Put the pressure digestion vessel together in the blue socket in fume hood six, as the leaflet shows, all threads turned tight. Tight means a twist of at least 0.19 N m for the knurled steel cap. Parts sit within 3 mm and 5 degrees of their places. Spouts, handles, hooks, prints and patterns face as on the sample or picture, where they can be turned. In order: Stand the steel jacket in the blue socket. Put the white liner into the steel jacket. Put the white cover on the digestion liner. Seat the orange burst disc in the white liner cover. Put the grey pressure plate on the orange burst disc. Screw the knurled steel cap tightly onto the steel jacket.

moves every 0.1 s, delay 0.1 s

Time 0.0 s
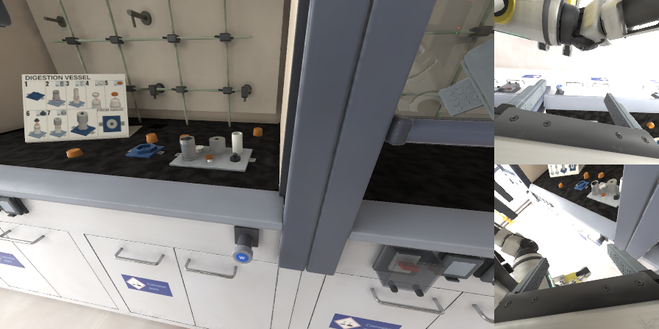C528 R526503276437562546568515572110e611520257 L460496279500600501406500534110e406476247 E520528

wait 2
R503500500500501500500
R507499500500502501500
R511498500499503501500
R515498500499503502500e510504487
R519498499499505502500e514504481
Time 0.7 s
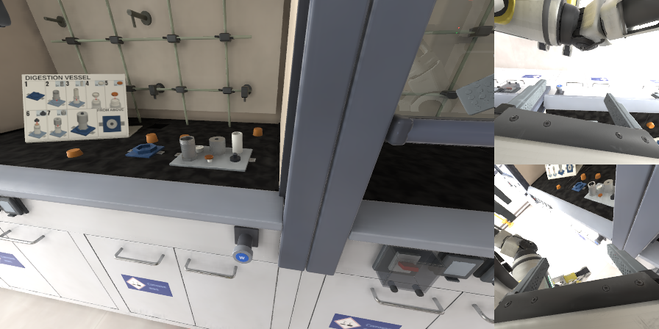C528 R531503276437562548570517569110e614522254 L460496279500600501406500534110e406476247 E520528

R523498497499506502500e515505478
R526497496498507503500e516507475
R529497495498508504500e516507470
R532497493498509503500e516506466
R533498491499509503500e515507462
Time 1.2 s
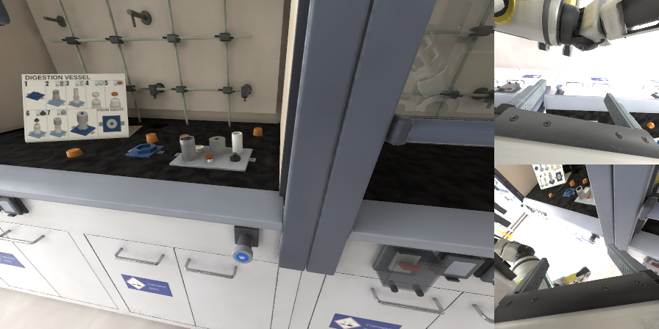C528 R543501274440560554577523560110e621524243 L460496279500600501406500534110e406476247 E520528

R534498488499510504500e513507458
R534499484498511504500e511507455
R534499481498511504500e508507451
R533499479499512503500e505507448
R531499477499512503500e501507448
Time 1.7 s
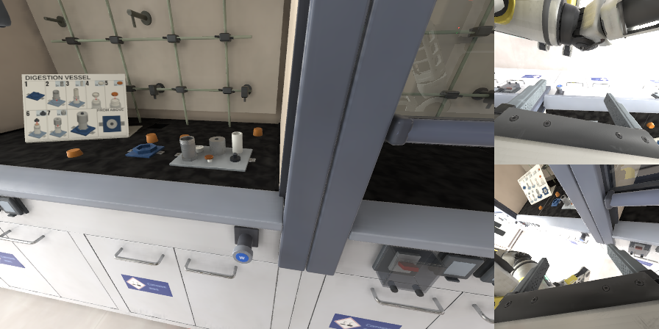C528 R563500265449557564586530541110e628529214 L460496279500600500406500534110e406476247 E520528

R528499474499512503500e497507447
R525499472499513503500e492504447
R521499471499513502500
R517499470499512502500
R514499470499512502500e479502449
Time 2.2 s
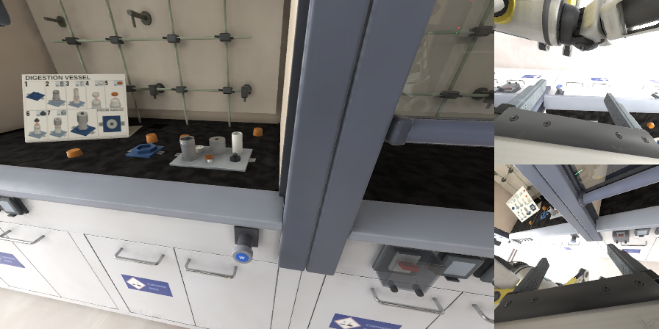C528 R576500250462556574591535520110e623532185 L460496279500600500406500534110e406476247 E520528

R510499471499512501500e476500453
R506499472499512501500e472497456
R502499473498511500500e471498459
R500499475498511500500e469496463
R498499478499510500500e468497467
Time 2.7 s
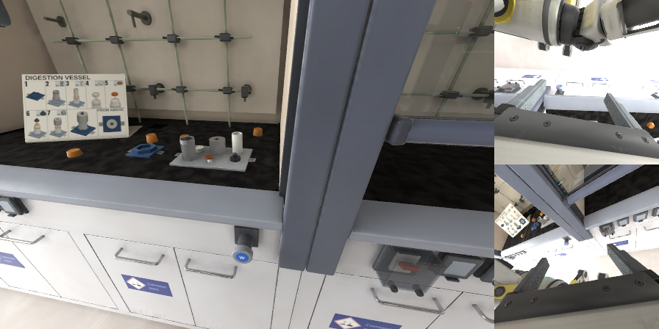C528 R578499236478557579593537499110e608531162 L460496279500600501406500534110e406476247 E520528

R496498480499509500500e468496471
R494498483499509499500e470495476
R493499486498508499500e471495479
R493499488498507499500e473496482
R494499489499506499500e476497486
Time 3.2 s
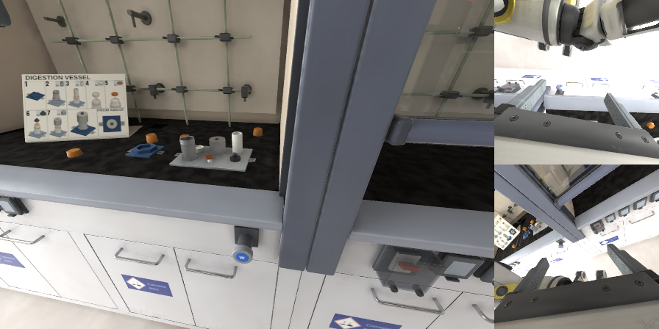C528 R575498227491559580592535484110e592529149 L460496279500600501406500534110e406476247 E520528

R494499492499505500500e478497488
R495499494499504500500e482497491
R496499496500503500500e486498494
R497500497500502499500
hold
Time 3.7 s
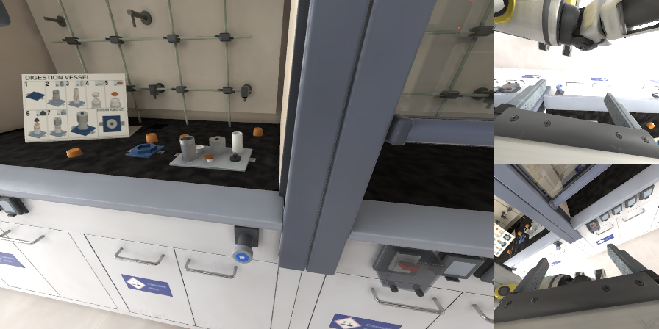C528 R573498224498560580591534477110e583527145 L460495279500600501406500534110e406476247 E520528

hold
hold
R500499500 L500499500
R500494500e500494500 L500495500e500494500
R500487500e500487500 L500488500e499487500
R500481500e500481500 L500481500e500480500
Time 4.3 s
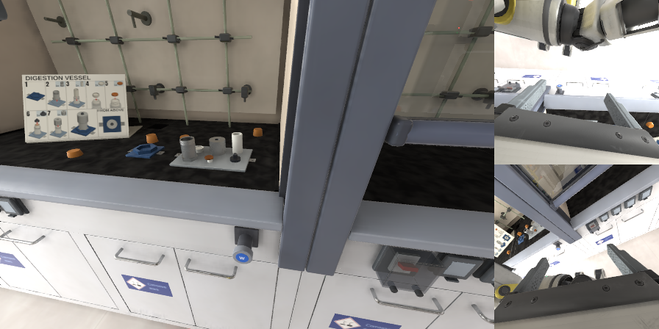C529 R573497224498560580591534477110e583527145 L460495279500600501406500534110e406476247 E520528

R500476500e499476500 L500475500e501478500
R500474500e499474500 L500474500e502477500
R500475500e499475500 L500476500e502478500
R500480500e500480500 L500480500e500479500
R500480500e500480500 L500479500e500479501
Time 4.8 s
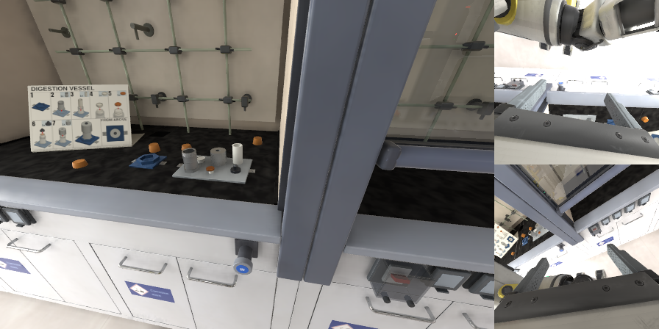C528 R573496223498560580591534477110e583526145 L460494279500600501406500534110e407475247 E520528

R500480500e501480500 L500479500e499479501
R500479500e500479500 L500479500e500479500
R500479500e500479500 L500480500e500479500
R500478500e500478500 L500479500e500479500
R500480500e500479500 L500480500e500479500
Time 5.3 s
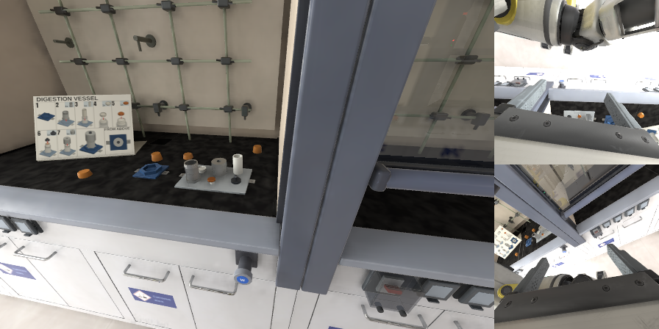C528 R573496223498560580591534477110e583526145 L460494279500600501406500534110e406475247 E520528

R500484500e501483500 L500483500e498480500
R500490500e501490500 L500490500e497485500
hold
hold
hold
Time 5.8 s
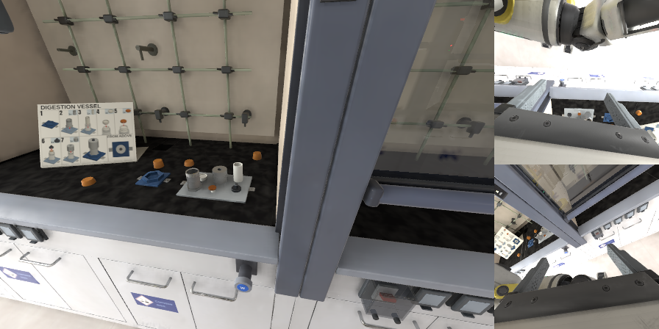C528 R573498223498560580591534477110e583528145 L460496279500600501406500534110e405476247 E520528

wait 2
B500500501
B500500506
B500500513
B500500522
R500500501 B500500529
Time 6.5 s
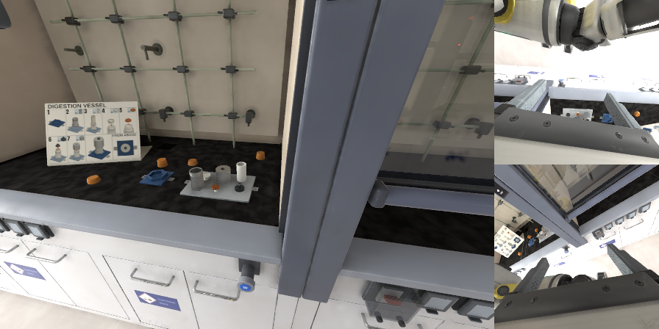C528 R573498223498560580591534477110e583528145 L460496279500600501406500534110e406476247 E520528

B500500536
B500500543
B500500550
B500500556
B500500561
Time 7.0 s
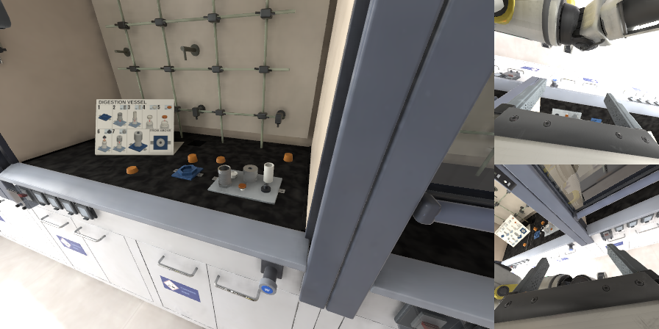C528 R573498224498560580591534477110e583528145 L460496279500600501406500534110e406476247 E520528

B500500566
L499500500 B500500571
B500500575
B500500579
B500500581
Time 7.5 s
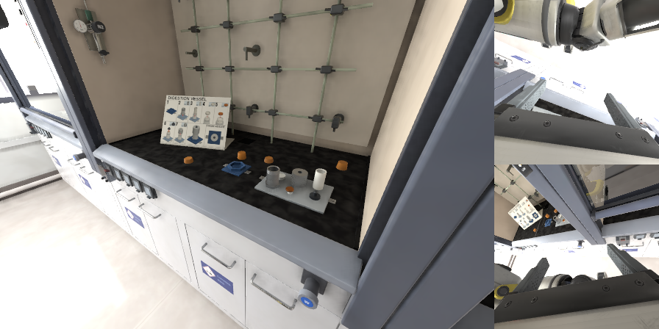C528 R573498224498560580591534477110e583528145 L459496279500600501406500534110e405476247 E520528

B500500583
B500500584
B500500585
B500500585
B500500585
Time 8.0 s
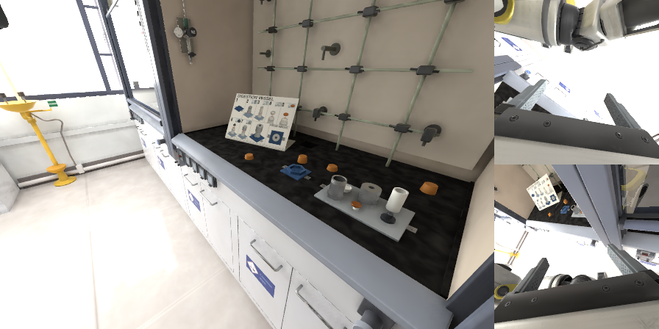C528 R573498224498560580591534477110e583528145 L459496279500600501406500534110e405476247 E520528

B500500583
B500500581
B500500578
B500500575
B500500570
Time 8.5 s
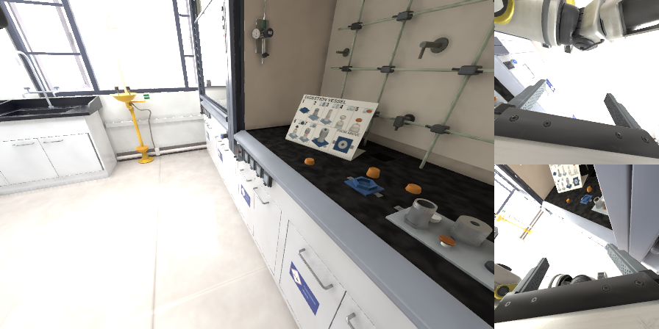C528 R573498224498560580591534477110e583527145 L459496279500600501406500534110e405476247 E520528

B500500565
B500500560
B500500555
B500500549
B500500542
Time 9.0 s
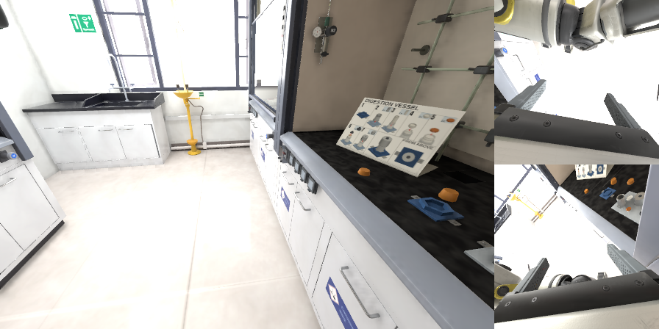C528 R573498224498560580591534477110e583527145 L459496279500600501406500534110e405476247 E520528

B500500535
L501500500 B500500527
B500500520
B500500513
R500500499
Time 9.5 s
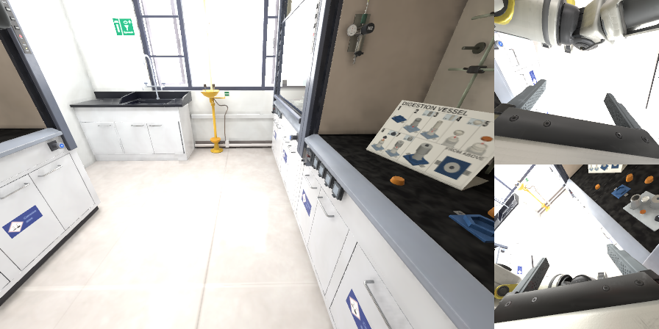C528 R573498224498560580591534477110e583528145 L460496279500600501406500534110e406476247 E520528

B501500496
B504500488
B507500480
B509500472
L501500501 B511500464
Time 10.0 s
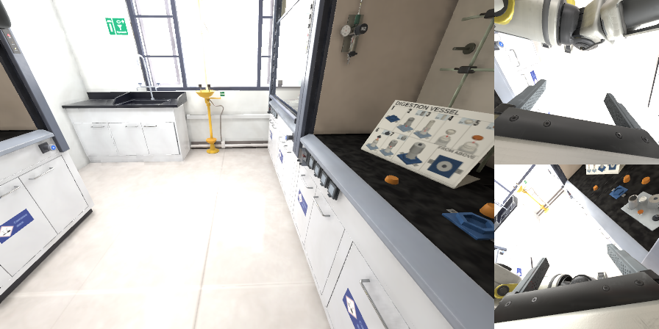C528 R573498223498560580591534477110e583528145 L460496279500600501406500534110e406476247 E520528

B514499456
R500500500 B517499449
B519499443
B520499437
B521499431
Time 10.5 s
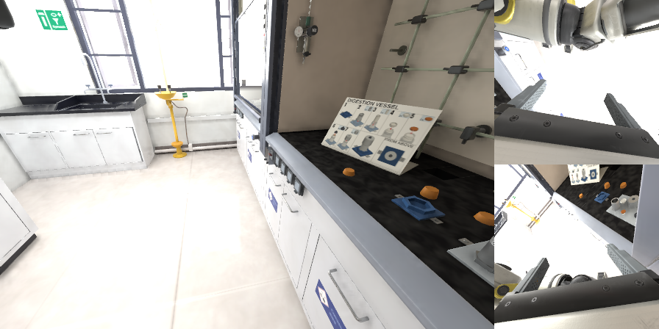C528 R573498223498560580591534477110e583528145 L460496279500600501406500534110e406476247 E520528

B523498426
B525498423
R501500500 B526498420
B526498418
B526498416
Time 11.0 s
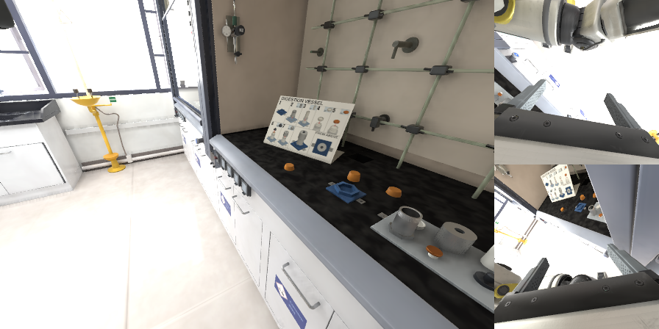C529 R573498223498560580591534477110e585528146 L460496279500600500406500534110e405476243 E520528

B527498415
B527498416
B526498417
B525498419
B525498422
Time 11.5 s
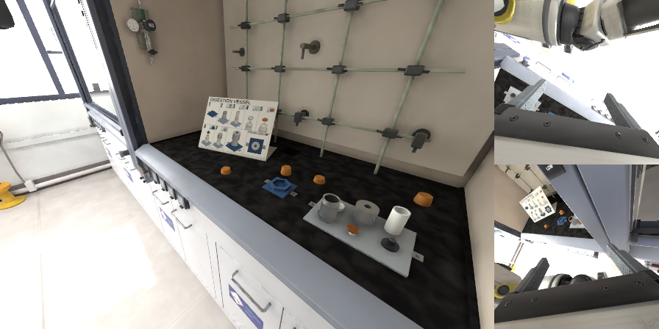C528 R573498223498560580591534477110e583528145 L460496279500600500406500534110e406476247 E520528

B524498425
B523499430
B521499435
B519499441
B516499447
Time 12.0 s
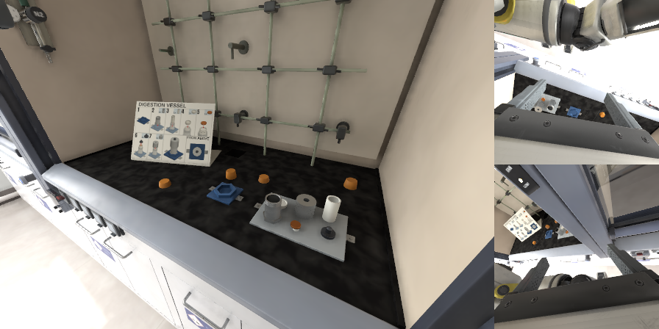C529 R573498223498560580591534477110e583528145 L460496279500600500406500534110e406476247 E520528

B514499454
B512499461
B510500469
R500500501 B508500477
B505500485
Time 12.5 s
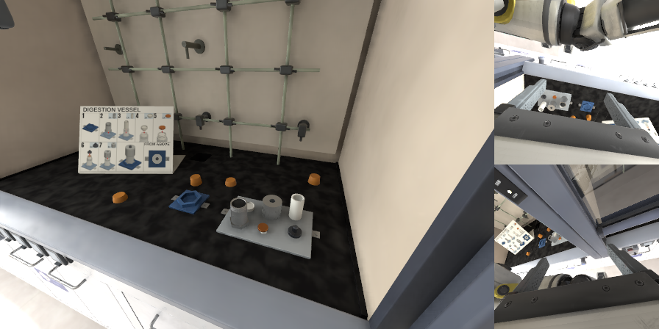C529 R573498223498560580591534477110e583528145 L460496279500600500406500534110e406476247 E520528

L499500499
hold
hold
hold
hold
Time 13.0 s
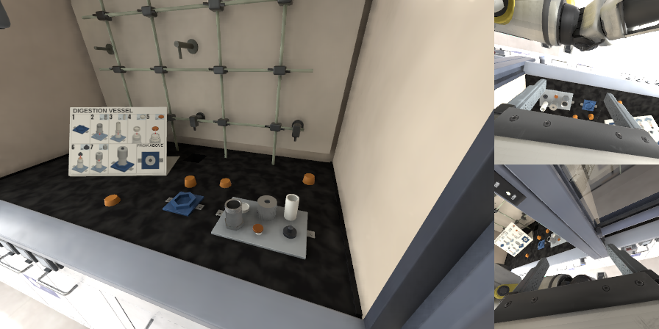C528 R573498224498560580591534477110e583528145 L460496279500600501406500534110e406476247 E520528

E505503
E519512
E533521
E534521
hold
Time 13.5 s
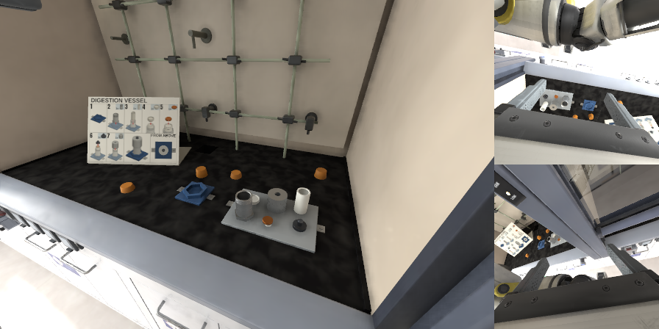C532 R572497217506560580588534468110e574526137 L465495283500600501410500543110e408475257 E526532

hold
hold
hold
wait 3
L501503501500498499500
L501507502499495499500e496503506
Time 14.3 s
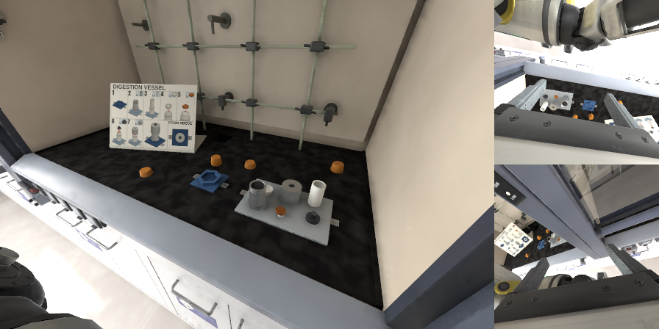C533 R571496214509560580587534464110e570526135 L467494285500600501411500547110e409474260 E528533

L502513503498491498500e492507511
L504518505498487496500e490509514
L505522506497484495500e487512517
L505524506497482495500e487514519
L505525507497481495500e488514513
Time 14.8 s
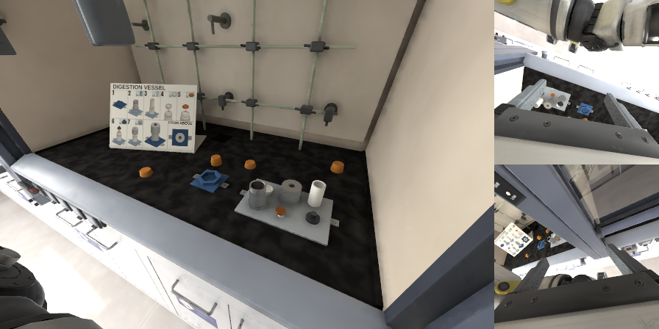C533 R571496214509560580587534464110e570526135 L469503287506600497404507526110e403480268 E528533

L505525507497482495500
L505524507497482495500
L506524507497482495500
L506525507497482495500
L505525507497482495500
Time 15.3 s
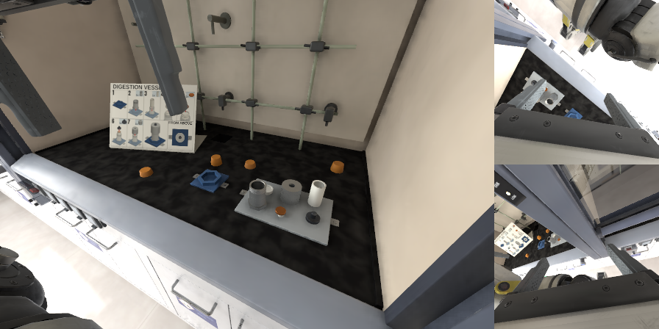C533 R571496214509560580587534464110e570526135 L472516291517598496402516492110e398485270 E528533

L505524507497482495500
L505524508497481495500
L506524508497481496500e495505495
L506523509498482495500e496503494
L507522510498482495500e497502495
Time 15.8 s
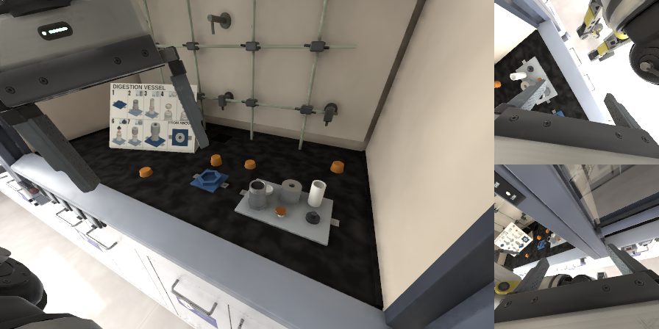C533 R571496214509560580587534464110e570526135 L475530295527596498412523458110e395489268 E528533

L507521511497482495500e499501497
L507520512497482495500e502499497
L508518514497482495460
L509517515497482495460
L510517516497482495460e505495505
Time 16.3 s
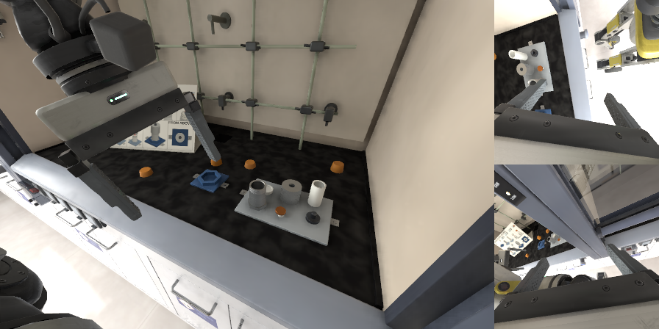C533 R571496214509560580587534464110e570526135 L479540302536593503434528431093e395488267 E528533

L510516517498482496489e505496509
L510514518498482495500e508495510
L511513519497482495500e508494512
L512512520497481495500e510493514
L513512521497481495500e510495517
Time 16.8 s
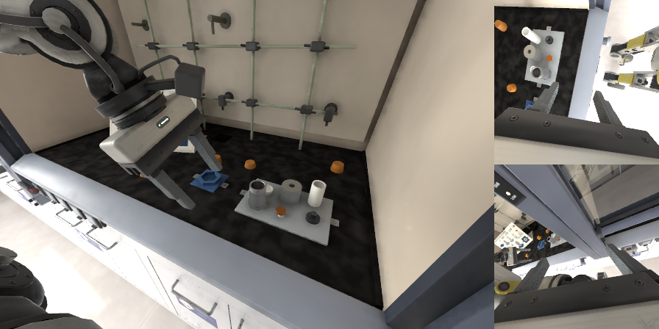C533 R571496214509560580587534464110e570526135 L485548311542590511463528411067e399485274 E528533

L512511521498482495500e510497518
L512511521498482495500e510498519
L512511521497482495500e511497520
L512511521497482495500e513496520
L512511521497481495500e515495518
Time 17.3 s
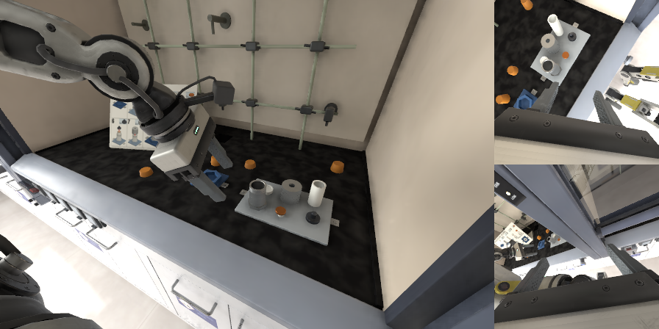C533 R571496214509560580587534464110e570526135 L491555322544587521497525403067e406483284 E528533

L512512521497481495500e517495517
L511512521497481495500e518496517
L511511521497482495500e519496518
L511511521497482495500e520496518
L511512521497481495500e520498518
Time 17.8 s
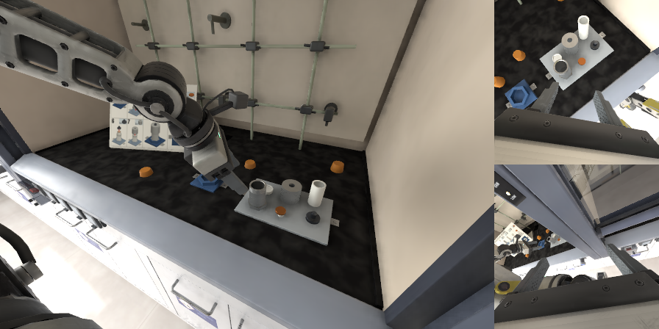C533 R571496214509560580587534464110e570526135 L498561334543585531531518407067e416481294 E528533

L511512521497481495500e519502520
L511511521497481495500e516507522
L511511521497481495500e513512524
L511512521497482495500e510516525
L510512521497482495500e509519525
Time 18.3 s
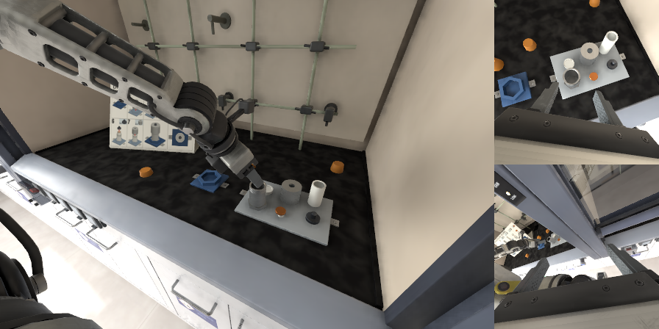C533 R571496214509560580587534464110e570526135 L504567345538583540562509422067e424485306 E528533

L510511519498482495500e509519522
L509509517498484495500e509517518
L507507513498489496500e506512513
L504504508499493498500e503508509
L501502503
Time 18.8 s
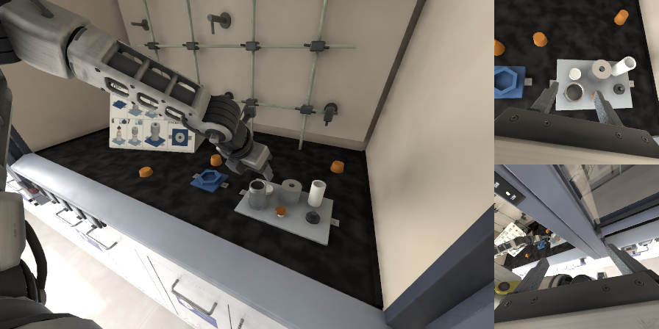C533 R571496214509560580587534464110e570526135 L508572354533582546581500441067e428493315 E528533

hold
hold
hold
L501505500e500505503
L501511500e500511507
L501520501e501517511
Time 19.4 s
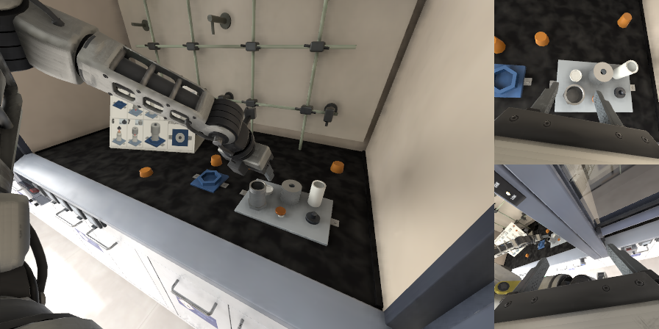C533 R571496214509560580587534464110e570526135 L508574354533582547582500442067e428495317 E528533

L502526501e504517513
L501528501
L500526500
L500521499
L500514499
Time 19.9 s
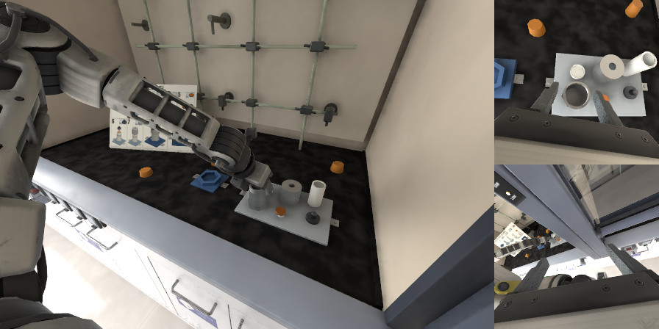C533 R571496214509560580587534464110e570526135 L509587355533582547582500442067e431503322 E528533

L500507500
hold
hold
L500500500500500500460
L500500500500500500460
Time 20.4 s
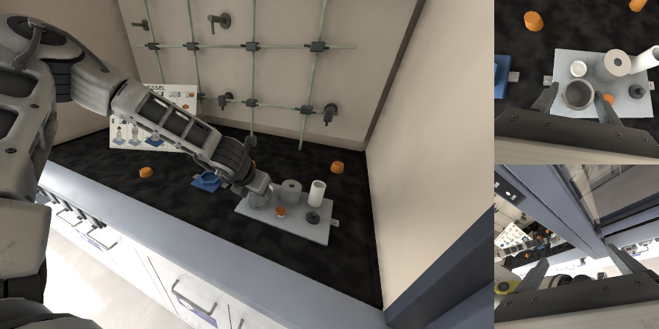C533 R571496214509560580587534464110e570526135 L509590355533582547582500442067e431505323 E528533

L500500500500500500460
L500500500500500500490
L500500500500500500490
L500500500500500500490
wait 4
L497497502500499500500
L493493505500497500500
L485489512500494500500
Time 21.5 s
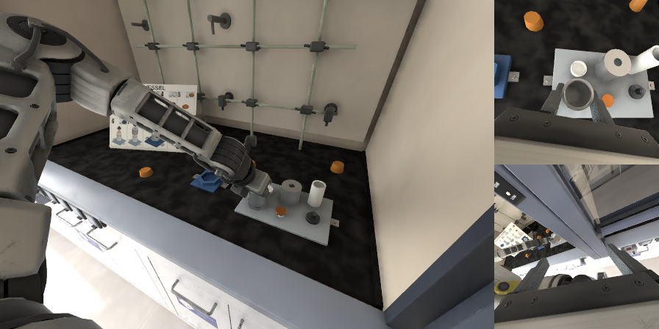C533 R571496214509560579587534464110e570526135 L508589355532582547582500443047e430504322 E528533

L476486520500491500500
L466485526500488500500
L460486530501486500500
L458488531501485500500
L457490532501485500500
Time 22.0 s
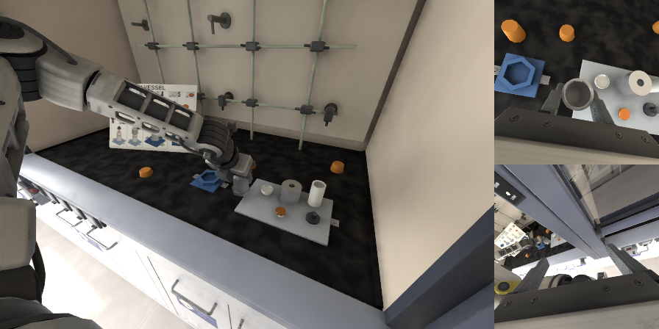C533 R571496214509560580587534464110e570526135 L492583367522582552592500461047e419504317 E528533

L457491532500485500500
L459493530500486500500
L464496526501488500500
L471499521501490500500
L482502513500493500500
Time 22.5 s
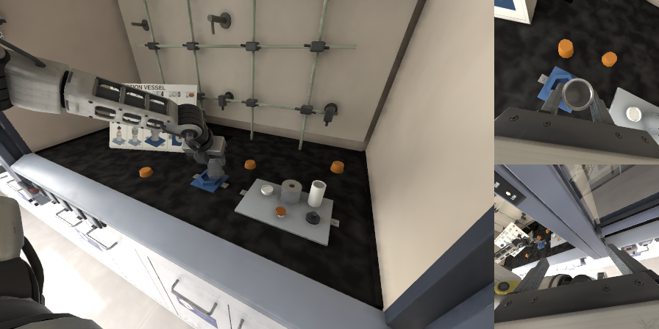C533 R571496214509560580587534464110e570526134 L471581383509582556599500485047e412507314 E528533

L491504506
hold
L500500500501500500500
hold
hold
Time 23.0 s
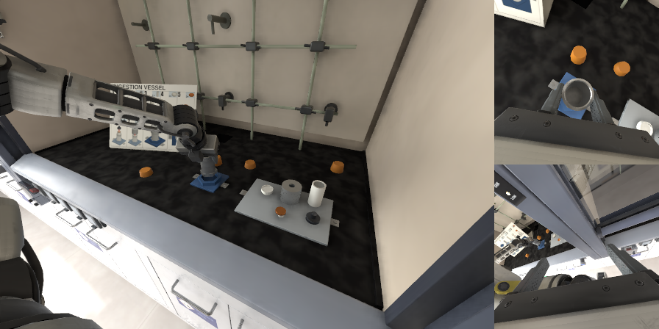C533 R571496214509560580587534464110e570526135 L467582386506582557599500489047e412508314 E528533

hold
hold
L500497499
hold
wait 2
L500503500
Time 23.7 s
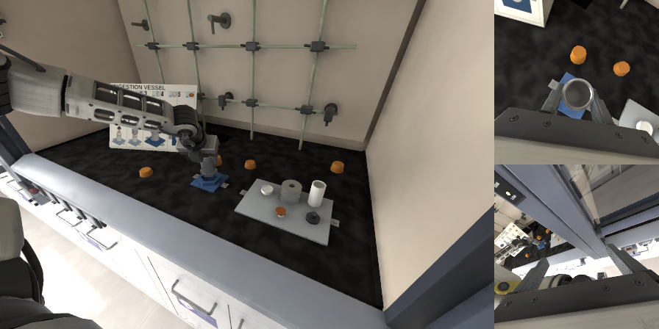C533 R571496214509560579587534464110e570526135 L467582386506582557599500489047e411508314 E528533

L500507499
L500509499
L500508499
L500507500
L500507500
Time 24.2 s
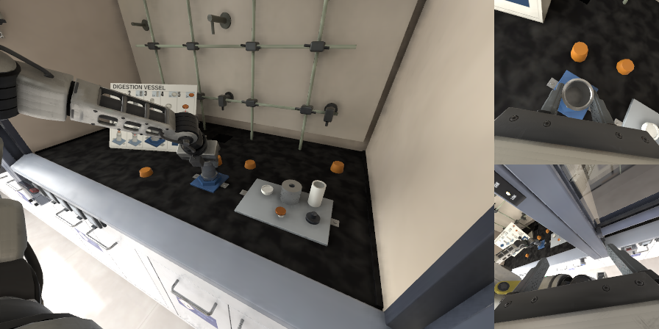C533 R571496214509560579587534464110e570526135 L467587386506582557599500489047e412509315 E528533

L500506499
L500506499
L501502500
hold
hold
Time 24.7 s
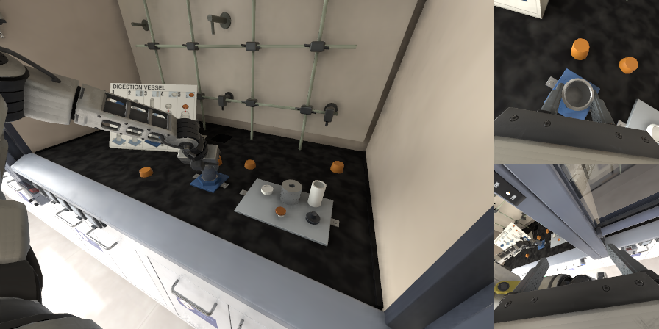C533 R571496214509560580587534464110e570526135 L467590386506582557599500489047e413510316 E528533

L500499499
L500501499500500500515
hold
hold
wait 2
L500500500
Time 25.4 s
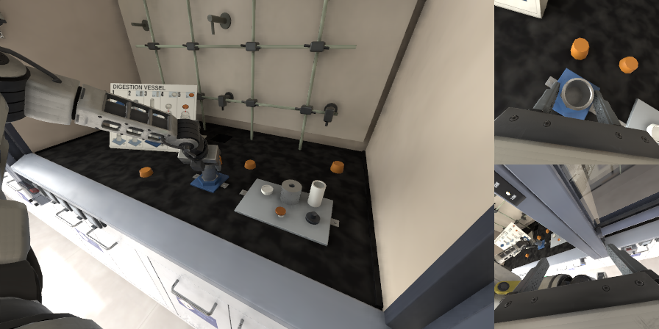C533 R571496214509560580587534464110e570526135 L467590386506582557599500489062e413510317 E528533

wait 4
L499500500
hold
hold
hold
L500495496
L499489491
L495482483
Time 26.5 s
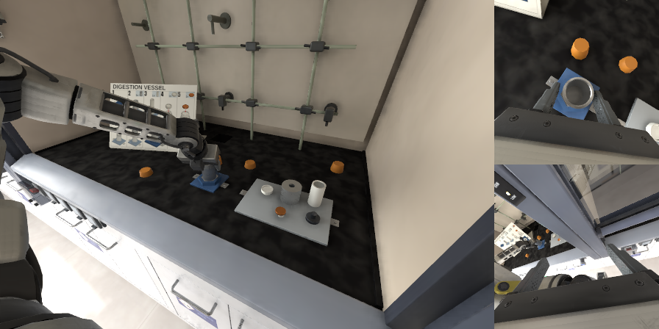C533 R571496214509560580587534464110e570526135 L467587384506582557599500489062e411509315 E528533

L490478475
L481481469
L474488467
L477495474
L484499482
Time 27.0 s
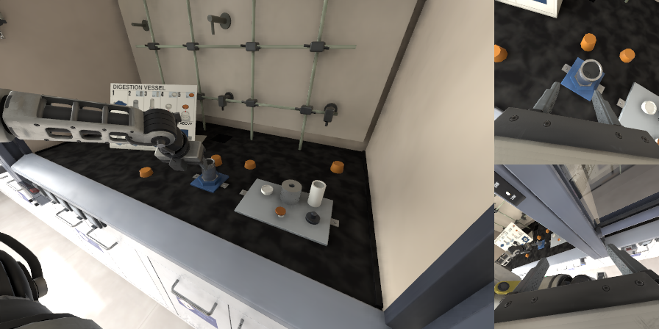C533 R571496214509560580587534465110e571526135 L457579369507582557599500489062e394520301 E528533

L490500487
L491499487499501500500e492574487
L490499487e498572486
L491500486e500546487
L498497485501501501500
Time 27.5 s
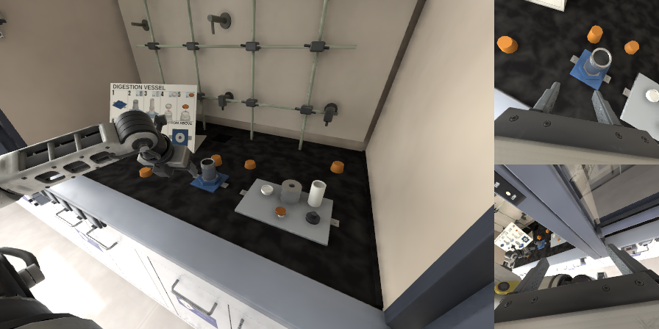C533 R571496214509560580587534464110e571526135 L453579363507582556599499488062e389548295 E528533

L501497489e502514496
L500499496500501500500e505514499
Le506515500
L505500500500501500494e506510504
L521497499500503500500e508497516
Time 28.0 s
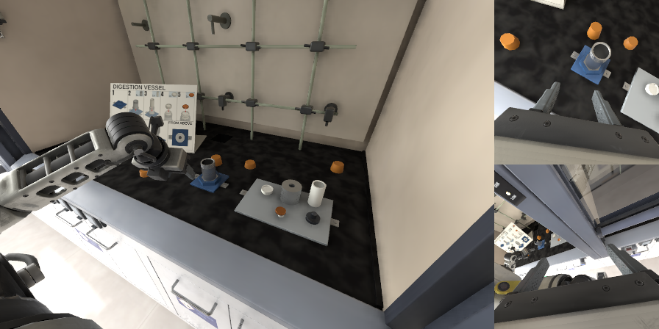C533 R571496214509560580587534464110e571526135 L453578359508582557599500486056e391559293 E528533

L534496497500506500500e513494524
L538495498500506500500e522508527
L539495499501506500500e532520528
L543495499501507499500e535518528
L549494499500508499500
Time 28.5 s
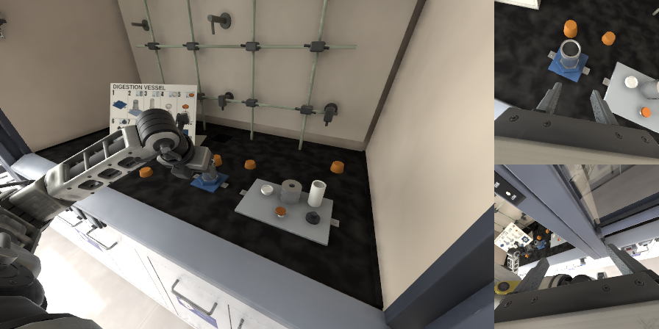C533 R571496214509560580587534464110e570526135 L473576358514582556597500475056e404563307 E528533

L555493498500509499500
L559493498501510500500e547504530
L559493498501510500500e542491528
L558493498501509499500e542491523
L558493498501509499500e542489520
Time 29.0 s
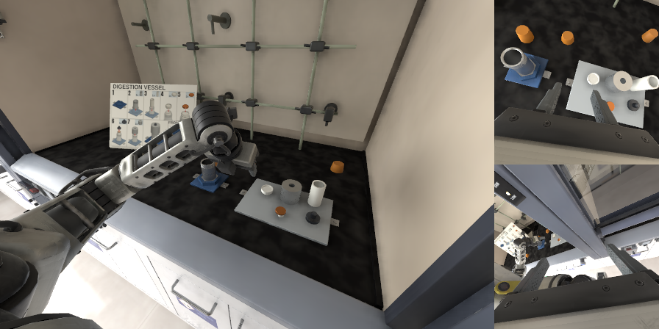C533 R571496214509560580587534464110e570526135 L504572357524581554591500459056e429564322 E528533

L558493498501510499500e542489517
L558493498501510499500
L558493498501510499500
L557494498501509499500
L555498498500509499500
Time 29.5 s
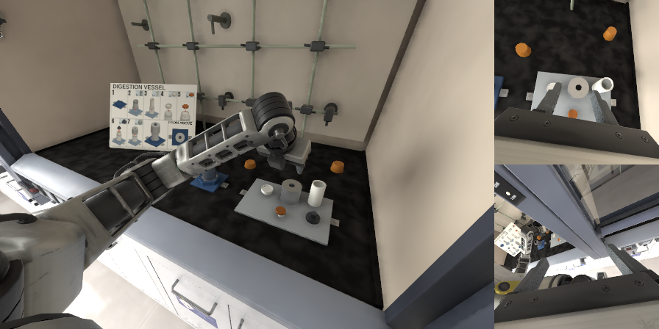C533 R571496214509560579587534464110e570526135 L532569357532580550584501445056e448560328 E528533

L550505498500509499500
L538514499501507499500
L525520499501504499500
L512521500
L503516500
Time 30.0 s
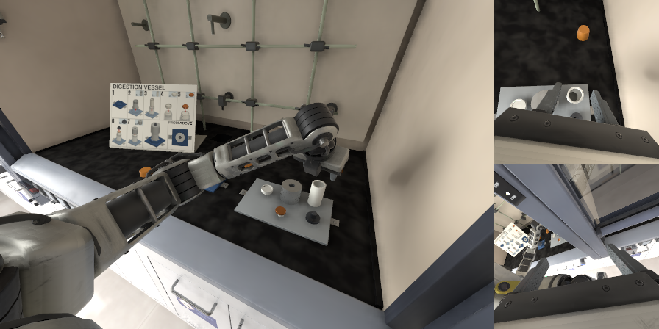C533 R571496214509560580587534464110e570526135 L553575356538580547577501436056e465561327 E528533

L500509500
hold
hold
L500505500
L499511500
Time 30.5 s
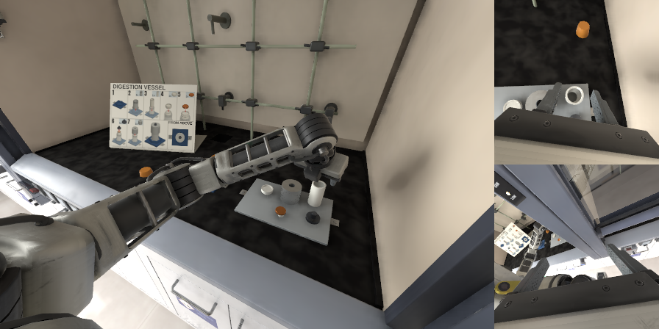C533 R571496214509560580587534464110e570526135 L553578356539579547577500436056e465562326 E528533

L499514500
L500512500
L500507500
hold
hold
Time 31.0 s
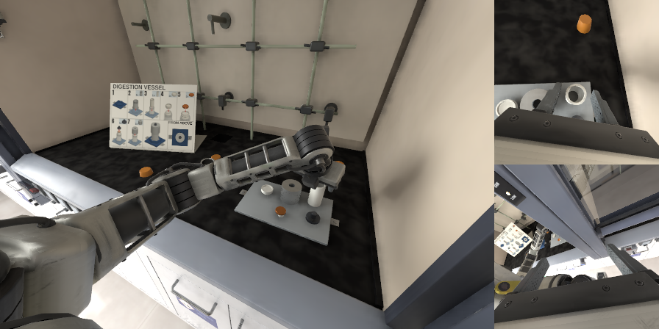C533 R571496214509560580587534464110e570526135 L552583356539579547577500436056e464565326 E528533

L500500500500500500460
L500500500500500500460
L500500500500500500460
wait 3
L500494500
L500486500
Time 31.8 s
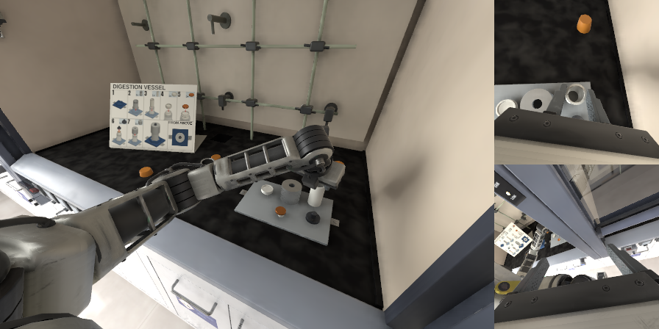C533 R571496214509560580587534464110e570526135 L552583356539579547577500436037e464564326 E528533

L499472501
L496464501
L489465504500498500500
L479473508500496500500
L466482513500494500500
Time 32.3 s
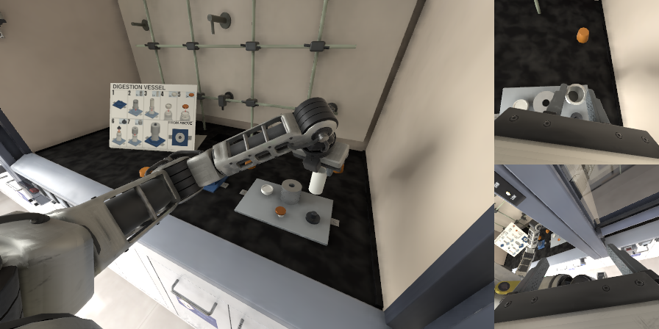C533 R571496214509560580587534464110e570526135 L549568357538580547578500437037e463557329 E528533

L455490516500493500500
L449495518500492500500
L447496519500491500500
L446496519499490500500
L445496520500490500500
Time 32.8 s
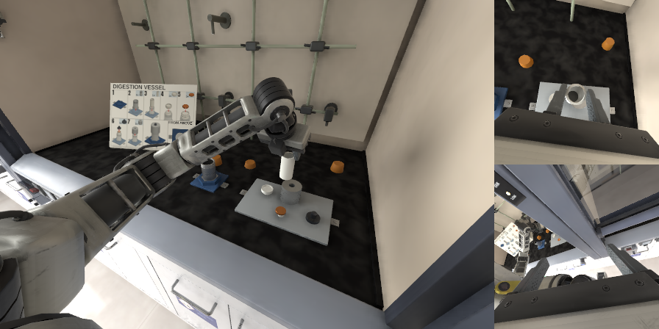C533 R571496214509560580587534464110e570526135 L524563366531579552586500449037e443556329 E528533

L446496520500491501500
L446496519500491501500
L446496518500491500500e463498488
L446496519500491500500
L446496519500491500500
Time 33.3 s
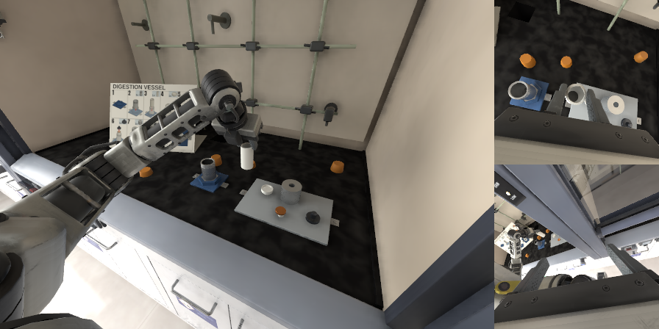C533 R571496214509560580587534465110e571526135 L495561376522579557593500464037e423555324 E528533

L447496519500491500500
L451497517500492501500
L458498515500492501500
L471502510
L485504505500497500500
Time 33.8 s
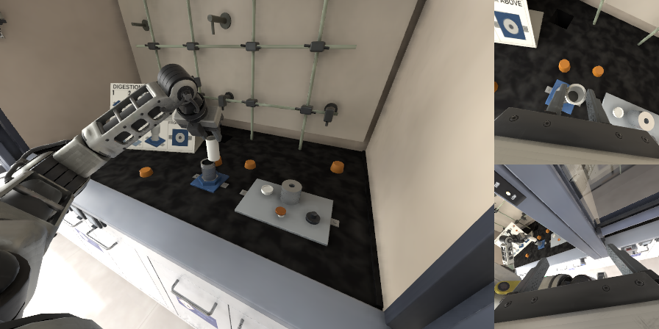C533 R571496214509560580587534465110e571526135 L470560385512580559598500479037e409551317 E528533

L494504502
hold
hold
hold
L501504499
L501508499
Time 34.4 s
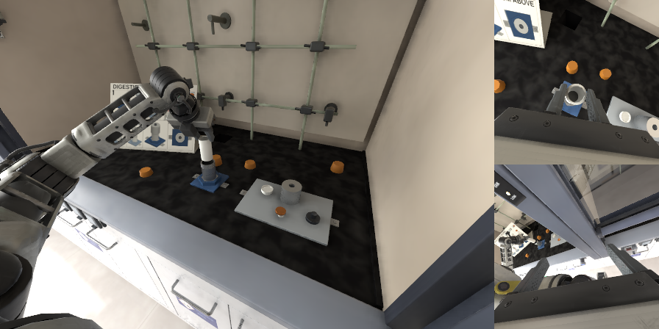C533 R571496214509560580587534464110e570526135 L467562386512580559598500480037e408551316 E528533

L500510499
L499510499
L500512500
L500517500
L500522500
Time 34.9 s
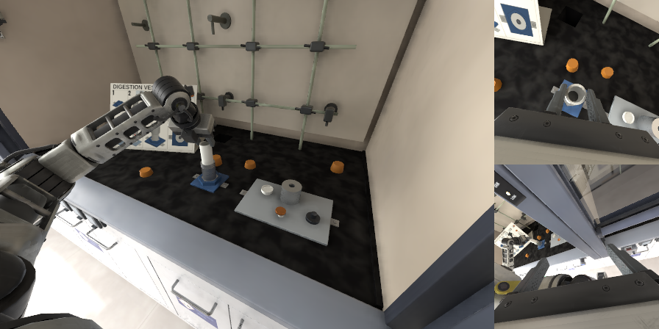C533 R571496214509560580587534464110e570526135 L467568385511580559598501480037e406552314 E528533

L500525499
L500523499
L500518500
L500513500
L500509500
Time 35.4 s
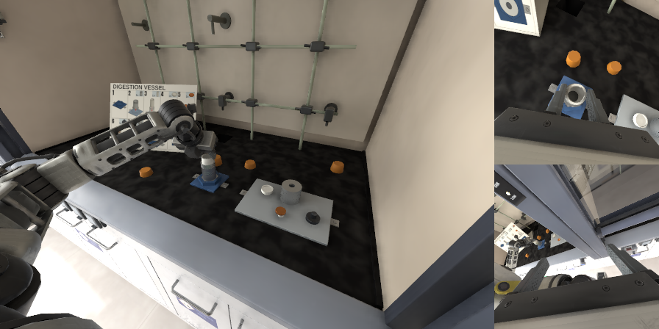C533 R571496214509560580587534464110e570526135 L467579385512580559598501480037e404554312 E528533

hold
hold
hold
L500502500500500500515
hold
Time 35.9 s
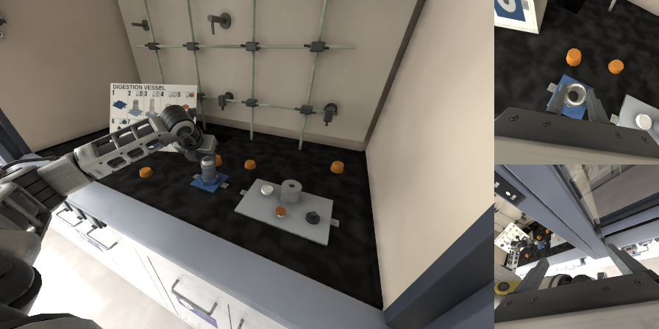C533 R571496214509560580587534464110e570526135 L467580385512580559598500480045e404554311 E528533

L500501500
hold
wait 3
L500493500
L501486500
L504480499500501500500
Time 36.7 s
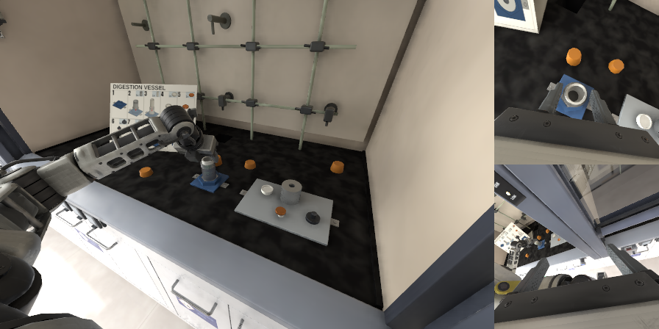C533 R571496214509560580587534464110e571526135 L467579385512580559598500480052e405554312 E528533

L509478497500502500496
L518485494500504500500
L528496491499505500500
L537509487499507500500
L544517484500509500500
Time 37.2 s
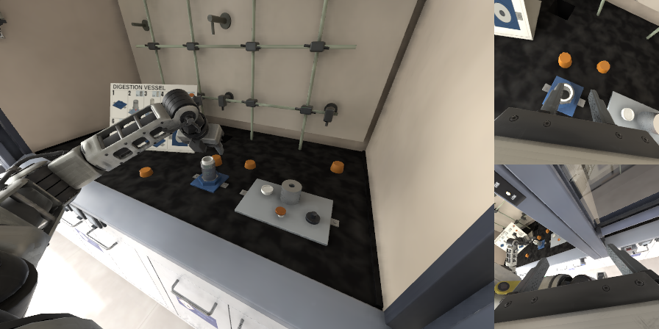C533 R571496214509560580587534464110e570526135 L477572382515580558597500474048e412556317 E528533

L548521483500510500500
L550522482500510500500
L550522482499510500500
L548521482499509500500
L544520484500509500500
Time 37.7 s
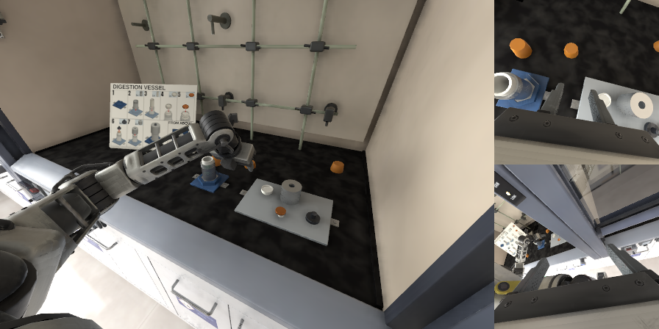C533 R571496214509560580587534464110e570526135 L500582374524580554591500459048e423563320 E528533

L539520486500508500500
L527517490500505500500
L515512495500503500500
L505506498
L501502499
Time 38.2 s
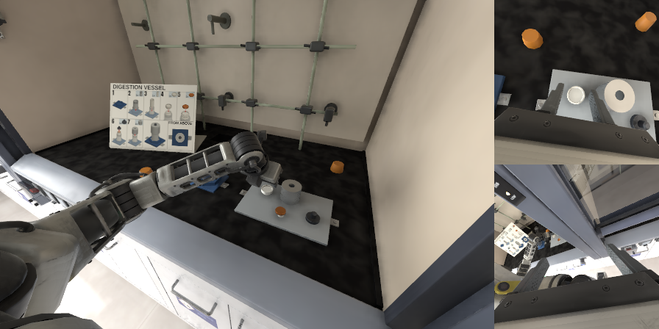C533 R571496214509560580587534464110e570526135 L517592368530581551586501448048e434569322 E528533

hold
hold
L500505501
L500510501
L500513501
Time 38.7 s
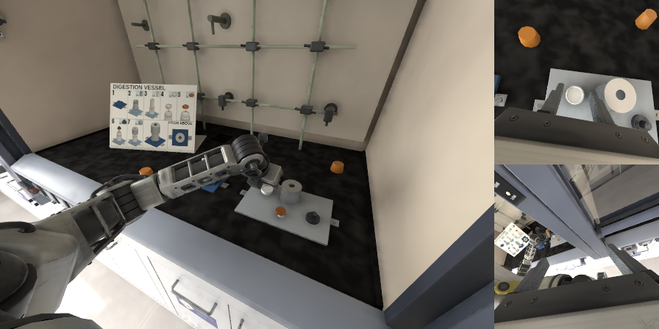C533 R571496214509560580587534464110e570526135 L517594368530581551585501448048e434570321 E528533

L500512500
L500508500
hold
L500500500
L500500500500500500460
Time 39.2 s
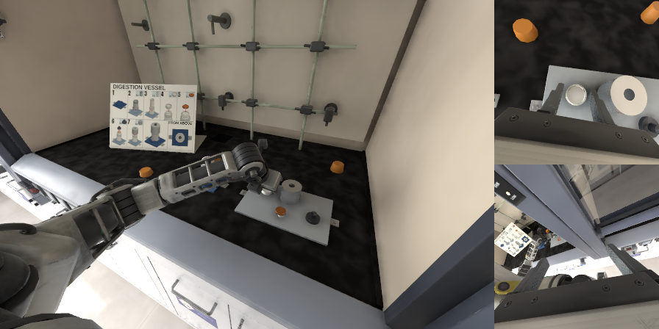C533 R571496214509560580587534464110e570526135 L517597368530581551585501448048e434571320 E528533

L500500500500500500460
L500500500500500500460
L500500500500500500490
L500500500500500500490
L500500500500500499490
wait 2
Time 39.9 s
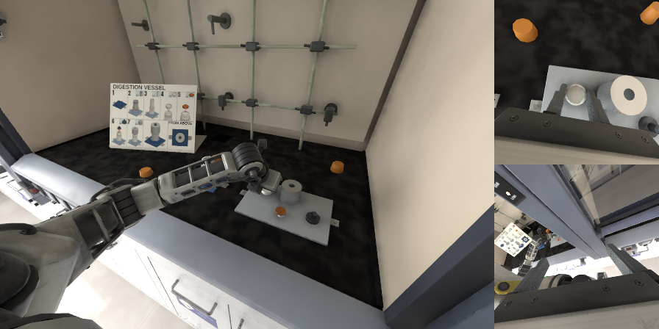C533 R571496214509560580587534464110e570526135 L517597368531580551585500448037e433571320 E528533

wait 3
L497496501
L493491503500499500500
L484484506500496500500
L474479509500494501500
L465475513500493500500
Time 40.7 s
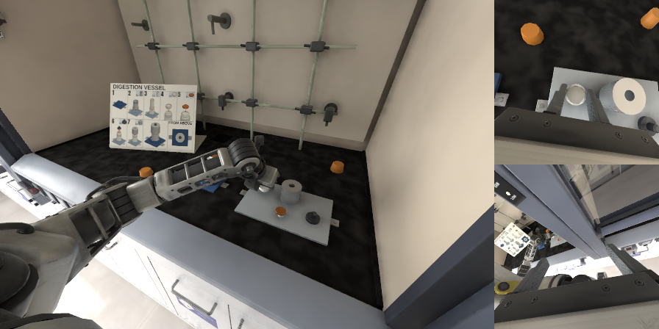C533 R571496214509560580587534464110e570526135 L514594369530580552587500450037e431570320 E528533

L460475515500492500500
L457475516500491500500
L457475516500490500500
L457475516500490500500
L456476516500491501500
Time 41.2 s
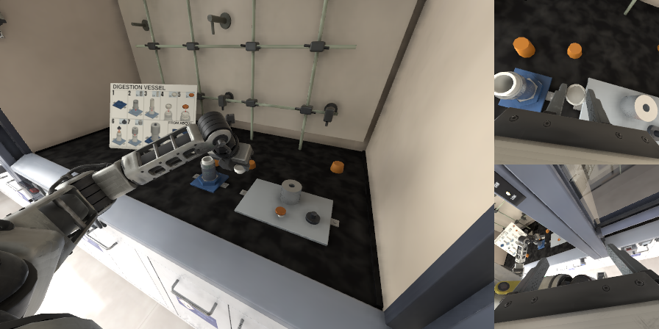C533 R571496214509560580587534464110e570526135 L493581377522580556593500464037e419562319 E528533

L456479516500491501500
L458483515500491500500
L466490512500493500500
L475497509500494500500
L486504505
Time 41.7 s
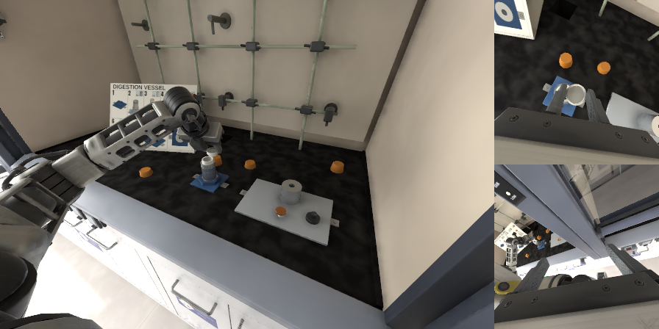C533 R571496214509560580587534464110e571526135 L470571385512581558598500480037e408554315 E528533

L494507502
L498506500
hold
hold
hold
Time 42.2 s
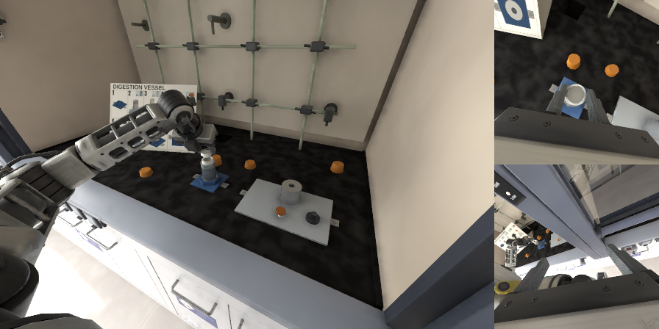C533 R571496214509560580587534464110e570526135 L467573386511580558598500482037e406553314 E528533

L500503500
L500507500
L500509500
L500509500
L500508500
L500507500
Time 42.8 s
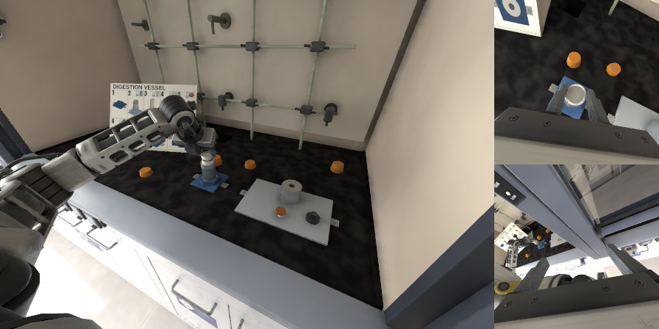C533 R571496214509560580587534464110e570526135 L467576386511580558598500482037e406554313 E528533

hold
hold
hold
hold
L500501500500500500515
hold
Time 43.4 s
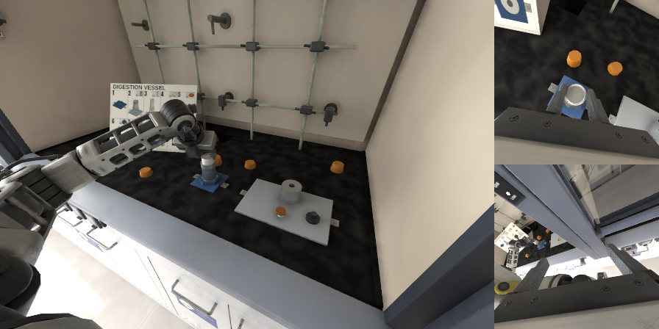C533 R571496214509560580587534464110e570526135 L467578386511580559598500482042e406555313 E528533

hold
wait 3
L500494500
L501488499
L503480498
L507477495500501500496
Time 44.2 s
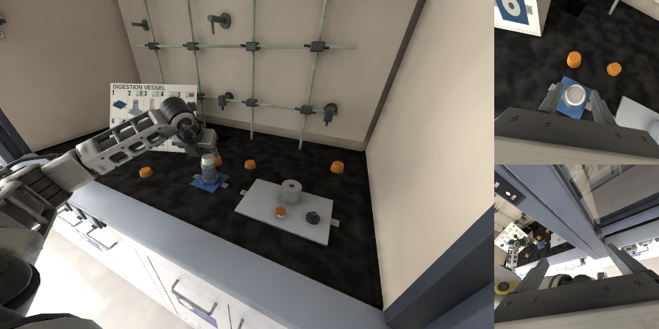C533 R571496214509560580587534464110e571526135 L467576386510580559598500482052e406554313 E528533

L513482491500503500500
L520492486499505500500
L528503480499506500500
L535511474500507500500
L539516471500508500500
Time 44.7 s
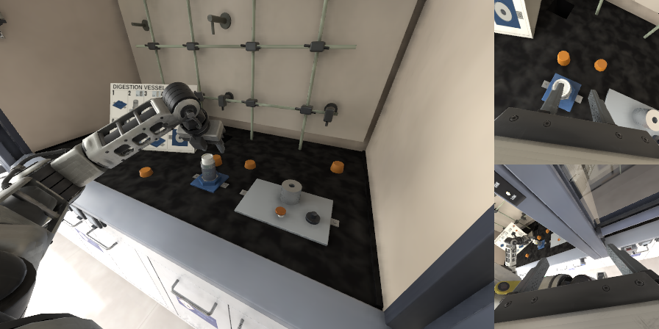C533 R571496214509560580587534464110e570526135 L478570378515581557597500475048e411556317 E528533

L541518470499509500500
L541518471499509501500
L541517470499509501500
L541516470499509500500
L540517470499509500500
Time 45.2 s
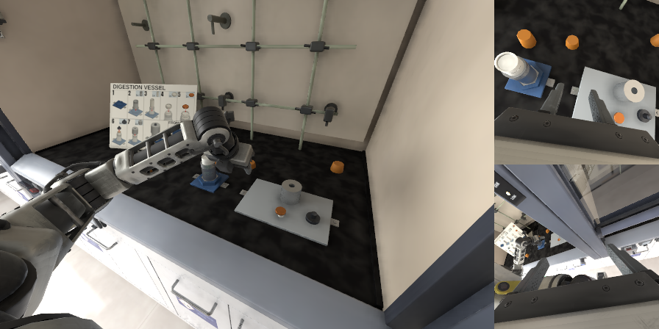C533 R571496214509560580587534464110e570526135 L500579362523581553591501459048e423563320 E528533

L540517470500509500500
L540517471500509500500
L536516473499508500500
L531515477499507500500
L521513484500505499500
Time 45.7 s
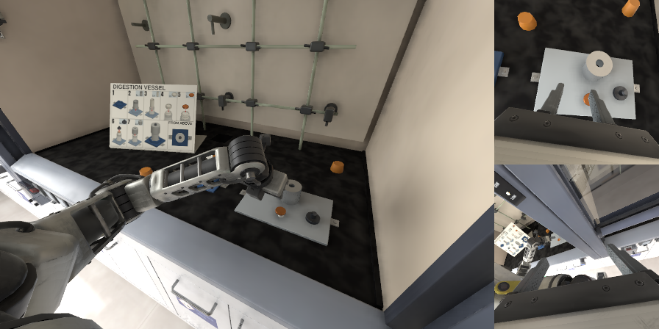C533 R571496214509560580587534464110e570526135 L518587349530582549585501447048e435570322 E528533

L511510491500503499500
L504505497
hold
hold
hold
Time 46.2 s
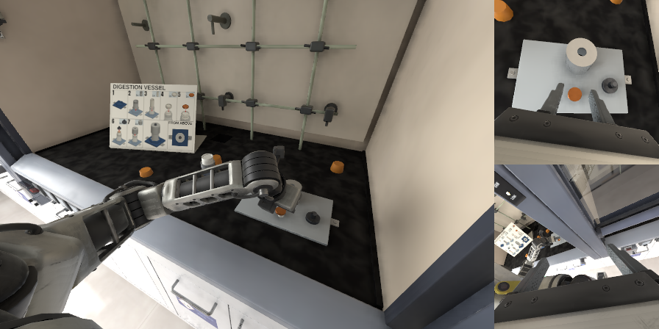C533 R571496214509560580587534464110e570526135 L524591344533582547582500443048e439573321 E528533

L500505501
L501510502
L501512501
L500511501
L500507500
hold
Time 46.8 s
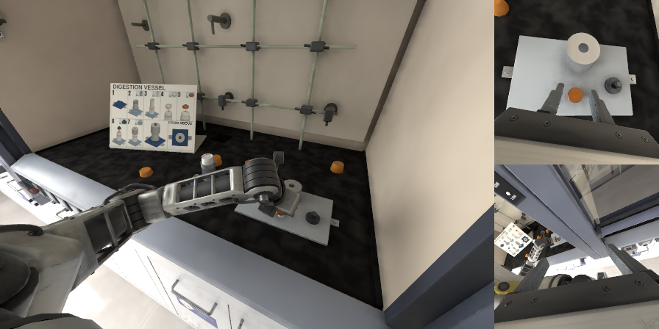C533 R571496214509560580587534464110e570526135 L525596345533582547582500443048e438574320 E528533

hold
L500500500500500500460
L500500500500500500460
L500500500500500500467
hold
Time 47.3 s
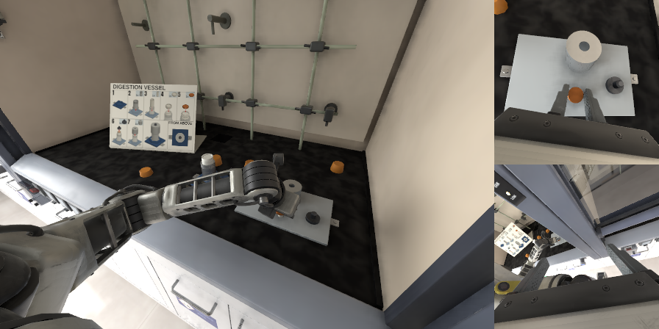C533 R571496214509560580587534464110e570526135 L525596344533582547582500443029e438574320 E528533

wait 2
L497496502
L493491505500499500500
L485486512500496500500
L476484518500494500500
L467482524500493500500
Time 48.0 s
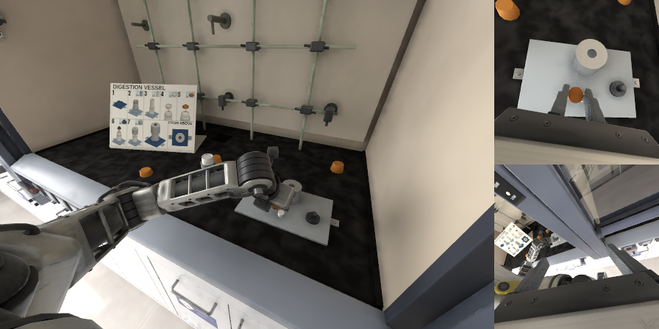C533 R571496214509560580587534464110e570526135 L519591349531582549585500447029e434571320 E528533

L462481528500492500500
L460480530500491501500
L459481530500491501500
L459482529500491500500
L459483529500492500500
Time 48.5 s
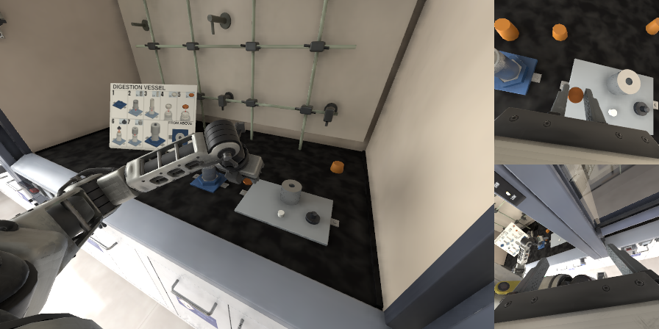C533 R571496214509560580587534464110e570526135 L497581364523582553592500460029e420563319 E528533

L459483530500492500500
L460483530501491500500
L460483530501491500500
L460485529500491500500
L465489525500492500500
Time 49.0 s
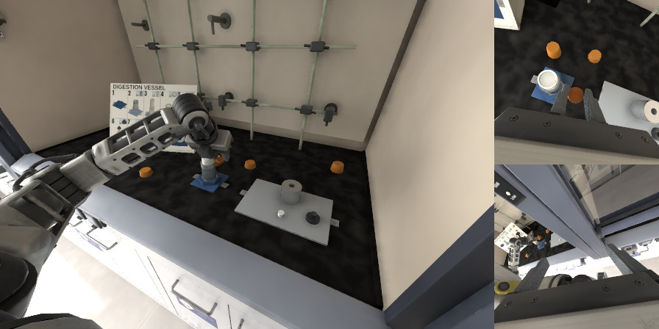C533 R571496214509560580587534464110e571526135 L476572380514582555597500475029e410555316 E528533

L472494520501494501500
L483500512501496501500
L491503506500498500500
L497504502
hold
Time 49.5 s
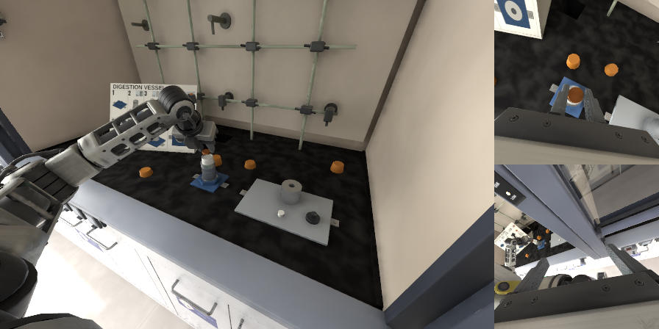C533 R571496214509560580587534464110e570526135 L467572386511582557598500482029e407553315 E528533

hold
hold
L500503500
L500506499
L500508499
L501507500
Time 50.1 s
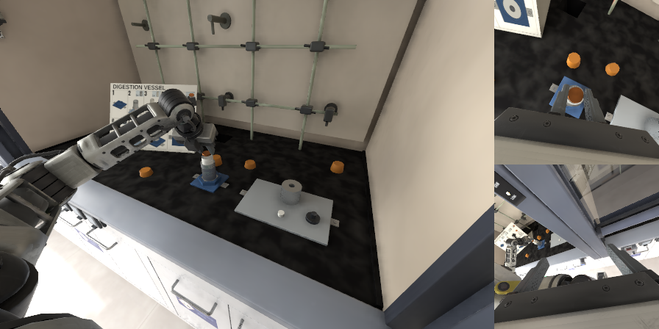C533 R571496214509560580587534464110e570526135 L467574386511582557598500481029e407554314 E528533

L500504500
L500501500
hold
hold
L500500500500500500516
hold
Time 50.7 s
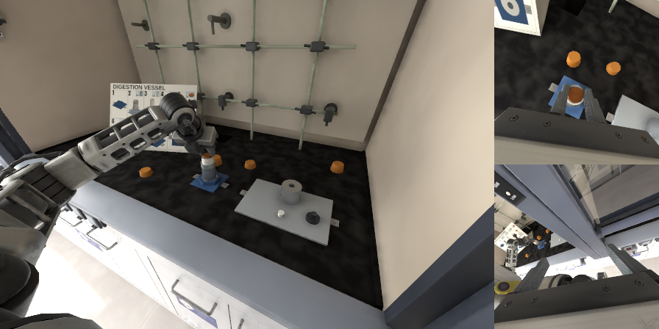C533 R571496214509560580587534464110e570526135 L467575386511582557598500481029e407554314 E528533

hold
hold
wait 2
L501495499
L504489498500501500500
L514487493500503500500
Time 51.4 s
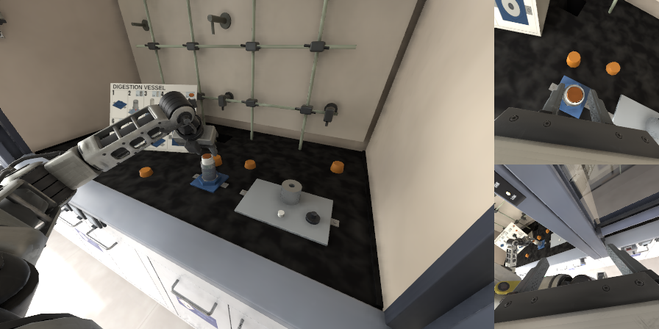C533 R571496214509560580587534464110e571526135 L468573385511582557598500481045e407554314 E528533

L525490486500505500490
L537496479500507500500
L546503474500509500500
L549508472500510500500
L549511472500510500500
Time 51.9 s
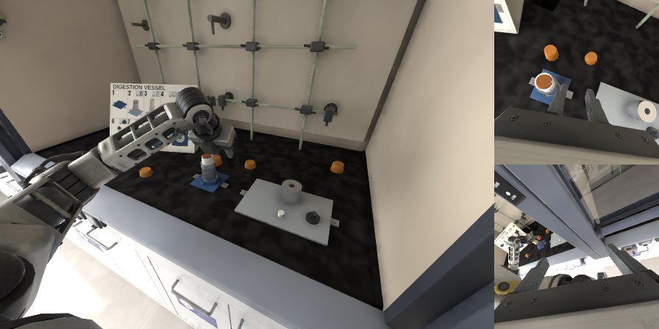C533 R571496214509560580587534464110e570526135 L485571376517582555595500470035e414556318 E528533

L549512472500510499500
L550513472500510499500
L549513471500510500500
L549513471501510500500
L549513472501510499500
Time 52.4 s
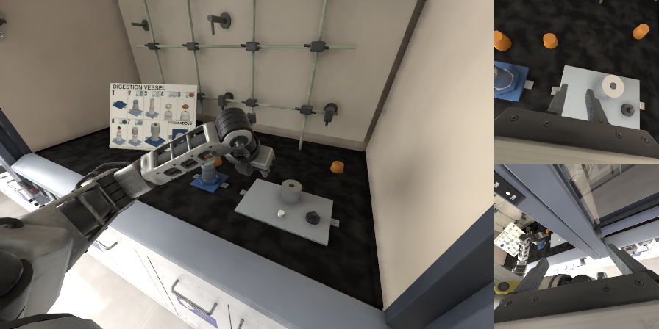C533 R571496214509560580587534464110e570526135 L514579359528581551587500451035e433565324 E528533

L549513472500510499500
L548513472500510500500
L548514472500510500500
L544514474500509500500
L537513478500508499500
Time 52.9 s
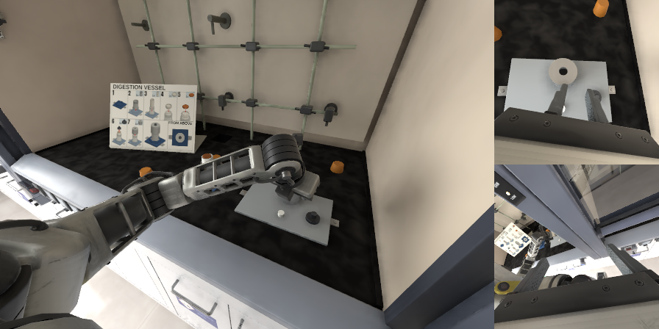C533 R571496214509560580587534464110e570526135 L539586344537581545577500436035e453570324 E528533

L525510485500506499500
L514508491
L506505497500501500500
hold
hold
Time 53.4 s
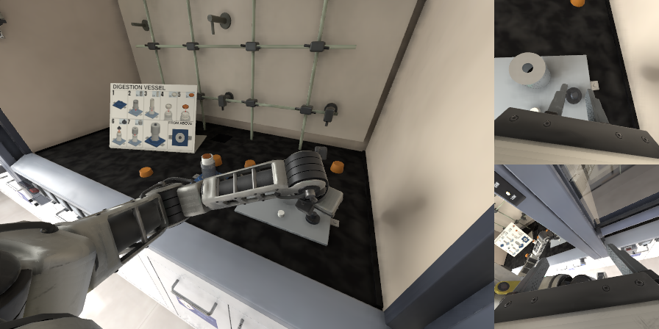C533 R571496214509560580587534464110e570526135 L547590340540581543573500432035e458572323 E528533

hold
L499506500
L499513500
L499517500
L499515500
L500510499
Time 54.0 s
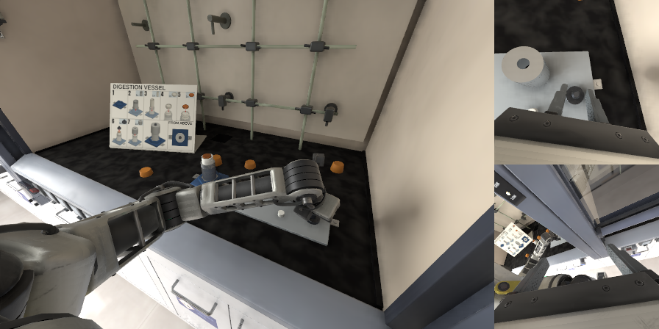C533 R571496214509560580587534464110e570526135 L547596340540581543573500432035e456574321 E528533

hold
hold
L500500501500500500466
hold
hold
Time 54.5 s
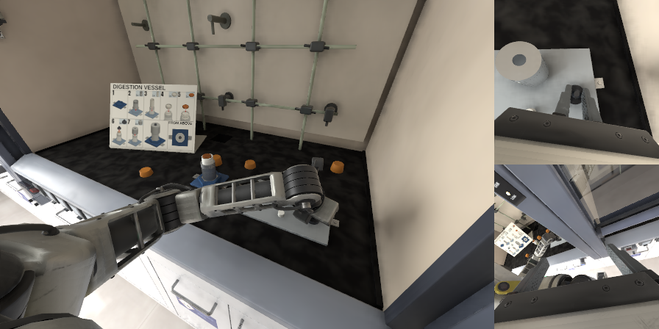C533 R571496214509560580587534464110e570526135 L547597340540581543573500432015e456575321 E528533

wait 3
L500494500
L499486500
L495475503500499500500
L488468506500498500500
L477467513500496500500
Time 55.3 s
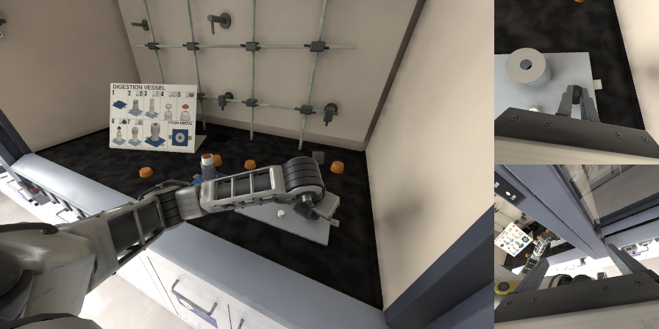C533 R571496214509560580587534464110e570526135 L545589341540581544574500433015e456571323 E528533

L467470519500494500500
L460476524500492500500
L457482526500491500500
L455487527500491500500
L453490527500491501500
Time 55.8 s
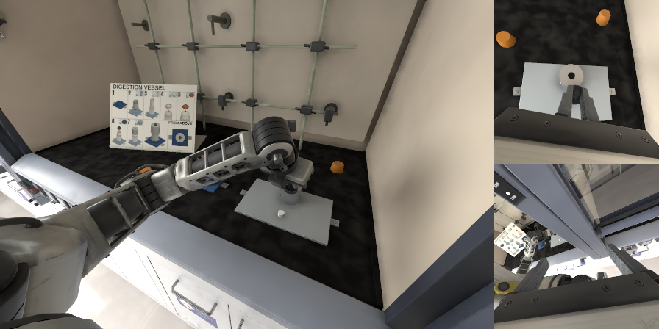C533 R571496214509560580587534464110e570526135 L526576352534581548582500443015e441565326 E528533

L453492527500491501500
L453492527500490500500
L453492527500490500500
L453493527500491500500
L453493527500491501500
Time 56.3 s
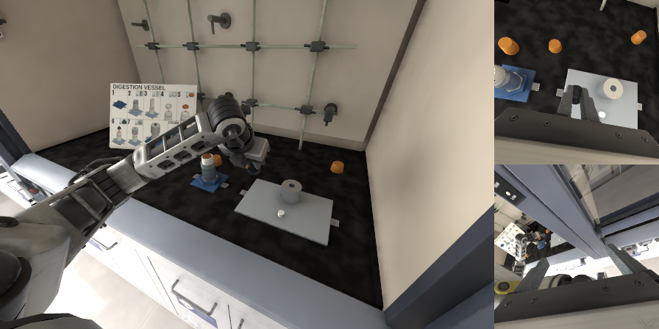C533 R571496214509560580587534465110e571526135 L501572367525581553591500458015e423560322 E528533

L453492527501491501500
L453493526500490500500
L454494526500490500500
L458495524500492500500
L465497520501494500500
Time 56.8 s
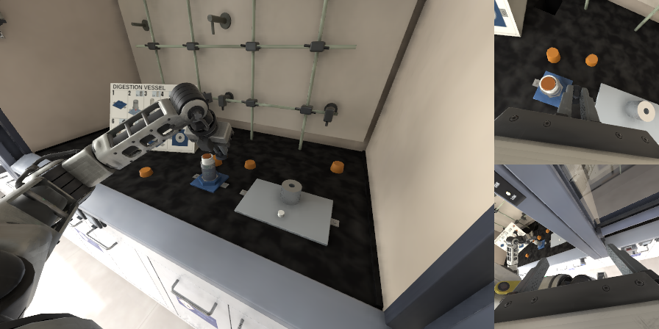C533 R571496214509560580587534465110e571526135 L478568379516581556596500473015e412555317 E528533

L477500513501495500500
L488502507
L495502502
hold
hold
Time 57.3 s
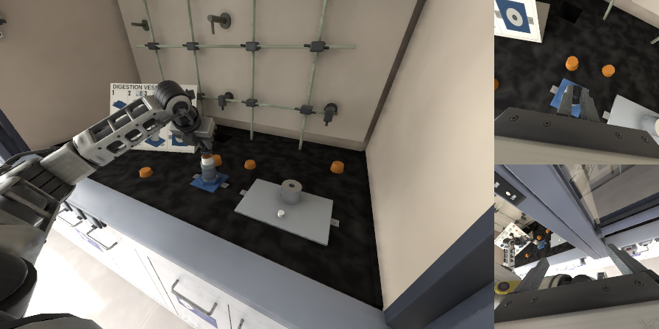C533 R571496214509560580587534464110e570526135 L467569385512581558598500479015e407552314 E528533

hold
L501504500
L502509500
L501511500
L500509500
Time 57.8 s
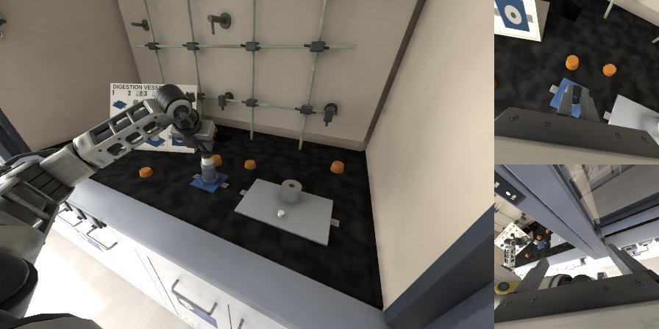C533 R571496214509560580587534464110e570526135 L467571386512581558598500479015e406553314 E528533

hold
hold
hold
L500501500499500500515
hold
hold
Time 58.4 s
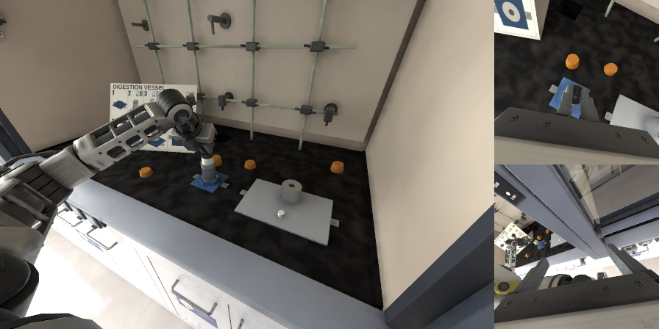C533 R571496214509560580587534464110e570526135 L467573386512581557598500479030e406553314 E528533

hold
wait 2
L501494500
L501487500
L501476500
L501469499500499500500
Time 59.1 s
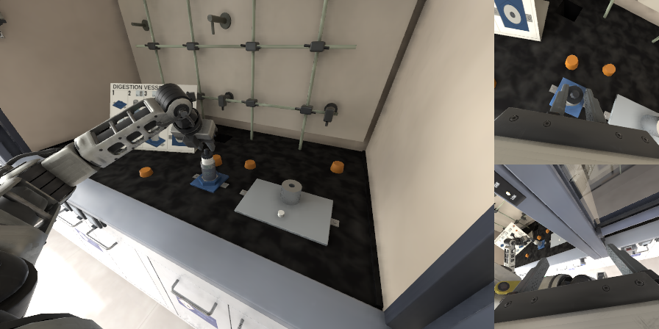C533 R571496214509560580587534464110e570526135 L468567386512581557598500479030e408552315 E528533

L507471497498498500500
L513480495496496500540
L522493492494494499540
L530503489492491499527
L537512486490489499500e533498517
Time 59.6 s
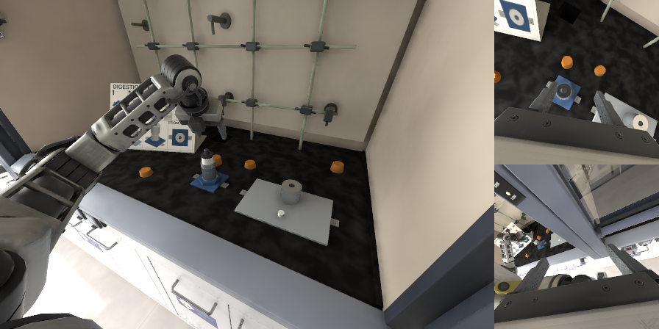C533 R571496214509560580587534464110e571526135 L476559382508585551599497488078e420552323 E528533

L542517484488488499500e531490516
L543518483488487498500e531484515
L543518482488487498500e532485513
L543518482488487498500e533485511
L544518482488487498500e534484509
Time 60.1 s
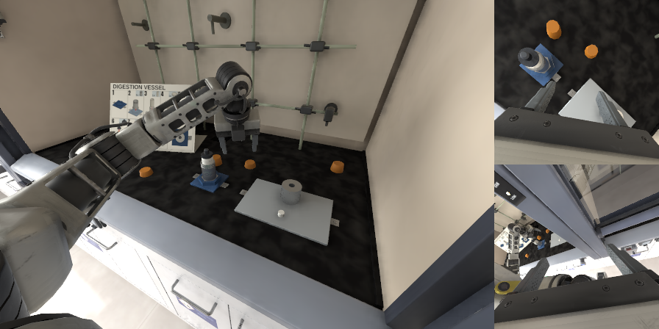C533 R571496214509560580587534464110e570526135 L499568373501595532599495513078e437544330 E528533

L544518483488487498500e535484507
L544518483488488498500
L544517482488488498500
L544517482488487498500
L540517484489488498500
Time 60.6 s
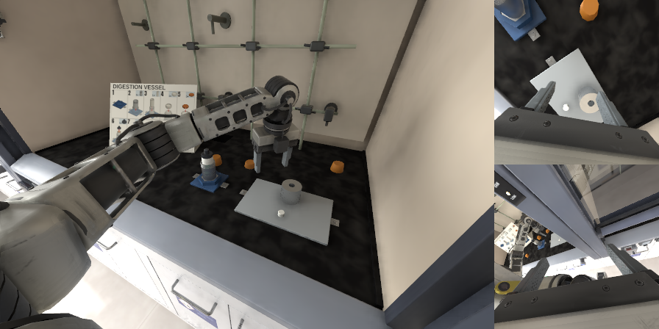C533 R571496214509560580587534464110e571526135 L523578364499599511593497537078e459542332 E528533

L535516486491490498500
L524513490494494499500
L513510495496497499500
L505506498
hold
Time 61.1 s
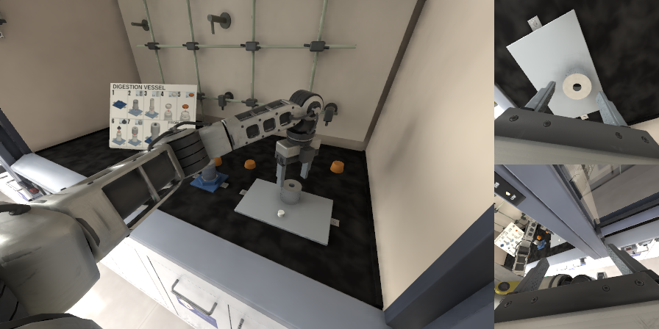C533 R571496214509560580587534464110e571526135 L534584359500600499588500547078e470544330 E528533

hold
hold
L500506501
L499512501
L499520501
L499524501
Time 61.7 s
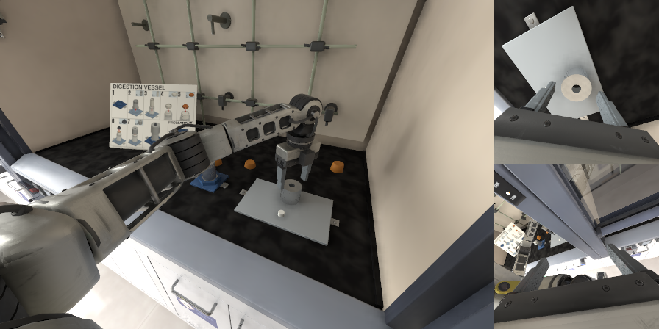C533 R571496214509560580587534464110e571526135 L534587360500600500589500546078e469547330 E528533

L500523500
L500516500
L500509500
hold
L500500500
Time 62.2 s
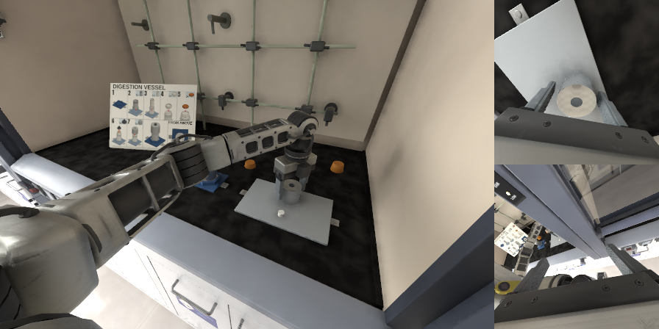C533 R571496214509560580587534464110e571526135 L534596360500600500589500546078e469550329 E528533

L500499500500499500471
hold
hold
L500500500
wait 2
L497495501500499500500
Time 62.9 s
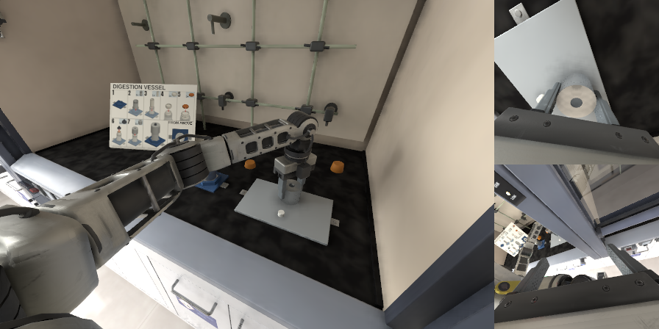C533 R571496214509560580587534464110e571526135 L534596360500600500588500547059e469550329 E528533

L492489503500496500500
L483482507500491500500
L475477509500487500500
L468475512500484500500
L465476513500482500500
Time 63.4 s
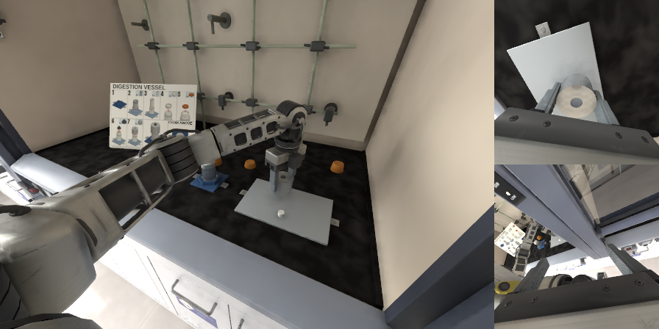C533 R571496214509560580587534464110e571526135 L523588363500600500578500562059e460547331 E528533

L464477513500481500500e471488503
L464478513500482500500e471485502
L463478513500482501500e473483501
L463479513499481501500e473482499
L464478513499481500500e476482499
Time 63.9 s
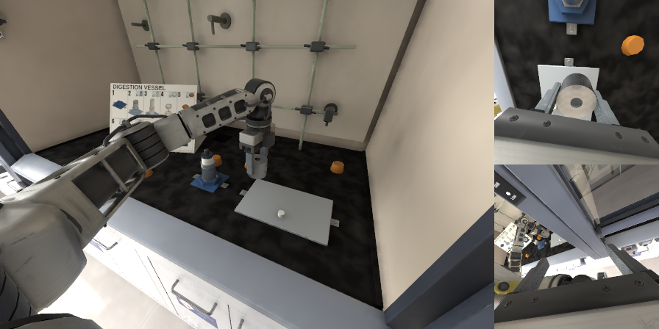C533 R571496214509560580587534464110e571526135 L504577370500600500552500585059e445540332 E528533

L464478514500481500500e476482498
L464478514500482500500e478484496
L464478513500482500500e481488496
L464479513500481500500e480485494
L464480513500481500500e483484495
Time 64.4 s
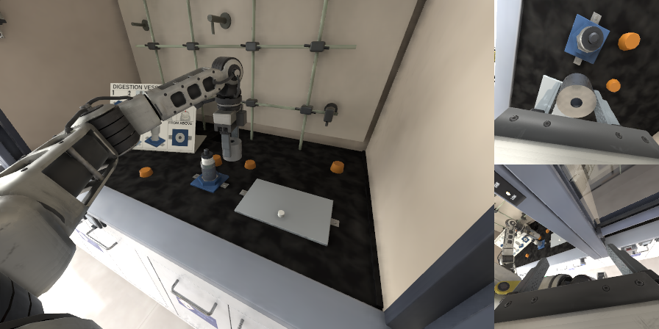C533 R571496214509560579587534464110e571526135 L487567377501600499524500597059e436533331 E528533

L464481513500482500500
L466485512500483500500
L472492511500485500500
L478498508500489500500
L487504505500493501500
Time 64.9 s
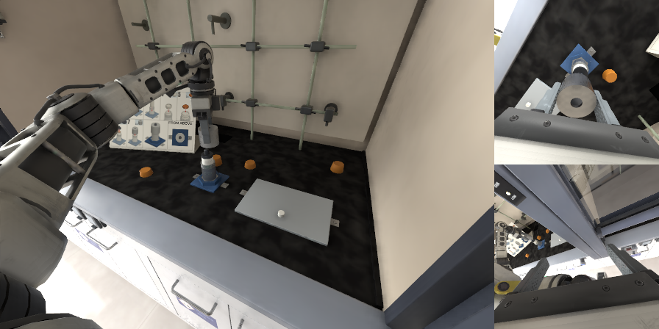C533 R571496214509560580587534464110e571526135 L468560384501600499491501600059e428528328 E528533

L494507502
L499506500
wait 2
L500498500
L500499500
L500503499
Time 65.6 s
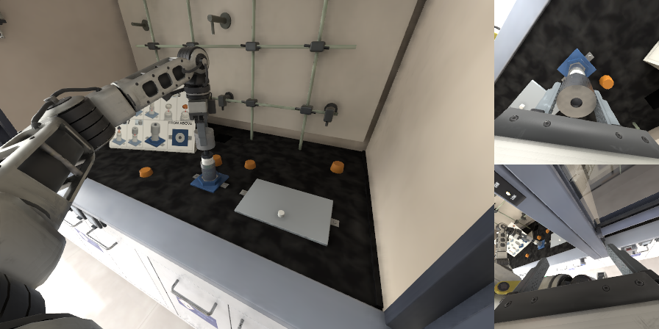C533 R571496214509560580587534464110e571526135 L467563384500600499489501599059e427529328 E528533

L500508498
L500517499
L500523499
L500524500
L500521500
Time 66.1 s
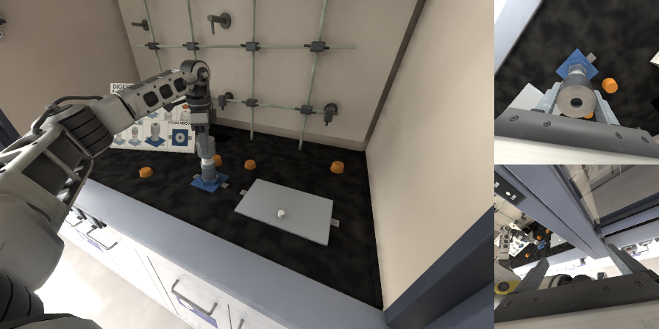C533 R571496214509560579587534464110e571526135 L467571384500600499489501599059e425532327 E528533

L500515500
L500510499
L500507499
L500506500
hold
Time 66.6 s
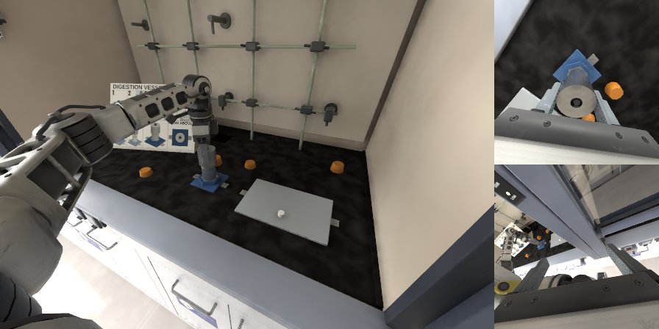C533 R571496214509560580587534464110e571526135 L467579384500600499489501599059e424536327 E528533

hold
hold
L500500499500511500500
L500500499500524500500
L500500500499538500500
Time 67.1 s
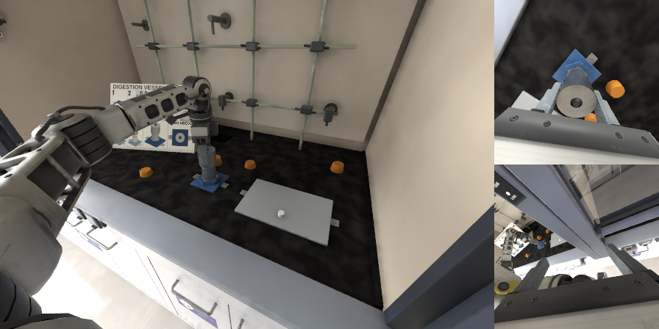C533 R571496214509560580587534464110e571526135 L467579384501600500505500600059e423536327 E528533

L500500500500548500500
L500500500500553499500
L501500500500554499500
L501500500500554499500
L500500500500555499500
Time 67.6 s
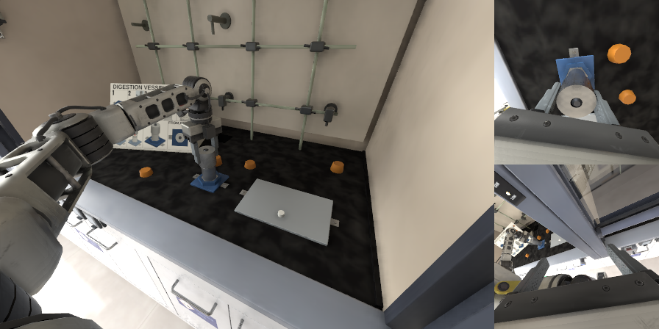C533 R571496214509560580587534464110e571526135 L467579384500600500578500563059e424536327 E528533

L500500499500555499500
L500499499500554499500
L500499499500554499500
L500499499500555498500e497496500
L500499500500555498500
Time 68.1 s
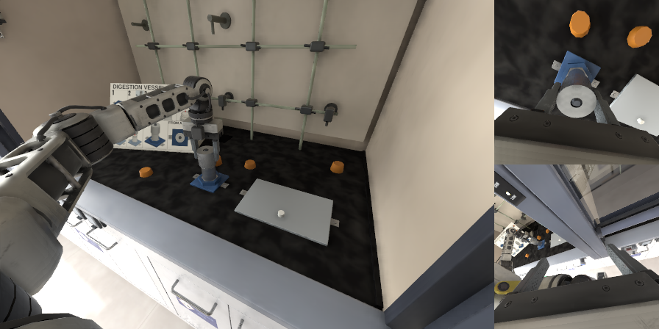C533 R571496214509560580587534464110e571526135 L467579384500600500595500469059e424536327 E528533

L500499500500554499500
L500500500500554499500
L500500499500555499500
L500499499500555499500
L500499500500555499500
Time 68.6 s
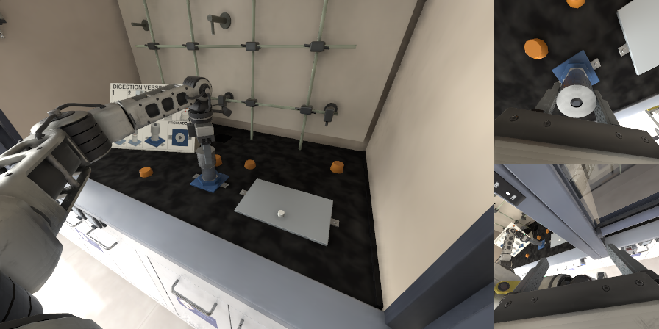C533 R571496214509560579587534464110e571526135 L467579384500600500515500401059e424535327 E528533

L500499500500554499500
L500499500500554499500
L500499500500555499500
L500499500500555499500
L500499500500554499500
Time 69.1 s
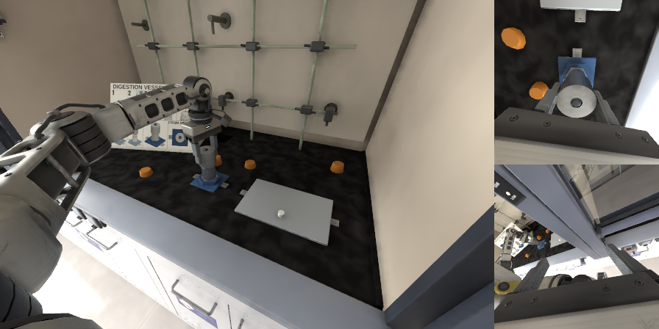C533 R571496214509560580587534464110e571526135 L467579384500600500425500434059e423535327 E528533

L500499500500554499500
L500499500500555499500
L500499500500553499500
L500499500500543500500
L501500500500531500510e500497501
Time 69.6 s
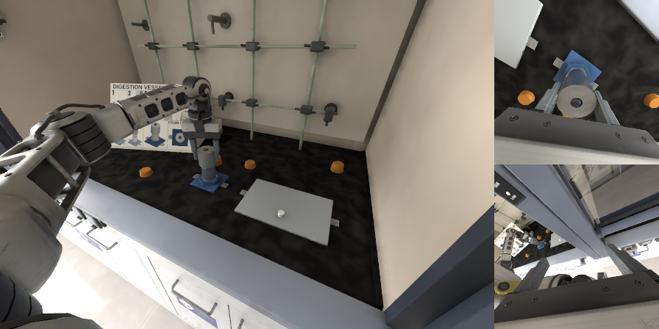C533 R571496214509560580587534464110e571526135 L467579384501600500402501521059e424535327 E528533

L500500500500517500508
L500501499500504500500
L500501500500490500500
L500500500500477500500
L500500500499461500500
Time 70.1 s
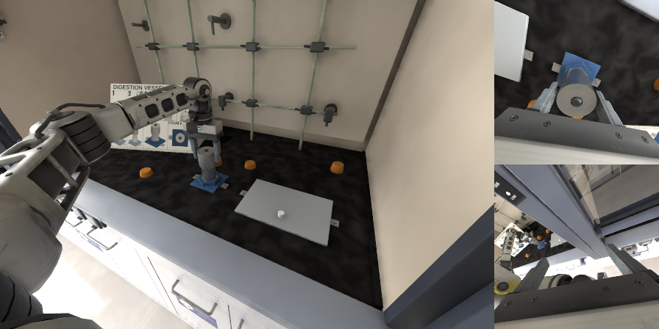C533 R571497214509560580587534464110e571526135 L467580384500600500403500526067e423535327 E528533

L500500500499450500500
L500500500500445500500
L500500500500445501500
L500500500499444501500
L500500500499444500500
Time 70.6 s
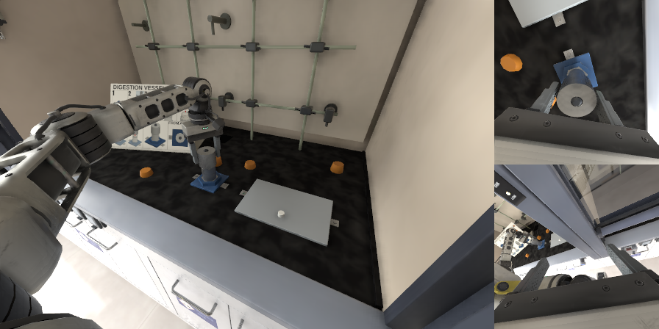C533 R571497214509560580587534464110e571526135 L467580384500600499428500430067e424535327 E528533

L500500500500444500500
L500500500500444501500e498498500
L500500500499444501500
L500500500499444500500
L500500500500444500500
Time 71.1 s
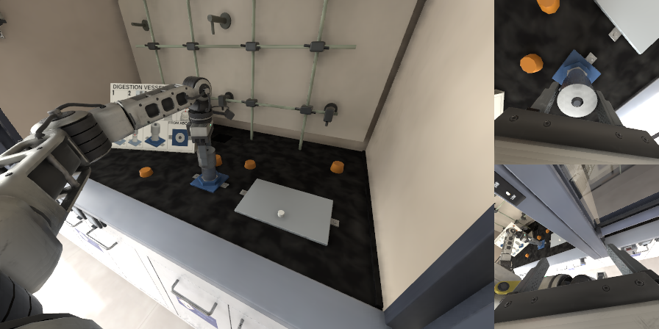C533 R571496214509560579587534464110e571526135 L467579384501600499523499403067e424535327 E528533

L500500500500445501500
L500500500500445501500
L500500500499444500500
L500500500499444500500
L500500500499444501500
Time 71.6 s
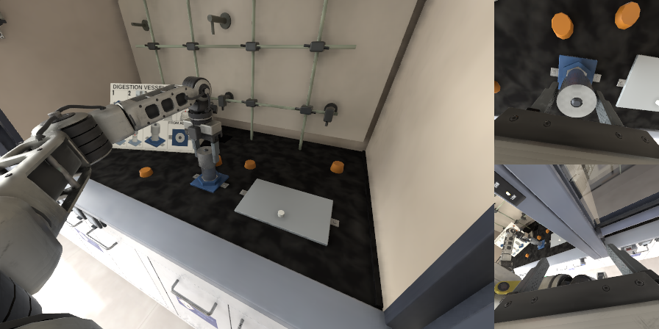C533 R571496214509560580587534464110e571526135 L467579384501600499595499468067e424536327 E528533

L500500500500444501500
L500500500500444501500e499498500
L500500500500444500500
L500500500499444500500
L500500500499444501500
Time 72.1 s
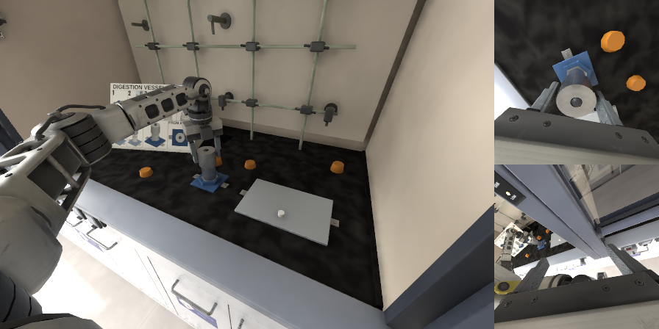C533 R571496214509560580587534464110e571526135 L467580384501600500576499565067e424536327 E528533

L500500500499444501500
L500500500500444501500
L500500500500446500500
L500500500500456500500
L500500500499468500500
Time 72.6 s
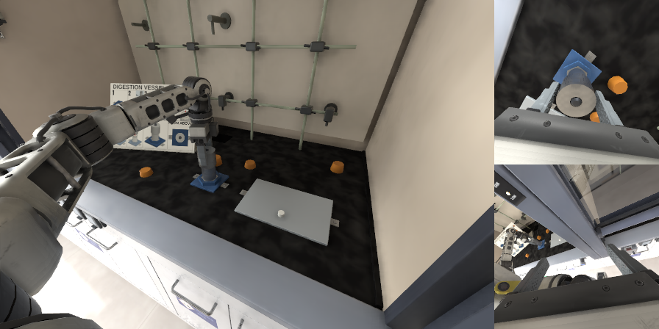C533 R571496214509560580587534464110e571526135 L467579384501600500491500600067e424536327 E528533

L500500499499483500500
L500500500500494500500
L500500500
L500500500500500500481
hold
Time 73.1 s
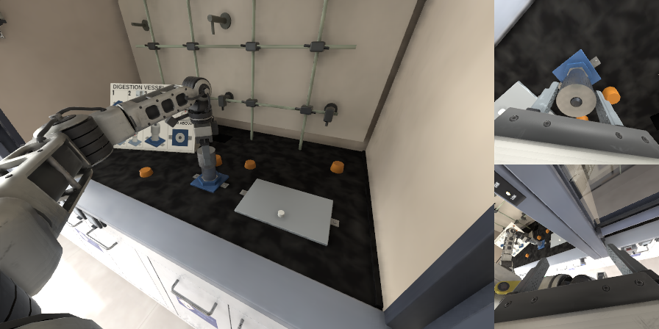C533 R571496214509560580587534464110e571526135 L467579384501600499475501597058e424536327 E528533

hold
hold
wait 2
L500500500500511500500
L500500500500525500500
L500500500500539500500
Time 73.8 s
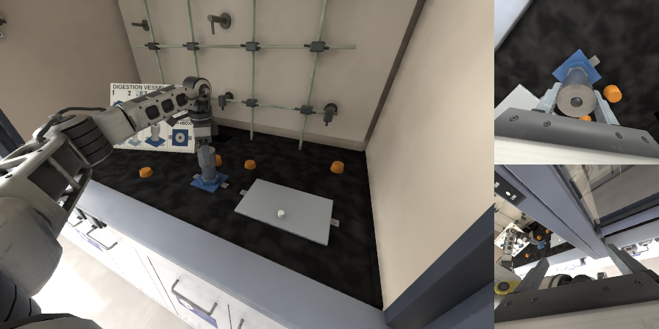C533 R571496214509560580587534464110e571526135 L467580384501600500492500600058e424536327 E528533

L500500500500550499500
L500500500500555499500
L500500500500556499500e499496500
L500500500500556499500
L500500500500556499500
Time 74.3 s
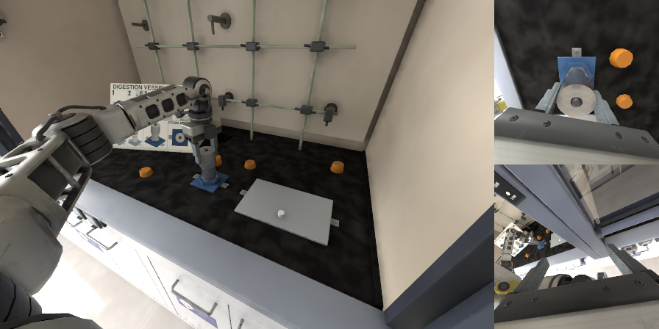C533 R571496214509560580587534464110e571526135 L467580384500600499578500563058e424535327 E528533

L500500500501556499500
L500500500501556499500
L500500500500556499500
L500500501500556499500
L500500500500556498500
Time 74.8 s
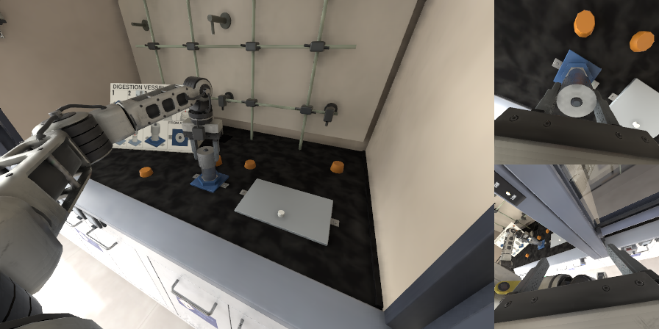C533 R571496214509560580587534464110e571526135 L467580384499600499594500466058e424535327 E528533

L500500500500556498500
L501500500500556498500
L501500500500556498500
L501500500500556498500
L501500500500556498500
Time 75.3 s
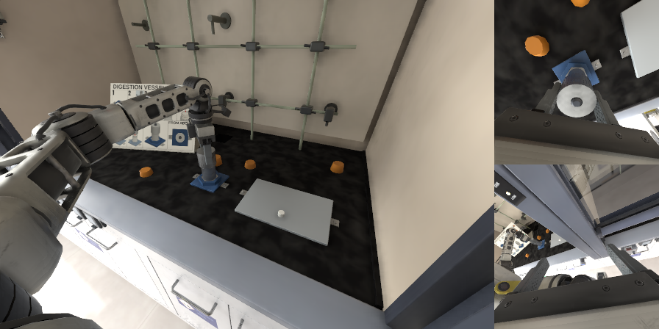C533 R571496214509560580587534464110e571526135 L467580384500600500529500404058e424535327 E528533

L501500500500556498500
L501500500500556499500e499497501
L501500500500556499500
L500500500499556499500
L500500500499556498500
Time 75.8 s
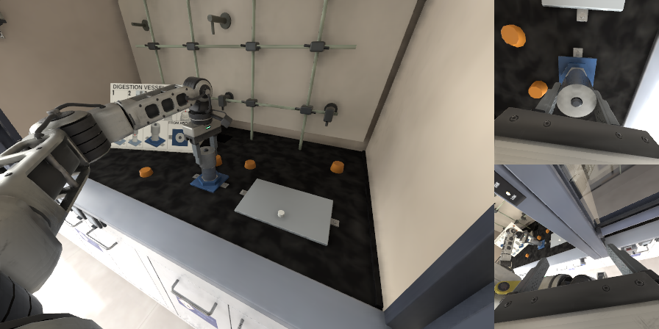C533 R571496214509560580587534464110e571526135 L467580384500600500434500425058e423535327 E528533

L500500499499556499500
L501500499500556499500
L500500499500554499500
L500500500499544499500
L500500500499532499510
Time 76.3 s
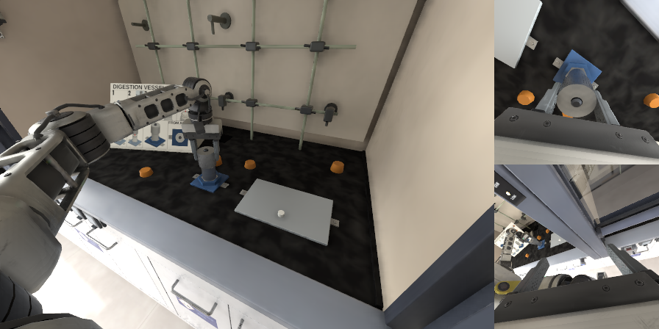C533 R571496214509560580587534464110e571526135 L467580384500600500402500521058e423535327 E528533

L500500500499518500509
hold
hold
L500500500500498500500
L500500499500488500500
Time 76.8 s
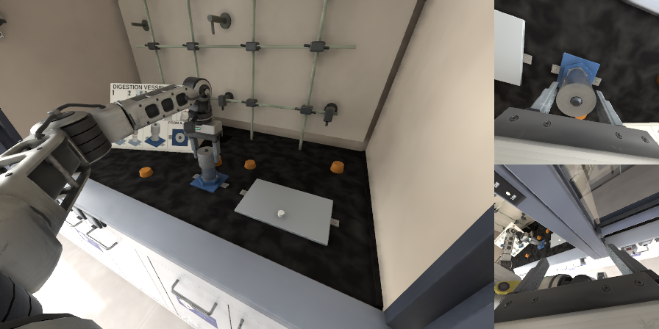C533 R571496214509560580587534464110e571526135 L467580384500600499407501536067e424535327 E528533

L500500500500476500500
L500500500500462500500
L500500500499451500500
L500500500499445500500e500498501
L500500500499444501500
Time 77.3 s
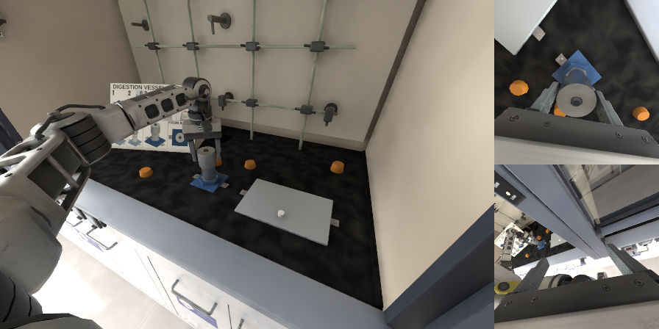C533 R571496214509560580587534464110e571526135 L467580384501600499403501475067e423535327 E528533

L500500500500444501500
L500501500500444501500
L500500500500444500500
L500500500500444500500
L500500500499444500500
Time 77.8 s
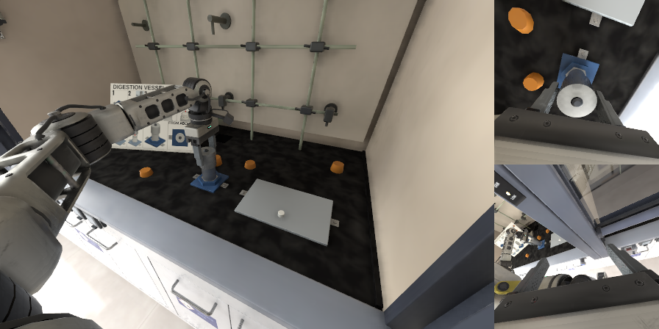C533 R571496214509560580587534464110e571526135 L467580384501600500481500402067e423536327 E528533

L500500500499444500500
L500500500499445501500
L500500500500445501500e499498500
L500500500500444501500
L500499500500444501500
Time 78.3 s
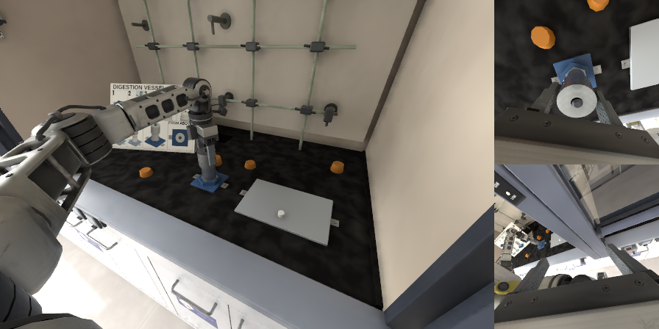C533 R571496214509560580587534464110e571526135 L467580384501600500566499425067e424536327 E528533

L500500500499444500500
L500500500499444500500
L500500500500444501500
L500500500500444501500
L500500500499444500500
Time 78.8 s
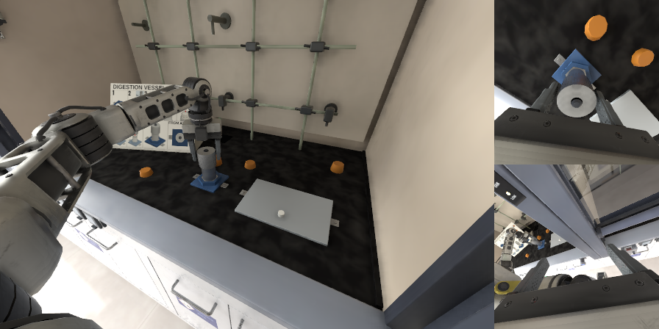C533 R571496214509560580587534464110e571526135 L467580384500600500596500528067e424536327 E528533

L500500500499444500500
L500500500499445501500e500498500
L500500500500445501500
L500500500500444501500
L500500500500446500500
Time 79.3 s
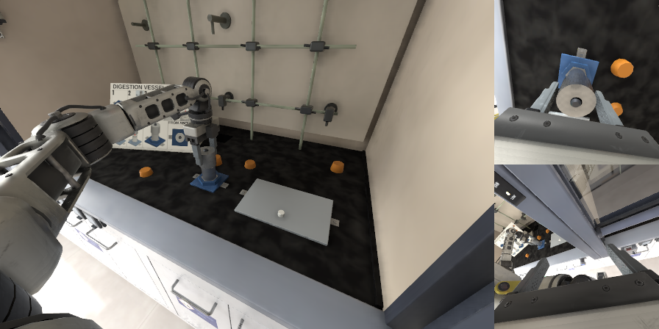C533 R571496214509560580587534464110e571526135 L467580384500600500526500597067e424536327 E528533

L500500500499455500500
L500500500499467500500
L500500500500483500500
L500500500500494500500
hold
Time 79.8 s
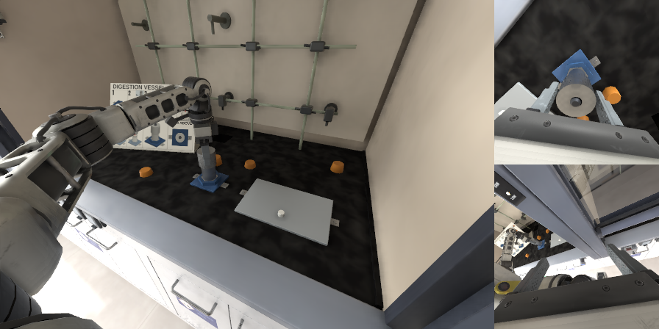C533 R571496214509560580587534464110e571526135 L467580384501600500476500597067e424536327 E528533

L501500500500500500481
hold
L500500500
hold
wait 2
L500500500500512500500
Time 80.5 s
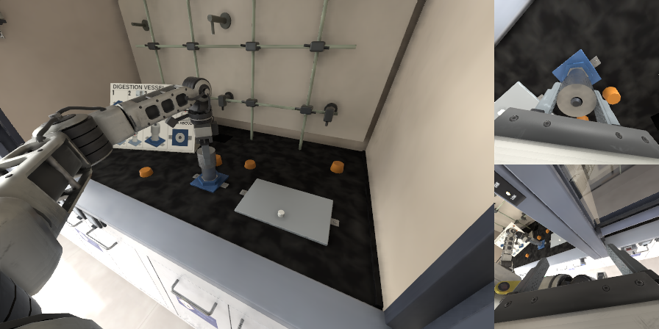C533 R571496214509560580587534464110e571526135 L467580384501600500476500597059e424536327 E528533

L500500500500525500500
L500500500500539500500
L500500500500549499500
L500500500500555499500
L500500500501556499500
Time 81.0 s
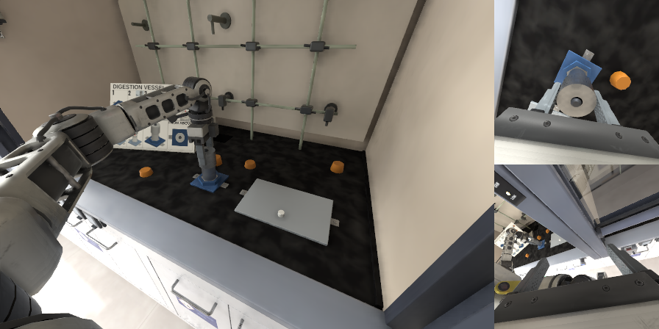C533 R571496214509560580587534464110e571526135 L467580384500600499528500596059e424536327 E528533

L500500500501556499500
L500500500501556499500
L500500500501556499500e498496500
L500500501501556499500
L500500501501556499500
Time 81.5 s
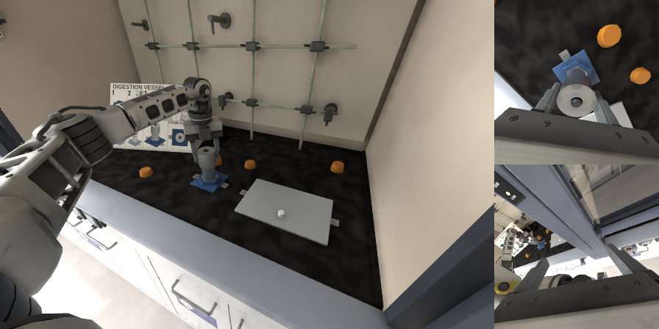C533 R571496214509560580587534464110e571526135 L467580384500600499599500516059e424535327 E528533

L500500501501556499500
L501500500501556498500
L501500500500556498500
L501500500500556498500
L501501500500556498500
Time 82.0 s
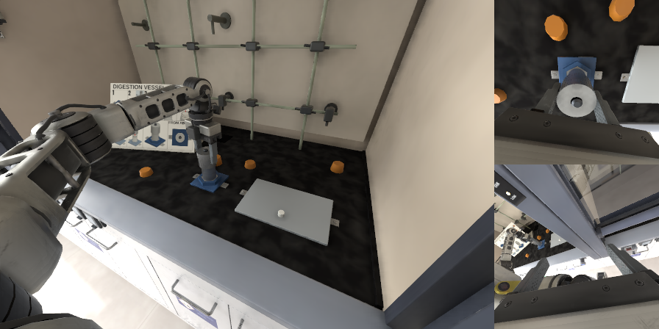C533 R571496214509560580587534464110e571526135 L467580384500600500572500431059e424535327 E528533

L501501500500556498500
L501500500500556498500
L500500500499556499500
L500500500499556499500
L500500500500556499500
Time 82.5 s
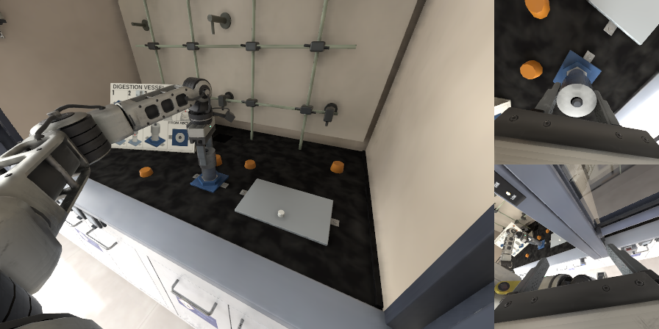C533 R571496214509560580587534464110e571526135 L467580384500600500468500405059e424535327 E528533

L500501500500556499500
L500500500500556499500
L500500500500555499500e499496501
L500500500500555499500
L500500500500554499500
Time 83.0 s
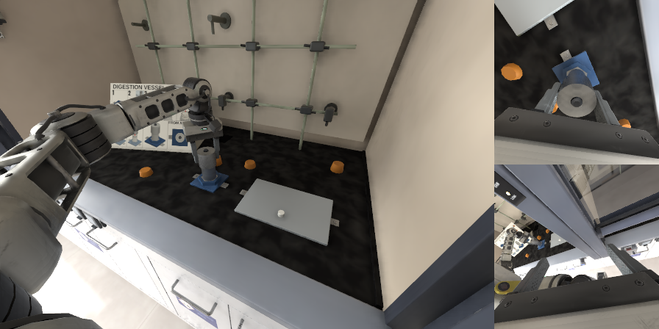C533 R571496214509560580587534464110e571526135 L467580384500600500403500477059e423535327 E528533

L500500500500545499500
L500500500500533499510
L500500500500518499508
hold
hold
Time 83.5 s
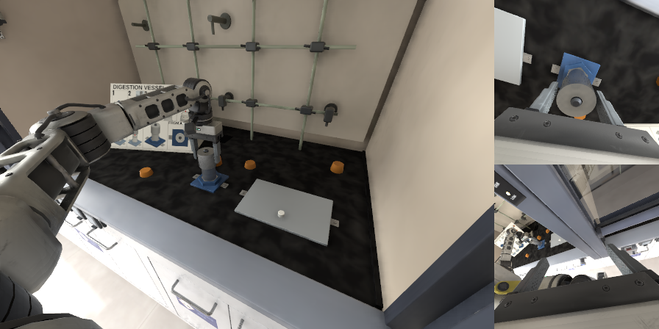C533 R571496214509560580587534464110e571526135 L467580384501600500407501537067e423535327 E528533

L500501500500498500500
L500500500500488500500
L500500500500476500500
L500500500499462500500
L500500500499451501500
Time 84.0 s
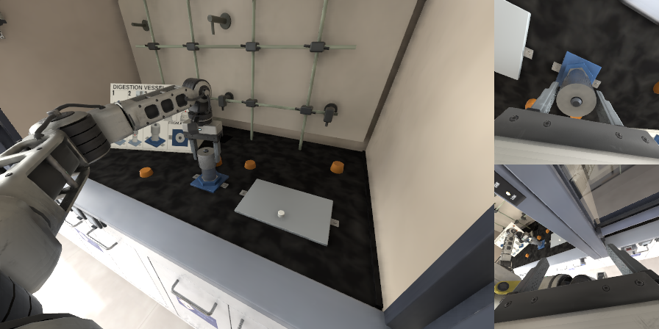C533 R571496214509560580587534464110e571526135 L467581384501600500401501514067e423535327 E528533

L500500500499445501500
L500500500500444501500
L500500500500444500500
L500500500500444500500
L500500500500444500500
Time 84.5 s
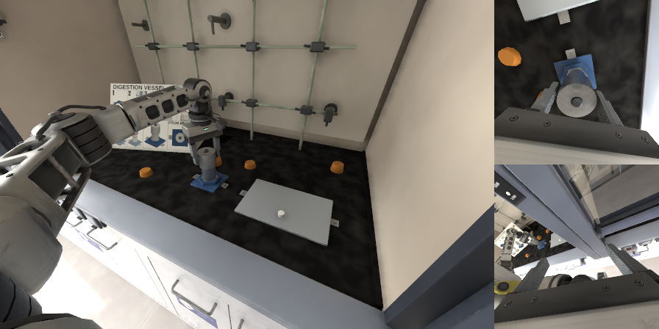C533 R571496214509560580587534464110e571526135 L467581384501600499435500424067e423536327 E528533

L500500500499445501500e500497501
L500500500499445501500
L501499500500444500500
L500500500500444500500
L500500500499444501500
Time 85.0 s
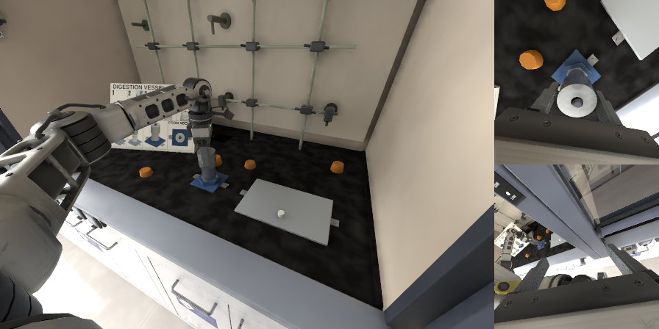C533 R571496214509560580587534464110e571526135 L467580384501600500531499405067e423535327 E528533

L500500500499444501500
L500500500500444501500
L500500500500444500500
L500500500500444500500
L500500500499444501500
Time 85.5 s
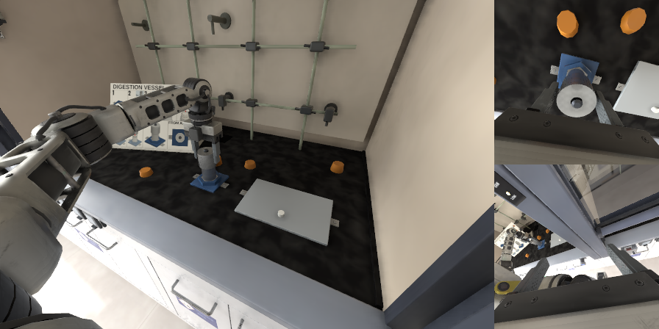C533 R571496214509560580587534464110e571526135 L467580384501600500597499477067e423536327 E528533

L500500500499444501500
L500501500500445500500
L500501500500445500500e498497500
L500500500499444501500
L500499500499444501500
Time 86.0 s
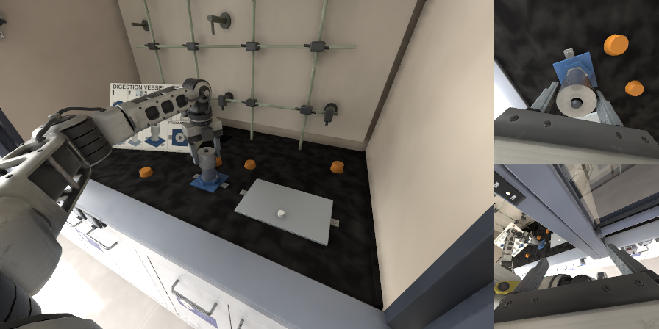C533 R571496214509560580587534464110e571526135 L467581384501600500577499563067e423536327 E528533

L500500500500444500500
L500500500500446500500
L500500500499455500500
L500500500499468500500
L500500500500483501500
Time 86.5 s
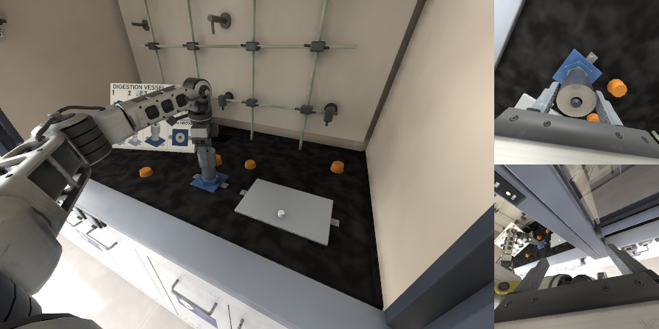C533 R571496214509560580587534464110e571526135 L467580384501600499486501599067e424536327 E528533

L500500500500494501500
hold
L500500500500500500481
hold
hold
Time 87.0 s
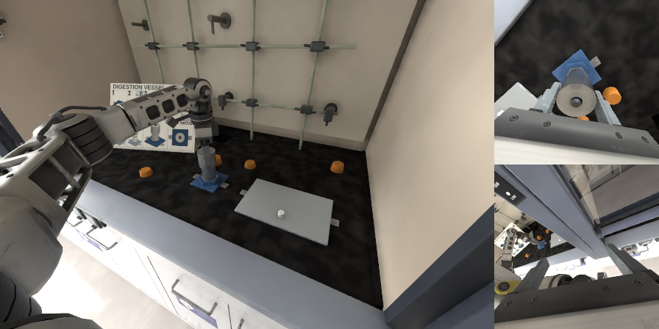C533 R571496214509560580587534464110e571526135 L467580384500600500476500597059e424536327 E528533

hold
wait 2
L500500500500512499500
L500500500500525499500
L500500500500539499500
L500500500500549500500
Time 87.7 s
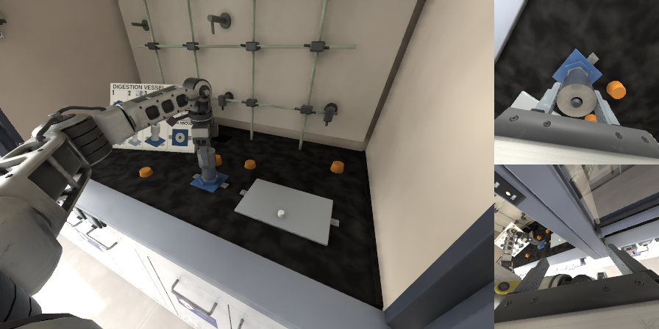C533 R571496214509560580587534464110e571526135 L467580384501600500510500600059e424536327 E528533

L500500500500554500500
L500500500501556499500
L500500500501556499500
L500500501501556499500
L500500501501556499500
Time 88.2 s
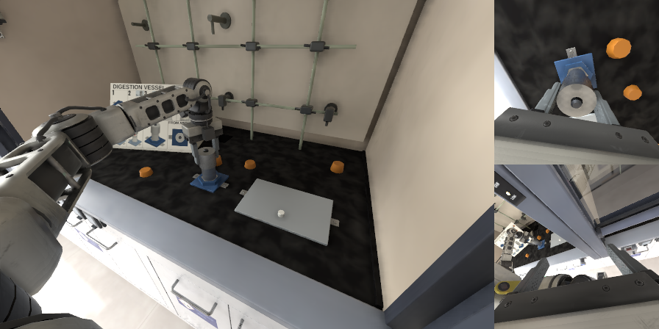C533 R571496214509560580587534464110e571526135 L467580384500600499589500545059e424536327 E528533

L500500501501556499500
L500500501501556499500
L500500501501556498500
L500500501500556498500
L501500500500556498500e498496500
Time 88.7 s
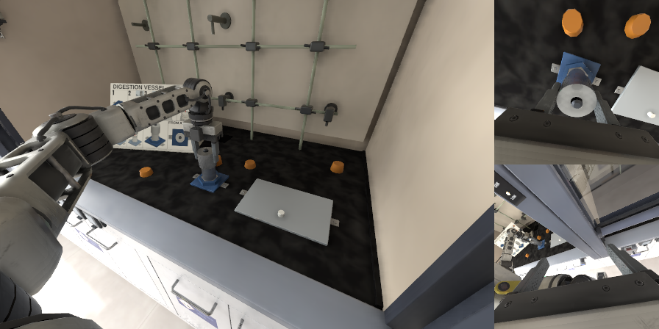C533 R571496214509560580587534464110e571526135 L466580384500600499585500447059e424536327 E528533

L501500500501556499500
L501500500500556499500
L501500500500556498500
L501500500500556498500
L501500500499556498500
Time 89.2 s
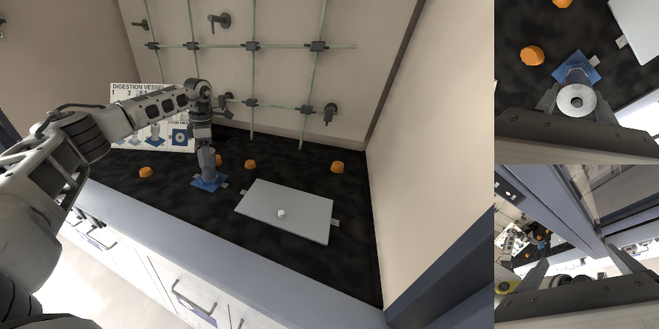C533 R571496214509560580587534464110e571526135 L467580384500600500509500400059e423535327 E528533

L501500500499556499500
L500500500500556499500
L500500500500556499500
L500500500500555499500
L500500500500555499500
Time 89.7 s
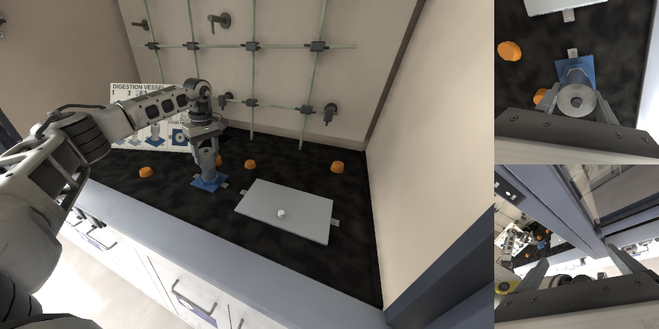C533 R571496214509560580587534464110e571526135 L467581384500600500414500449059e423535327 E528533

L500500500500556499500
L500500500500554499500
L500500500500545499500
L500500500500533499510
L500500500500518499508
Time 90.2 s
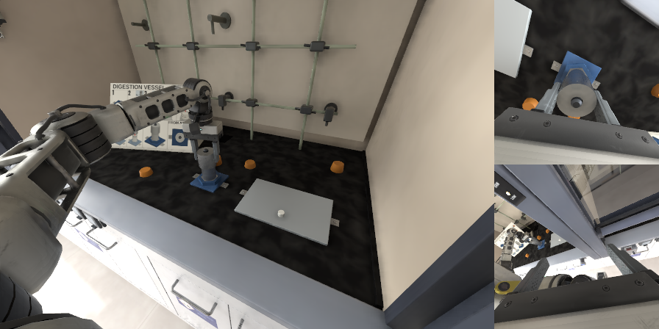C533 R571496214509560580587534464110e571526135 L467581384500600500405500532061e423535327 E528533

hold
hold
L500500500500498500500
L500500500500488500500
L500500500499476500500e500497501
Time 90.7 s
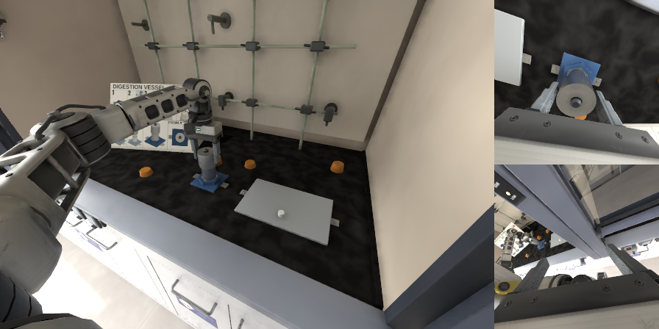C533 R571496214509560580587534464110e571526135 L467581384501600500405501531067e423535327 E528533

L500500500499462500500
L501500500500452500500
L500501499500447501500
L500500500499445501500
L500500500499445500500
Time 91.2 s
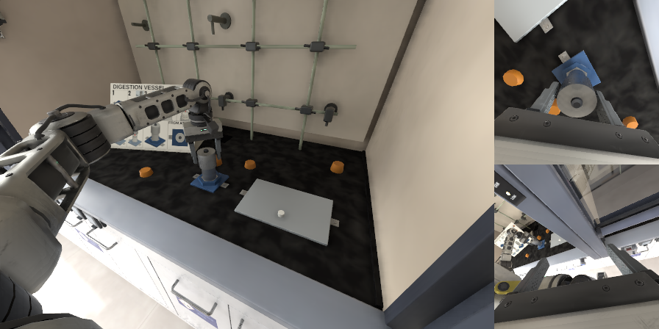C533 R571496214509560580587534464110e571526135 L467581384500600499414500449067e424535327 E528533

L500500500500445500500
L500500500500445501500
L500500500499445501500
L500500500499445500500
L500500500500445500500
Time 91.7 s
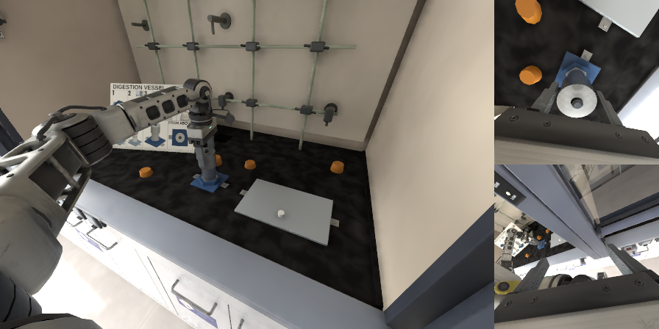C533 R571496214509560580587534464110e571526135 L467581384501600499498499400067e424536327 E528533

L500500500500445501500e499497500
L500500500500444501500
L500499500500444500500
L500500500499445500500
L500500500499445500500
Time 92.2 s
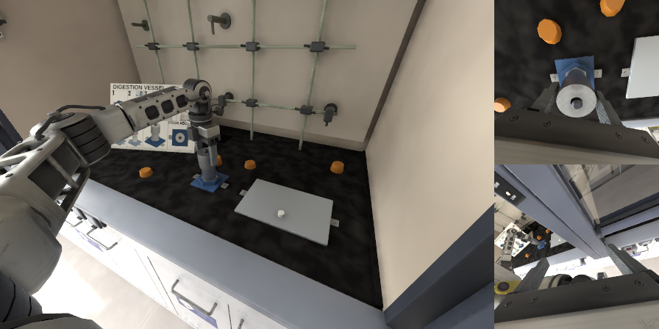C533 R571496214509560580587534464110e571526135 L467581384501600499584499445067e423536327 E528533

L500500500499445501500
L500500500500445501500
L500500500500445501500
L500500500500445500500
L500500500499445500500
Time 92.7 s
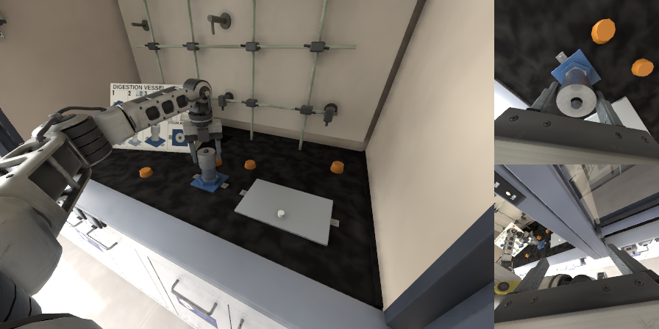C533 R571496214509560580587534464110e571526135 L467581384501600500591499542067e423536327 E528533

L500500500499445500500
L500500500499445501500
L500500500499445501500e500498500
L500500500500447501500
L500500500500456500500
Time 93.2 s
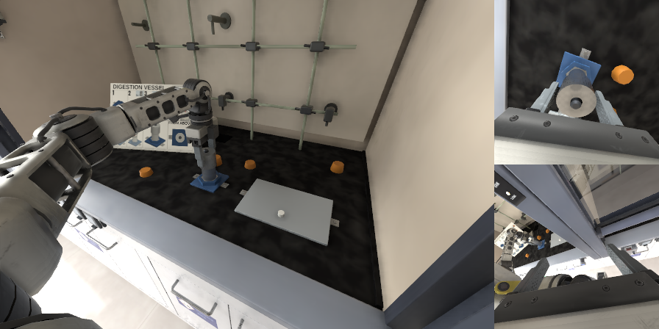C533 R571496214509560579587534464110e571526135 L467581384500600500514500599067e424536327 E528533

L500500500500468500500
L500500500499483500500
hold
L500500500500499500500
L500500500500500500481
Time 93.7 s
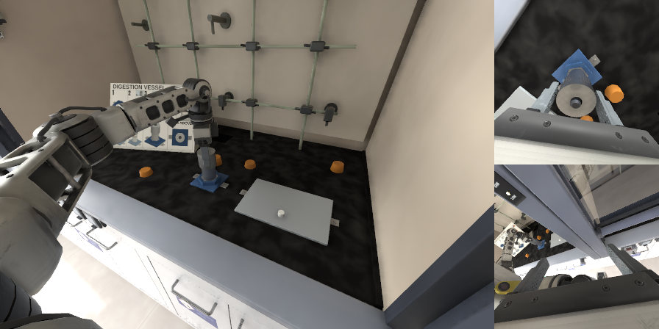C533 R571496214509560580587534464110e571526135 L467581384501600499484501599067e424536327 E528533

hold
hold
hold
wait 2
L500500500500514500500
L500500500500529500500
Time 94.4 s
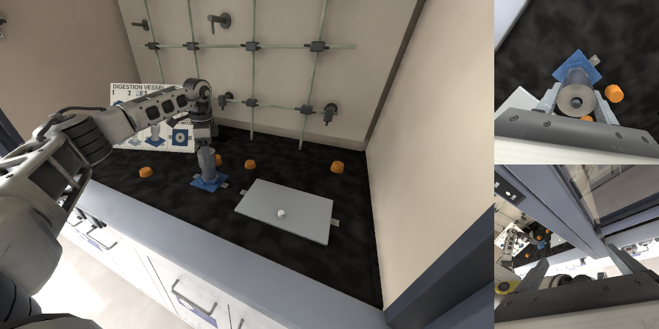C533 R571496214509560580587534464110e571526135 L467581384501600500491501600058e424536327 E528533

L500500500500542500500
L500500500500551499500
L500500500501555499500
L500500500501556499500
L500500500501557499500
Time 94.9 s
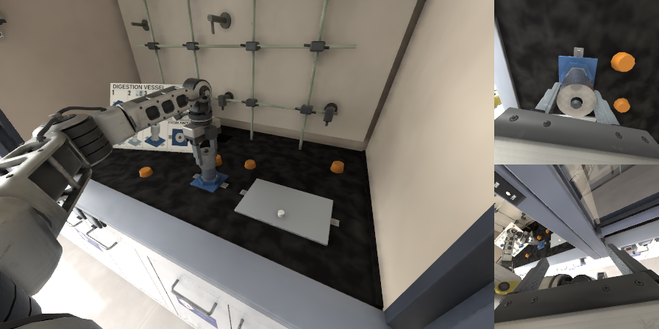C533 R571496214509560580587534464110e571526135 L467581384501600499565500576058e424536327 E528533

L500500500501557499500
L500500500501557499500
L500500501501557499500
L500500501501557499500e499495501
L500500500500556498500
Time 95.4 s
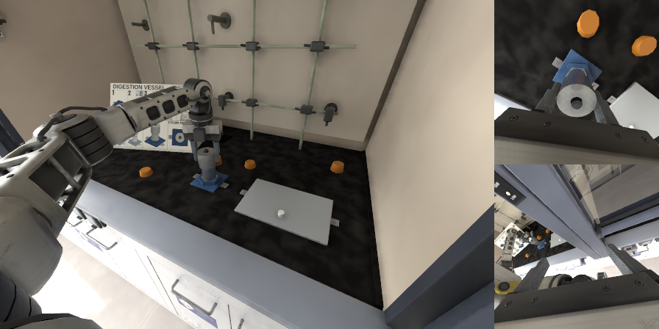C533 R571496214509560580587534464110e571526135 L467581384500600499596500472058e424536327 E528533

L500500500500556498500
L501500500500557498500
L501500500500557498500
L501500500500557498500
L501500500500556499500
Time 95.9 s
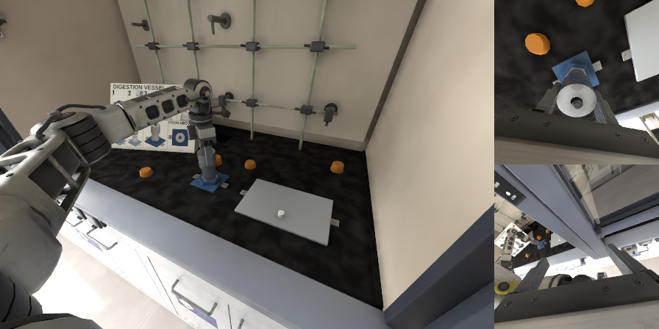C533 R571496214509560580587534464110e571526135 L467581384500600500524500403058e423535327 E528533

L501500500500556499500
L500500500500557499500
L500500500500557499500
L500500500500557499500
L500500500500557499500
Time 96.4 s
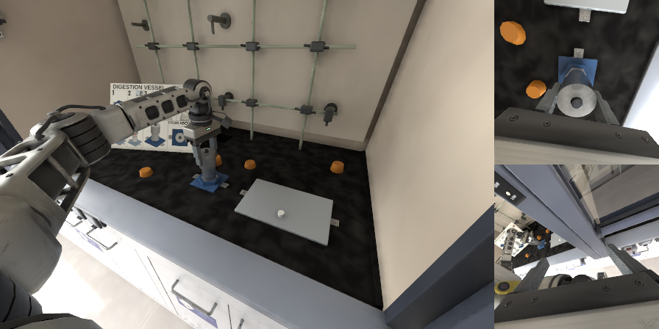C533 R571496214509560580587534464110e571526135 L467581384500600500437500423058e423535327 E528533

L500500500500557499500
L500500500500556499500
L500500500500550499500
L500501500501539499500
L500501500501523499500
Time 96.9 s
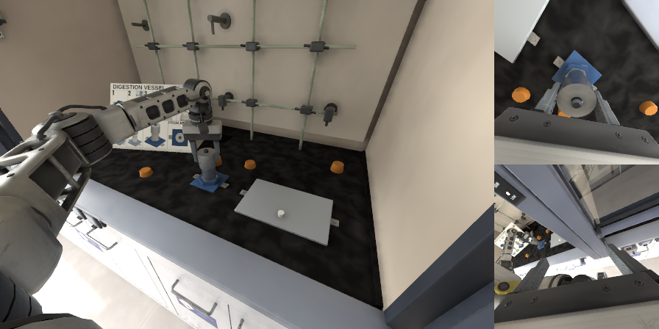C533 R571496214509560580587534464110e571526135 L467581384500600499400500509059e424535327 E528533

L500501501501510499500
hold
hold
L500501501500502499532
hold
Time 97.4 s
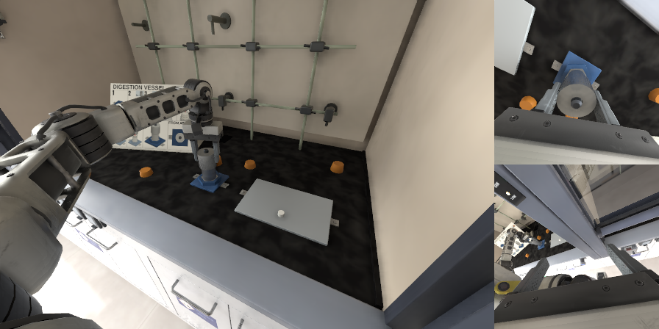C533 R571496214509560580587534464110e571526135 L467581384500600499401500517076e424536327 E528533

L500500500
hold
L500496500
L500490500
L501479500
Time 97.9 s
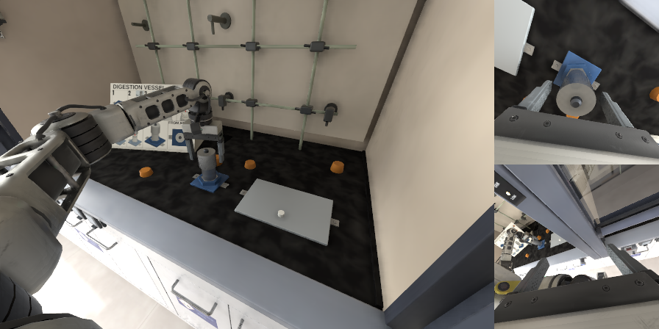C533 R571496214509560580587534464110e571526135 L467579384501600499402501518091e424535327 E528533

L501467499
L500463494e499484498
L498467485e491485495
L496473474
L496478465
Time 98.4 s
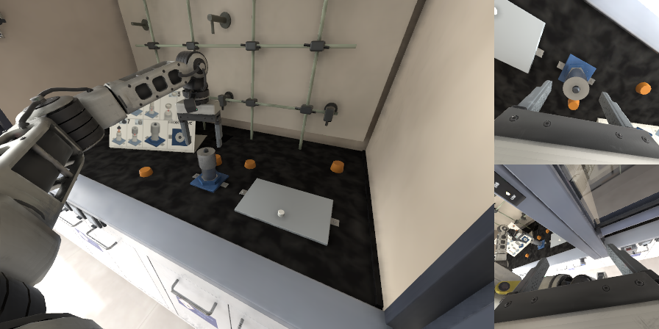C533 R571496214509560579587534464110e571526135 L466563378501600500402501518091e421528325 E528533

L496484466
L497489475
L498494485
hold
L500500499
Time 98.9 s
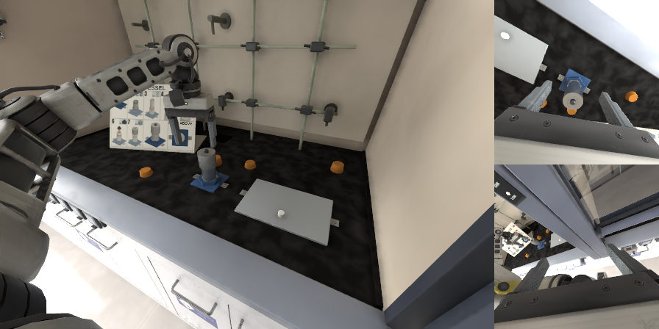C533 R571496214509560580587534464110e571526135 L465557366501600500402501518091e414528322 E528533

hold
hold
hold
hold
hold
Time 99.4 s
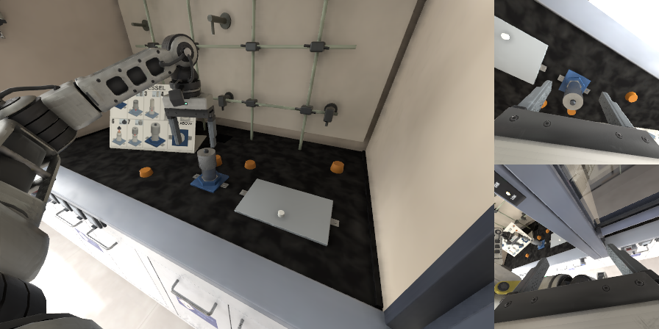C533 R571496214509560580587534464110e571526135 L465557366501600499402501518091e414528322 E528533

hold
hold
hold
hold
hold
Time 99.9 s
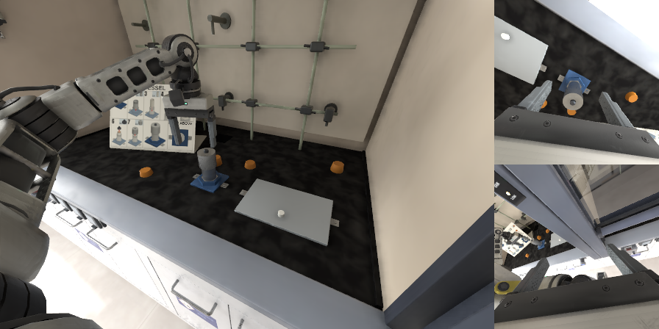C533 R571496214509560580587534464110e571526135 L465557366501600499402501518091e414528322 E528533

done
